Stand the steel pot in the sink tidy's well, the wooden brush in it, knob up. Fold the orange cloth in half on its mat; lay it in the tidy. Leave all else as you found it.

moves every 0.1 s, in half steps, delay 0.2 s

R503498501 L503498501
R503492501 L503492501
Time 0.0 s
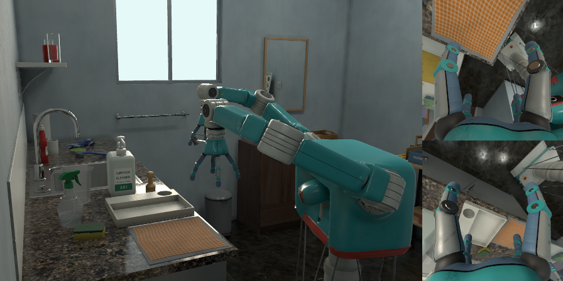C511 R496579643500600500513500401126t500427623i572500623m500572623r428500623e556539682 L505586543501600500489500599126t500573623i573500623m500427623r427500623e545546484

R503482501e494500506 L503480501e497492499
R502466499e490492507 L503466501e497480499
R502456499e491480505 L502456499e498470501
R503446501e492476502 L502448499e499466503
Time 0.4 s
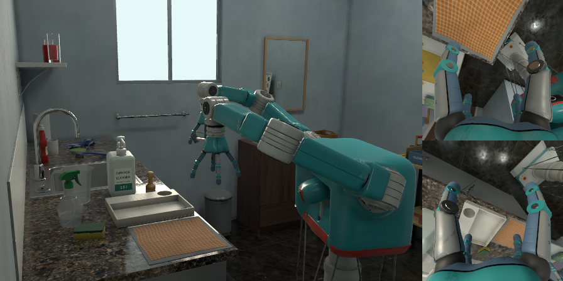C511 R496575643500600500513500401126t500427623i572500623m500572623r428500623e555538682 L505582544500600500489500599126t500573623i573500623m500427623r427500623e545543485

R503448501e492474502 L502448499e501462502
R502454499e494472501 L503452501e501462502
R502456499e496470500 L503456501e501464502
R502458499e496472502 L503460501e500466500
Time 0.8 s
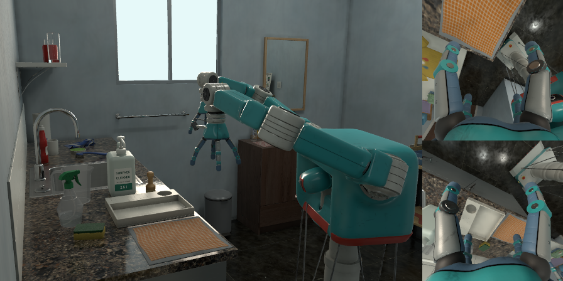C511 R496565643500600500513500401126t500427623i572500623m500572623r428500623e553532683 L505572543501600500489500599126t500573623i573500623m500427623r427500623e545535485

R503462501e496472502 L502462499e498466501
R503460501e496472502 L500460500e498466501
R503458501e494472501 L501458502e498466501
R502458499e494472501 L503458501e498464501
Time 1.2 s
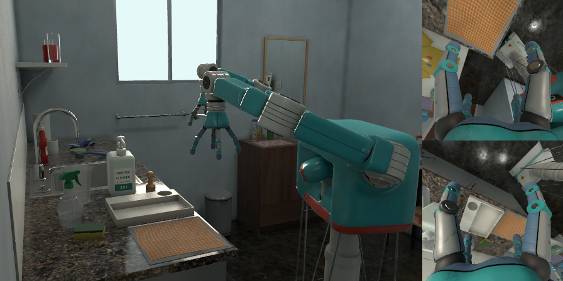C511 R496556643500600500513500401126t500427623i572500623m500572623r428500623e553526683 L505563543501600500489500599126t500573623i573500623m500427623r427500623e545527485

R502462499e494474501 L502462499e499466498
R502472499e493480504 L502472499e496474497
Re493496504
hold
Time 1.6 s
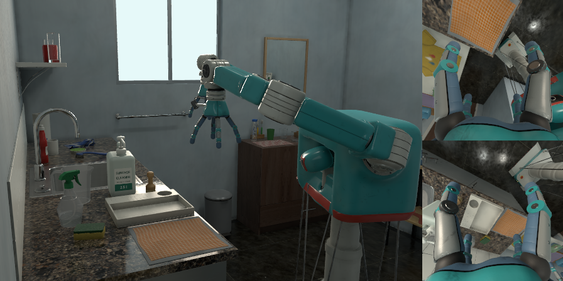C511 R496548643500600500513500401126t500427623i572500623m500572623r428500623e551520683 L505556543501600500489500599126t500573623i573500623m500427623r427500623e544520485

hold
R503494501
hold
hold
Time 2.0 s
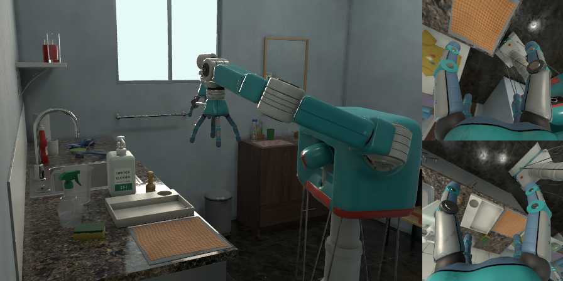C511 R496548643500600500513500401126t500427623i572500623m500572623r428500623e551521684 L505556543501600500489500599126t500573623i573500623m500427623r427500623e544520485

B500500496
B501500488
B502500478
L504496503 B502499468
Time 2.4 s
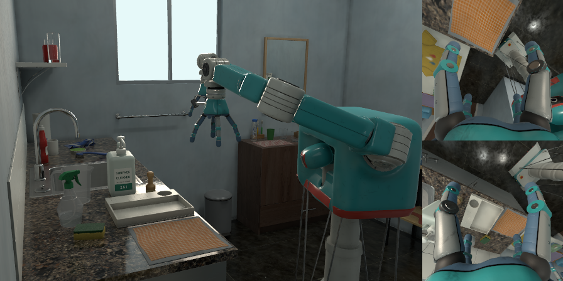C511 R497548644500600500512500401126t500427623i572500623m500572623r428500623e552521684 L504556544501600500490500599126t500573623i573500623m500427623r427500623e543520486

R504496503 B502498461
R504498503 L504496503 B503497455
R501498502 B504495449
B504494442
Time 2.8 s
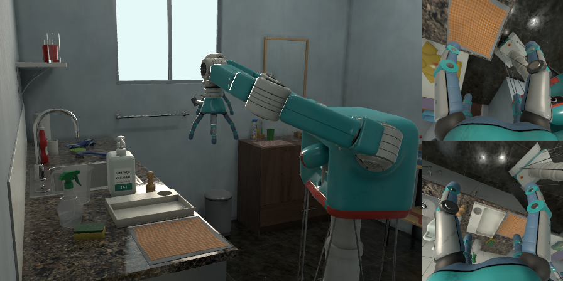C511 R507548657500600500500500400126t500427623i572500623m500572623r428500623e566521690 L502555557500600500502500600126t500573623i573500623m500427623r427500623e534520494

R501498502 L499498503 B504492438
B505489436
B506486433
B507484431
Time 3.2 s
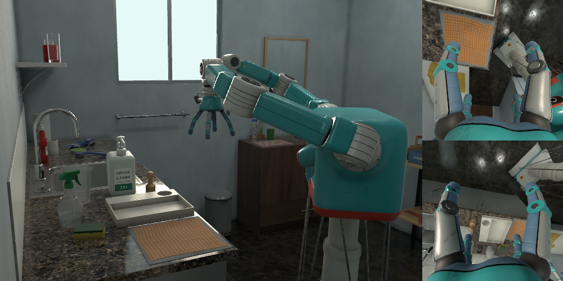C511 R527548675500600500480500402126t500427623i572500623m500572623r428500623e591521695 L502555578501600500522500598126t500573623i573500623m500427623r427500623e520520510

B507482431
B507479433
R502496499 B507476437
B507473442
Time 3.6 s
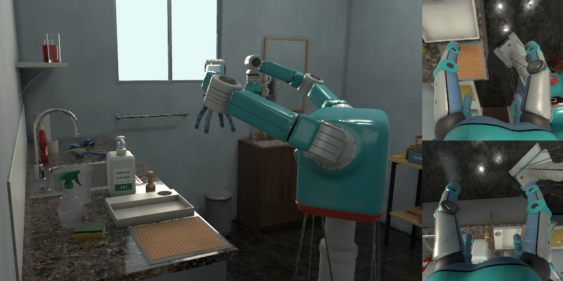C511 R555548692500600500455500410126t500427623i572500623m500572623r428500623e622521695 L506555605501600500546500589126t500573623i573500623m500427623r427500623e506520535

B507470446
B506468450
R500498500 B505465455
B505463461
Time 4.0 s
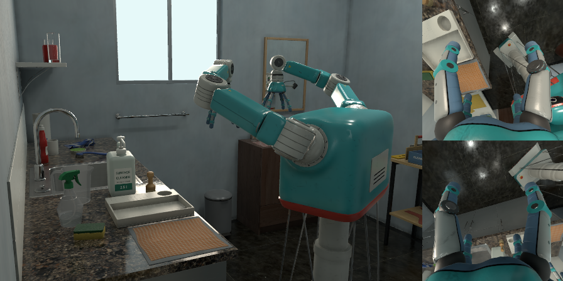C511 R582548702500600500436500423126t500427623i572500623m500572623r428500623e649521689 L514555628500600500565500576126t500573623i573500623m500427623r427500623e498520560

B504460467
R498498501 B502459474
B501457481
B500455488
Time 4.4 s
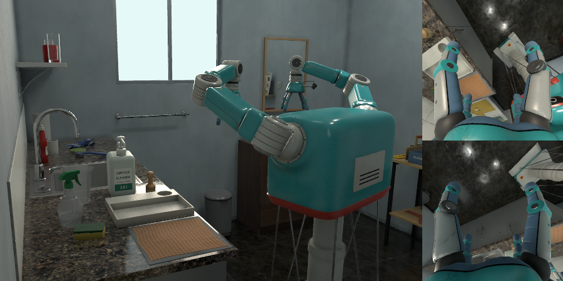C511 R602548705500600500424500435126t500427623i572500623m500572623r428500623e666521682 L523555644500600499577500564126t500573623i573500623m500427623r427500623e496520579

B500453497
R499498498 B498452503
R501496497 B498451510
B503452497
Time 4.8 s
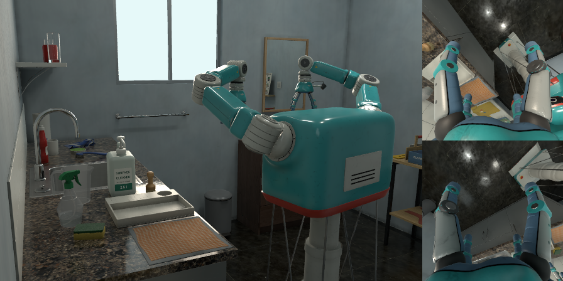C511 R608548706500600500421500439126t500427623i572500623m500572623r428500623e671521679 L526556649500600499580500559126t500573623i573500623m500427623r427500623e496520586

R504496498 B514452480
R504502507 B527451475
B537451466
B543452459
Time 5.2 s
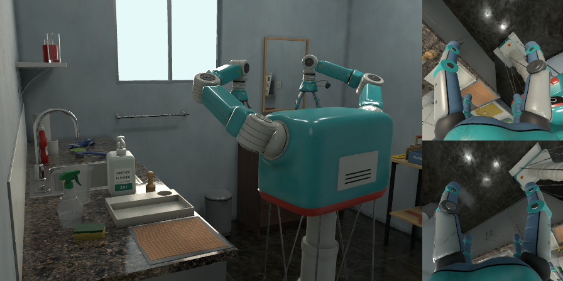C511 R618548711500600500415500447126t500427623i572500623m500572623r428500623e676521679 L531555662500600500586500552126t500573623i573500623m500427623r427500623e494520602

R501496497 B543451458
B540449466
B533447478
B521446493
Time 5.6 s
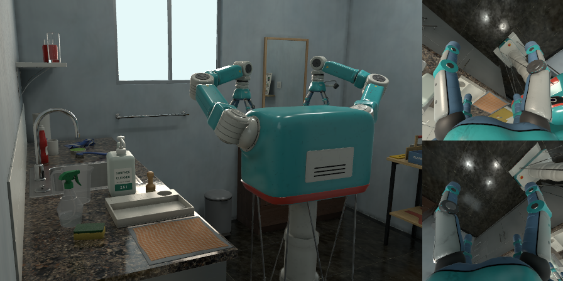C511 R632548723500600500407500463126t500427623i572500623m500572623r428500623e684521680 L537555691500600499594500535126t500573623i573500623m500427623r427500623e490520639

R498494492 B509445511
B508444530
R493494492 L497492490 B514446529
L500502504 B527447542
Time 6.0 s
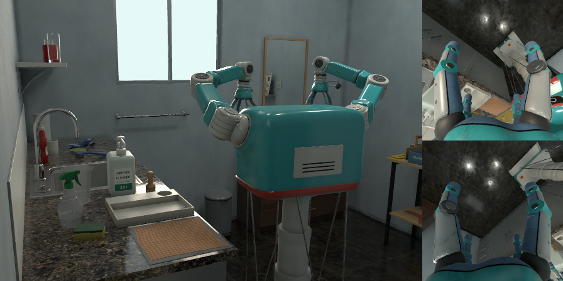C511 R631548727500600500407500464126t500427623i572500623m500572623r428500623e683521685 L536555697500600500594500534126t500573623i573500623m500427623r427500623e489519645

B537449569
R487502509 L488504507 B543450585
L493496495 B546453595
R502494495 B548457594
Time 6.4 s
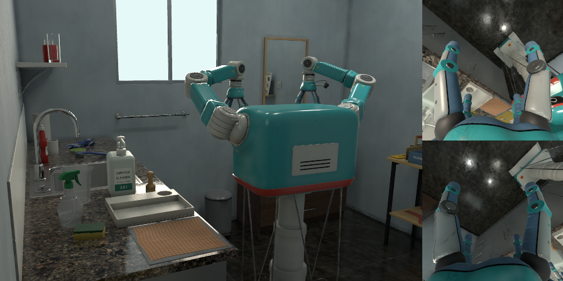C511 R612548746500600500411500455126t500427623i572500623m500572623r428500623e668521707 L521556705500600499590500543126t500573623i573500623m500427623r427500623e479520648

L503498501 B548460593
R495500503 B544462591
L496498497500498500500 B537464584
B527467569
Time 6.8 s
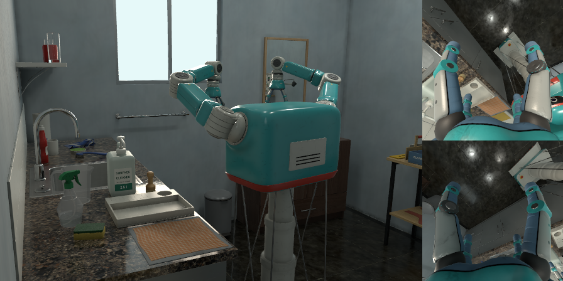C511 R575548767500600500421500438126t500427623i572500623m500572623r428500623e638521740 L494556709501600499580500560126t500573623i573500623m500427623r427500623e464520644

B517469553
R510494493 L509494495 B506470538
hold
hold
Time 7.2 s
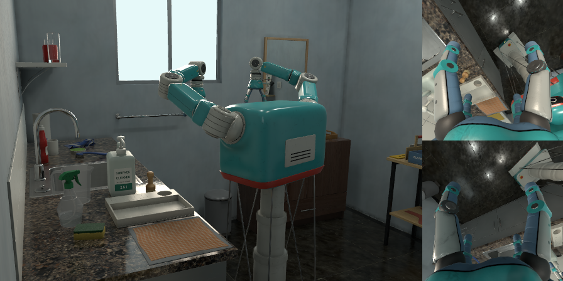C511 R555548774500600500429500430126t500427623i572500623m500572623r428500623e620521755 L481556707500600499572500570126t500573623i573500623m500427623r427500623e458519640

R504496500 L502498499500502500500
L506498503
R503498501 L503498501
hold
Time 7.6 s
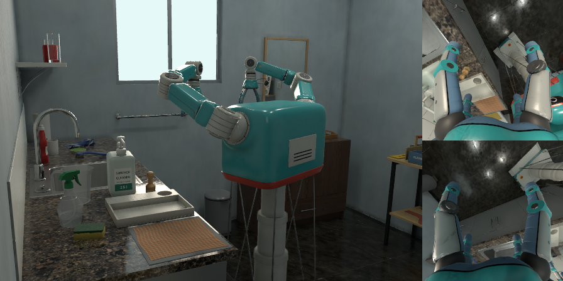C511 R552548774500600500431500428126t500427623i572500623m500572623r428500623e617521756 L480555705500600500571500571126t500573623i573500623m500427623r427500623e458520637

hold
hold
hold
L486500487500494500500t500497500i497500500m500503500r504500500 B500500500
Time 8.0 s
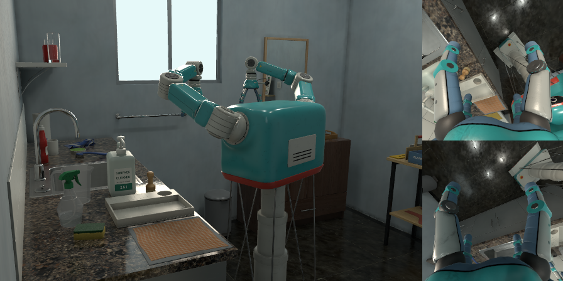C511 R553548774500600500430500428126t500427623i572500623m500572623r428500623e618521756 L480555705500600500571500570126t500573623i573500623m500427623r427500623e458519638

L472500474500488500500t500488500i488500500m500512500r512500500
L455502458501482502500t500488500i488500500m500512500r512500500
R506496494 L446500443501476502500t500492500i494500500m500506500r505500500
L438500431501470502500t500495501i490500502m500510502r510500502
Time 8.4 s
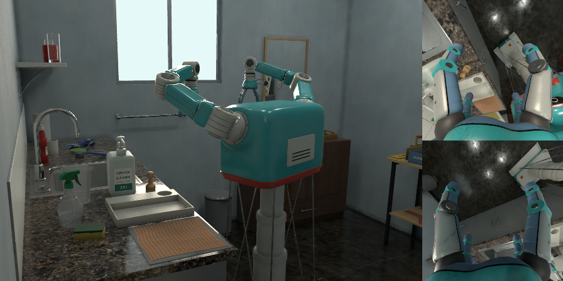C511 R551549775500600500430500428126t500427623i572500623m500572623r428500623e617521757 L473556701500600500565500576113t500563624i563500624m500437624r437500624e453520633

R501496497 L426502431501468502500t500503500i498500500m500502500r502500500
L420506432501468502500t500501499i498500499
L423504433501468502500t500499499
L428502430501466502500t500492500i489500500m500511500r511500500
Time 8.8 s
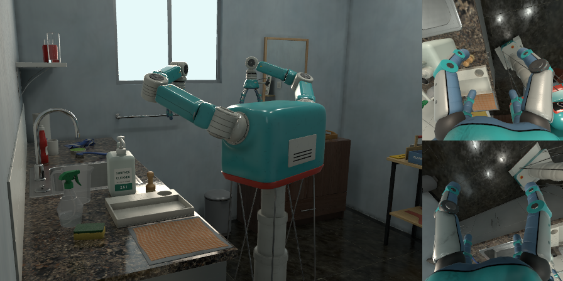C511 R552548774500600500430500428126t500427623i572500623m500572623r428500623e618521756 L457557686499600501545500589106t500562624i558500624m500442624r442500624e443521616

L430502429501468502500t500481501i473500499m500528499r528500499
L426504431501468502500t500501500i502500500m500498499r498500499
L424504432501468502500t500506499
L424502432502468504500m500484499
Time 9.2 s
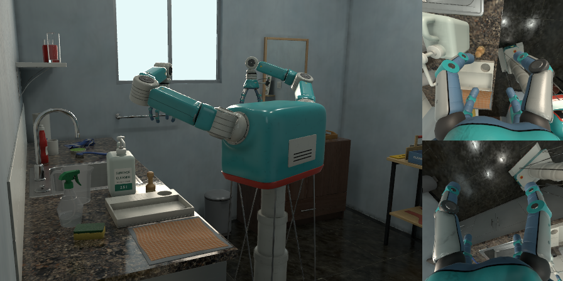C511 R553548774500600500430500428126t500427623i572500623m500572623r428500623e618521756 L441558670497600501521499598078t500549624i543500624m500457624r457500624e437523599

L425502429502468504500i508500499
L428502430501468502500e498500437
L426502431501468502500r499500500
L424502432501468502500
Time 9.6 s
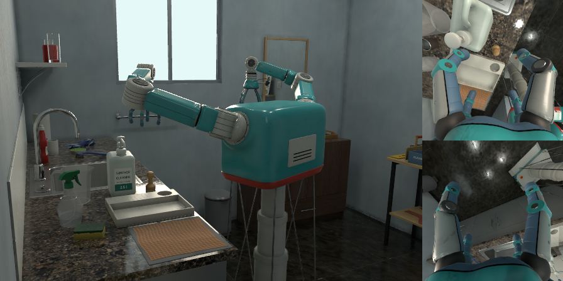C511 R553548774500600500430500428126t500427623i572500623m500572623r428500623e618521756 L424560655495600502496498600104t500559623i558500623m500442623r442500623e435524584

L426506431501468502500
L426506431501466502500
L428508430499466503500
L431514431500466504500
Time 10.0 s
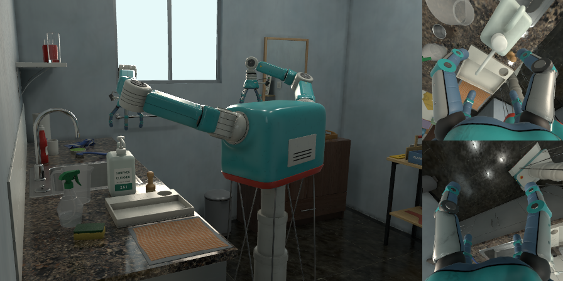C511 R553548774500600500430500428126t500427623i572500623m500572623r428500623e618521756 L407561640494600501471497596104t500559623i558500623m500442623r441500623e436525573

L432524432502466504500
L436534432501468502500
L439542433501470502500
L444552435502470504500
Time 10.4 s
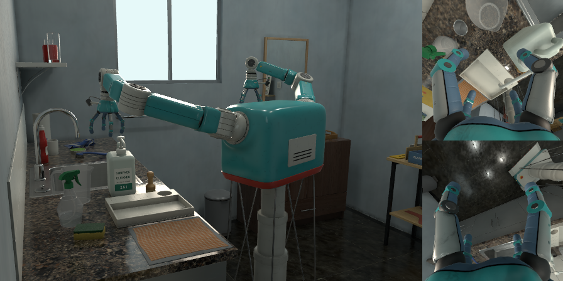C511 R553548774500600500430500428126t500427623i572500623m500572623r428500623e618521756 L392567625492600500448496585104t500559623i558500623m500442623r441500623e436528566

L449560439502472504500
L453566442501472502500
L457570446501472502500
L459576454501472502500
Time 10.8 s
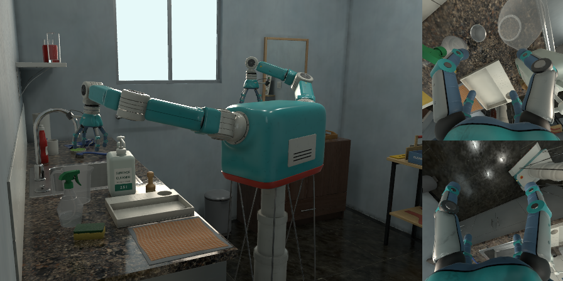C511 R553548774500600500430500428126t500427623i572500623m500572623r428500623e618521756 L380581611491600499430494571104t500559623i558500623m500442623r441500623e437533561

L459580458501472502500e496526502
L461584466501482502500e492528511
L465584473
L470582482
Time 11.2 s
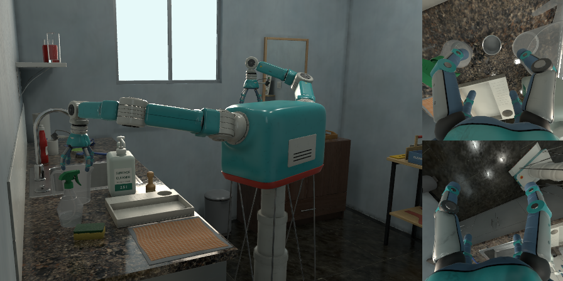C511 R553548774500600500430500428126t500427623i572500623m500572623r428500623e618521756 L370599602490600498418493557104t500559623i558500623m500442623r441500623e435539562

L475574488
L483552493
L489532497
L497514499
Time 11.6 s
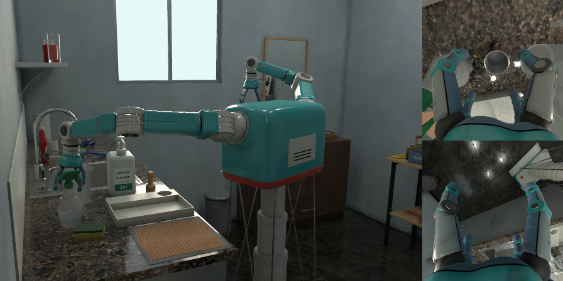C511 R552548774500600500430500428126t500427623i572500623m500572623r428500623e618521756 L364615599490600498418493556104t500559623i558500623m500442623r441500623e433548567

hold
hold
hold
hold
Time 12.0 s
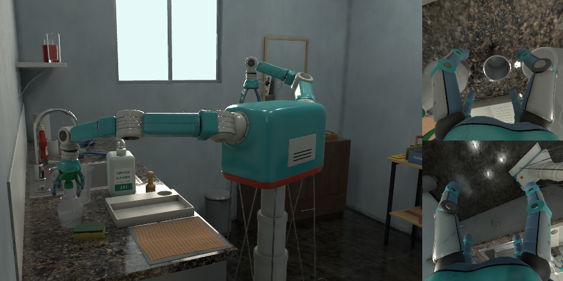C511 R553548774500600500430500428126t500427623i572500623m500572623r428500623e618521756 L364617599490599498418493556104t500559623i558500623m500442623r441500623e433549568

hold
L501494497
hold
hold
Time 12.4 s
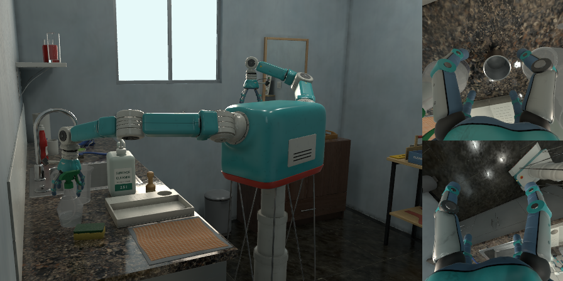C511 R553548774500600500430500428126t500427623i572500623m500572623r428500623e618521756 L364617599490599498418493556104t500559623i558500623m500442623r441500623e433549567

L502496499
hold
L502500499t500495500i496500500m500504500r505500500
L501510502t500487500i488500500m500512500r512500500
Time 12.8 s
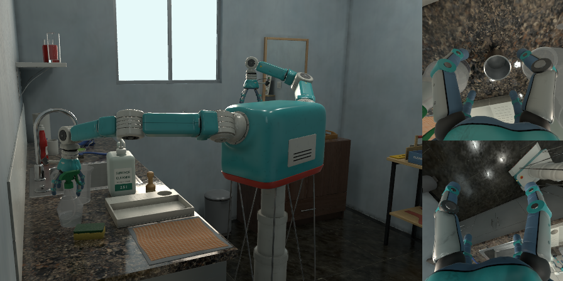C511 R553548774500600500430500428126t500427623i572500623m500572623r428500623e618521756 L364617599490599498418493556104t500559623i558500623m500442623r441500623e433549567

L499524507m500512500r512500500
L499538510t500491500i488500500m500512500r512500500
L498546508i488500500m500512500r512500500
L497540504t500497500i488500500m500512500r512500500
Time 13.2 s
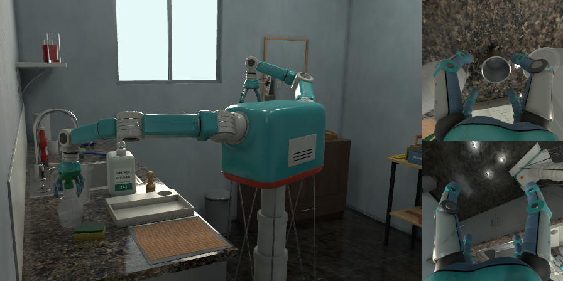C511 R553548774500600500430500428126t500427623i572500623m500572623r428500623e618521756 L364622600490599498418493556080t500547623i547500623m500453623r453500623e432552570

L500526500t500496500i488500500m500512500r512500500
L502512499t500492500i495500500m500505500r505500500
L501502497t500488500i495500500m500505500r505500500
Lt500494501i498500500m500501500r501500500
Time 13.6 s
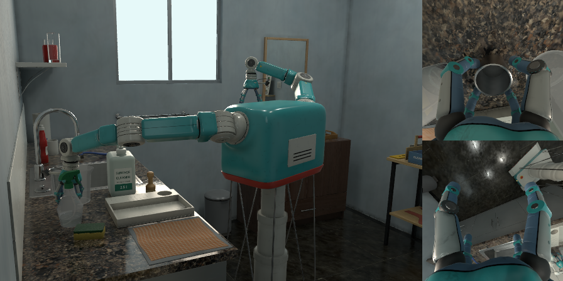C511 R552548774500600500430500428126t500427623i572500623m500572623r428500623e618521756 L363629601490599498418493556063t500542623i535500623m500465623r465500623e432556572

Lt500499499i492500498m500507498r507500498
Lt500495498i484500495m500515495r515500496
Lt500489497i478500493m500522493r522500493
Lt500489497m500519493r521500493
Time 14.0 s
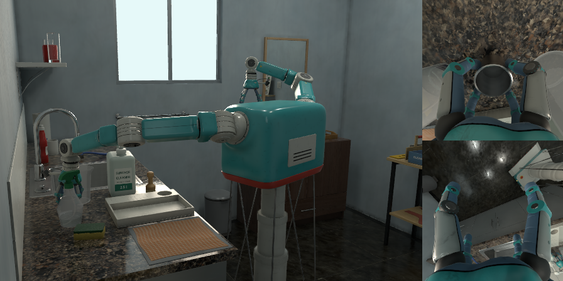C511 R553548774500600500430500428126t500427623i572500623m500572623r428500623e618521756 L363629601490599498418493556057t500537623i534500623m500467623r466500623e432556572

Lm500518494
L502494499m500518494
L502478499
L504458500
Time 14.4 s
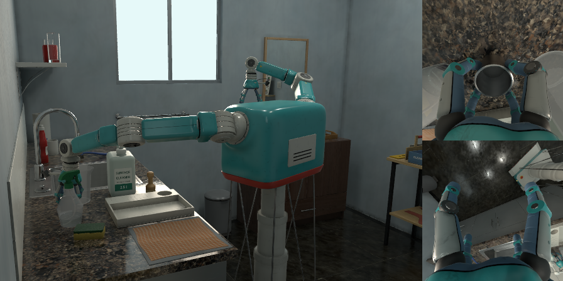C511 R552548774500600500430500428126t500427623i572500623m500572623r428500623e618521756 L363629601490599498418493556055t500536623i533500623m500468622r467500623e432556572

L516442500
L531434503
L557444505
L580460509
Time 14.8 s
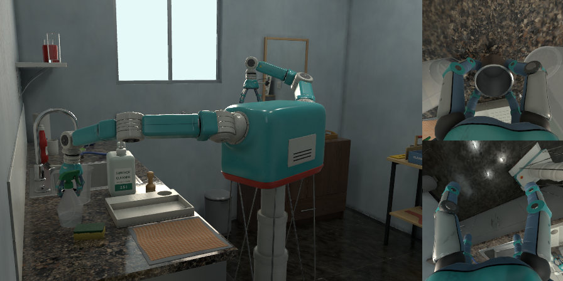C511 R552548774500600500430500428126t500427623i572500623m500572623r428500623e618521756 L367619601490599498418493556055t500536622i533500623m500468622r467500623e433548566

L597476511500500500500
L605486514
L608488515500500500500
L608488515
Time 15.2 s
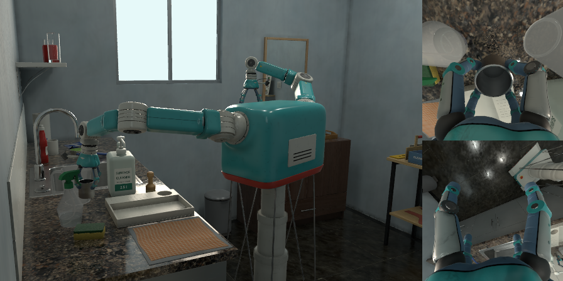C511 R552548774500600500430500428126t500427623i572500623m500572623r428500623e618521756 L386613604489599498418492556055t500536622i533500623m500468622r467500623e439540552

L607490517
L607492522
L606494532
L601496541e496496509
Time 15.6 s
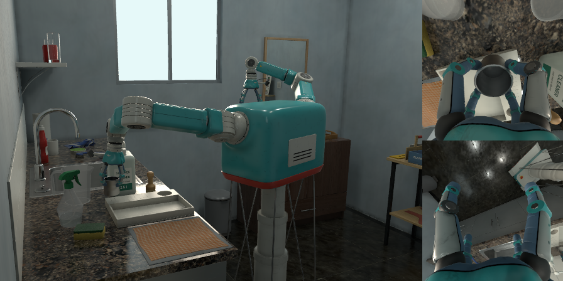C511 R552548774500600500430500428126t500427623i572500623m500572623r428500623e618521756 L410611608489599498418492556055t500536622i533500623m500468622r467500623e443535545

L596500551e485500526
L590502558
L588504562
L584506564502500499500
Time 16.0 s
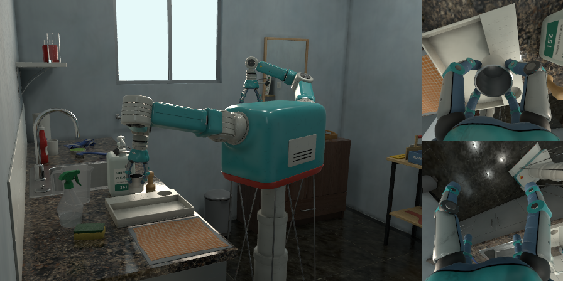C511 R553548774500600500430500428126t500427623i572500623m500572623r428500623e618521756 L431611619489599497418492556055t500536622i533500623m500468622r467500623e440536551

L575508564
L565510558
L549508544e481514562
L530504530
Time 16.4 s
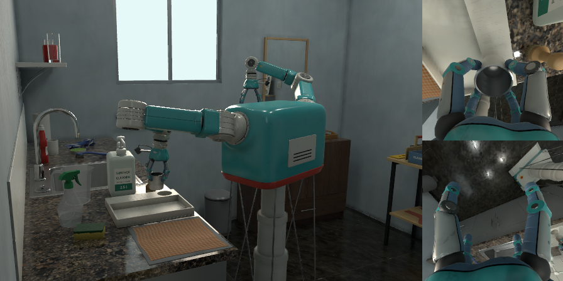C511 R552548774500600500430500428126t500427623i572500623m500572623r428500623e618521756 L448614632489599498418492556055t500536622i533500623m500468622r467500623e434541566

L514502513498498501500i480501493r520501493
Li480501493r520501493
L501496497500500500500i480501493r520501493
L502496499i480501493r520501493
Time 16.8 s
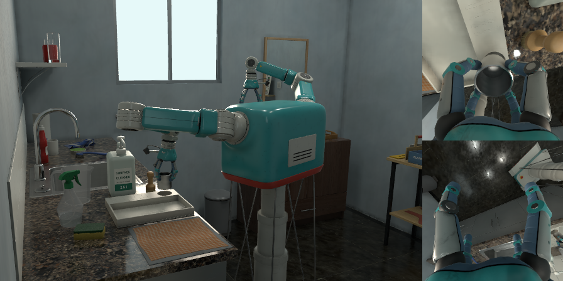C511 R552548774500600500430500428126t500427623i572500623m500572623r428500623e618521756 L452615636489599497417493556055t500536622i533500623m500468622r467500623e432543573

Li480501493r520501493
Li480501493m499518494r520501493
Li480502493m499518494r520502493
Li480502493m499518494r520502493
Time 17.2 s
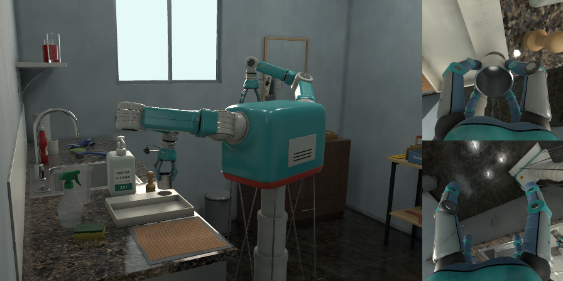C511 R552548774500600500430500428126t500427623i572500623m500572623r428500623e618521756 L452615636489599497417493556055t500536622i533500623m500468622r467500623e432542573

L502500499i480502493m499518494r520502493
L500504500i480502493m499518494r520502493
L500508500i480502493m499518494r520502493
L501508502i480502493m499518494r520502493
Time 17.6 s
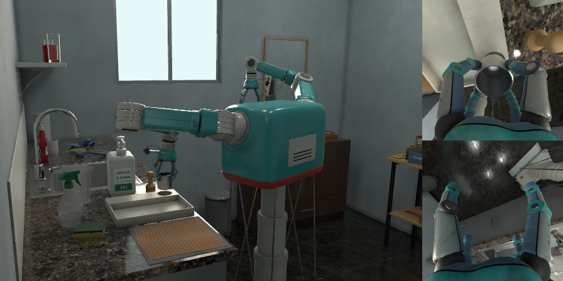C511 R552548774500600500430500428126t500427623i572500623m500572623r428500623e618521756 L452616637489599497417493556055t500536622i533500623m500468622r467500623e432543573

L501508502i480502493m499518494r520502493
L502508499501500502500i480502493m499518494r520502493
L502508499i480502493m499518494r520502493
L502508499i480502493m499518494r521502493
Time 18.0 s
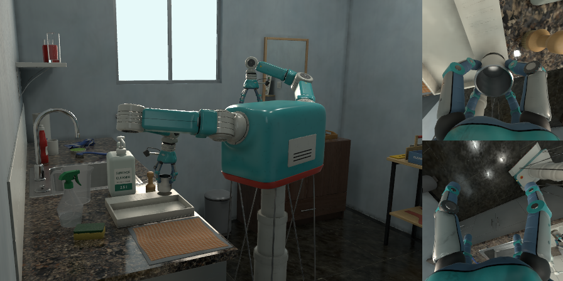C511 R552548774500600500430500428126t500427623i572500623m500572623r428500623e618521756 L452618637489599497417492556055t500536622i533500623m500468622r467500623e432545574

L500508500i480502493m499518494r521502493
L500508500i480502493m499518494r520502493
L502508499i480502493m499518494r520502493
L502508499i480502493m499518494r521502493
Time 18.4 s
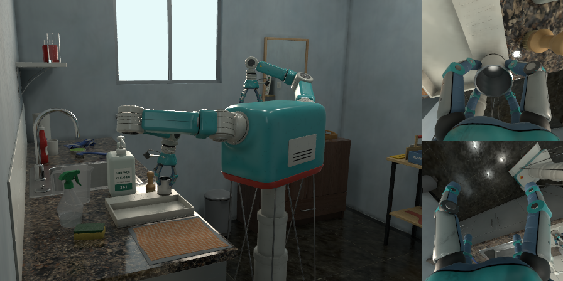C511 R552548774500600500430500428126t500427623i572500623m500572623r428500623e618521756 L452621637488599497417492556055t500536622i533500623m500468622r467500623e431546574

L502508499i480502493m499518494r521502493
L502508499i480502493m499518494r521502493
L502508499i480502493m499518494r521502493
L502508499i480502493m499518494r521502493
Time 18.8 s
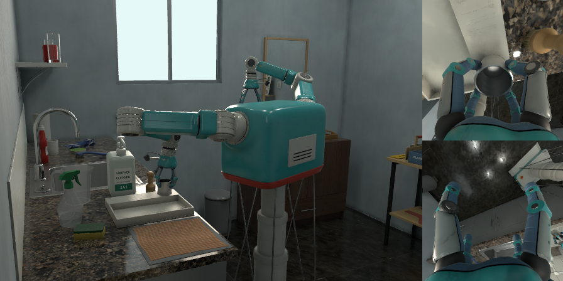C511 R552548774500600500430500428126t500427623i572500623m500572623r428500623e618521756 L452623637488599497417492556055t500536622i533500623m500468622r467500623e431548575

L499508498i480502493m499518494r521502493
L499508498i480503493m499518494r521502493
L502508499i480503493m499518494r521503493
L502508499i480503493m499518494r521503493
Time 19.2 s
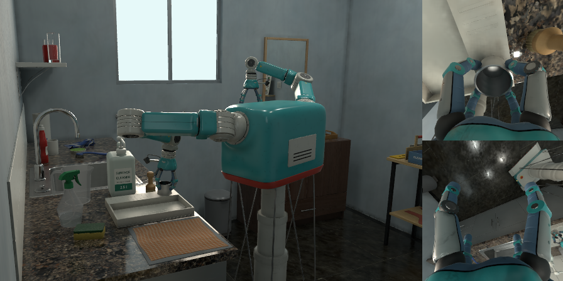C511 R552548774500600500430500428126t500427623i572500623m500572623r428500623e618521756 L452626637488599497417492556055t500536622i533500623m500468622r467500623e431549575

L502508499i480503493m499518494r521503493
L502508499i480503494m499518495r521503493
L502506499i480503494m499518495r521503493
Li480503493m499518494r520503493
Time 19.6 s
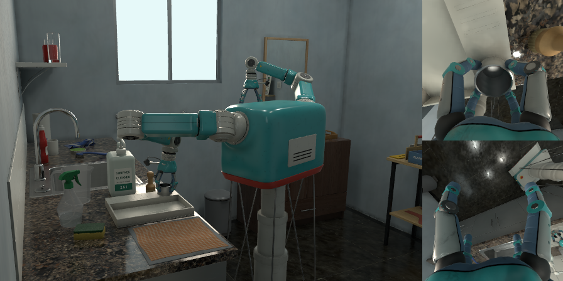C511 R552548774500600500430500428126t500427623i572500623m500572623r428500623e618521756 L452628637488599497417492556055t500536622i533500623m500468622r467500623e431551575

L502498499i480503493m499518494r520503493
Li480503493m499518494r520503493
Li480503493m499518494r520503493
L502498499i480503493m499518494r520503493
Li480503493m499518494r520503493
Li480503493m499518494r520503493
Lt500491497i482503494m499516495r518503494
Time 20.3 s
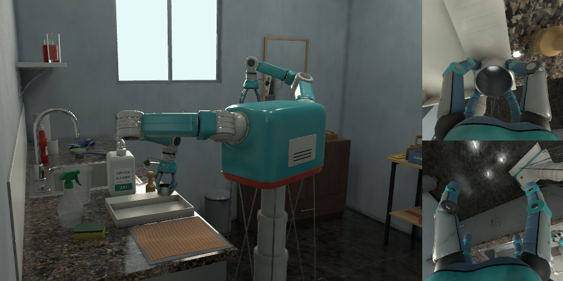C511 R552548774500600500430500428126t500427623i572500623m500572623r428500623e618521756 L452628637489599497417492556055t500536622i533500623m500468622r467500622e431551575

Lt500496499i491501498m500507498r508501498
L502494499t500501500i501500500m500499500r499500500
L502484499500502500500t500502500i502500500m500498500r498500500
L502468499500504500500t500503500i503500500m500498500r498500500
L501450502500506500500t500504500i503500500m500497500r497500500
L499434507498508501500t500509500i511500500m500488500r490500500
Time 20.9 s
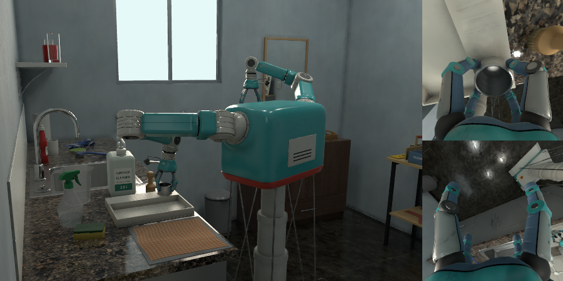C511 R552548774500600500430500428126t500427623i572500623m500572623r428500623e618521756 L452625637489599498418492557060t500539622i536500623m500466623r464500623e431549575

L497436511497512499500t500507500r490500500
L493452513497518499500
L491464512496524500500t500501501m500495500
L491470512493530499500r498500500
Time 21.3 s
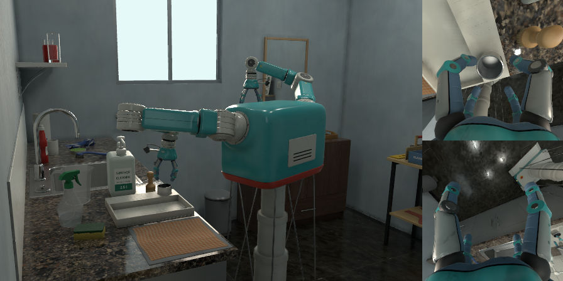C511 R552548774500600500430500428126t500427623i572500623m500572623r428500623e618521756 L451612640489599497424493565078t500546622i545500623m500456623r456500623e432543575

L491472516493536499500
L489474517495536498500
L489474517495536498500
L487476518494536501500
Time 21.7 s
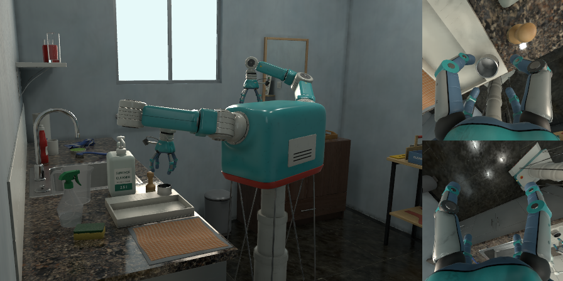C511 R552548774500600500430500428126t500427623i572500623m500572623r428500623e618521756 L449607643489599495443497582080t500547623i546500623m500453623r454500623e432540578

L486476521494536501500e501488522
L487476523495536498500e501486518
L485476522495534498500
L485476519493534499500
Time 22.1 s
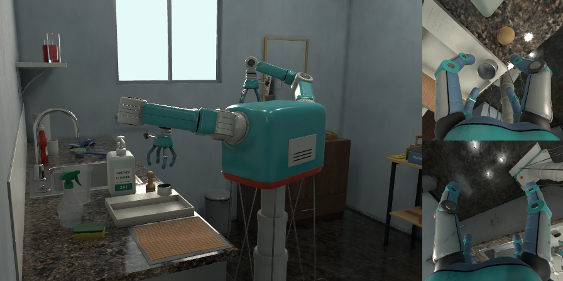C511 R552548774500600500430500428126t500427623i572500623m500572623r428500623e618521756 L445602648488599494468501595080t500547623i547500623m500453623r454500623e432538582

L486476521494536501500
L486478521496536500500
L487482518495536498500
L488486516493536499500
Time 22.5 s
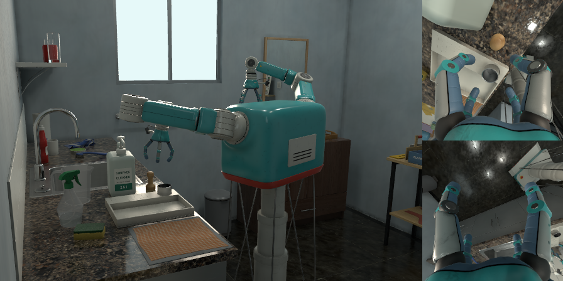C511 R552548774500600500430500428126t500427623i572500623m500572623r428500623e618521756 L442597653486599493495506600080t500547623i547500623m500453623r454500623e432536586

L490490515494536501500
L490494515496534500500
L489500513495528498500
L488508511497522499500
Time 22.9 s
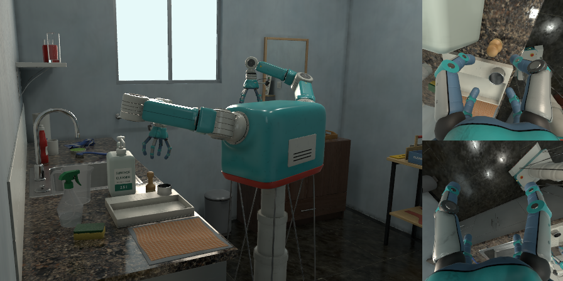C511 R552548774500600500430500428126t500427623i572500623m500572623r428500623e618521756 L439595656485599493522511597080t500547623i547500623m500453623r454500623e432536589

L487528509498512501500
L487548505
L491548500500500500500
L494538497
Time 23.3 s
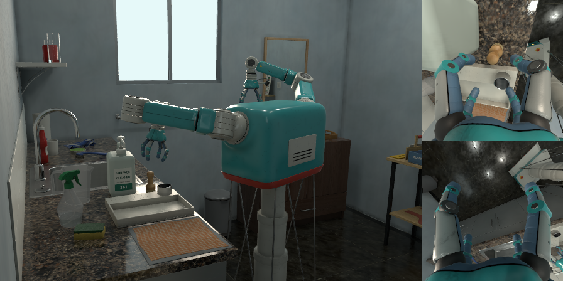C511 R552548774500600500430500428126t500427623i572500623m500572623r428500623e618521756 L436602659484598492532513594080t500547623i547500623m500453623r454500623e431540592

L498522496
hold
L502498499
hold
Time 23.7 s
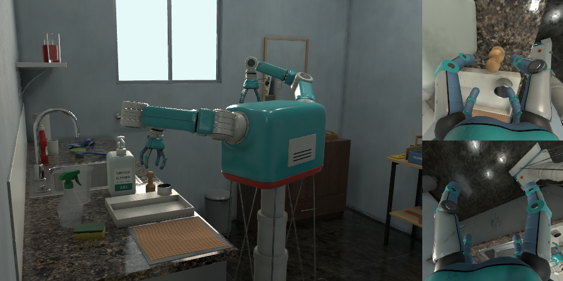C511 R552548774500600500430500428126t500427623i572500623m500572623r428500623e618521756 L435608658484598492532513594080t500547623i547500623m500453623r454500623e431543592

Lt500499499i498500500m500502500r502500500
L499506498t500490499i490500500m500510500r510500500
L497518499t500488500i488500500m500512500r512500500
L496532497t500488500i488500500m500512500r512500500
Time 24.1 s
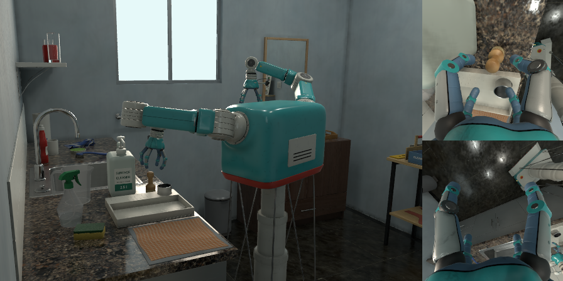C511 R552548774500600500430500428126t500427623i572500623m500572623r428500623e618521756 L435608658484598492532512594075t500544623i544500623m500456623r456500623e431543592

L495540496t500489500i488500500m500512500r512500500
L496536497t500488500i488500500m500512500r511500500
L496526497t500488500i488500500m500512500r511500500
L499514498t500489500i488500500m500512500r511500500
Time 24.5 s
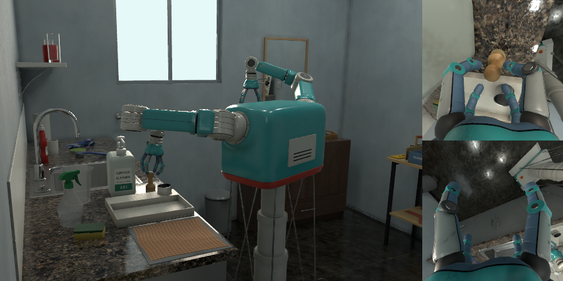C511 R552548774500600500430500428126t500427623i572500623m500572623r428500623e618521756 L434617658484598492532513594046t500529623i530500623m500470623r470500623e431548592

Lt500499499i497500499m500503499r503500499
Lt500495498i492500497m500508497r508500497
Lt500492497i488500495m500511495r511500496
Lt500493498i491500497m500509497r508500497
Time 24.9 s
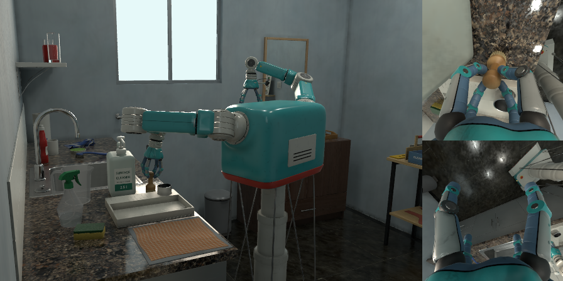C511 R552548774500600500430500428126t500427623i572500623m500572623r428500623e618521756 L433619658484598492532512594030t500521622i521500623m500478622r479500622e431549592

Lt500494498i490500497m500509497r509500497
Lt500493497i490500496m500510496r509500496
Li489500495
Lm500511496r510500496
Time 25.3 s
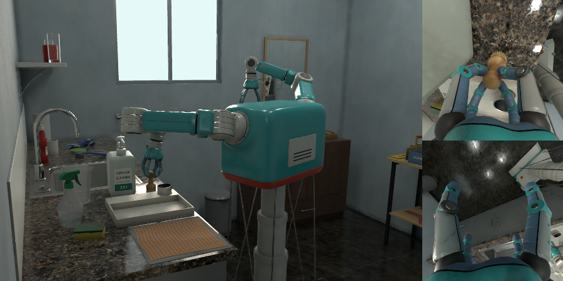C511 R552548774500600500430500428126t500427623i572500623m500572623r428500623e618521756 L433619658484598492532512594026t500520622i520500623m500480622r480500622e431549592

L500486500i489500495m500511495
L500472500t500492497e501478497
L504456495i488500495r511500496
L509446488m500512495r511500495
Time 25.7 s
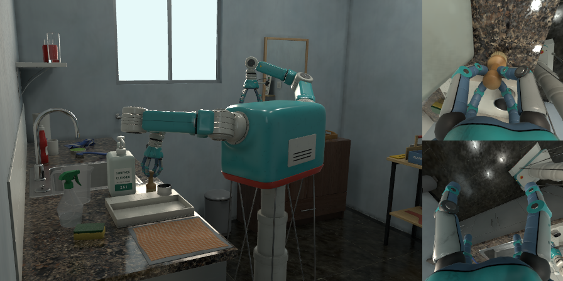C511 R552548774500600500430500428126t500427623i572500623m500572623r428500623e618521756 L433616658484598492532512594026t500519622i520500622m500480622r480500622e431547592

L519440476t500492496i488500494
L529438462i487500494r512500495
L539442450t500491495i486500493m500514494r513500494
L546452439
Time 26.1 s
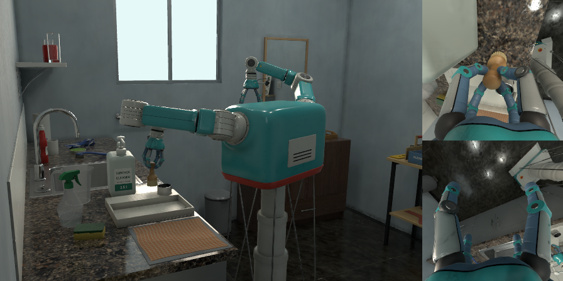C511 R552548774500600500430500428126t500427623i572500623m500572623r428500623e618521756 L437604653484598492532512594026t500519622i520500622m500480622r480500622e431540587

L549466439
L548484447
L541496462
L530502475
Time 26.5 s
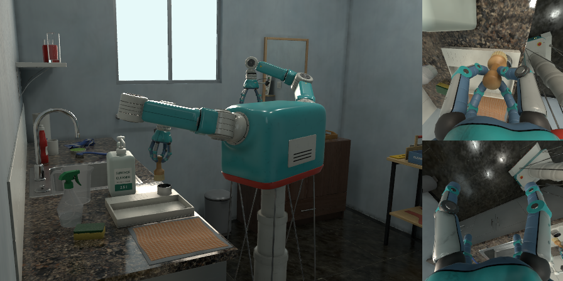C511 R552548774500600500430500428126t500427623i572500623m500572623r428500623e618521756 L447597641484598493532512594026t500519622i519500622m500480622r481500622e433535576

L516502487
L506500494
hold
hold
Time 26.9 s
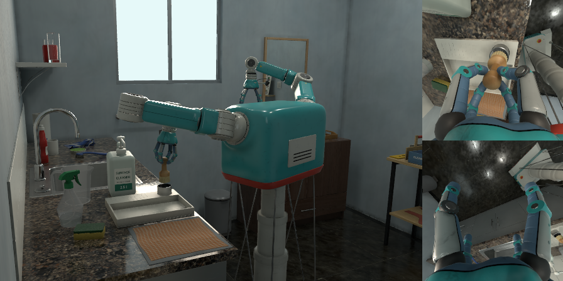C511 R552548774500600500430500428126t500427623i572500623m500572623r428500623e618521756 L451598637484598492532512594026t500519622i519500622m500480622r481500622e433535574

L500498500502500499500
hold
L502500499
L501512497
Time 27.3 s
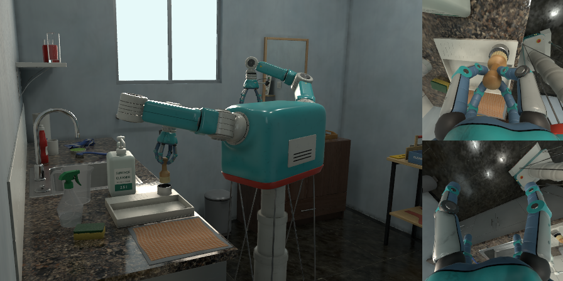C511 R552548774500600500430500428126t500427623i572500623m500572623r428500623e618521756 L451598637485599493532512594026t500519622i519500622m500480622r481500622e433535574

L498524496
L498534496
L500540496
L501544497e496518505
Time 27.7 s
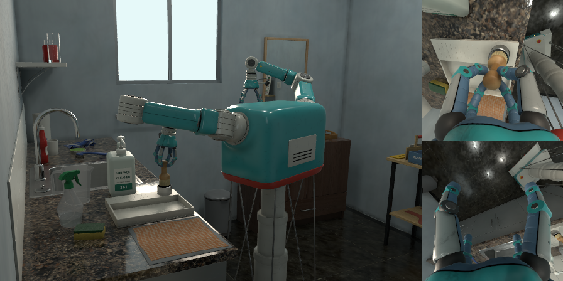C511 R552548774500600500430500428126t500427623i572500623m500572623r428500623e618521756 L451603637485599493532512594026t500519622i519500622m500480622r481500622e433538574

L502544499
L502536499
L502528499
L500522500
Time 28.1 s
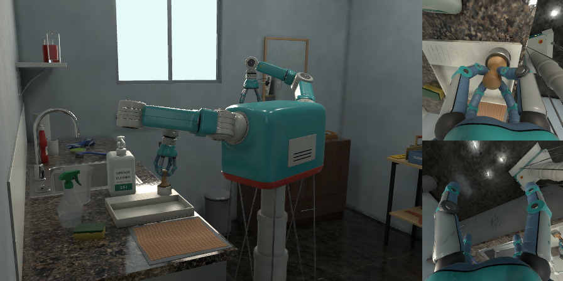C511 R552548774500600500430500428126t500427623i572500623m500572623r428500623e618521756 L451613637485599493532512594026t500519622i519500622m500480622r481500622e432542576

L502516499
L501508497
hold
hold
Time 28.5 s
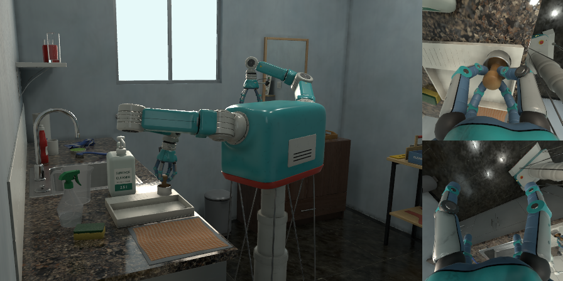C511 R553548774500600500430500428126t500427623i572500623m500572623r428500623e618521756 L451617637485599493532511594026t500519622i519500622m500480622r481500622e431544576

R498498496 L501498497t500492497i487499495m500513495r512499495
R497500495e501492497 L501496497t500496499i494500498m500506498r505500498
R490506485500494500500e500488496 L501488497t500501500i501500500m500499500r499500500
R481512474500486500500 L502478499t500502500i501500500m500498500r498500500
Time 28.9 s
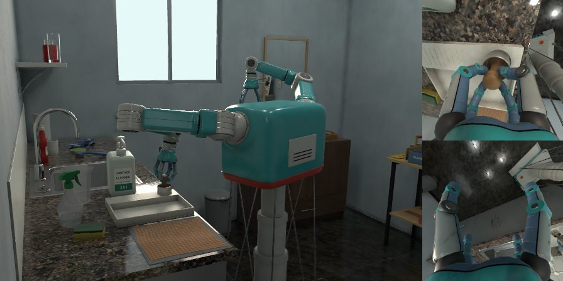C511 R552548773500600500430500428126t500427623i572500623m500572623r428500623e618520756 L451617637485599493532512594026t500520622i520500622m500480622r480500622e431544576

R466522455500476500500 L504462500t500503500i503500500m500497500r497500500
R454532441500468500500 L505450502t500503500i503500500m500497500r497500500
R446540429500464500500 L504448500t500510500i510500500m500490500r490500500
R441542425500462500500 L503452501500502500500t500510501i511500501m500490501r490500501
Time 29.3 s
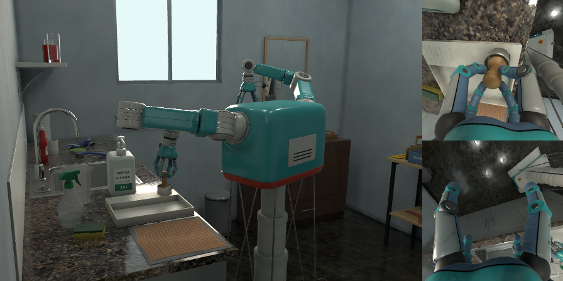C511 R545554764501600500444500417126t500427623i572500623m500572623r428500623e614520756 L452609637485599493532512594032t500523622i523500623m500477622r477500622e432541575

R440542423500462500500 L503462501499512498500t500509501m500491501r491500501
R440542423499462503500 L502474499496524497500i505500500
R441544425498462501500 L502484499495536496500
R443544424500462500500e432508496 L500488500496542493500r498500500
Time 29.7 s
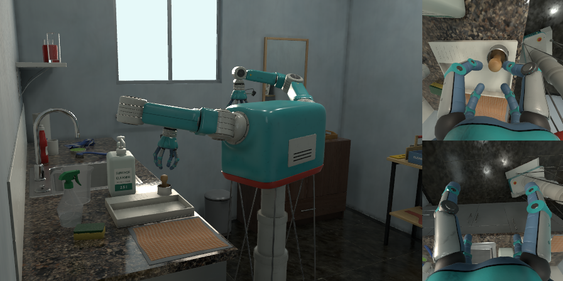C511 R532564747500600500470500405126t500427623i572500623m500572623r428500623e603523758 L452602637485599493541512590052t500533623i533500623m500467623r468500623e433537574

R442542422500462500500 L499492498495544491500i501500500
R440540423501460502500 L501492497496544493500
R441544425500460500500 L502490499499546494500e504492491
R443544424498462501500 L502490499498546492500e504490491
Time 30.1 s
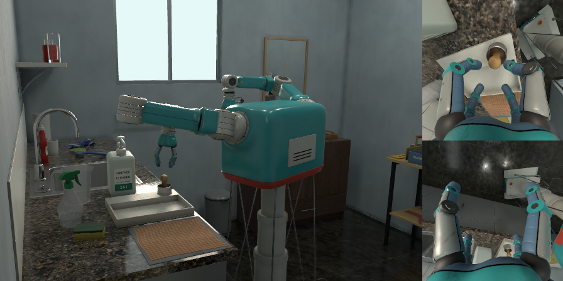C511 R519574730500600501500501400126t500427623i572500623m500572623r428500623e586526756 L452600637488599495569512572054t500534623i534500623m500467623r466500623e433536573

R443542424499462503500 L501490497496546493500
R441542425501462502500 L501492497499546494500
R441544425500462500500 L501492497499544494500
R441542425500462500500 L501492497499544494500
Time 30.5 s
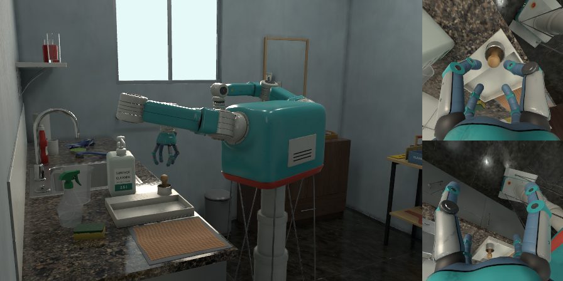C511 R506584714500600500529500404126t500427623i572500623m500572623r428500623e569531750 L452598637492600497590508543054t500534623i534500623m500467623r466500623e434535570

R443542424500462500500 L500490500500546496500
R443542424501462502500 L500490500500546496500
R446540429499464503500 L501490497500546496500
R453534439498468501500 L501492497502544495500
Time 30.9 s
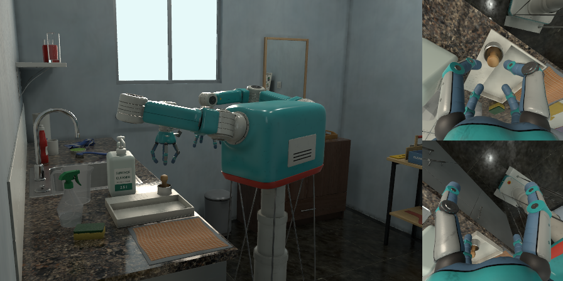C511 R493594697500600500556500417126t500427623i572500623m500572623r428500623e552537739 L452597637496600499599504510054t500534623i534500623m500467623r466500623e434535569

R466524455500478500500 L502492499502542495500
R479514470501486502500 L502492499500536496500
R492506486501492502500 L502494499499520498500
R500500496 L502496499500506500500
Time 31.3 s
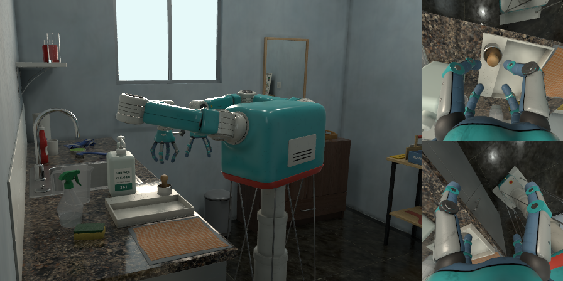C511 R485600686500600500570500429126t500427623i572500623m500572623r428500623e543542729 L452596637499600500598501478054t500534623i534500623m500467623r466500623e434535567

hold
L502498499
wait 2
R502496499
R502494499
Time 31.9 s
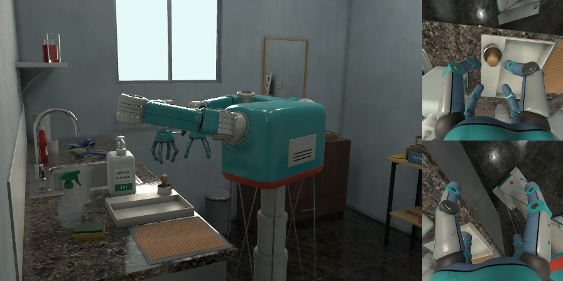C511 R484601686500600500571500430126t500427623i572500623m500572623r428500623e543542729 L452595637500600500597500476054t500534623i534500623m500467623r466500623e434535567

hold
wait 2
B500500502
B500500508
B499500518
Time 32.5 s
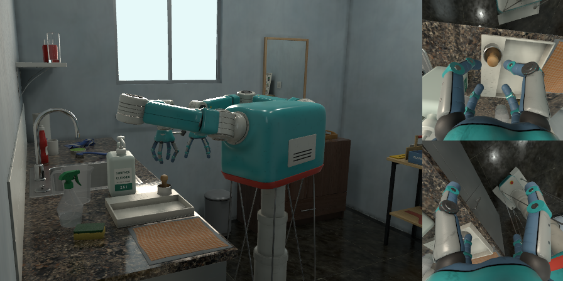C511 R484600686500600500571500430126t500427623i572500623m500572623r428500623e543542729 L452595637500600500597500476054t500534623i534500623m500467623r466500623e434535567

B499500529
R503496494 L503496494 B499501537
B498503544
B498504551
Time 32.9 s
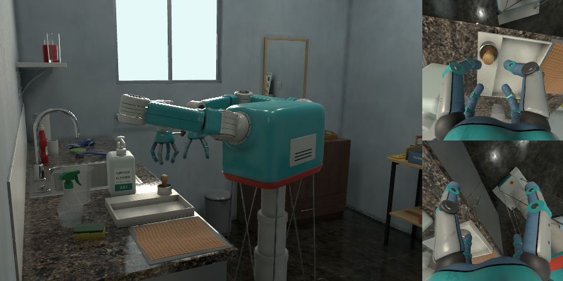C511 R482600681500600500575500434126t500427623i572500623m500572623r428500623e536542728 L453595631499600500598501482054t500534623i534500623m500467623r466500623e440535558

B498505559
R499498498 L499498498 B498507564
B498509569
R499498498 B498511574
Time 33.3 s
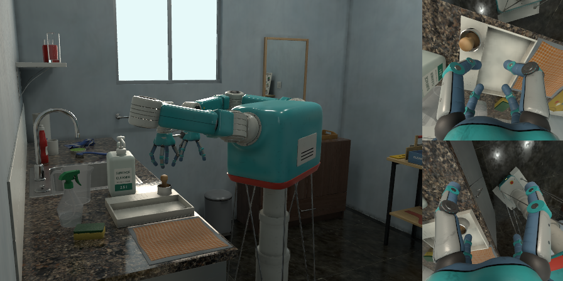C511 R476600668500600500585500447126t500427623i572500623m500572623r428500623e521542722 L455595613500600500600500497054t500534623i534500623m500467623r466500623e456535538

L502498499 B498514578
B498516581
B498519581
B499521581
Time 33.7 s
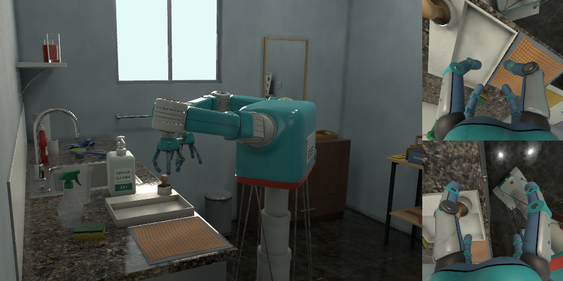C511 R472600649500600500594500467126t500427623i572500623m500572623r428500623e503542711 L463595591499600500598501519054t500534623i534500623m500467623r466500623e481535517

B499524579
R501498497 L499498498 B499527570
B498529564
B498532562
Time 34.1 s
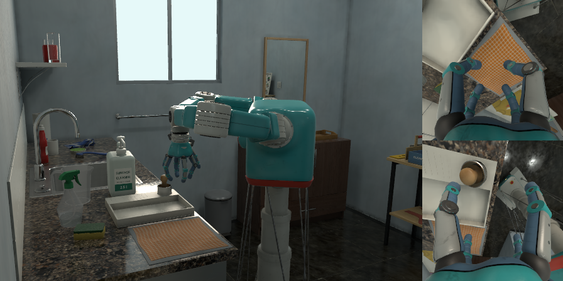C511 R470600626500600500600500492126t500427623i572500623m500572623r428500623e486542695 L477595568500600500590501543054t500534623i534500623m500467623r466500623e512535502

B498534559
B498536552
B497539543
R499498503 B497541536
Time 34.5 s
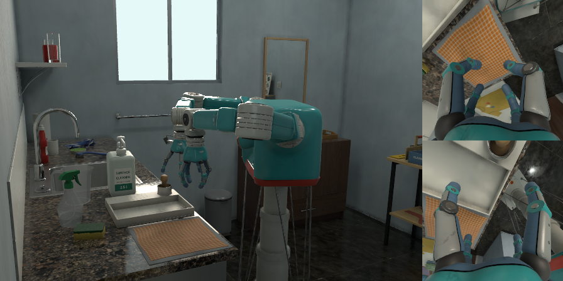C511 R473600608500600500599500512126t500427623i572500623m500572623r428500623e474542679 L491595553500600500579501561054t500534623i534500623m500467623r466500623e538535495

B497542533
L502498499 B497544522
B497545509
B496546506
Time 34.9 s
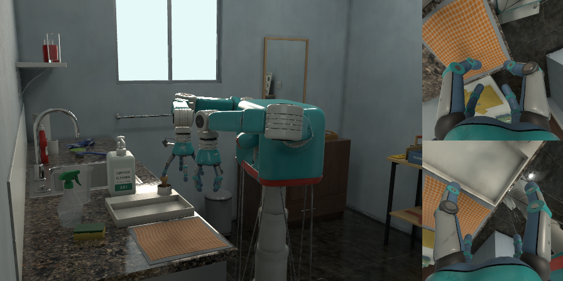C511 R476600599500600500597500523126t500427623i572500623m500572623r428500623e469542671 L500595545500600500572501570054t500534623i534500623m500467623r466500623e551535494

R504496503 B501546508
L504496500 B511547524
B522547529
B529546533
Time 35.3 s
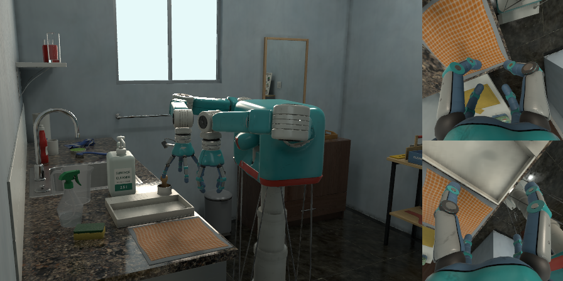C511 R476600594499600500596501529126t500427623i572500623m500572623r428500623e463542663 L504595542499600499568501574054t500534623i534500623m500466623r466500623e558535492

B531546536
R504496503 B528547529
B520549512
B509551495
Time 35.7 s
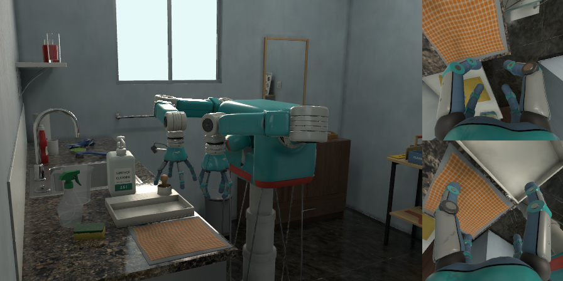C511 R469600575500600500590500544126t500427623i572500623m500572623r428500623e445542641 L504595528500600499555501584054t500534623i534500623m500466623r466500623e566535489

R504494507
hold
R502498504
hold
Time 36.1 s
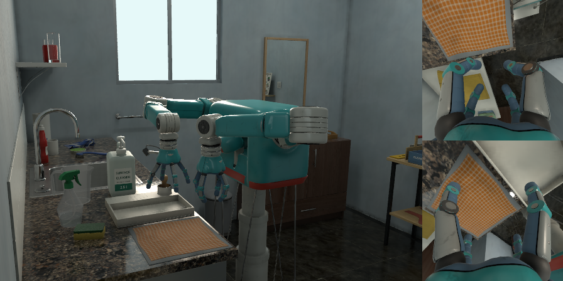C511 R463600575500600500591500541126t500427623i572500623m500572623r428500623e444542645 L498595528500600500558500582054t500534623i534500623m500466623r466500623e557535486

R504498495
hold
hold
hold
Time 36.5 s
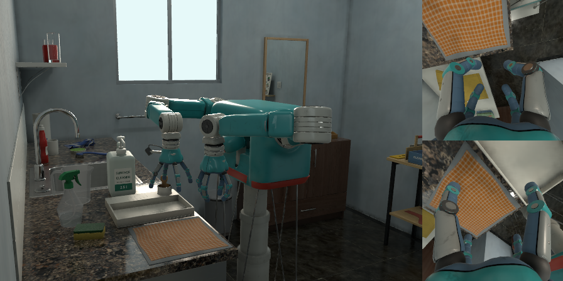C511 R467600571500600500589500546126t500427623i572500623m500572623r428500623e443542640 L503596525500600500553500585054t500534623i534500623m500466623r466500623e565535488

hold
B500500501
Lt500504501i507500502m500495501r494500502
R504498498 L504498498t500516503i520500502m500484503r481500502
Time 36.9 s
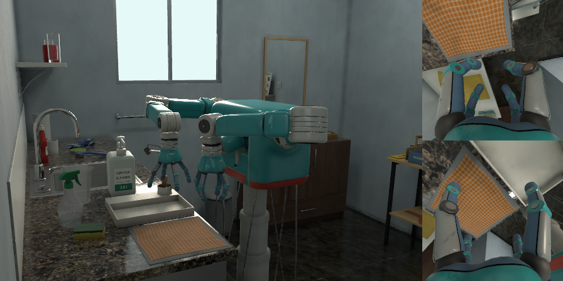C511 R465600573500600500590500544126t500427623i572500623m500572623r428500623e444542642 L501595526500600500555500584054t500534623i534500623m500466623r466500623e562535487

Lt500526503i544500496m500471502r457500496
Lt500531499i550500489m500468499r450500489
Lt500525497i542500484m500475497r458500484
L498498501i519500490r479500489
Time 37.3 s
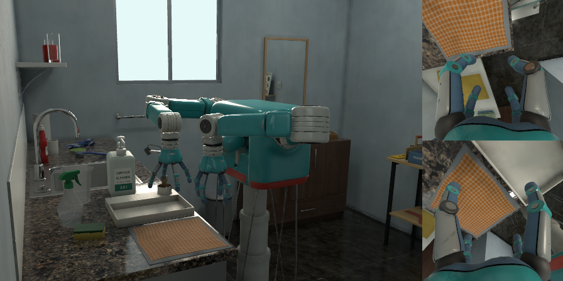C511 R466600572500600500589500545126t500427623i572500623m500572623r428500623e444542641 L502595526500600500554500584093t500553627i562500625m500447627r439500625e563535487

Lt500507498i507500494m500494498r489500492
R501498502 Li504500497
Lt500500499i505500496r496500497
Ri503500499r497500499 Lr498500498
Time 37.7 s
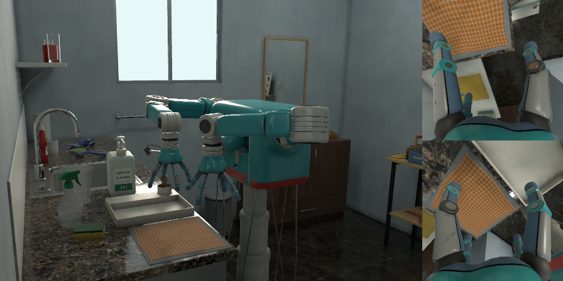C511 R466600572500600500589500545126t500427623i572500623m500572623r428500623e444542641 L502596526500600500554500584126t500573623i589500615m500428624r407500611e563535487

Ri510500495r490500495 Li503500497
Ri512500494r488500494 Li504500497
Ri518500489r482500489
Ri516500489r484500489
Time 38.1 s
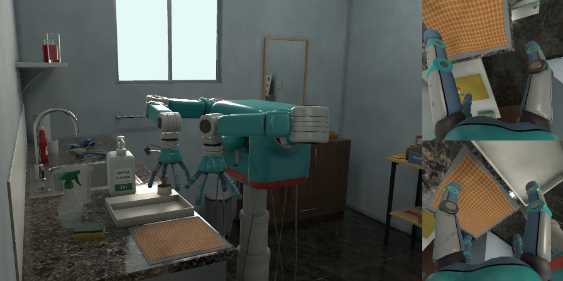C511 R466601572500600500589500545126t500427623i578500621m500572623r422500621e444542641 L502596526500600500554500584126t500573623i593500611m500428623r404500609e563535487

Ri510500492r490500492
Ri506500495r494500495
hold
Rt500503500m500498500 L501498502t500497501m500502500
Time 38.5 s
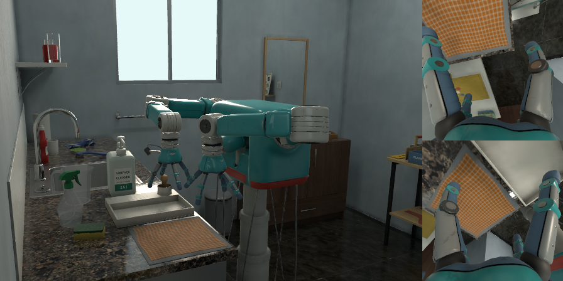C511 R466601572500600500589500545126t500427623i594500611m500572623r406500611e444542641 L502595526500600500554500584126t500573623i596500609m500428623r404500608e563535487

R496504500t500511500m500489500 L498504505500516500500t500488501m500511500
R488512499t500512500m500488500 L499514510500534500500t500487500m500512500
R484526500500502500500t500511500m500489500 L498528513500542500500t500489500m500511500
R486540499t500507499m500490499 L498542513500546500500t500493499m500510499
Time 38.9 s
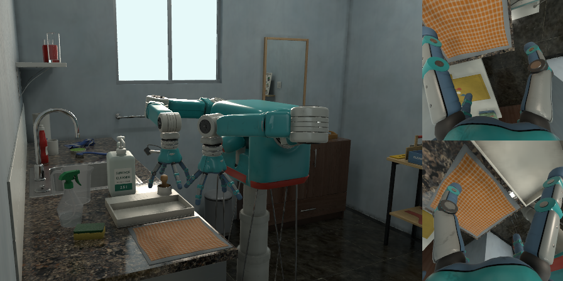C511 R465601572500600500589500545118t500434624i596500608m500566624r404500608e443543641 L501597526500600500561500579118t500566624i596500609m500434624r404500608e562536487

R487552498t500506500m500489500 L498560513500544500500t500495500m500511500
R488560499t500505500m500489500 L498572513500542500500t500495500m500511500
R489556501t500506500m500488500 L499572510500532500500t500495500m500512500
R493546499t500507500m500489500 L498564508500518500500t500493500m500512500
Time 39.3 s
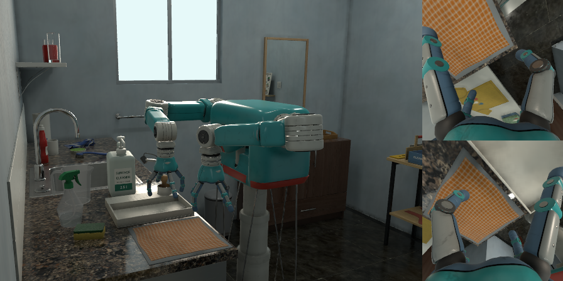C511 R461612571500600500590500544095t500444623i596500608m500553623r404500608e443549641 L501608529500600500584500554095t500556623i596500609m500447623r404500608e558544486

R496534500t500507500m500488500 L501548506t500492500m500512500
R498522501t500508500m500488500 L502530504t500492500m500512500
R501510502t500508500m500489500 L502514504500500500500t500492500m500511500
Rt500507500m500494500 Lt500493500m500505500
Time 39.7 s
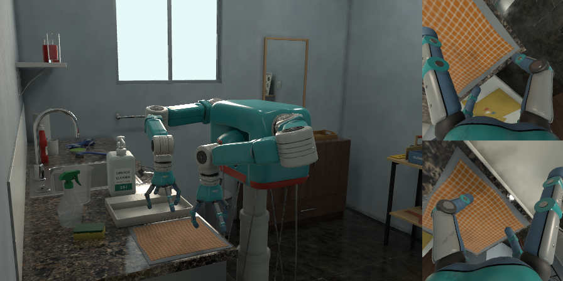C511 R460622571500600500590500544074t500452623i596500608m500540623r404500608e444554641 L500621531500600500590500544074t500547623i596500609m500460623r404500608e555550487

Rt500512500m500495500 Lt500488500m500504500
Rt500507500m500497499 Lt500494500
R500496500t500509498i499500501m500485495r501500501 Lt500496499i499500501m500509498r501500501
Rt500517494i496500503m500473489r504500503 Lt500493498i495500504m500514496r503500503
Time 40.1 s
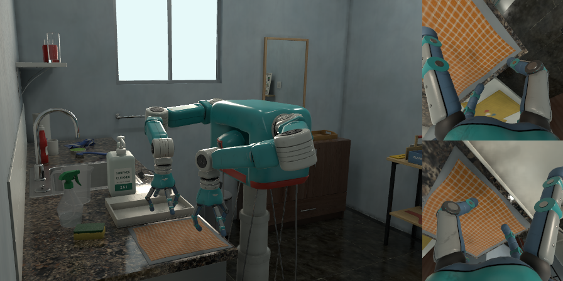C511 R460623571500600500590500544055t500463623i596500608m500531623r404500608e444554641 L500623531500600500590500544055t500536623i596500609m500468623r404500608e555551487

R503498501500502500500t500503500i499500500m500497500r501500500 L500500500t500497499i500500499m500503499r499500500
R506510503i501500499m500511504r499500499 L491508496t500493499i499500501m500505499r502500502
R507522505t500494503 L477520492t500499501i503500497m500492502r499500499
R511532508 L461530487
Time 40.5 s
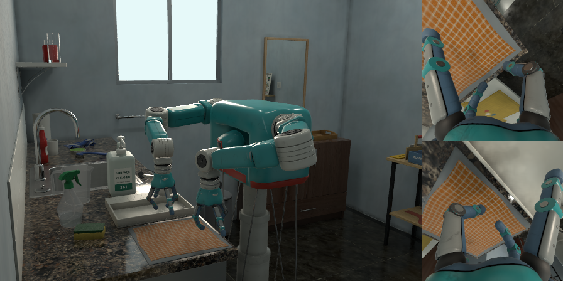C511 R460623571500600500590500543029t500474621i594500610m500516619r406500610e444555641 L500623531500600500590500544041t500531622i594500610m500477621r404500609e554551487

R512540509500502500500 L452536483i501500499r497500497
R512542509 L451540481500502500500
R511538508 L457538483
R509532504 L472534490
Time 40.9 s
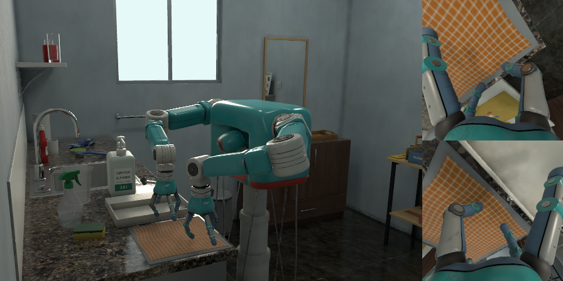C511 R462631573500600500591500542047t500470623i596500608m500530623r404500608e444560641 L490630527500600500590500543046t500530623i596500608m500471623r406500611e547557488

R505524502 L486530496r497500497
R501514502 L497520499
R501508502 L502510499
hold
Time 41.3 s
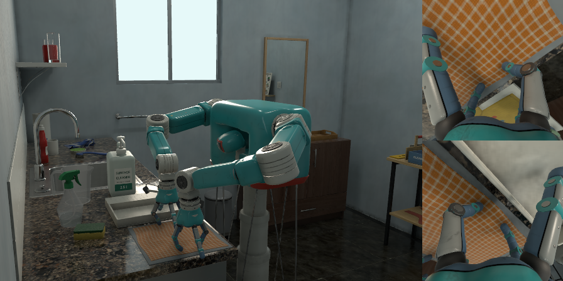C511 R463637574500600500590500543047t500469623i596500609m500530623r404500608e445563641 L485638525500600500590500543047t500531623i596500608m500471622r406500610e544561490

R498508501501500502500 L502506499m500499501
R498506501
Rt500501500 Lt500498500m500503500r498500498
Lt500494499i496500503m500508498r501500500
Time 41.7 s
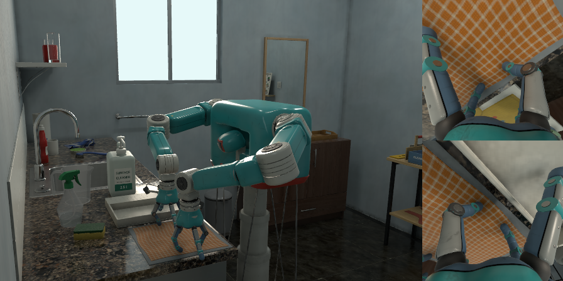C511 R463637574500600500590500543047t500469623i596500609m500530622r404500608e445563641 L485638525500600500590500543047t500530623i596500608m500471622r406500610e544561490

L503506501i495500504r503500503
Li495500504r504500503
Li495500504m500503500r503500502
Rt500502500m500502502 Lt500498500i496500503m500499501r501500501
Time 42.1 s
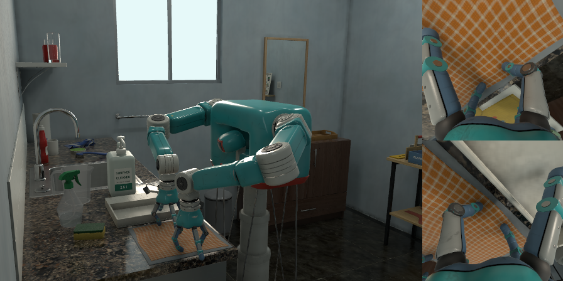C511 R463637574500600500591500543047t500469623i596500609m500530622r404500608e445563641 L485638525501600500590499543039t500529622i593500611m500476621r409500613e544561490

L497504499500500500500i496500503m500497501r501500501
Li498500501m500497501r501500500
L497504499500500500500t500499500i501500500r497500498
Li503500498m500496502r496500497
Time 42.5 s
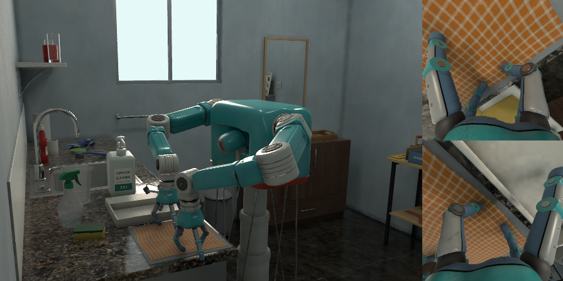C511 R463637574500600500590500543047t500469623i596500609m500530623r404500608e445563641 L485638525502600501590498543037t500528622i588500614m500478621r411500614e544562490

L499504498t500499501i504500498r494500495
Li504500497r495500496
hold
Lr497500497
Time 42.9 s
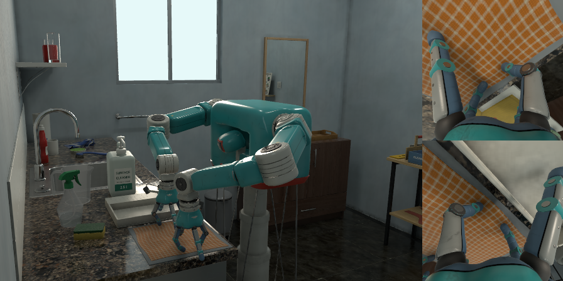C511 R463637574500600500590500543047t500470623i596500609m500530623r404500608e445563641 L485638525502600501590498543038t500529623i591500613m500478621r409500613e544561490

Rm500503502 Li502500498
R498504501500500500500 L499506498500500500500
hold
R501506502 L499504498500500500500r496500497
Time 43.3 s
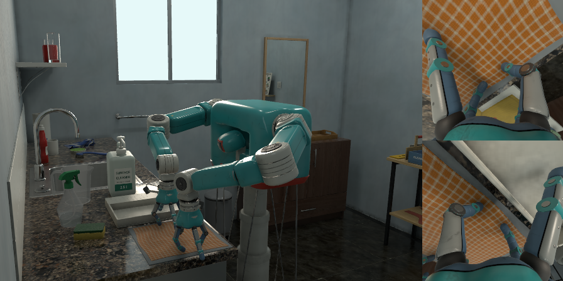C511 R463637574500600500590500543047t500470623i596500609m500530623r404500608e445563641 L485638525502600501590498543038t500528623i593500611m500477622r408500612e543561490

hold
R498506501 Lt500498500
R498506501 Li503500497
Rm500504501
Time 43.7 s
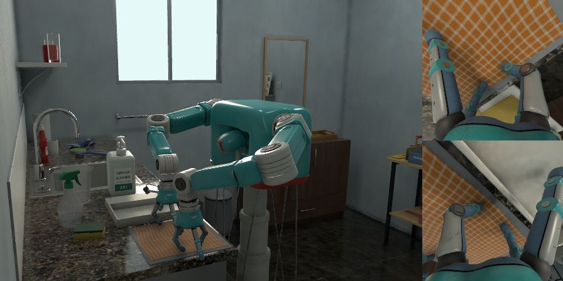C511 R463637574500600500590500543046t500470623i596500609m500529623r404500608e445563641 L485638525503600501590497543038t500529623i592500612m500478621r407500611e543561490

hold
L499504498500500500500
Rt500500499m500504502
Rt500499500 L499506498501500497500
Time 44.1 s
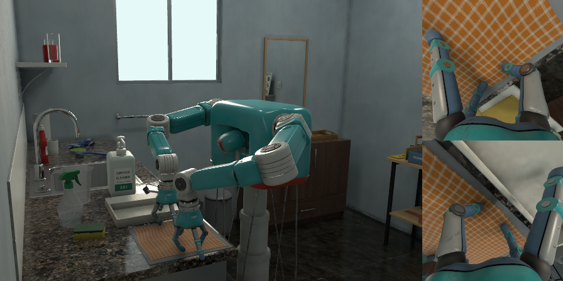C511 R463637574500600500590500543046t500471623i596500609m500530623r404500608e445563641 L485638525503600502590497543038t500529623i592500612m500478621r406500610e543562490

R500506500502500499500 Lm500496502
Rm500505502 L500504500m500496502
hold
R501506502
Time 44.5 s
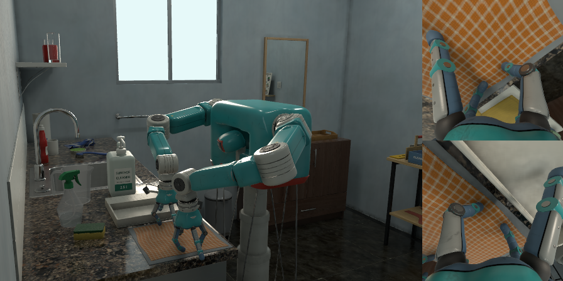C511 R463637573501600500591499543046t500470623i596500609m500530623r404500608e445563640 L485638525504600502590495543037t500529624i592500613m500478621r406500610e543562490

hold
hold
R501508502500502500500t500504500m500496500 Lt500494498i503500497m500500501
Rm500495500 L502506499500502500500t500492497i501500500m500504499r502500502
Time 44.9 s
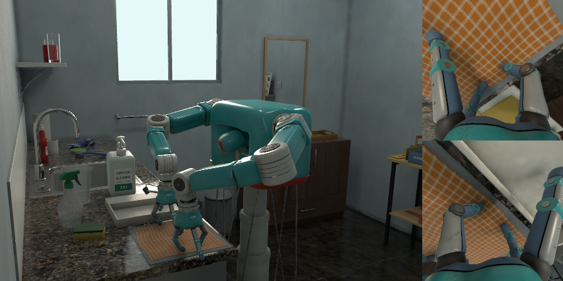C511 R463637574501600500590499543046t500470623i596500609m500530623r404500608e445563641 L485638525504600502590495543037t500529624i592500613m500478621r406500610e543562490

R501508502500502500500 Lt500492498i498500501m500505499r505500504
Rt500501500m500498500 Li497500502r506500505
Rt500505499i498500502m500492498r502500502 Lt500497500i495500504r506500504
Rt500507498i495500504m500489497r505500504 Li494500504m500504500r504500503
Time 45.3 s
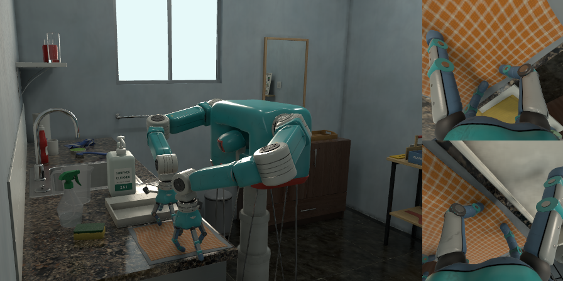C511 R463637573501600500591499542045t500471623i596500609m500529623r404500608e445563641 L484638525504600502591496542028t500522621i590500614m500481620r408500613e543562490

Lt500497499r503500502
Rt500507498i495500504r505500504 Li497500502r504500503
R505506504t500506499i495500504m500495499r505500504 L505504502t500497499i497500502m500504499r503500502
Rt500506499i495500504r505500504 Li496500502
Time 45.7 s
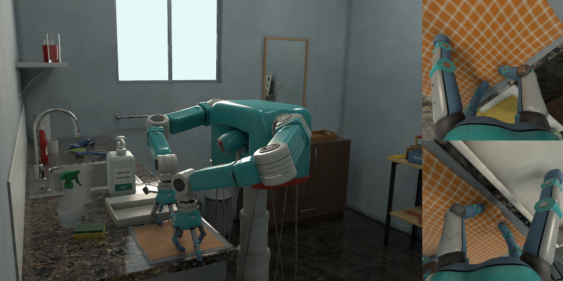C511 R463638573500600499591500541034t500474622i592500612m500521621r408500612e445563641 L484638525504600502591496542026t500520621i584500618m500481620r413500616e543562490

Ri494500504r506500504 Li498500501m500504500r500500499
Rt500508498i494500504m500497499r506500504 L506504503t500498499i498500501m500505499r498500499
R505506504503498496500i495500503m500497499r505500503 L506506503503498496500i497500501
Rt500508498i495500503m500497499r505500503 L508508502m500505499r497500498
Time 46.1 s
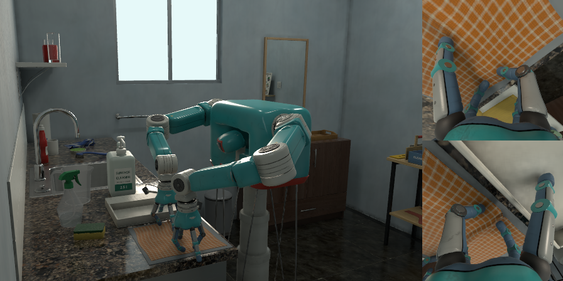C511 R462638573500600499591500541030t500474622i586500617m500517620r414500617e445563641 L484638525504600502591496542023t500518621i581500619m500482620r418500619e543562490

R507506505t500508498 Li497500501
R510506506502500499500i497500502m500498499r503500502 Lt500499500i497500501r499500499
Ri497500501r503500501 L509506504500500496500
R509506504500500500500i498500501m500498500r502500501
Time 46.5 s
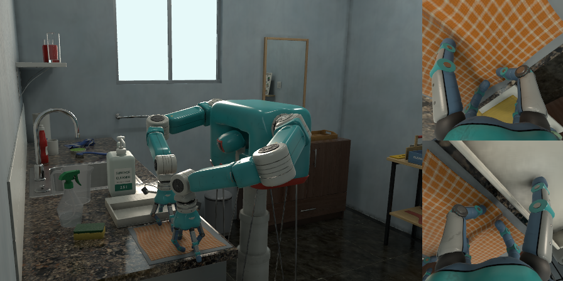C511 R462638573500600500591500542024t500477622i581500620m500515620r419500620e445563641 L484639525504600502590495543020t500517620i578500620m500484619r417500619e542562491

Rt500506499 L511506503503500496500t500499500
R507506505502498499500i497500501r502500501 Lm500504500
Ri498500501m500498500 Lt500499500i498500501
Rt500507498i498500501
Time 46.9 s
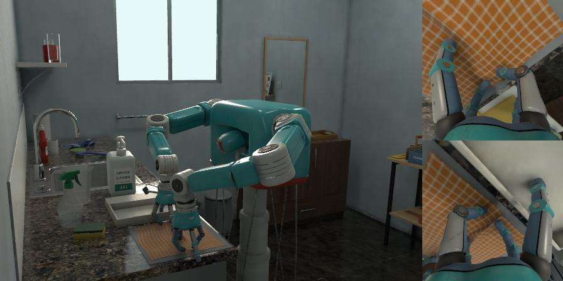C511 R462638573499600499591502542021t500479622i580500620m500513620r421500621e445563641 L484639525505600503590494543018t500516620i577500621m500485619r419500620e542562491

Ri497500501m500498499 Lt500499500
Rr501500500
Rt500508498m500497499 Lt500498500m500506499
R509506504501502497500m500497499r501500500 L509506504500500496500t500498499m500507498
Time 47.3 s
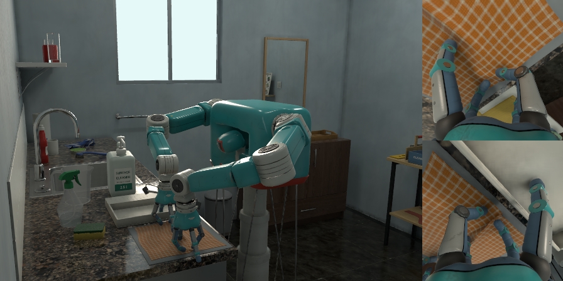C511 R462638573498600499591502542018t500480622i578500621m500512619r423500621e445563641 L484638525505600503590494542018t500516620i577500621m500485619r419500620e542562491

R508506502500502500500t500507498m500497499 L509508504500502496500t500497499
R508508502500502500500t500507498m500497499r501500501 Lt500497499m500506498
R509506504 L507506501501500497500m500504499
R507506505500500500500t500506498m500498499 Lt500498500
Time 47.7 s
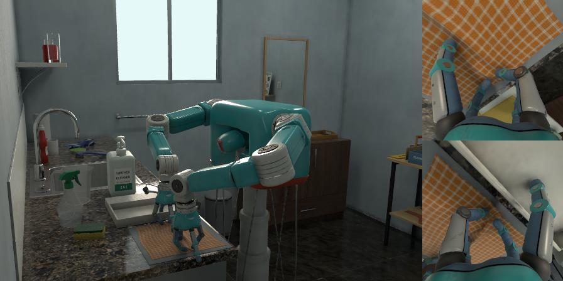C511 R462638573497600499591503542012t500484621i578500621m500509618r424500621e445563640 L484639525506600503590493542010t500514619i577500621m500490618r419500620e542562491

R506506503t500505498m500498499 Lt500498500
Rm500498500r501500500 L505506502499502498500m500502500
Rt500503499m500498500 Lt500497500m500503500
Rm500498500
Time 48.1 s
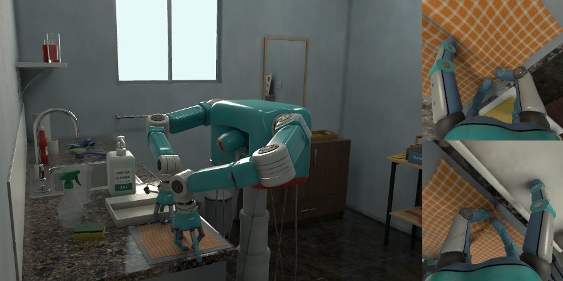C511 R462638573496600498591504541005t500489620i578500620m500507617r423500622e445563641 L484639525507600504590492542008t500513620i577500621m500492618r419500620e542562491

Rt500503500r502500501 Lt500497499
Rt500504499m500497499 Lt500496499m500504499
R505506502500500500500t500505498m500496498 Lt500495498m500506497
R505508502499498503500t500504498m500495498 L504506500499498498500t500494498
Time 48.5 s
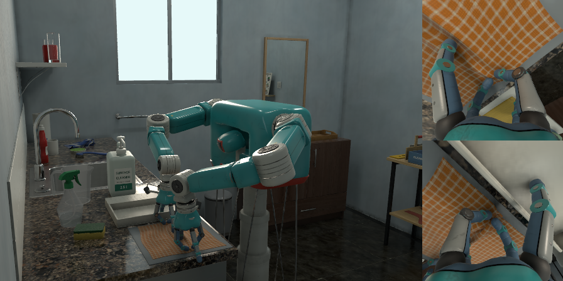C511 R463638573496600498591504541002t500490620i578500620m500505618r423500621e445563641 L485639525507600504590492542006t500512620i577500621m500492618r419500620e542562491

hold
R504508503500498500500t500503499
Rm500496499 Lt500495498m500505498
Rt500504499
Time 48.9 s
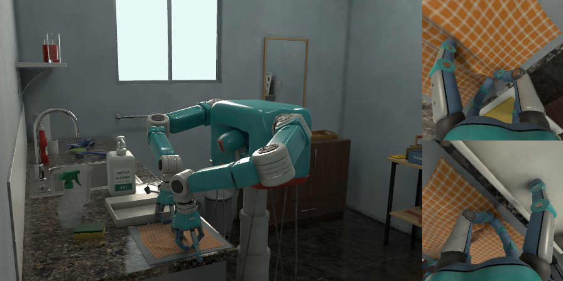C511 R463638573495600497591506542000t500493619i579500620m500503617r423500621e445562641 L485639525507600504590492543003t500510620i577500621m500494618r419500620e542562491

Rm500495498
Rt500505498
Rt500506498m500494497 Lt500495498m500506497
R504510503500500500500t500513492i499500501m500485489r499500500 L503508501t500489494i501500500m500516490r495500497
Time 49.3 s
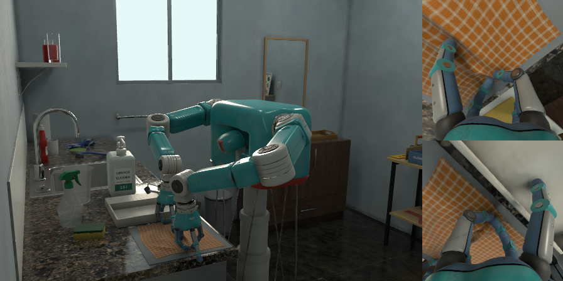C511 R463638573495600497591506542000t500493620i579500620m500502618r423500621e445562641 L485639525507600504590492543001t500509619i577500621m500495618r419500620e542562491

R504512503501502502500t500519486m500477480 L503510501499502498500t500483488m500523481
Ri498500501m500477480r501500500 Li499500501m500524481
R504512503i497500501 L504510500t500484489r498500499
hold
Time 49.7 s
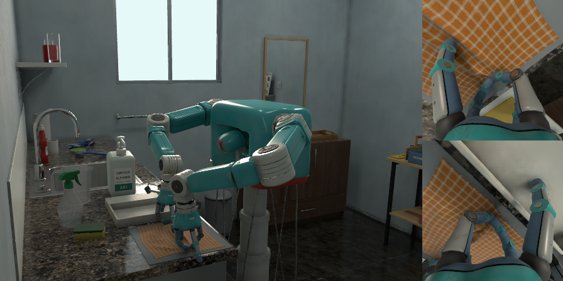C511 R463638573493600497591508541000t500494620i579500620m500501617r423500621e445562640 L484639525507600504591492542000t500507619i577500621m500495618r416500618e542562491

Ri497500502r502500501
hold
L503510501498500496500t500486490i498500501
Lm500523481
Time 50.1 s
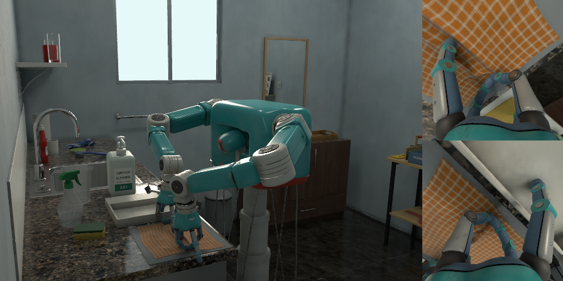C511 R463638573493600497591508541000t500494620i579500620m500501617r423500621e445562640 L485639525507600505591492542000t500504617i577500621m500497617r415500618e542562491

R504508503501500497500 L503506501496500497500t500485490
R504494503503500494500 L503492501494500501500t500484490
R503480501503498489500t500519486 L500478500492498507500m500523480
R500470500503498489500 L497468499491498509500t500483488m500524480
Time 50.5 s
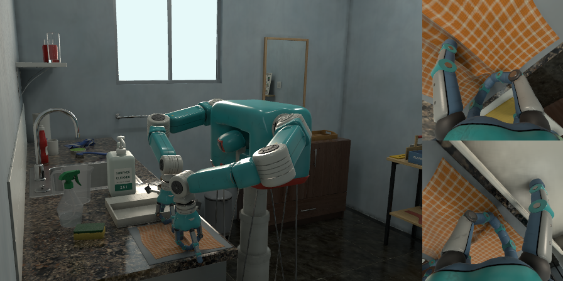C511 R463638573494600497591507541000t500494620i578500621m500501617r423500621e445562640 L484639525507600505591492542000t500505618i577500621m500498617r415500618e542562491

R500468500502500492500i499500500 L498468501492498507500t500482487
R500480500 L501482502
Rt500499503i521500486m500505506r480500487 L500494500498500501500t500500503i521500486m500496505r489500491
Lm500497505
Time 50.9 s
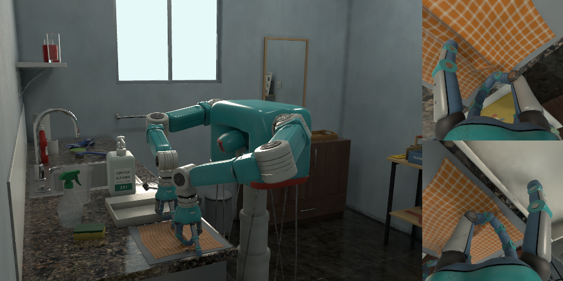C511 R463633573501600500591499542000t500494620i576500622m500501617r424500622e444560641 L484633525502600499590499543000t500505620i576500622m500498618r415500618e543559490

Rt500501502i517500488m500503505r483500488 Lt500499502i517500488m500499503
Rt500501500m500502502 Lt500500501m500499501
R504496503t500489500m500513501 L504496503502500499500t500512500m500489500
R506494503t500484500m500521500 L506494503504500498500t500518500m500480500r499500499
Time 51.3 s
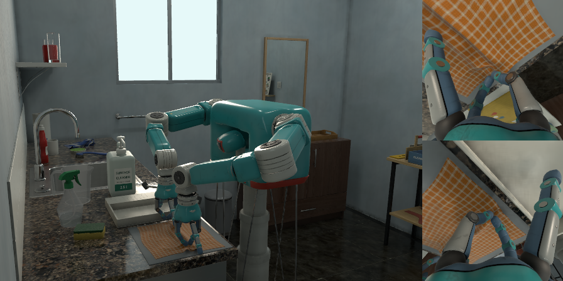C511 R463633573501600500591499542000t500493623i595500610m500505623r406500610e444560641 L484633525502600499590499543000t500506623i595500610m500494623r405500610e543559490

R509492504t500481500m500523500 L509492504503500496500t500518499m500478500
R510492506502500499500t500486500m500516500 L511492503503500496500t500515500
R506494503t500491500 L506492503504500498500t500509500
L504496503
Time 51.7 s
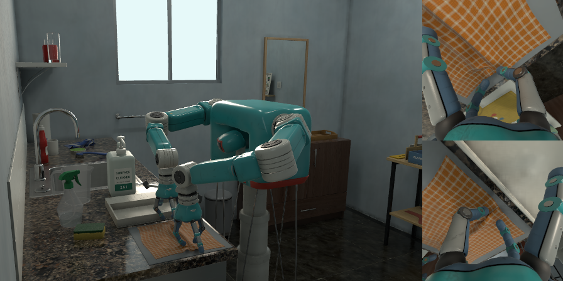C511 R464632574501600500591499542034t500476623i596500608m500524623r404500608e444560641 L485632526504600501590496543033t500523623i596500608m500476623r404500609e544559490

R503496501
hold
hold
hold
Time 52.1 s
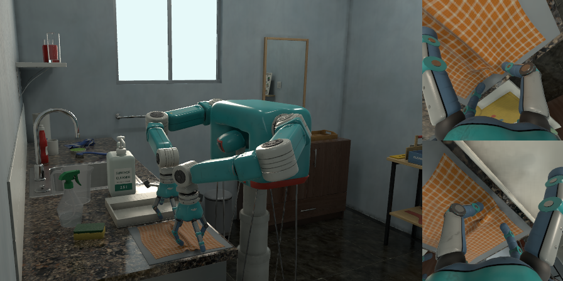C511 R464631574501600501591498542046t500470623i596500608m500529623r404500608e444559641 L485632526504600502590495543046t500530623i596500608m500471623r404500608e544558490

hold
hold
hold
R505496502500494500500 L492500511498496501500t500499500m500501500
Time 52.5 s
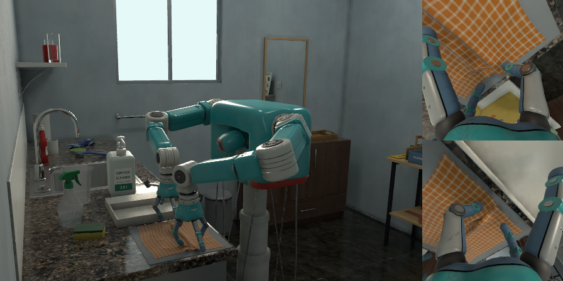C511 R464631574501600501591498542046t500470623i596500608m500529623r404500608e444559641 L485632526504600502590495543046t500530623i596500608m500470623r404500608e544558490

R508494502498490501500 L482504521498490501500t500494498i499500501m500509497r501500501
R509494504498490501500 L479512525498486501500t500496500i501500500m500503500r499500500
R508494502500490500500 L483516523498488501500t500494498i499500501m500509497r501500501
R508494502500490500500 L491520514500494500500t500500501i501500500m500499501r499500500
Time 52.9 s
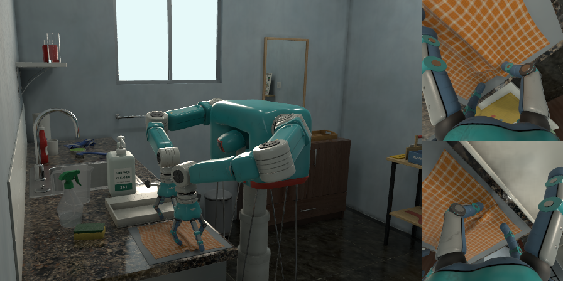C511 R465631574501600500589499547046t500470623i596500608m500529623r404500608e443559641 L483633529504600502588496547039t500527623i596500609m500474622r404500609e540561491

R508494502500492500500 L500520504
L503512501r499500499
Lm500498501
Lm500497501
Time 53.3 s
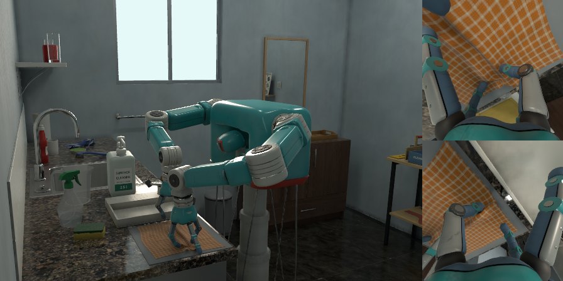C511 R467630575501600500585499552046t500470623i596500608m500529623r404500608e443559641 L481638531504600502586496551036t500526623i596500608m500476622r404500609e538563493

hold
L500500500500498500500t500495500m500501501
Lm500502501
L503500501499496503500t500494500m500502501
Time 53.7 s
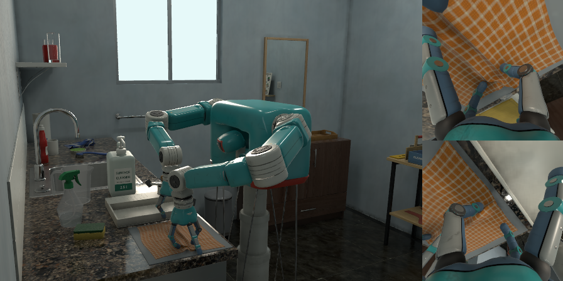C511 R467630575501600500585499552046t500470623i596500608m500529623r404500608e443559641 L481638531503600501586496551036t500526623i597500608m500476622r404500608e538563493

Lt500494500m500503501
L503500501t500494500m500504501
Lt500493499
Lt500493499m500506500
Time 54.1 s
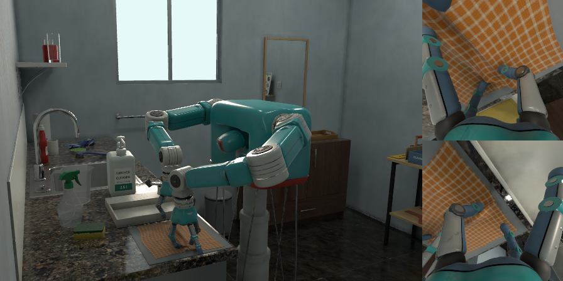C511 R467630575501600500585499552046t500470623i596500608m500529623r404500608e444559641 L481638531502600501585498553030t500520624i597500608m500477623r404500608e538563492

Lt500494500m500506500
L505500502t500495500m500501500
Lt500495500
Lt500494500
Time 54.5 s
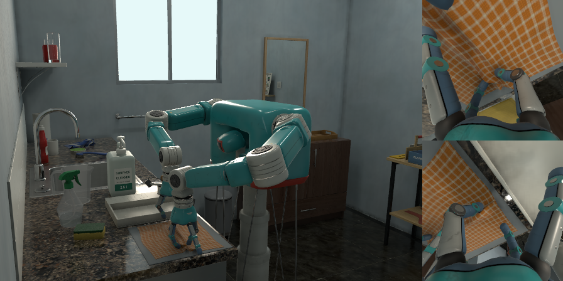C511 R467630575501600500585499552046t500470623i596500608m500529623r404500608e444559641 L480637531501600501585498553019t500512623i597500608m500480624r404500608e538563492

Lt500495500m500501499
Lt500494499
Lt500494499
Lt500495500
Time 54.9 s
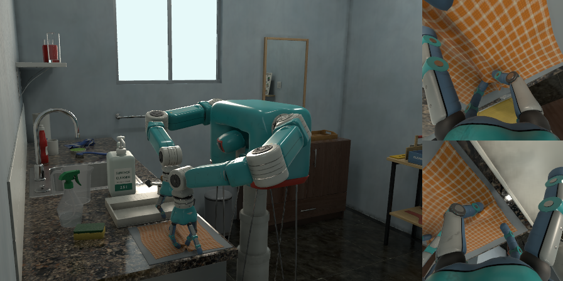C511 R467630575501600500585499552046t500470623i596500608m500529623r404500608e444559641 L480637531502600501585498553014t500506624i597500608m500479624r404500608e538563492

Lt500496500m500501500
Lt500492495i498500502m500515494r502500502
Lt500483487i495500504m500529484r505500504
L503498501t500477479m500537474
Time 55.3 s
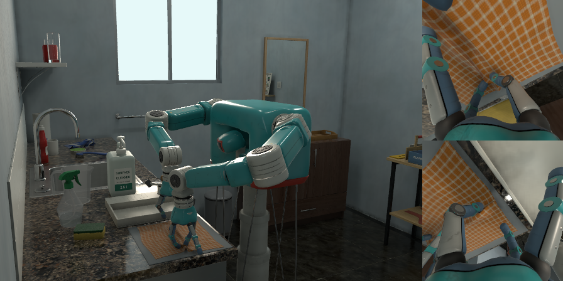C511 R467630575501600500585499552046t500470623i596500608m500529623r404500608e443559641 L480638531502600501585498553008t500500623i597500608m500479623r404500609e538563492

Lt500480482i495500504m500532477r505500504
Li495500504r505500504
L503494501i495500504r505500504
L504486503i494500504r506500504
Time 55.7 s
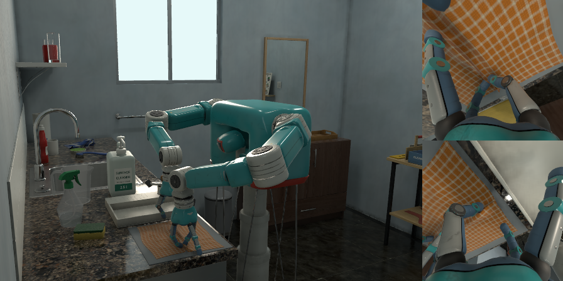C511 R467630575501600500585499552046t500470623i596500608m500529623r404500608e443559641 L481638531502600501585497553000t500497621i591500613m500485621r409500613e538563492

L506476503499502503500i494500504r506500504
L509468504i494500504r505500503
L509466504499502503500i494500503r505500503
L508470502i495500503
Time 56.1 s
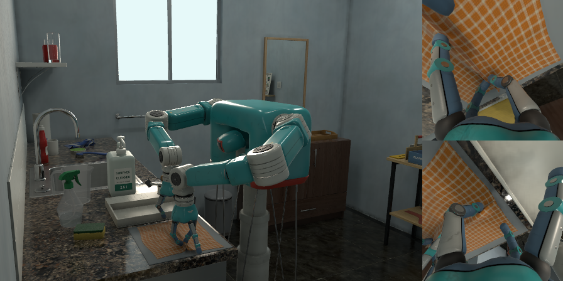C511 R467630575501600500585499552046t500470623i596500608m500529623r404500608e443559641 L481635531501600501585499552000t500497621i585500617m500485621r416500618e539561492

L506476503r503500502
L504486503i496500502r503500501
Li498500501r502500501
hold
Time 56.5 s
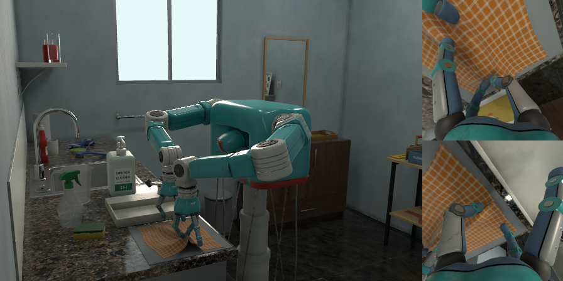C511 R467630575501600500585499552046t500470623i596500608m500529623r404500608e443559641 L483629532500600501586500552000t500497621i580500620m500485621r420500620e541558491

Li499500500r502500501
hold
Li499500500
Li498500501
R498494505t500506500m500494500 Lr501500500
R491492516500502500500 L503498501498502501500
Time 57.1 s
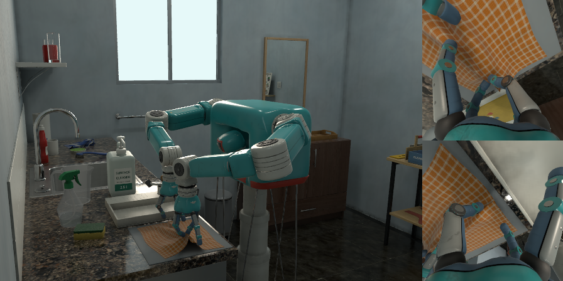C511 R467630575501600500585499552046t500470623i596500608m500529623r404500608e444559641 L483629532500600501585499552000t500497621i576500621m500485621r423500621e541558491

R483490523498510501500t500502499m500497499 L502498499498506501500r501500500
R479492516500522500500t500509497i498500502m500487496r501500501 L502496499500516500500
R480494502501532502500t500501500i500500501m500499500r499500500 L501496502500522500500
R488496482501534502500 L503498501500526500500
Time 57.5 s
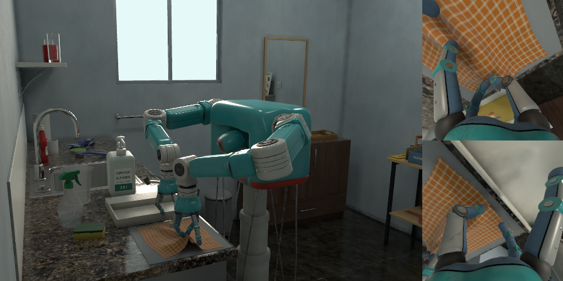C511 R463629578501600500590499545034t500476622i596500608m500523622r404500608e441557645 L483629532500600500589500546000t500497621i575500622m500485621r424500622e541558491

R500496462500532500500 L503498501500528500500
R514498445500528500500 L502496499500526500500
R522500436500520500500i502500498 L500498500498518501500
R526504438i502500498 L501500502498508501500
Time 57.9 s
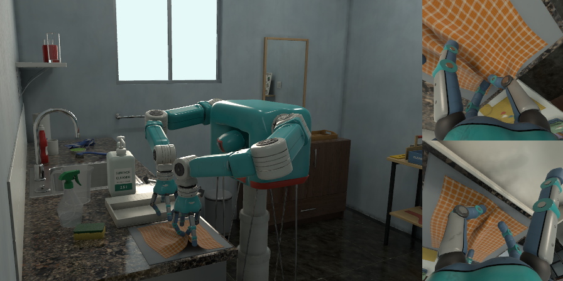C511 R462629571501600500598499522034t500476623i595500610m500523623r403500608e445558639 L483629532500600500596500528000t500497621i575500622m500485621r424500622e541558491

R524510453
R518520470 L503502501
R509528484499500503500 L503504501
R503530494
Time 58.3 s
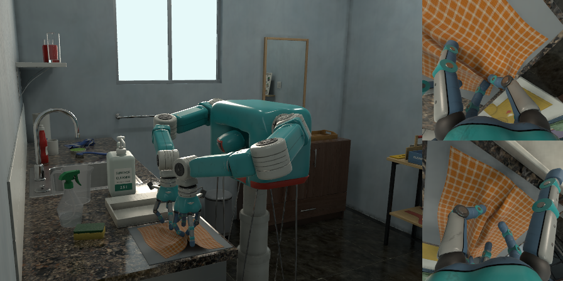C511 R467632560501600501598499518034t500476623i594500610m500524623r403500608e455562629 L483630532500600499597500524000t500497621i575500622m500485621r424500622e540558491

R502522499 L501500502
R501510502 L501500502
hold
hold
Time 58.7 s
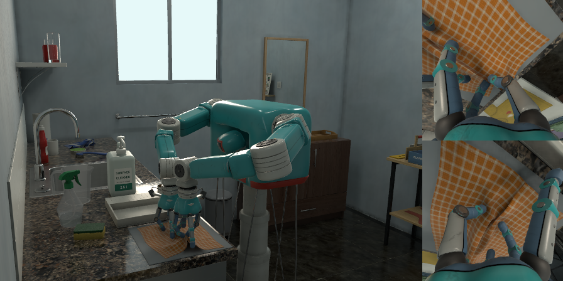C511 R467637559500600500598500518034t500476623i594500610m500524623r403500608e458565628 L483631532500600499597500525000t500497621i575500622m500485621r424500622e540559491

hold
R501498502499498498500t500503500i502500498m500497500
Rt500505500m500495500
Rt500505500m500495500
Rt500506500m500495500
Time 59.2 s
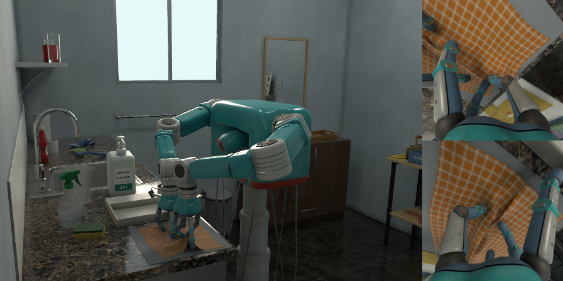C511 R467637559501600500598499519031t500478623i594500610m500522623r403500608e457565628 L483631532500600499597500525000t500497621i575500622m500485621r424500622e540559491

Rt500506500m500494500
Rt500506500m500494500
Rt500506499m500493499
R500498500t500506500m500493499
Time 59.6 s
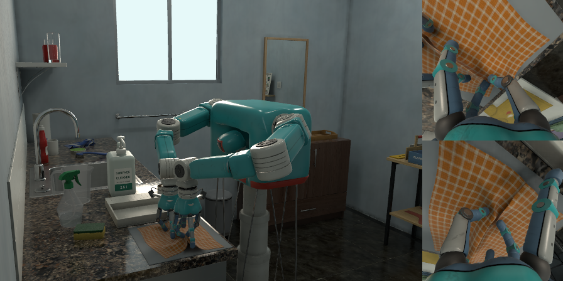C511 R468637559501600500598499519020t500485624i594500611m500518624r403500608e457565628 L483631532500600499597500525000t500497621i575500622m500485621r424500622e540559491

Rt500505500m500493499
Rt500505500m500494500
Rt500506500m500494500
Rt500506499m500494499
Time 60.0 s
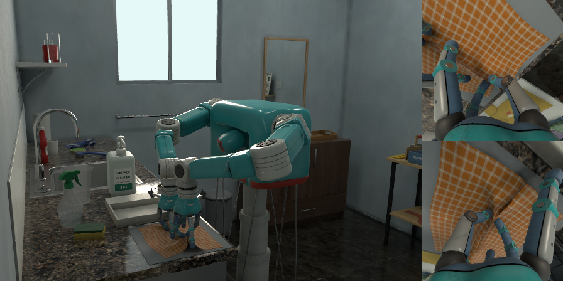C511 R467637559501600500598499519007t500491624i594500611m500511624r403500608e457565628 L483631532500600499597500525000t500497621i575500622m500485621r424500622e540559491

Rt500506500m500493499
Rt500507499m500495499
Rt500507499m500497498
Rt500513492i501500499m500481489r502500501
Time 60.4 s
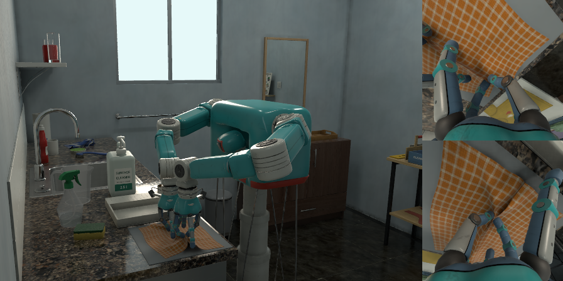C511 R468637559501600500598499519002t500495625i594500610m500510626r403500608e457565628 L483631532500600499597500525000t500497621i575500622m500485621r424500622e540559491

Rt500522484i499500501m500467476r504500504
Rt500527476i496500503m500458463r505500504
Ri494500504m500459464r505500504
Ri494500504r505500504
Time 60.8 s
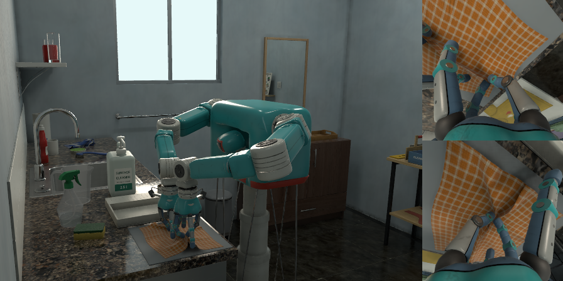C511 R468637559501600500598499519000t500497624i592500612m500510625r406500611e457565628 L483631532500600499597500525000t500497621i575500622m500485621r424500622e540559491

Ri494500504r505500504
R498494501i494500504r506500504 L499494498
R496480500499500503500t500528478i494500503r506500504 L495484498499500503500
R494462497498500505500i494500503r506500504 L488472495499500507500
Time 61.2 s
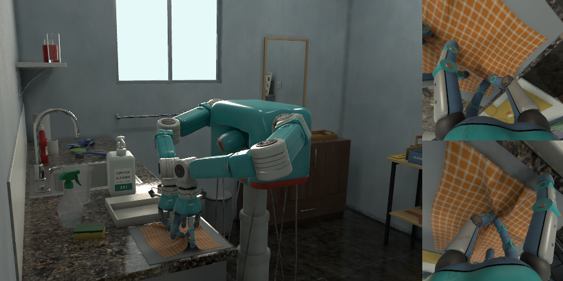C511 R467637559501600500598499519000t500496624i585500617m500510625r412500615e457564628 L483630532500600499597500525000t500497621i575500622m500485621r424500622e540559491

R488444495497500506500i494500503r506500503 L484458491497500511500
R484430491496502509500i495500503r505500503 L478448489495500512500
R475424488495502512500i496500502r504500502 L471440488494500510500
R470426487493500513500r504500502 L470440487494500510500
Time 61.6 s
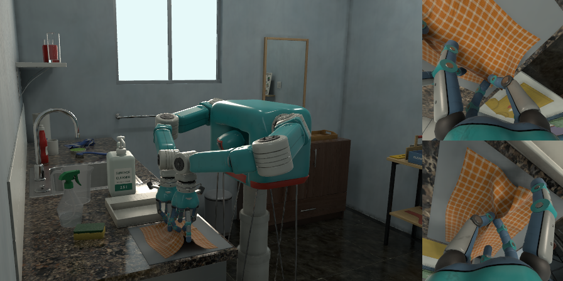C511 R464626557496600498598505518000t500496624i578500620m500510625r419500619e455557629 L479622530493600497597508525000t500497621i575500622m500485621r424500622e541554490

R469432485493500513500i498500501 L473446487494500510500
R473442487495500512500t500528477r503500501 L481456490496500509500
R482458492498500508500r502500501 L487468493
R490474494 L492480498499500503500
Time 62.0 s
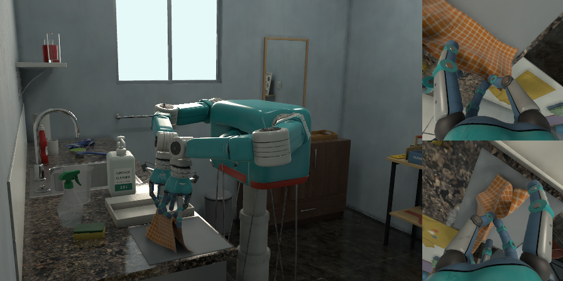C511 R457611554486599493597515517000t500496624i576500622m500510625r423500621e454548629 L472611527486599493596516524000t500497621i575500622m500485621r424500622e540549491

R496488497498500501500 L496490500
Rr501500500
hold
hold
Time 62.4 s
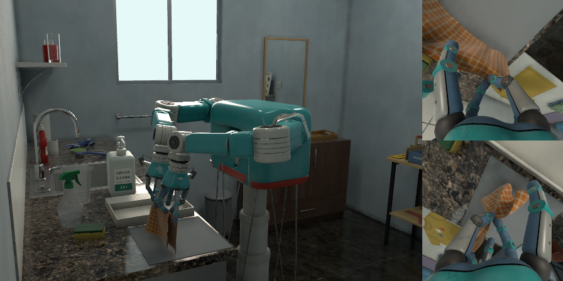C511 R456608553485599492597516517000t500496624i575500622m500510625r424500622e455546629 L471609526485599493596517524000t500497621i575500622m500485621r424500622e540548491

hold
hold
R501496502
hold
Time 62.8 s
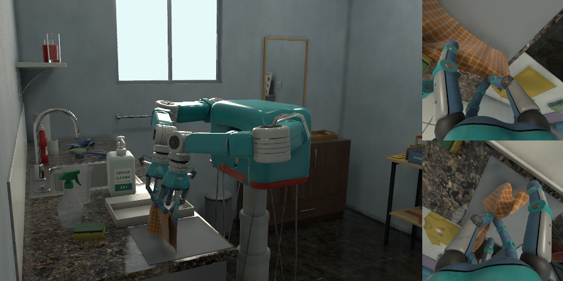C511 R456609553485599492597516517000t500496624i575500622m500510625r425500622e455546629 L471609526485599493596517524000t500497621i575500622m500485621r424500622e540548491

hold
hold
hold
L503496501
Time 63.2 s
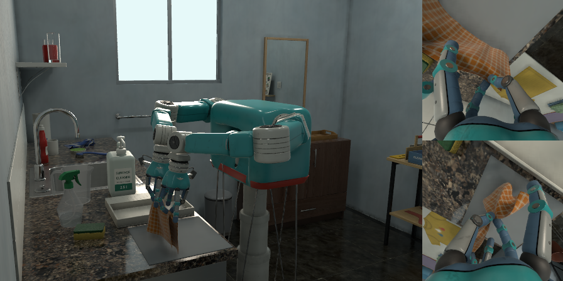C511 R456608553485599492597516517000t500496624i575500622m500510625r425500622e454546629 L471609526485599493596517524000t500497621i575500622m500485621r424500622e540548491

hold
hold
hold
hold
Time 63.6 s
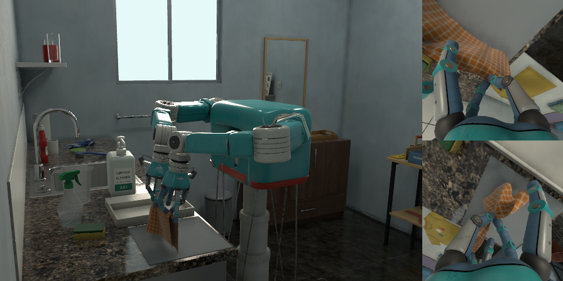C511 R456608553485599492597516517000t500496624i575500622m500510625r425500622e454546629 L471609526485599493596517524000t500497621i575500622m500485621r424500622e540548491

hold
hold
hold
hold
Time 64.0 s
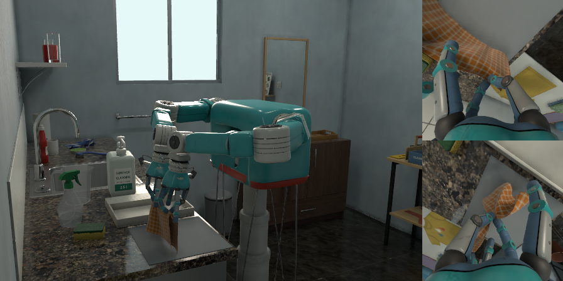C511 R456608553485599492597516517000t500496624i575500622m500510625r425500622e454546629 L471609526485599493596517524000t500497621i575500622m500485621r424500622e540548491

hold
hold
hold
hold
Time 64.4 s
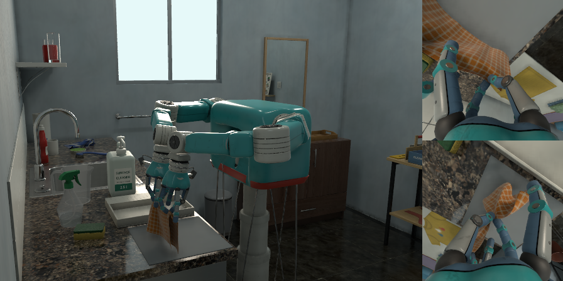C511 R456608553485599492597516517000t500496624i575500622m500510625r425500622e454546629 L471609526485599493596517524000t500497621i575500622m500485621r424500622e540548491

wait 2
R495488498498500505500 L495488498497500504500
R488476495496500509500 L488478495496500509500
R485466492495500512500 L482466492493500513500
R481462490494500514500 L479462491492502515500
R482466492494500514500 L485468492493500513500
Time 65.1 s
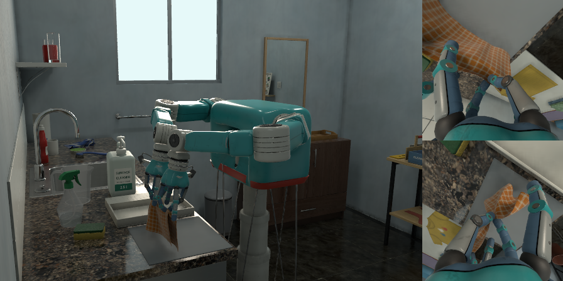C511 R454605552481598490596521517000t500496624i575500622m500509625r425500622e455544629 L469606525480598491595521524000t500497621i575500622m500485621r424500622e540547491

R488476495496500509500 L490478494494500510500
R495486498498500505500 L495486498
hold
hold
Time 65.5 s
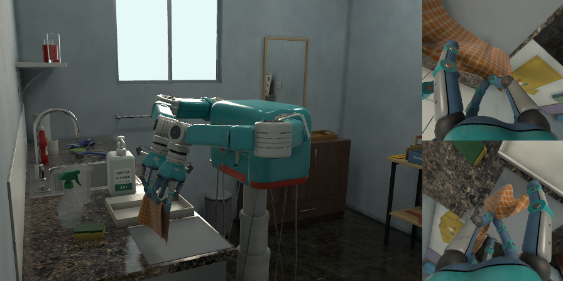C511 R450599550472595487594530516000t500496624i575500622m500509625r425500622e455540629 L465600523472595487593531522000t500497621i575500622m500485621r424500622e541545491

hold
hold
hold
R505498502
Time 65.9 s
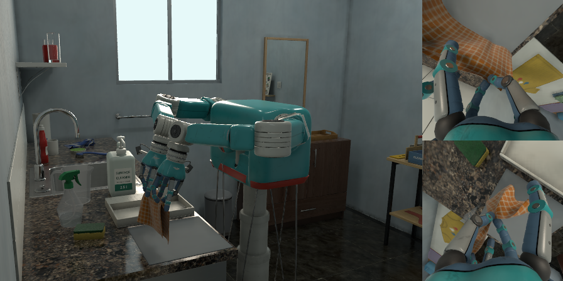C511 R450599550472595487594530516000t500496624i575500622m500509625r425500622e455540629 L465600523472595486593531522000t500497621i575500622m500485621r424500622e541545491

hold
R503498501
hold
hold
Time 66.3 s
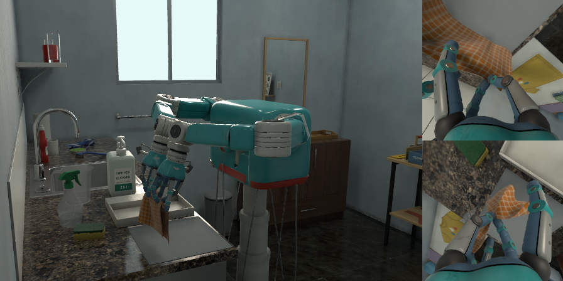C511 R450599550472595487594530516000t500496624i575500622m500509625r425500622e455540629 L465600523472595486593531522000t500497621i575500622m500485621r424500622e541545491

hold
hold
hold
hold
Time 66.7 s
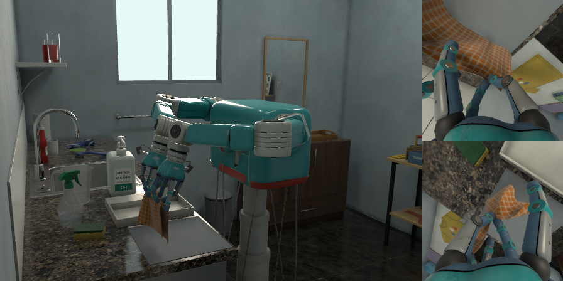C511 R450600550472595487594530516000t500496624i575500622m500509625r425500622e455540629 L465600523472595486593531522000t500497621i575500622m500485621r424500622e541545491

hold
R506512503502500495500 L505512502502500495500
R512528505503500489500 L512528505506500490500
R521540509506500486500 L521542509508498485500
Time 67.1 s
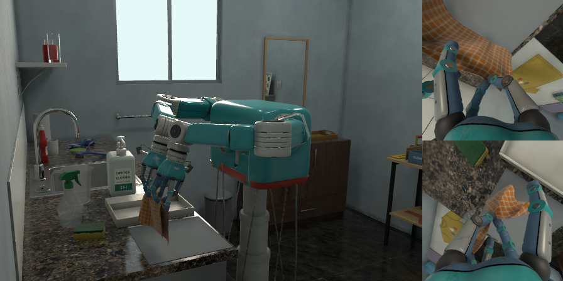C511 R451601551473596487594528516000t500496624i575500622m500509625r425500622e455541629 L465601523473595487593529522000t500497621i575500622m500485621r424500622e540545491

R531546515508500482500 L532548512508498482500e496516500
R541546521508500482500 L540544519508500482500e499514498
R546540523508500482500 L546540523508500482500e504516498
R552538524508500485500 L552540524508500485500e509516495
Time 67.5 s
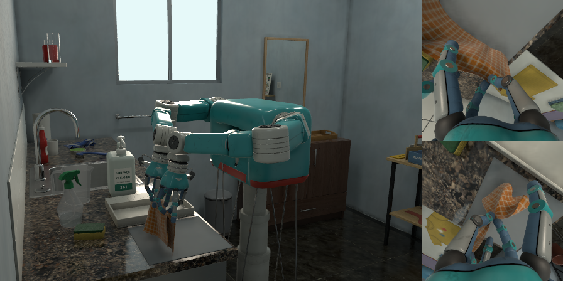C511 R457611554486599493597515517000t500496624i575500622m500510625r425500622e455547629 L472611526486599493596516524000t500497621i575500622m500485621r424500622e540549491

R551534523505500488500 L551536523507500487500e512516496
R551538523504500491500 L552536524504500491500
R551538523503500494500 L550536525503500494500
R552540524503500494500 L552540524503500494500
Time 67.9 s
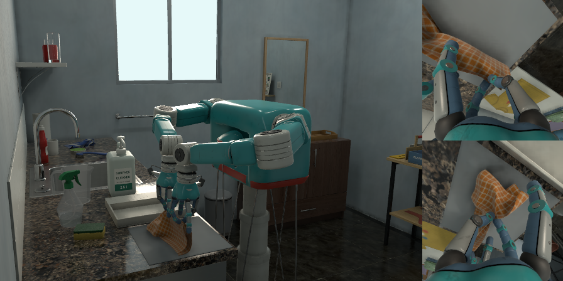C511 R468620559495600497598505518000t500496624i575500622m500510625r425500622e454553630 L483620532496600498597505525000t500498621i575500622m500485621r424500622e542552490

R548536522503500494500 L548536522503500494500
R543532520502500495500 L543532520
R536528517 L536528517
R534526516 L534526516
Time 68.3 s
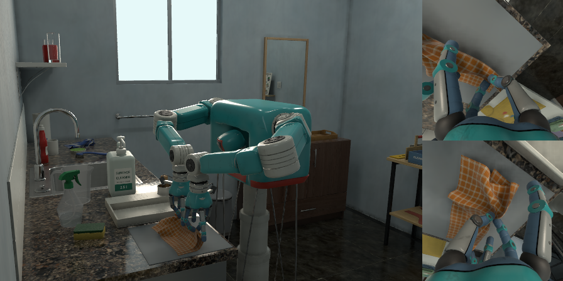C511 R478628564500600500598500518000t500496624i575500622m500510625r425500622e454558630 L493629536500600500597500525000t500498621i575500622m500485621r424500622e545557489

R533524514 L532522517
R527520513 L528520514
R524514510 L523516508
R513506507 L514508506
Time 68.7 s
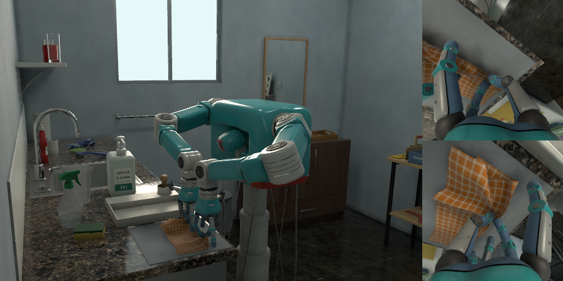C511 R485634567500600499598500518000t500496624i575500622m500510625r425500622e454561630 L500635540500600500597500525000t500498621i575500622m500485621r424500622e548561489

hold
R501498502
hold
hold
hold
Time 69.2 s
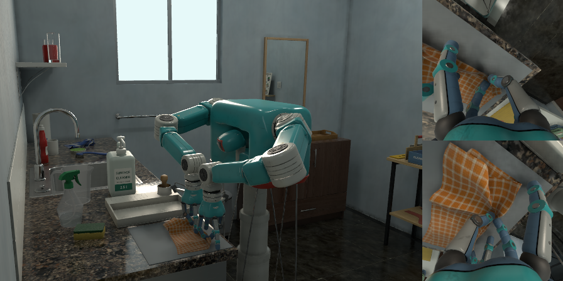C511 R487635568500600500598500518000t500496624i575500622m500510625r425500622e455561630 L502636540500600500597500525000t500498621i575500622m500485621r424500622e548562489

R503496501t500523481i502500499m500464470r498500499 L503496501t500484486i502500499m500527481r498500499
R505492502t500504493i510500495m500485488r490500495 L504494503t500504497i510500494m500511493r491500495
R508488502t500477501i516500490m500514498r487500493 L506492503t500530504i514500492m500489501r485500491
R507482505t500471501m500526499r484500490 L506488503t500536503i518500488m500479502r485500491
R507472510t500474500i511500492m500531501r487500491 L506480503t500531502m500475504r489500492
R508464514t500485499i508500494m500520501 L508474502t500515499i508500494m500485502r492500494
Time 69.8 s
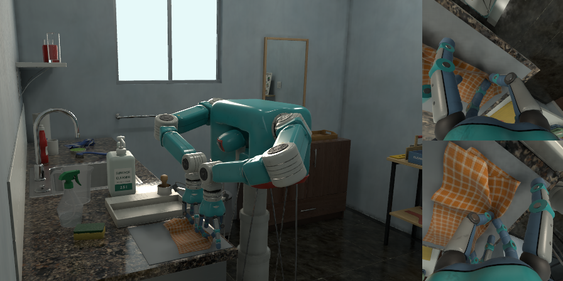C511 R488634568500600500598500518011t500486623i586500616m500511621r415500617e454560630 L502635541500600500597500525015t500513622i585500617m500485620r415500616e549561488

R502466529500498500500m500508500r495500496 L511468499500498500500i504500496
R497472545500494500500t500498500i503500497 L514466492500496500500t500501500i502500498
R494476551502484499500 L518466483500490500500r499500499
R493478549502476499500i501500499 L520470478500482500500
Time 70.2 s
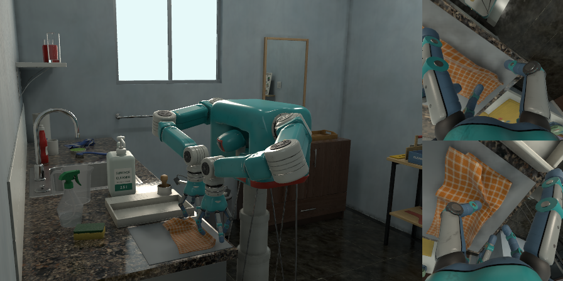C511 R488627573500600499598500519057t500465623i595500609m500535623r405500609e450556634 L504629540500600500597500526056t500535623i595500609m500466623r404500609e551557487

R495482541501470502500 L518476479500478500500
R497486531501470502500 L512482484500478500500
R499490519500482500500 L507490492500486500500
R501496506500494500500
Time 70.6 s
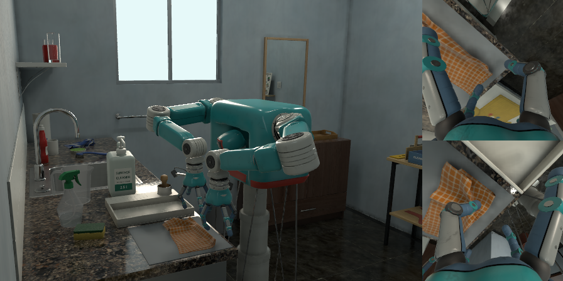C511 R486623583500600500593500538057t500465623i596500608m500535623r404500609e444552640 L508624536500600500592500539057t500535623i596500609m500465623r404500609e558552486

R500498500
hold
hold
hold
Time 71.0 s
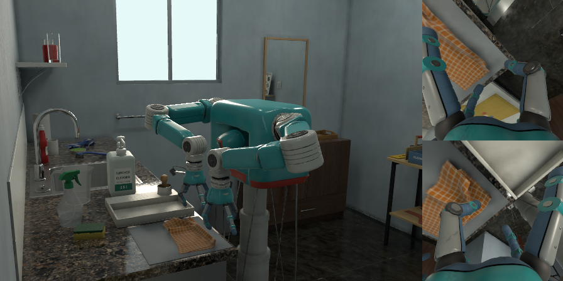C511 R486623584500600500591500543057t500465623i596500608m500535623r404500609e444552640 L508623535500600500591500542057t500535623i596500608m500465623r404500608e559552486

R498508496500496500500t500505500m500495500 L496506502500496500500t500496500m500504500
R492520493500490500500 L490518503500490500500
R485532490500486500500t500505500 L487532505499486503500t500496500m500504500
R482538487498484501500t500505500m500495500 L485540506499484503500t500496500m500504500
R485540490499486503500t500505500m500496500 L487540505499486503500t500496500m500504500e480528506
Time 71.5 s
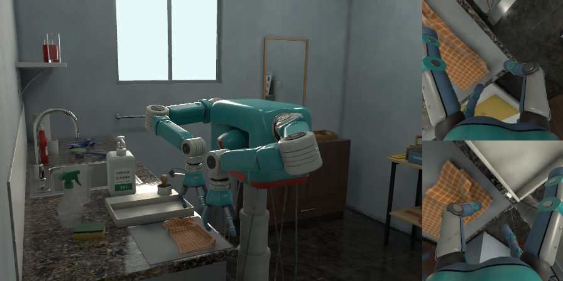C511 R485626583500600500588500547049t500469623i596500608m500531623r404500609e444554640 L506626536500600500588501547050t500532623i596500608m500468623r404500608e556555486

R492536493t500505500m500496500 L489536501t500496500m500504500e486518503
R496530497500496500500t500505500m500496500 L495528498498498501500t500496500m500504500e492516502
R499520498t500505500m500496500 L500518500t500496500m500504500
R500508500t500505500m500496500 L499508498t500496500m500504500
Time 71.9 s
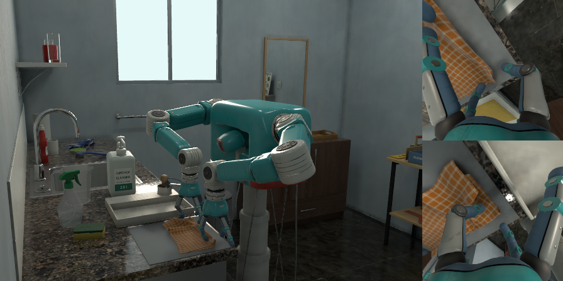C511 R482635581499600500584501554039t500475623i596500608m500527623r404500609e445560639 L504635536498600499584502554042t500527623i596500608m500472623r404500608e553560487

Rt500505500m500496500 L496500497t500496500m500504500
R504498503t500505500m500496500 L495496498t500496500m500504500
R504498503t500505500m500496500 L495496498t500496500m500504500
R504498503t500505500m500495500 L495496496t500496500m500504500
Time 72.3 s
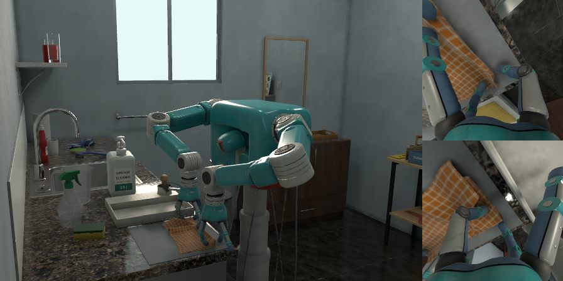C511 R481637581499600500584501555028t500481623i596500608m500523623r404500609e445561639 L503638536498600499584502554032t500522623i596500608m500477623r404500608e552561488

R504498503t500505500m500495500 L495496496t500496500m500504500
R504498503t500505500m500495500 L496496497t500496500m500504500
R504496503t500506500m500495500 L496496497t500496500m500504500
Rt500506500m500495500 L496496497t500496500m500504500
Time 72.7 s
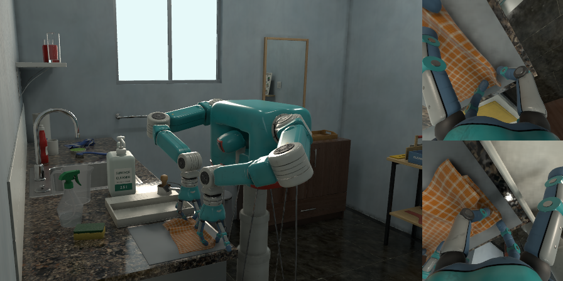C511 R482637581499600500584501555018t500486624i596500608m500518623r404500609e445560639 L501637535498600499584502554023t500518623i596500608m500481623r404500608e552561488

Rt500506499m500495500 L496496497t500496500m500504500
R504498503t500506499m500495500 L496498497t500496500m500504500
R504498503t500506500m500495500 L496498497t500496500m500505500
Rm500494500 Lt500496500m500505500
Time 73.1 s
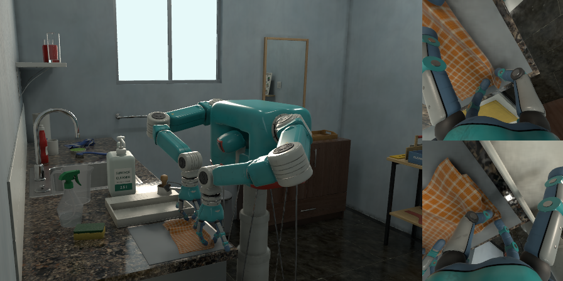C511 R482637581499600500584501555006t500493623i596500608m500513623r404500609e445560639 L500637534498600499584502554014t500513623i596500608m500486623r404500608e552561488

Rt500505500m500494500 L500496500t500496500m500505500
Rt500506499m500492499 Lt500496500m500505500
Rt500507496m500489495 Lt500495500m500505500
Rt500518488i497500503m500474483r502500502 Lt500495500m500505500
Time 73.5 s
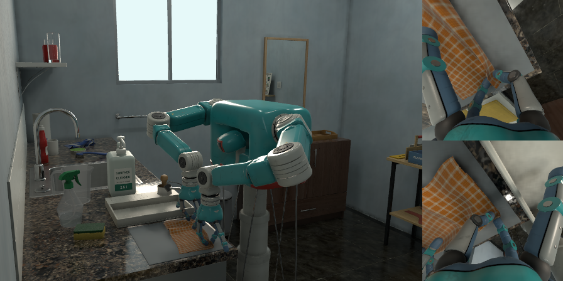C511 R483636581499600500584501555002t500496625i596500608m500511625r404500609e445560639 L500637534498600499584502554004t500508623i596500608m500491623r404500608e552561488

Rt500528479i495500504m500462469r504500504 Lt500494499m500507501
Rt500531476i495500504m500460464r506500505 Lt500493499m500509501
Rt500530476i495500504r506500505 Lt500492496m500514496
Ri495500504r505500504 Lt500481488i499500501m500527481r504500503
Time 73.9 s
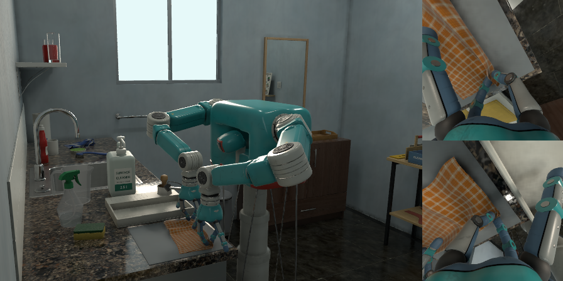C511 R482636581499600499584501555000t500496625i593500611m500510625r406500611e445560639 L500637534498600499584502554001t500506625i596500608m500492626r404500608e552561488

Ri495500504r505500504 Lt500471478i497500503m500541466r505500504
R497492499i494500504r505500503 L499494498t500468475i495500504m500544461r505500504
R491478496i494500504 L491478496i495500504r505500504
R481458490i494500504r502500501 L479458491502500499500i495500504r505500504
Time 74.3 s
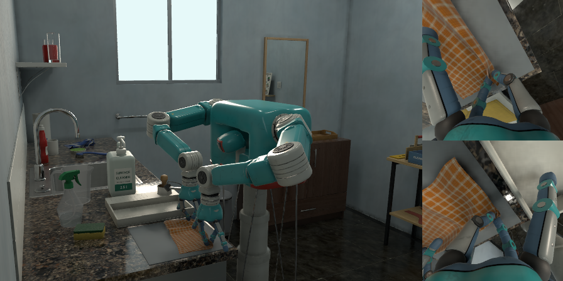C511 R482636581499600500584501555000t500497625i588500615m500510625r412500616e445560639 L500636534498600499584502554000t500506625i594500610m500493627r407500611e552560488

R469436485499502498500i494500503r504500502 L467436486i495500504r506500504
R458424482501502497500i496500502r505500503 L459424479501500497500i494500504r506500504
R451424476r505500503 L451424476i494500504r506500504
R445430473499500503500i497500501r504500502 L445432473499500503500i494500504r506500503
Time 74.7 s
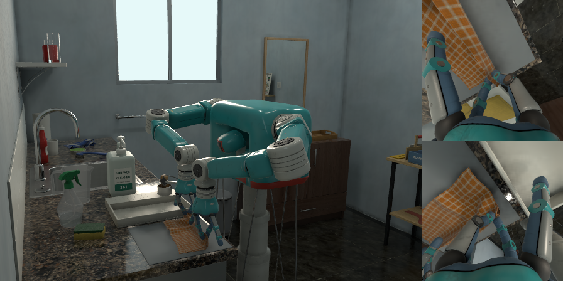C511 R477626578500600499584500554000t500497625i581500620m500510625r417500618e443553641 L494626531499600499584501554000t500507625i589500615m500494627r413500616e550554488

R439440471498500508500 L439440471497500506500i494500503r506500503
R437448472496500509500i497500501r502500501 L438448470496500509500i494500503r506500503
R437454472496500509500i498500501r502500501 L438456470496500509500i494500503r505500502
R445462473498500508500r502500501 L445462473496500509500i495500502r504500502
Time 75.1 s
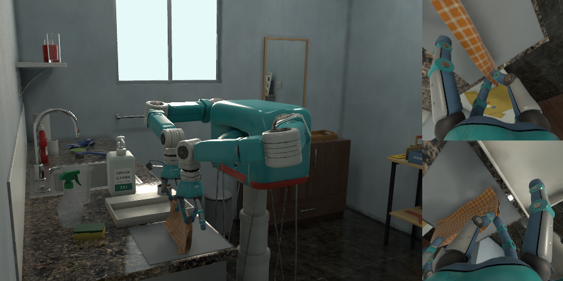C511 R464612572497600499584503554000t500497625i577500621m500510625r422500621e443546641 L481612525497600498584504554000t500507625i581500619m500494627r420500620e544549489

R460474481499500507500 L460472481498500508500i496500502
R478482489498500505500 L478484489
Rr501500500 L491492496
R500496500
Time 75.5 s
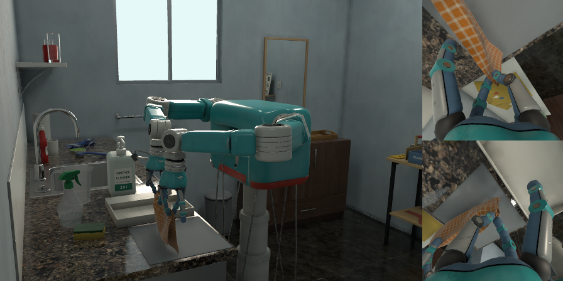C511 R453605567492600497584509554000t500497625i576500622m500510625r423500622e445543640 L470605519491600497584510554000t500507625i576500621m500494627r424500622e541547491

Rr501500500 L503496501498500501500
hold
hold
hold
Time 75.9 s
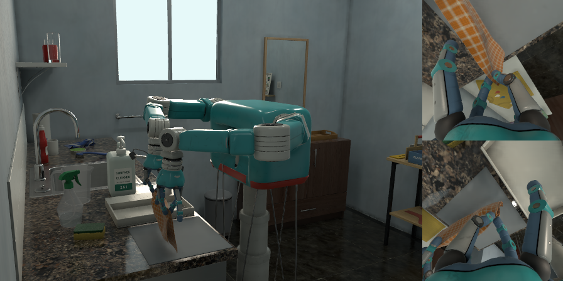C511 R452605566491600497584509554000t500497625i576500622m500510625r425500622e445543640 L469605519490599496584510554000t500507625i575500622m500494627r425500622e540547491

hold
hold
hold
hold
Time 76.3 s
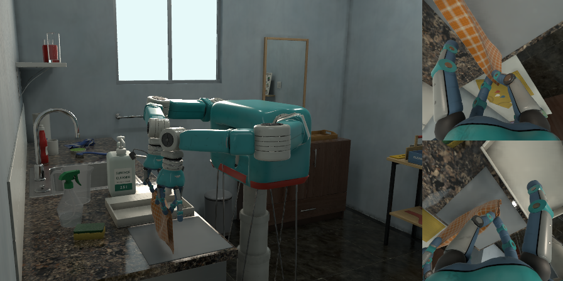C511 R452605567491600497584509554000t500497625i576500622m500510625r425500622e445543640 L469605519490599496584510554000t500507625i575500622m500494627r425500622e540547491

hold
hold
hold
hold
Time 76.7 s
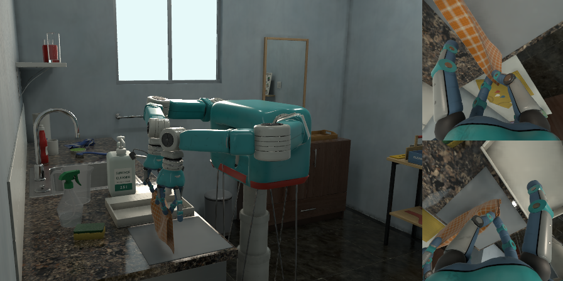C511 R452605567491600497584509554000t500497625i576500622m500510625r425500622e445543640 L469605519490599496584510554000t500507625i575500622m500494627r425500622e540547491

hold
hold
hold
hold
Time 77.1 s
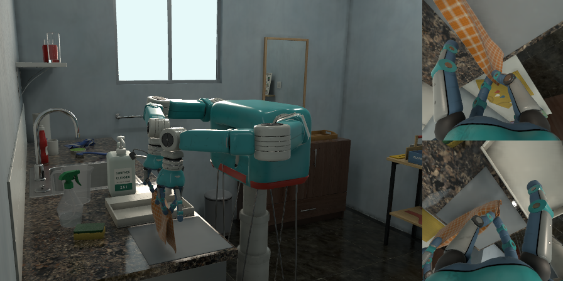C511 R452605567491600497584509554000t500497625i576500622m500510625r425500622e445543640 L469605519490599496584510554000t500507625i575500622m500494627r425500622e540547491

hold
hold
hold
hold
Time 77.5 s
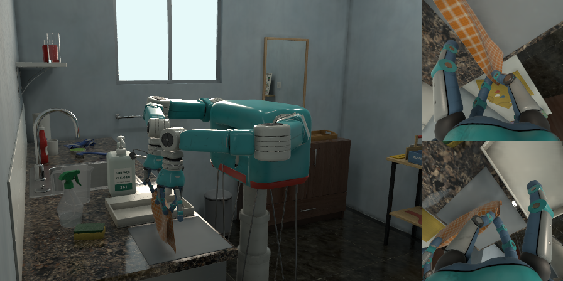C511 R452605567491600497584509554000t500497625i576500622m500510625r425500622e445543640 L469605519490599496584510554000t500507625i575500622m500494627r425500622e540547491

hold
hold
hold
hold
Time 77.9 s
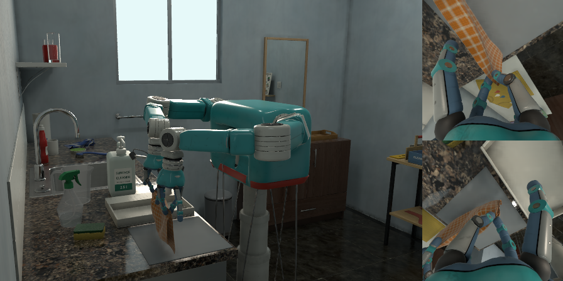C511 R452605567491600497584509554000t500497625i576500622m500510625r425500622e445543640 L469605519490599496584510554000t500507625i575500622m500494627r425500622e540547491

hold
R497512499499500503500 L497514499499500503500
R494528497498500508500 L495530498498500508500
R497538499496500509500 L498538501499500510500
R509538504496498509500 L509536504498500508500
R530532513498498508500 L530530513497500506500
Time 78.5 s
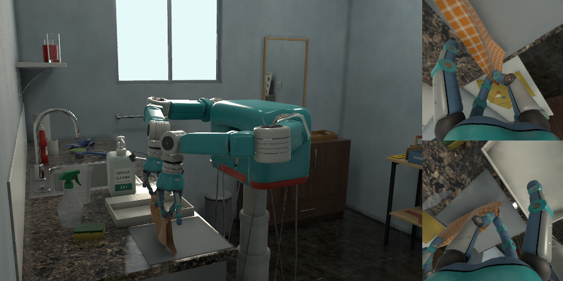C511 R451609566487599495583513554000t500497625i576500622m500510625r425500622e445545639 L468610519487599495583514554000t500507625i575500622m500494627r425500622e541550490

R549524524 L549524524498500505500e530498488
R561524529e496504505 L561524529e533500489
R562528530e499510498 L562526530
R561532529e503520496 L559532529501500497500
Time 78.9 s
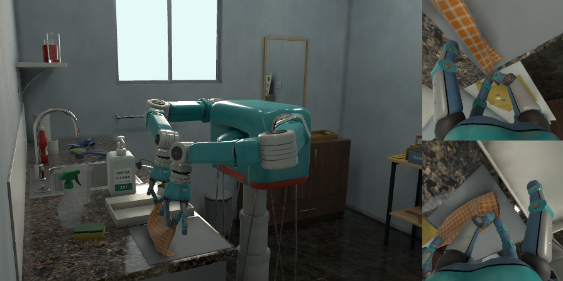C511 R458617569483598493582517554000t500497625i576500622m500510625r425500622e444547640 L475617522482598493583519553000t500507625i575500622m500494627r425500622e547551488

R558538528503500496500 L558538528502500495500
R552538524502500492500 L552538524502500495500
R546538523502500492500 L546538523502500492500
R542536518503500489500 L541536521505500488500
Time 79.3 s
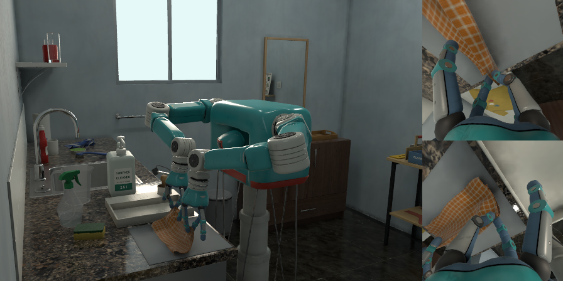C511 R471625576485599495583515554000t500497625i576500622m500510625r425500622e445552639 L488625528485599494583516553000t500507625i575500622m500494627r425500622e552555487

R536532517505500488500 L535532518505500488500
R529526516503500489500 L528526514503500489500
R523520513502500492500 L525520512502500492500
R513510507 L513510507
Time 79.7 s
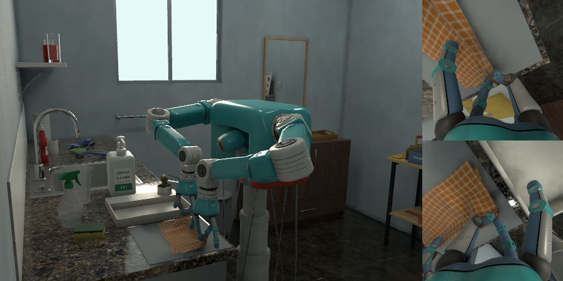C511 R480633580493600497584507554000t500497625i576500622m500510625r425500622e445558639 L497633532493600497584508554000t500507625i575500622m500494627r425500622e552559487

hold
hold
hold
hold
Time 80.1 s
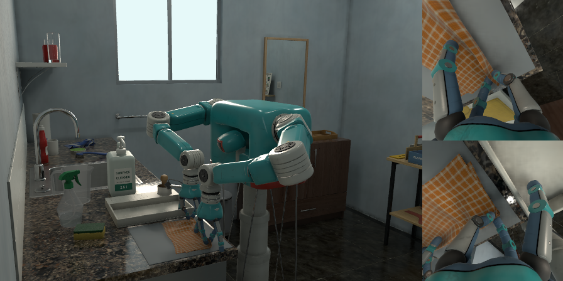C511 R482635581496600498584505554000t500497625i576500622m500510625r425500622e445559639 L499635533495600498584505554000t500507625i575500622m500494627r425500622e552560487

hold
R500496500
hold
hold
R500498500
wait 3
L503504501504500491500t500472479i502500499m500541466r498500499
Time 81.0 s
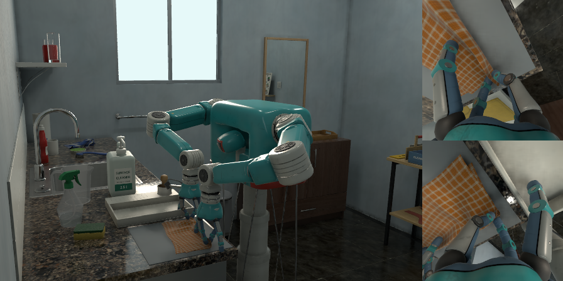C511 R482635581496600498584505554000t500497625i576500622m500510625r425500622e445559639 L499635533495600498584505554000t500507625i575500622m500494627r425500622e552560487

L504510503508500485500t500490490i509500495m500520484r491500496
L504508503509500486500t500515498i518500489m500493495r483500490
L504504503506500490500t500524499i515500491m500473498r486500492
L505502502t500525499i511500492m500469497r489500492
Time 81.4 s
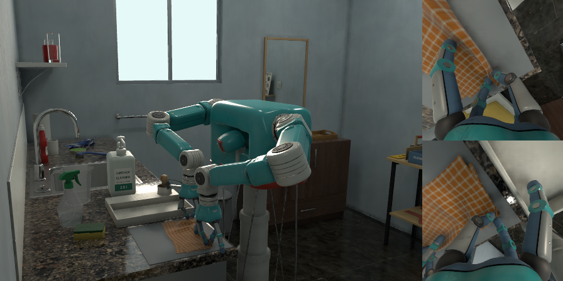C511 R482635581496600498584505554000t500497625i576500622m500510625r425500622e445559639 L499637534503600502584496554001t500509623i583500618m500495625r417500618e551561488

L505498502t500519499i507500495m500473499r492500494
Lt500508499i505500496m500478499r496500496
L503498501m500485499r497500497
L503498501t500500501m500488500r498500498
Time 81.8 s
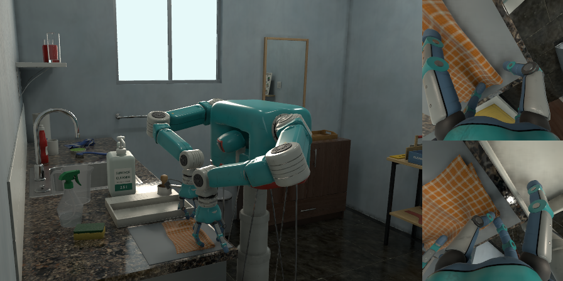C511 R482635581496600498584505554000t500497625i576500622m500510625r425500622e445559639 L500637534505600503584494554054t500535622i596500609m500468622r406500610e550561488

L504498503i501500499
Lm500496501
Lm500499502
Lm500501502
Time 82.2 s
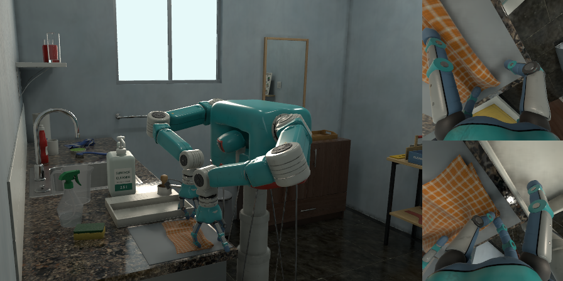C511 R482635581496600498584505554000t500497625i576500622m500510625r425500622e445559639 L501637534505600503584494554063t500535623i595500610m500459622r404500609e551561488

L502500499m500502502
Lm500503502
Li502500498m500504502
R503496501t500527479i501500500m500462467r499500500 L503500501m500504501
R505496502t500510490i508500496m500479483r492500496 L503496501m500505501
R506494503t500487498i512500493m500509496r486500492 L504492503m500505500
R506492503t500470499i517500489m500524498r485500491 L504488503m500505500
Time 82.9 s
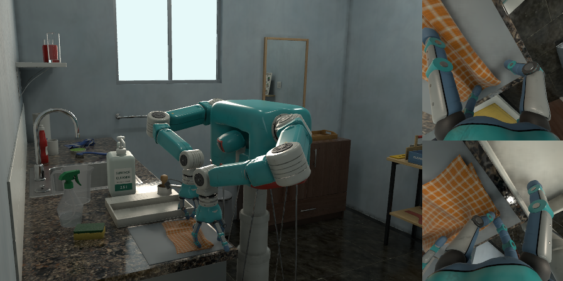C511 R482635581496600498584505554000t500497625i576500622m500510625r424500622e445559639 L500637534505600503584495554060t500535623i595500610m500461624r404500608e551561488

R506488503t500471500m500529500r487500491 L503482501m500503499
R509480504t500478500i510500492m500522501r491500493 L504470503m500501499
R513470507501500497500t500492499m500509500r494500495 L510462506
R516460509503500496500t500498500 L520460507497498504500m500499500
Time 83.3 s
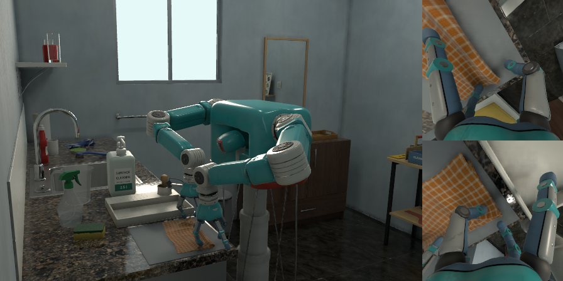C511 R483633582496600498584505554047t500470623i593500612m500530623r408500612e445558639 L501634534505600503584494554055t500535623i595500610m500466624r404500608e551559488

R517458511502500495500 L528462510495498507500
R516466509502500495500 L528470510495500507500
R513476507503500496500 L521480509
R505488504 L511490503498500501500
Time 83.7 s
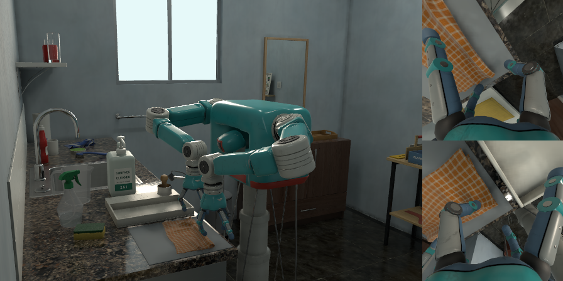C511 R486625584499600499584501555056t500465623i596500608m500535623r404500609e444554640 L505626536502600501584498555056t500535623i595500610m500466623r404500608e556554486

L503496501
R501498502
hold
hold
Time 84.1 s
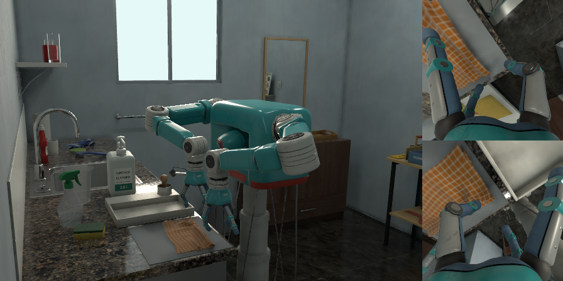C511 R487623584500600500584500555056t500465623i596500608m500535623r404500608e444553640 L507624537501600500584500555056t500535623i595500610m500466623r404500608e556553486

R497508499498510501500t500502500m500498500 L496508497501508502500t500497500m500503500
R491520496496518502500t500504500m500496500 L487518493499516503500t500494500m500505500
R488530495497522504500t500504500 L482526492499522503500m500505500
R486534496498524505500t500504500m500496500 L479530491499526503500t500494500m500505500
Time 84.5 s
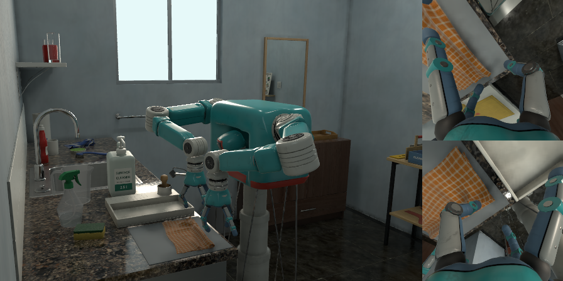C511 R486626584499600499587501549053t500467623i596500608m500534623r404500608e444555640 L506627536500600500587500550051t500532623i595500610m500468623r404500608e556555486

R488536495497522504500t500504500m500496500 L483534489499522503500t500494500m500506500
R491536496499516503500t500504500m500496500 L487534493499516503500t500494500m500505500
R495530498t500504500m500496500 L491528496t500494500m500506500
R496522500t500504500m500496500 L496520497t500494500m500506500
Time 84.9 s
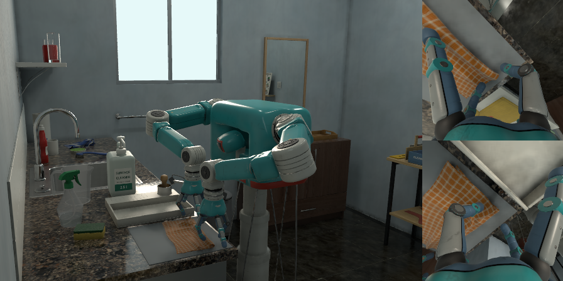C511 R483634583496600499594504534043t500472623i596500608m500529623r404500608e445560640 L501634534498600500594502535038t500525623i595500610m500474623r404500608e554559487

R496510500t500504500m500496500 L498510501t500494500m500506500
R497500499t500504500m500496500 L496500500500500500500t500494500m500506500
R496496500t500504500m500496500 L495498498t500494500m500506500
R495496498t500504500m500496500 L496498497t500494500m500506500
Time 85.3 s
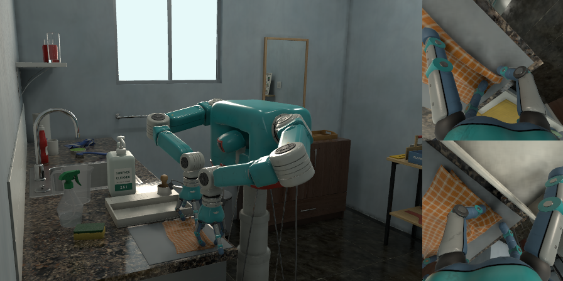C511 R482637582496600499594504534034t500477623i596500608m500525623r404500608e445561640 L500637533498600499594502534024t500518623i595500610m500480623r404500608e553561487

R495496498t500504500m500496500 L496496497t500494500m500506500
R495496498t500504500m500496500 L495496498t500494500m500506500
R495496498t500504500m500496500 Lt500494500m500506500
R495496498t500504500m500496500 L496498500t500494500i501500499m500506500
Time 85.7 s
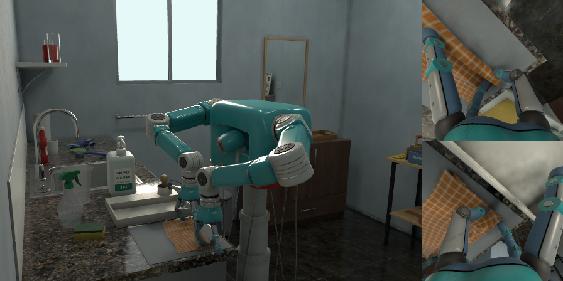C511 R481637582496600499594504534025t500482623i596500608m500520623r404500608e445561640 L499637533498600500594502534011t500510624i595500610m500486624r404500608e552561488

R496496497t500504500m500496500 L495496498t500494499m500507499
R496496497t500504500m500496500 L495496498t500493499m500507499
R496496500t500504500m500495500 L495498498t500492498m500507499
R496496500t500504500m500495500 L495498498t500495499m500509501e496496500
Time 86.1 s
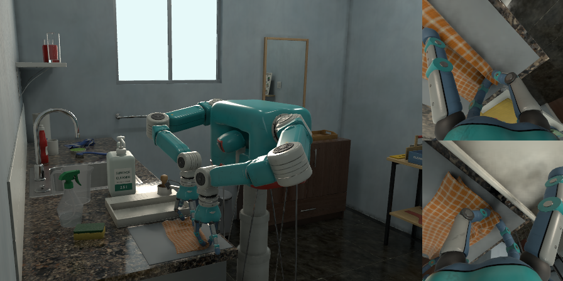C511 R480637581496600499594504534016t500487623i596500608m500516623r404500608e445561641 L498637532498600500594502534002t500506625i594500610m500491624r404500608e551561488

Rt500504500m500495500 Lt500494497m500509500e494494501
R499498498t500504500m500495500 Lt500482490i500500499m500520487r502500502
Rt500504500m500495500 Lt500471481i498500502m500531472r505500504
Rt500505500m500494499 Lt500464473i496500504m500537460
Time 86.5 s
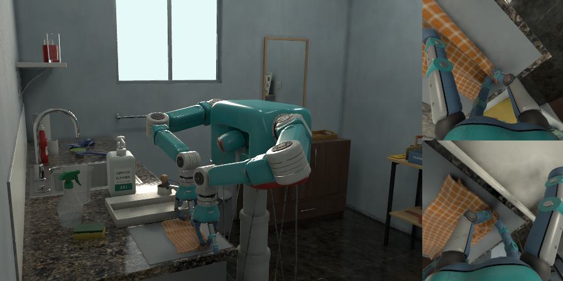C511 R479637581496600499594504534008t500491623i596500608m500512624r404500608e444561641 L497637532497600499594503534000t500509627i594500611m500495627r404500609e551560488

R501498502t500505500m500493499 Lt500467474i495500504m500539461r505500504
Rt500505500m500493499 Li495500504r505500504
Rt500506499m500492500 Lt500469475i495500503m500540462r505500504
Rt500507499m500490501 Lr506500504
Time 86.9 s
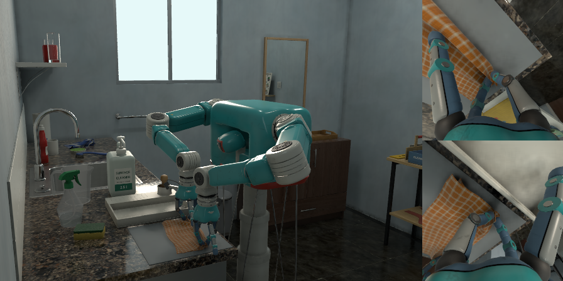C511 R479636581496600499594504534001t500495624i596500608m500509625r404500608e444561641 L497637532497600500594503534000t500504625i589500615m500492626r410500613e551560488

Rt500513493i498500502m500481489r502500502 Li498500502r506500504
Rt500524483i496500504m500467474r505500504 Li495500503r506500504
Rt500532474i495500504m500456460 Li494500503r506500503
Ri495500504m500456462r505500504 Li496500502
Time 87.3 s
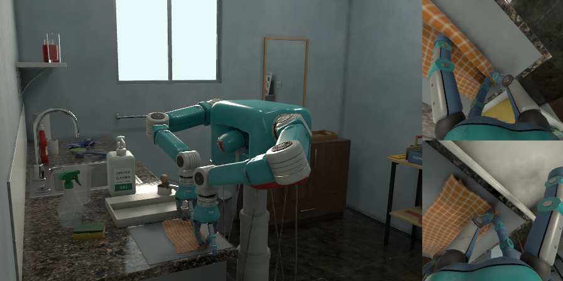C511 R479636581496600499594504534000t500495625i595500609m500508627r405500610e444561641 L497637532497600500594503534000t500504625i585500618m500492626r416500618e551560488

Rt500530476i495500504r505500504 Li497500502r503500502
R497492499i495500504r505500504 L499492498i496500502r504500502
R494476497500498500500i494500504m500456461r506500504 L494476497500496500500i497500501
R487456493499494498500i494500504r506500504 L486454494499494498500i499500500r501500500
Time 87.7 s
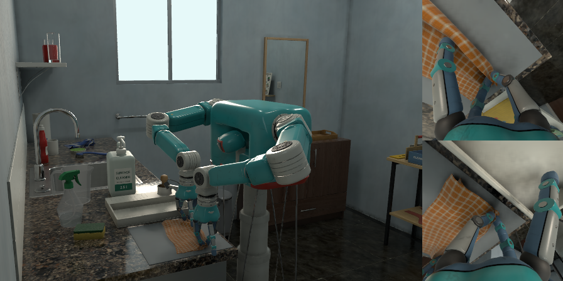C511 R479636581496600499594504534000t500496625i590500614m500508627r411500615e444561641 L497636532498600500594502534000t500504625i579500621m500492626r421500621e551559488

R481434490499494498500i494500504r505500503 L479432491501496497500i499500500r501500500
R475416488502494499500i494500503r505500503 L475418488502496499500i498500501r501500500
R475410486502494499500r504500502 L474410489500494500500
R473412487501496497500r504500502 L473414492501494497500
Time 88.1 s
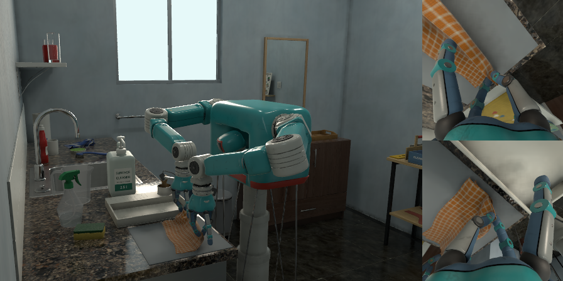C511 R474623579497600499593503538000t500497624i582500619m500506626r417500619e443553642 L492623530499600500593501538000t500504625i577500621m500492626r424500621e550553488

R471424497501496497500i496500502 L470424500501494497500
R467442502500488500500i496500502r503500501 L474440512499488498500
R459458504500474500500r503500501 L487458523500474500500
R451470506500466500500r503500501 L497472533500466500500
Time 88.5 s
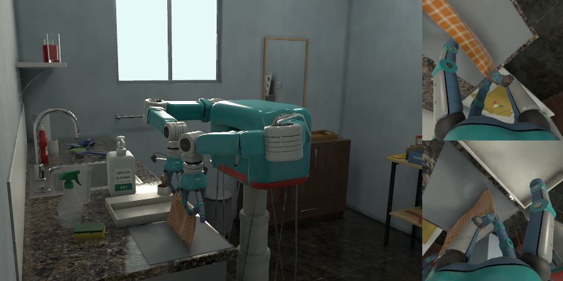C511 R467607577498600499590502543000t500497624i578500621m500506626r421500621e441544645 L486607530500600500590500544000t500504625i575500622m500492626r425500622e546546489

R447478508500464500500r502500501 L500478538500464500500
R447482511500464500500 L499482544500464500500
R446484513500464500500 L497484549500464500500e468490513
R449486514500462500500 L494486553501464502500e462488518
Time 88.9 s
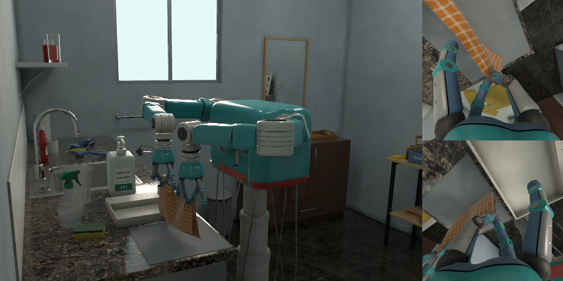C511 R456602579499600498576502565000t500497624i576500622m500506626r424500622e438543650 L485602538500600500575500566000t500504625i575500622m500492626r425500622e540544491

R449488514500462500500 L494488556501464502500
R452490512503464501500 L494490560502464499500
R455492513503464501500 L492492561502464499500
R459494513503464501500 L490496562504464500500
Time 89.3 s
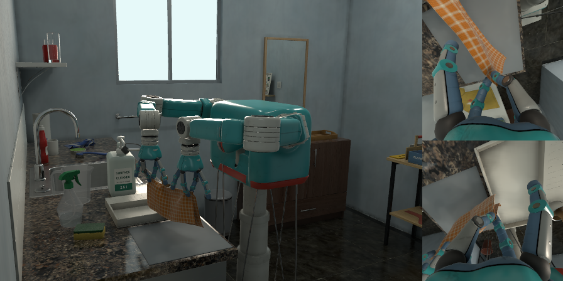C511 R444599581499600499554501584000t500497624i576500622m500506626r425500622e436542654 L484600550500600501554499584000t500504625i575500622m500492626r425500622e531542495

R461494512504464500500 L492498566504464500500
R463494511504464500500 L491498568504464500500
R465498512504464500500 L490498569504464500500
R467498511504464500500 L488498570504464500500
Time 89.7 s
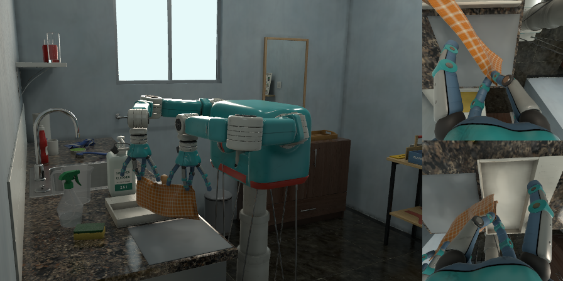C511 R435599584500600502530498596000t500497624i576500622m500506626r425500622e435543656 L481600564500600503529497596000t500504625i575500622m500492626r425500622e521543502

R470498512502464499500 L483498570504464500500
R473498510502464499500 L483498570504464500500
R473498510504464500500 L482498571503464501500
R477498508504464500500 L479498570503464501500
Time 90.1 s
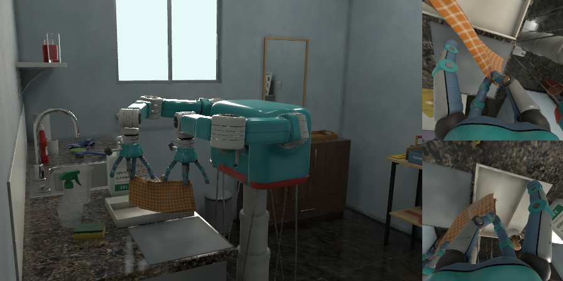C511 R427599586500600504503496600000t500497624i576500622m500506626r425500622e435543656 L477600580500600506502494600000t500504625i575500622m500492626r425500622e510544512

R480498509504464500500 L476498570504464500500
R482500509504464500500 L474498571504464500500
R485502510503464501500 L473500572504464500500e466494559
R485504515504466500500 L474502569505468502500e471494556
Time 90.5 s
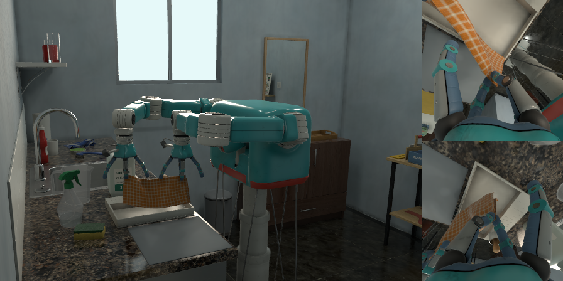C511 R422599588499600507475493597000t500497624i576500622m500506626r425500622e435544656 L472600596498600508475491596000t500504625i575500622m500492626r425500622e501544524

R484506520505472502500 L473504564506474503500e476504552
R485508526505480502500 L473508560508480502500e477514551
R484512534508486502500 L475512559509484504500
R484518538511488503500 L477518558509486504500
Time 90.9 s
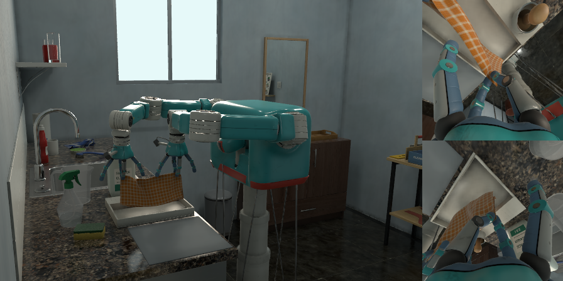C511 R418601592496599510455489589000t500497624i576500622m500506626r425500622e434544658 L465602610495599512455487589000t500504625i575500622m500492626r425500622e495545536

R486520537509488504500 L476522556509488504500
R487522534506490503500 L478524548509492504500
R488530532505494502500 L484528538
R493536520 L492534523501498502500
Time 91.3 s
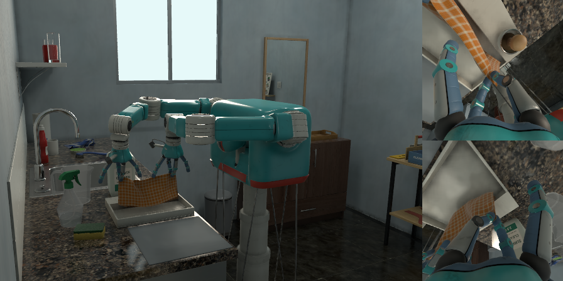C511 R414606600492598516448482584000t500497624i576500622m500506626r425500622e432545662 L460607622491598518448480583000t500504625i575500622m500492626r425500622e492549546

R499538503497500499500 L500540504497498499500
R508540485494500497500 L510540485494500497500
R518538465491500496500 L520536466491500496500
R524536451488500495500 L526536452488500495500
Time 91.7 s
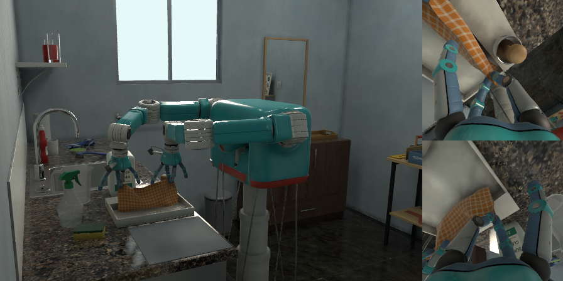C511 R414615601494599515447484583000t500497624i576500622m500506626r425500622e432550663 L459616624492598516447482583000t500504625i575500622m500492626r425500622e492554549

R527536445486500494500 L530538445486500494500
R524538448486500494500 L527538449485500492500
R519536460486500494500 L523536458486500491500
R516532466486500494500 L520532466487500493500
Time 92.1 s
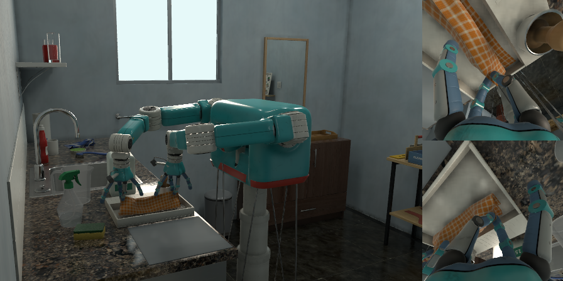C511 R419624589498600506447494585000t500497624i576500622m500506626r425500622e435557656 L465625612496600506447493584000t500504625i575500622m500492626r425500622e493556543

R516532471486500494500 L517532473486500494500
R514530475486500494500 L514530476486500494500
R510526481488500495500 L513526482487500493500
R506518486491500496500 L511518487491500496500
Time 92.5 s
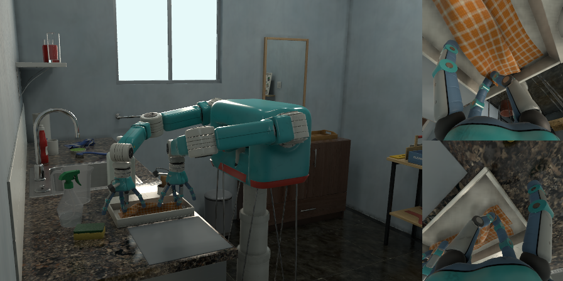C511 R422632582503600495447506585000t500497624i576500622m500506627r425500622e437563654 L468632605502600496447504584000t500504625i575500622m500492626r425500622e493558543

L505508493
hold
hold
hold
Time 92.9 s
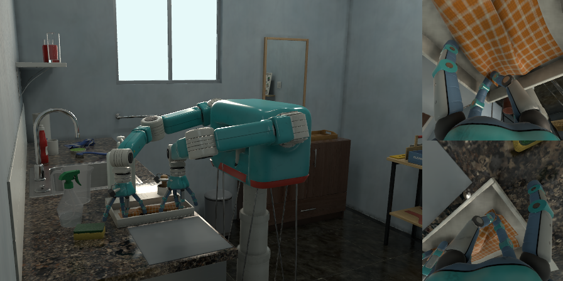C511 R423635580505599491447510584000t500498624i576500622m500506627r424500622e437566654 L470635603504600492447509584000t500504625i575500622m500492626r425500622e493559543

R503484496 L503484496
R505470493 L505470493
R507462487498500501500 L507462487
R508462482497500499500 L509462484499500498500
R509470479496500497500 L510472481496500497500
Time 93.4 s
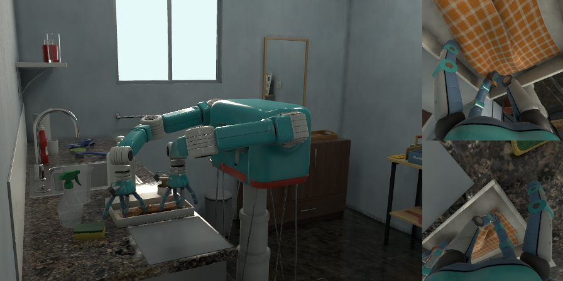C511 R423631579505599491447510584000t500498624i576500622m500506627r425500622e437563653 L470631602503600492447509584000t500504625i575500622m500492626r425500622e494556541

R510482481495500498500 L510482481494500497500
R506490490496500497500
L504496498
R503498501
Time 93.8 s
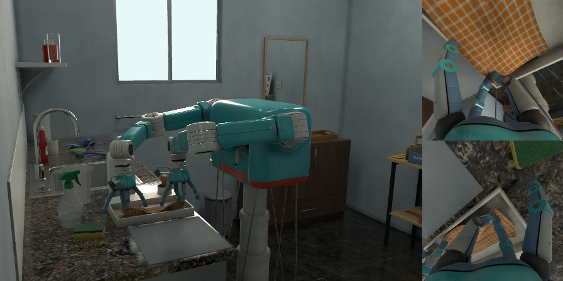C511 R425626575506599488447514584000t500498624i576500622m500506627r425500622e438561651 L472626598505599489447512584000t500504625i575500622m500492626r425500622e494553538

hold
hold
hold
R499508507 L498508508
R496522514 L494520514
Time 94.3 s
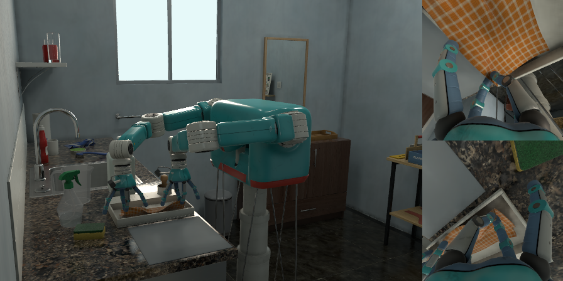C511 R425626574507599488448514584000t500498624i576500622m500506627r425500622e438562651 L472626597506599489447512584000t500504625i575500622m500492626r425500622e494553538

R493528517 L493528517
R493526517 L494528514
R494522514 L496524514
R495518512 L498518513
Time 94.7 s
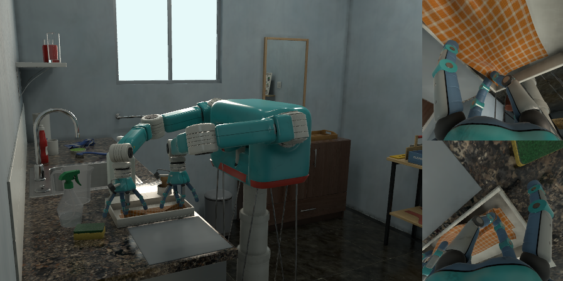C511 R424631577507599488448514584000t500498624i576500622m500506627r425500622e437565653 L470631600506599489447512584000t500504625i575500622m500492626r425500622e493557542

R498510508 L498510508
hold
hold
hold
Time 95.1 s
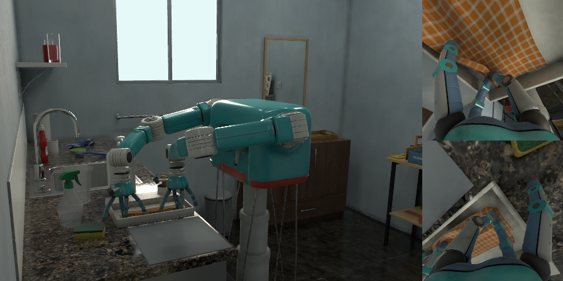C511 R423635579507599488448514584000t500498624i576500622m500506627r425500622e437566654 L469635602506599489447512584000t500504625i575500622m500492626r425500622e493559544

hold
R501482502501500502500 L501480502503500501500
R500462504504500503500 L500462504504500503500
R497442511507500505500 L497444511507500505500
R495430516510500506500 L494432519510500506500
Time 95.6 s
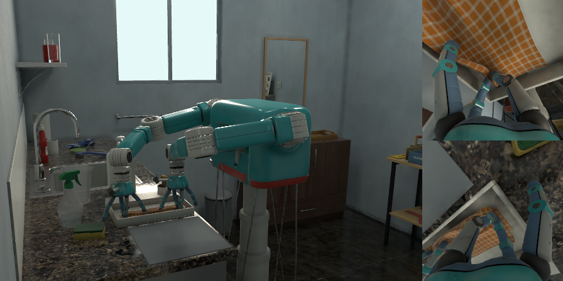C511 R423632579506599489448513584000t500498624i576500622m500506627r425500622e437564655 L469632602505599490447511584000t500504625i575500622m500492626r425500622e493557543

R491424525514500506500 L490426528514500506500
R487426534518500508500 L484426534518500508500
R482430542521500509500 L481430540521500509500
R479436545521500509500 L480438547521500509500
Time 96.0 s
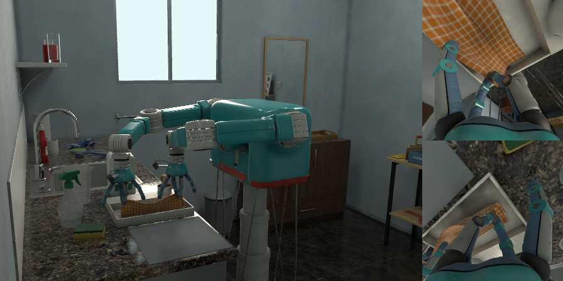C511 R420618584502600498447503585000t500498624i576500622m500506627r425500622e435553656 L467618607500600499446501584000t500504625i575500622m500492626r425500622e493550541

R480450547519500510500 L478450548519500510500
R478464548518500508500 L478464548516500509500
R477480546514500506500 L477480546514500509500
R479496545512500505500 L479496545510500506500
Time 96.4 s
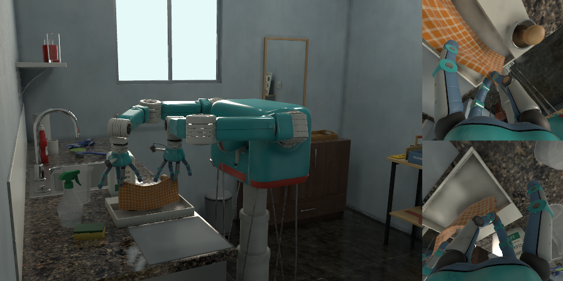C511 R415606594494599513448486584000t500497624i576500622m500506627r425500622e433545659 L462606618493599514447484583000t500504625i575500622m500492626r425500622e493547543

R487510534509500504500 L485512535506500503500
R493522520 L493524520504500503500t500470476
R498530505 L500532504
R503534494497500499500 L505532493500500500500
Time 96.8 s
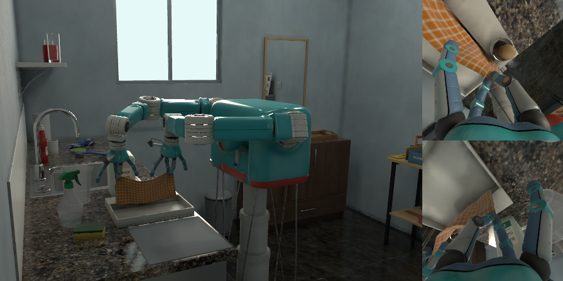C511 R411606603491597520448478583000t500497624i576500622m500506627r425500622e432546662 L457607626490597521448477582000t500504625i575500622m500492626r425500622e491550548

R512532480492500498500 L512532480494500497500
R517528473487500493500 L516528471486500494500
R516522471486500494500 L516522471486500494500
R513516477488500495500 L514516479490500494500
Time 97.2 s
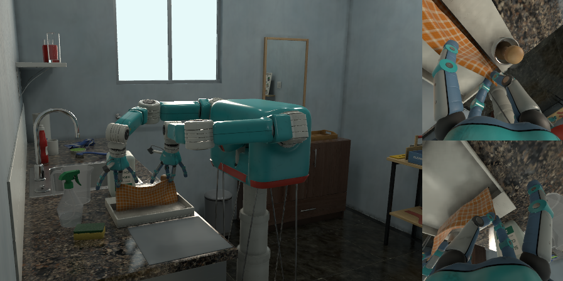C511 R412614600493598517448482583000t500497624i576500622m500506627r425500622e432550661 L459614623491598518447480583000t500504625i575500622m500492626r425500622e492553547

R508506489 L508508489494500497500
L503500496
hold
hold
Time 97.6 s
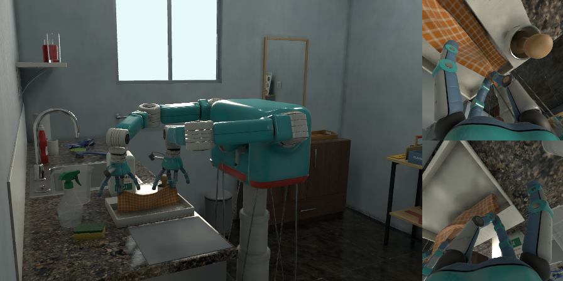C511 R414617596496599510447489584000t500497624i576500622m500506627r425500622e433553661 L461618619494599511447487584000t500504625i575500622m500492626r425500622e492553547

hold
R506506490495500498500 L506504490496500497500
R513514477491500496500 L513514477491500496500
R519522467488500495500 L519522467487500493500
R520526462486500494500 L522526461485500492500
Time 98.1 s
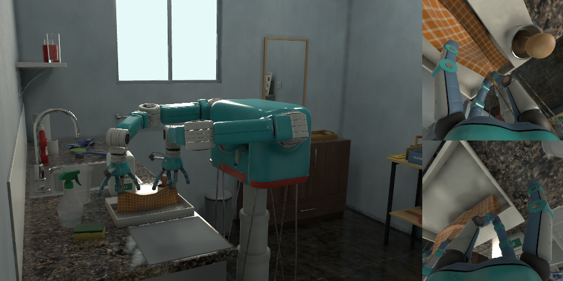C511 R415619594497600508447492585000t500497624i576500622m500506627r425500622e433554660 L461619618495599509447490584000t500504625i575500622m500492626r425500622e492553547

R519526463485500492500 L520526462485500492500
R519524467485500492500 L519524467487500493500
R517524473486500494500 L517522473488500495500
R515522474488500495500 L516522475488500495500
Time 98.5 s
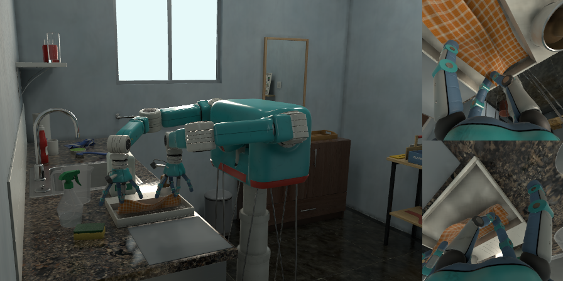C511 R419625586502600497447504585000t500498624i576500622m500506627r425500622e435559657 L466625609501600498447502585000t500504625i575500622m500492626r425500622e493555545

R514522476488500495500 L516522475487500493500
R514520476488500495500 L514520476487500493500
R514518479489500497500 L512518480491500496500
R512514484491500496500 L512514484492500498500
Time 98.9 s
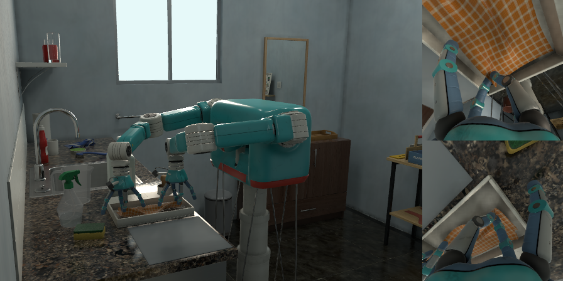C511 R422630580507599488448514584000t500498624i576500622m500506627r425500622e436564655 L469630603506599489447512584000t500504625i575500622m500492626r425500622e493556545

R507506492 L509506491495500498500
L504500498
hold
hold
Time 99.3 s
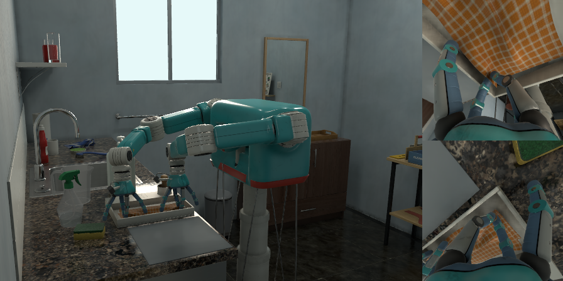C511 R424633577509598483448519583000t500498624i576500622m500506627r425500622e437566655 L471633600507598484447517583000t500504625i575500622m500492626r425500622e493557544

R499498503t500524481i501500499m500463468r498500499 L502498504t500474480i502500499m500536468r498500499
R500496504t500504494i510500495m500485487r490500495 L500496504t500494492i510500495m500515486r491500495
R499486507t500481499i515500491m500514497r483500490 L498488505t500517498i515500491m500485497r486500492
R499476507t500470500i518500488m500527498r485500490 L498476505t500531500i515500490m500474498r484500490
R498466505t500472500i511500492m500532497r488500491 L499466507t500529500i513500490m500469500r486500490
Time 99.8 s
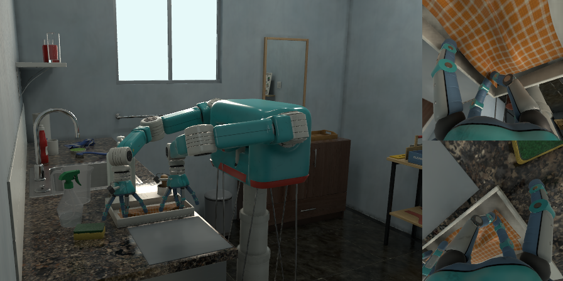C511 R424632577509598483448519583000t500494622i583500618m500508625r416500618e437566656 L470632600508598484447517583001t500506622i583500618m500492622r418500618e493557545

R500456504t500480499i508500494m500523499r493500494 L499456507t500519500m500480501
R501440506t500492499m500510499 L501442506t500506499i505500496m500492500
R502428508504500503500t500497500 L502430508503500501500
R507416508509500504500 L505418509509500504500
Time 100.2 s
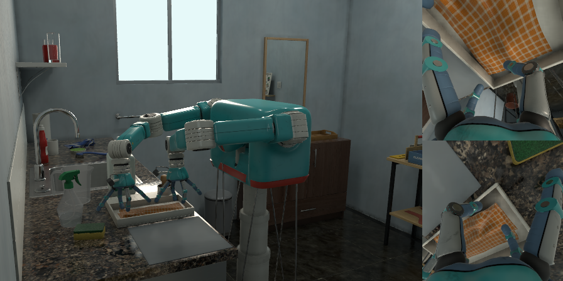C511 R423623579509598483448519583057t500465622i596500609m500535623r405500609e435561658 L470623602507599484447517583057t500535623i595500609m500465623r405500609e492551545

R511410508514500506500 L509410509515500508500
R513412507515500508500 L513412507515500508500
R513420507515500508500 L512420509514500506500
R508438507512500505500 L509440509512500505500
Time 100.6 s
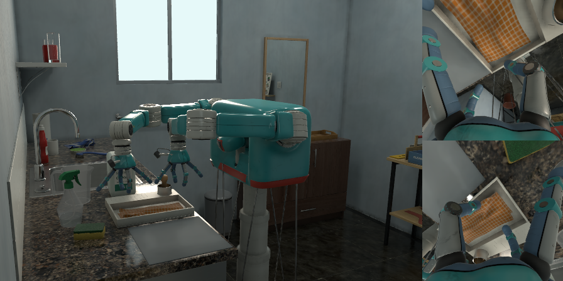C511 R425605580504600492447509585057t500465623i596500608m500535623r404500608e434549656 L471605603503600494447507584057t500535623i596500608m500465623r404500608e494541539

R506460506508500502500 L507460505506500503500
R504480503 L504480503
R503492501
hold
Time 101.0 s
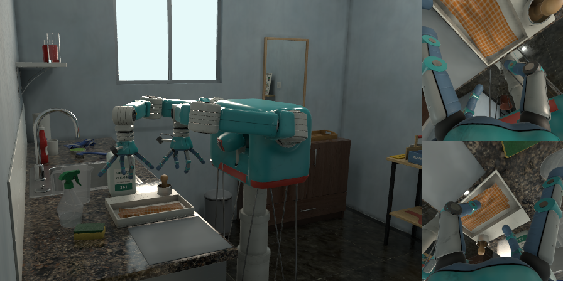C511 R426596582502600499447502585057t500465623i596500608m500535623r404500608e436543654 L472596605500600499447501585057t500535623i596500608m500465623r404500608e496537537

hold
hold
L503498501501500502500
hold
hold
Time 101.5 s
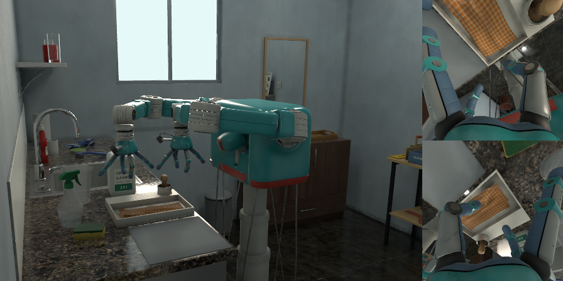C511 R426595582502600499447502585057t500465623i596500608m500535623r404500608e436543654 L472596605500600500447500585057t500535623i596500608m500465623r404500608e496537536

hold
L501496502
hold
hold
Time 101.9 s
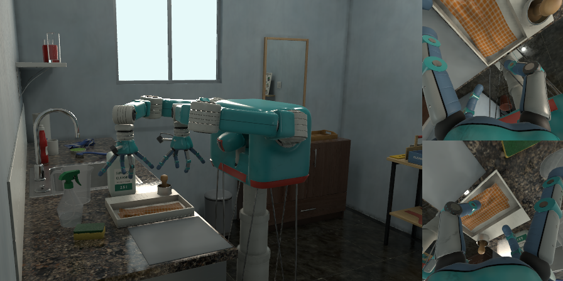C511 R426595582502600499447502585057t500465623i596500608m500535623r404500608e436543654 L472596605500600500447500585057t500535623i596500608m500465623r404500608e496537536

hold
hold
hold
hold
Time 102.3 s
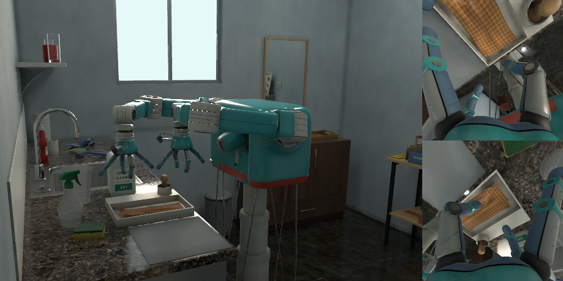C511 R426595582502600499447502585057t500465623i596500608m500535623r404500608e436543654 L472596605500600500447500585057t500535623i596500608m500465623r404500608e496537536

done
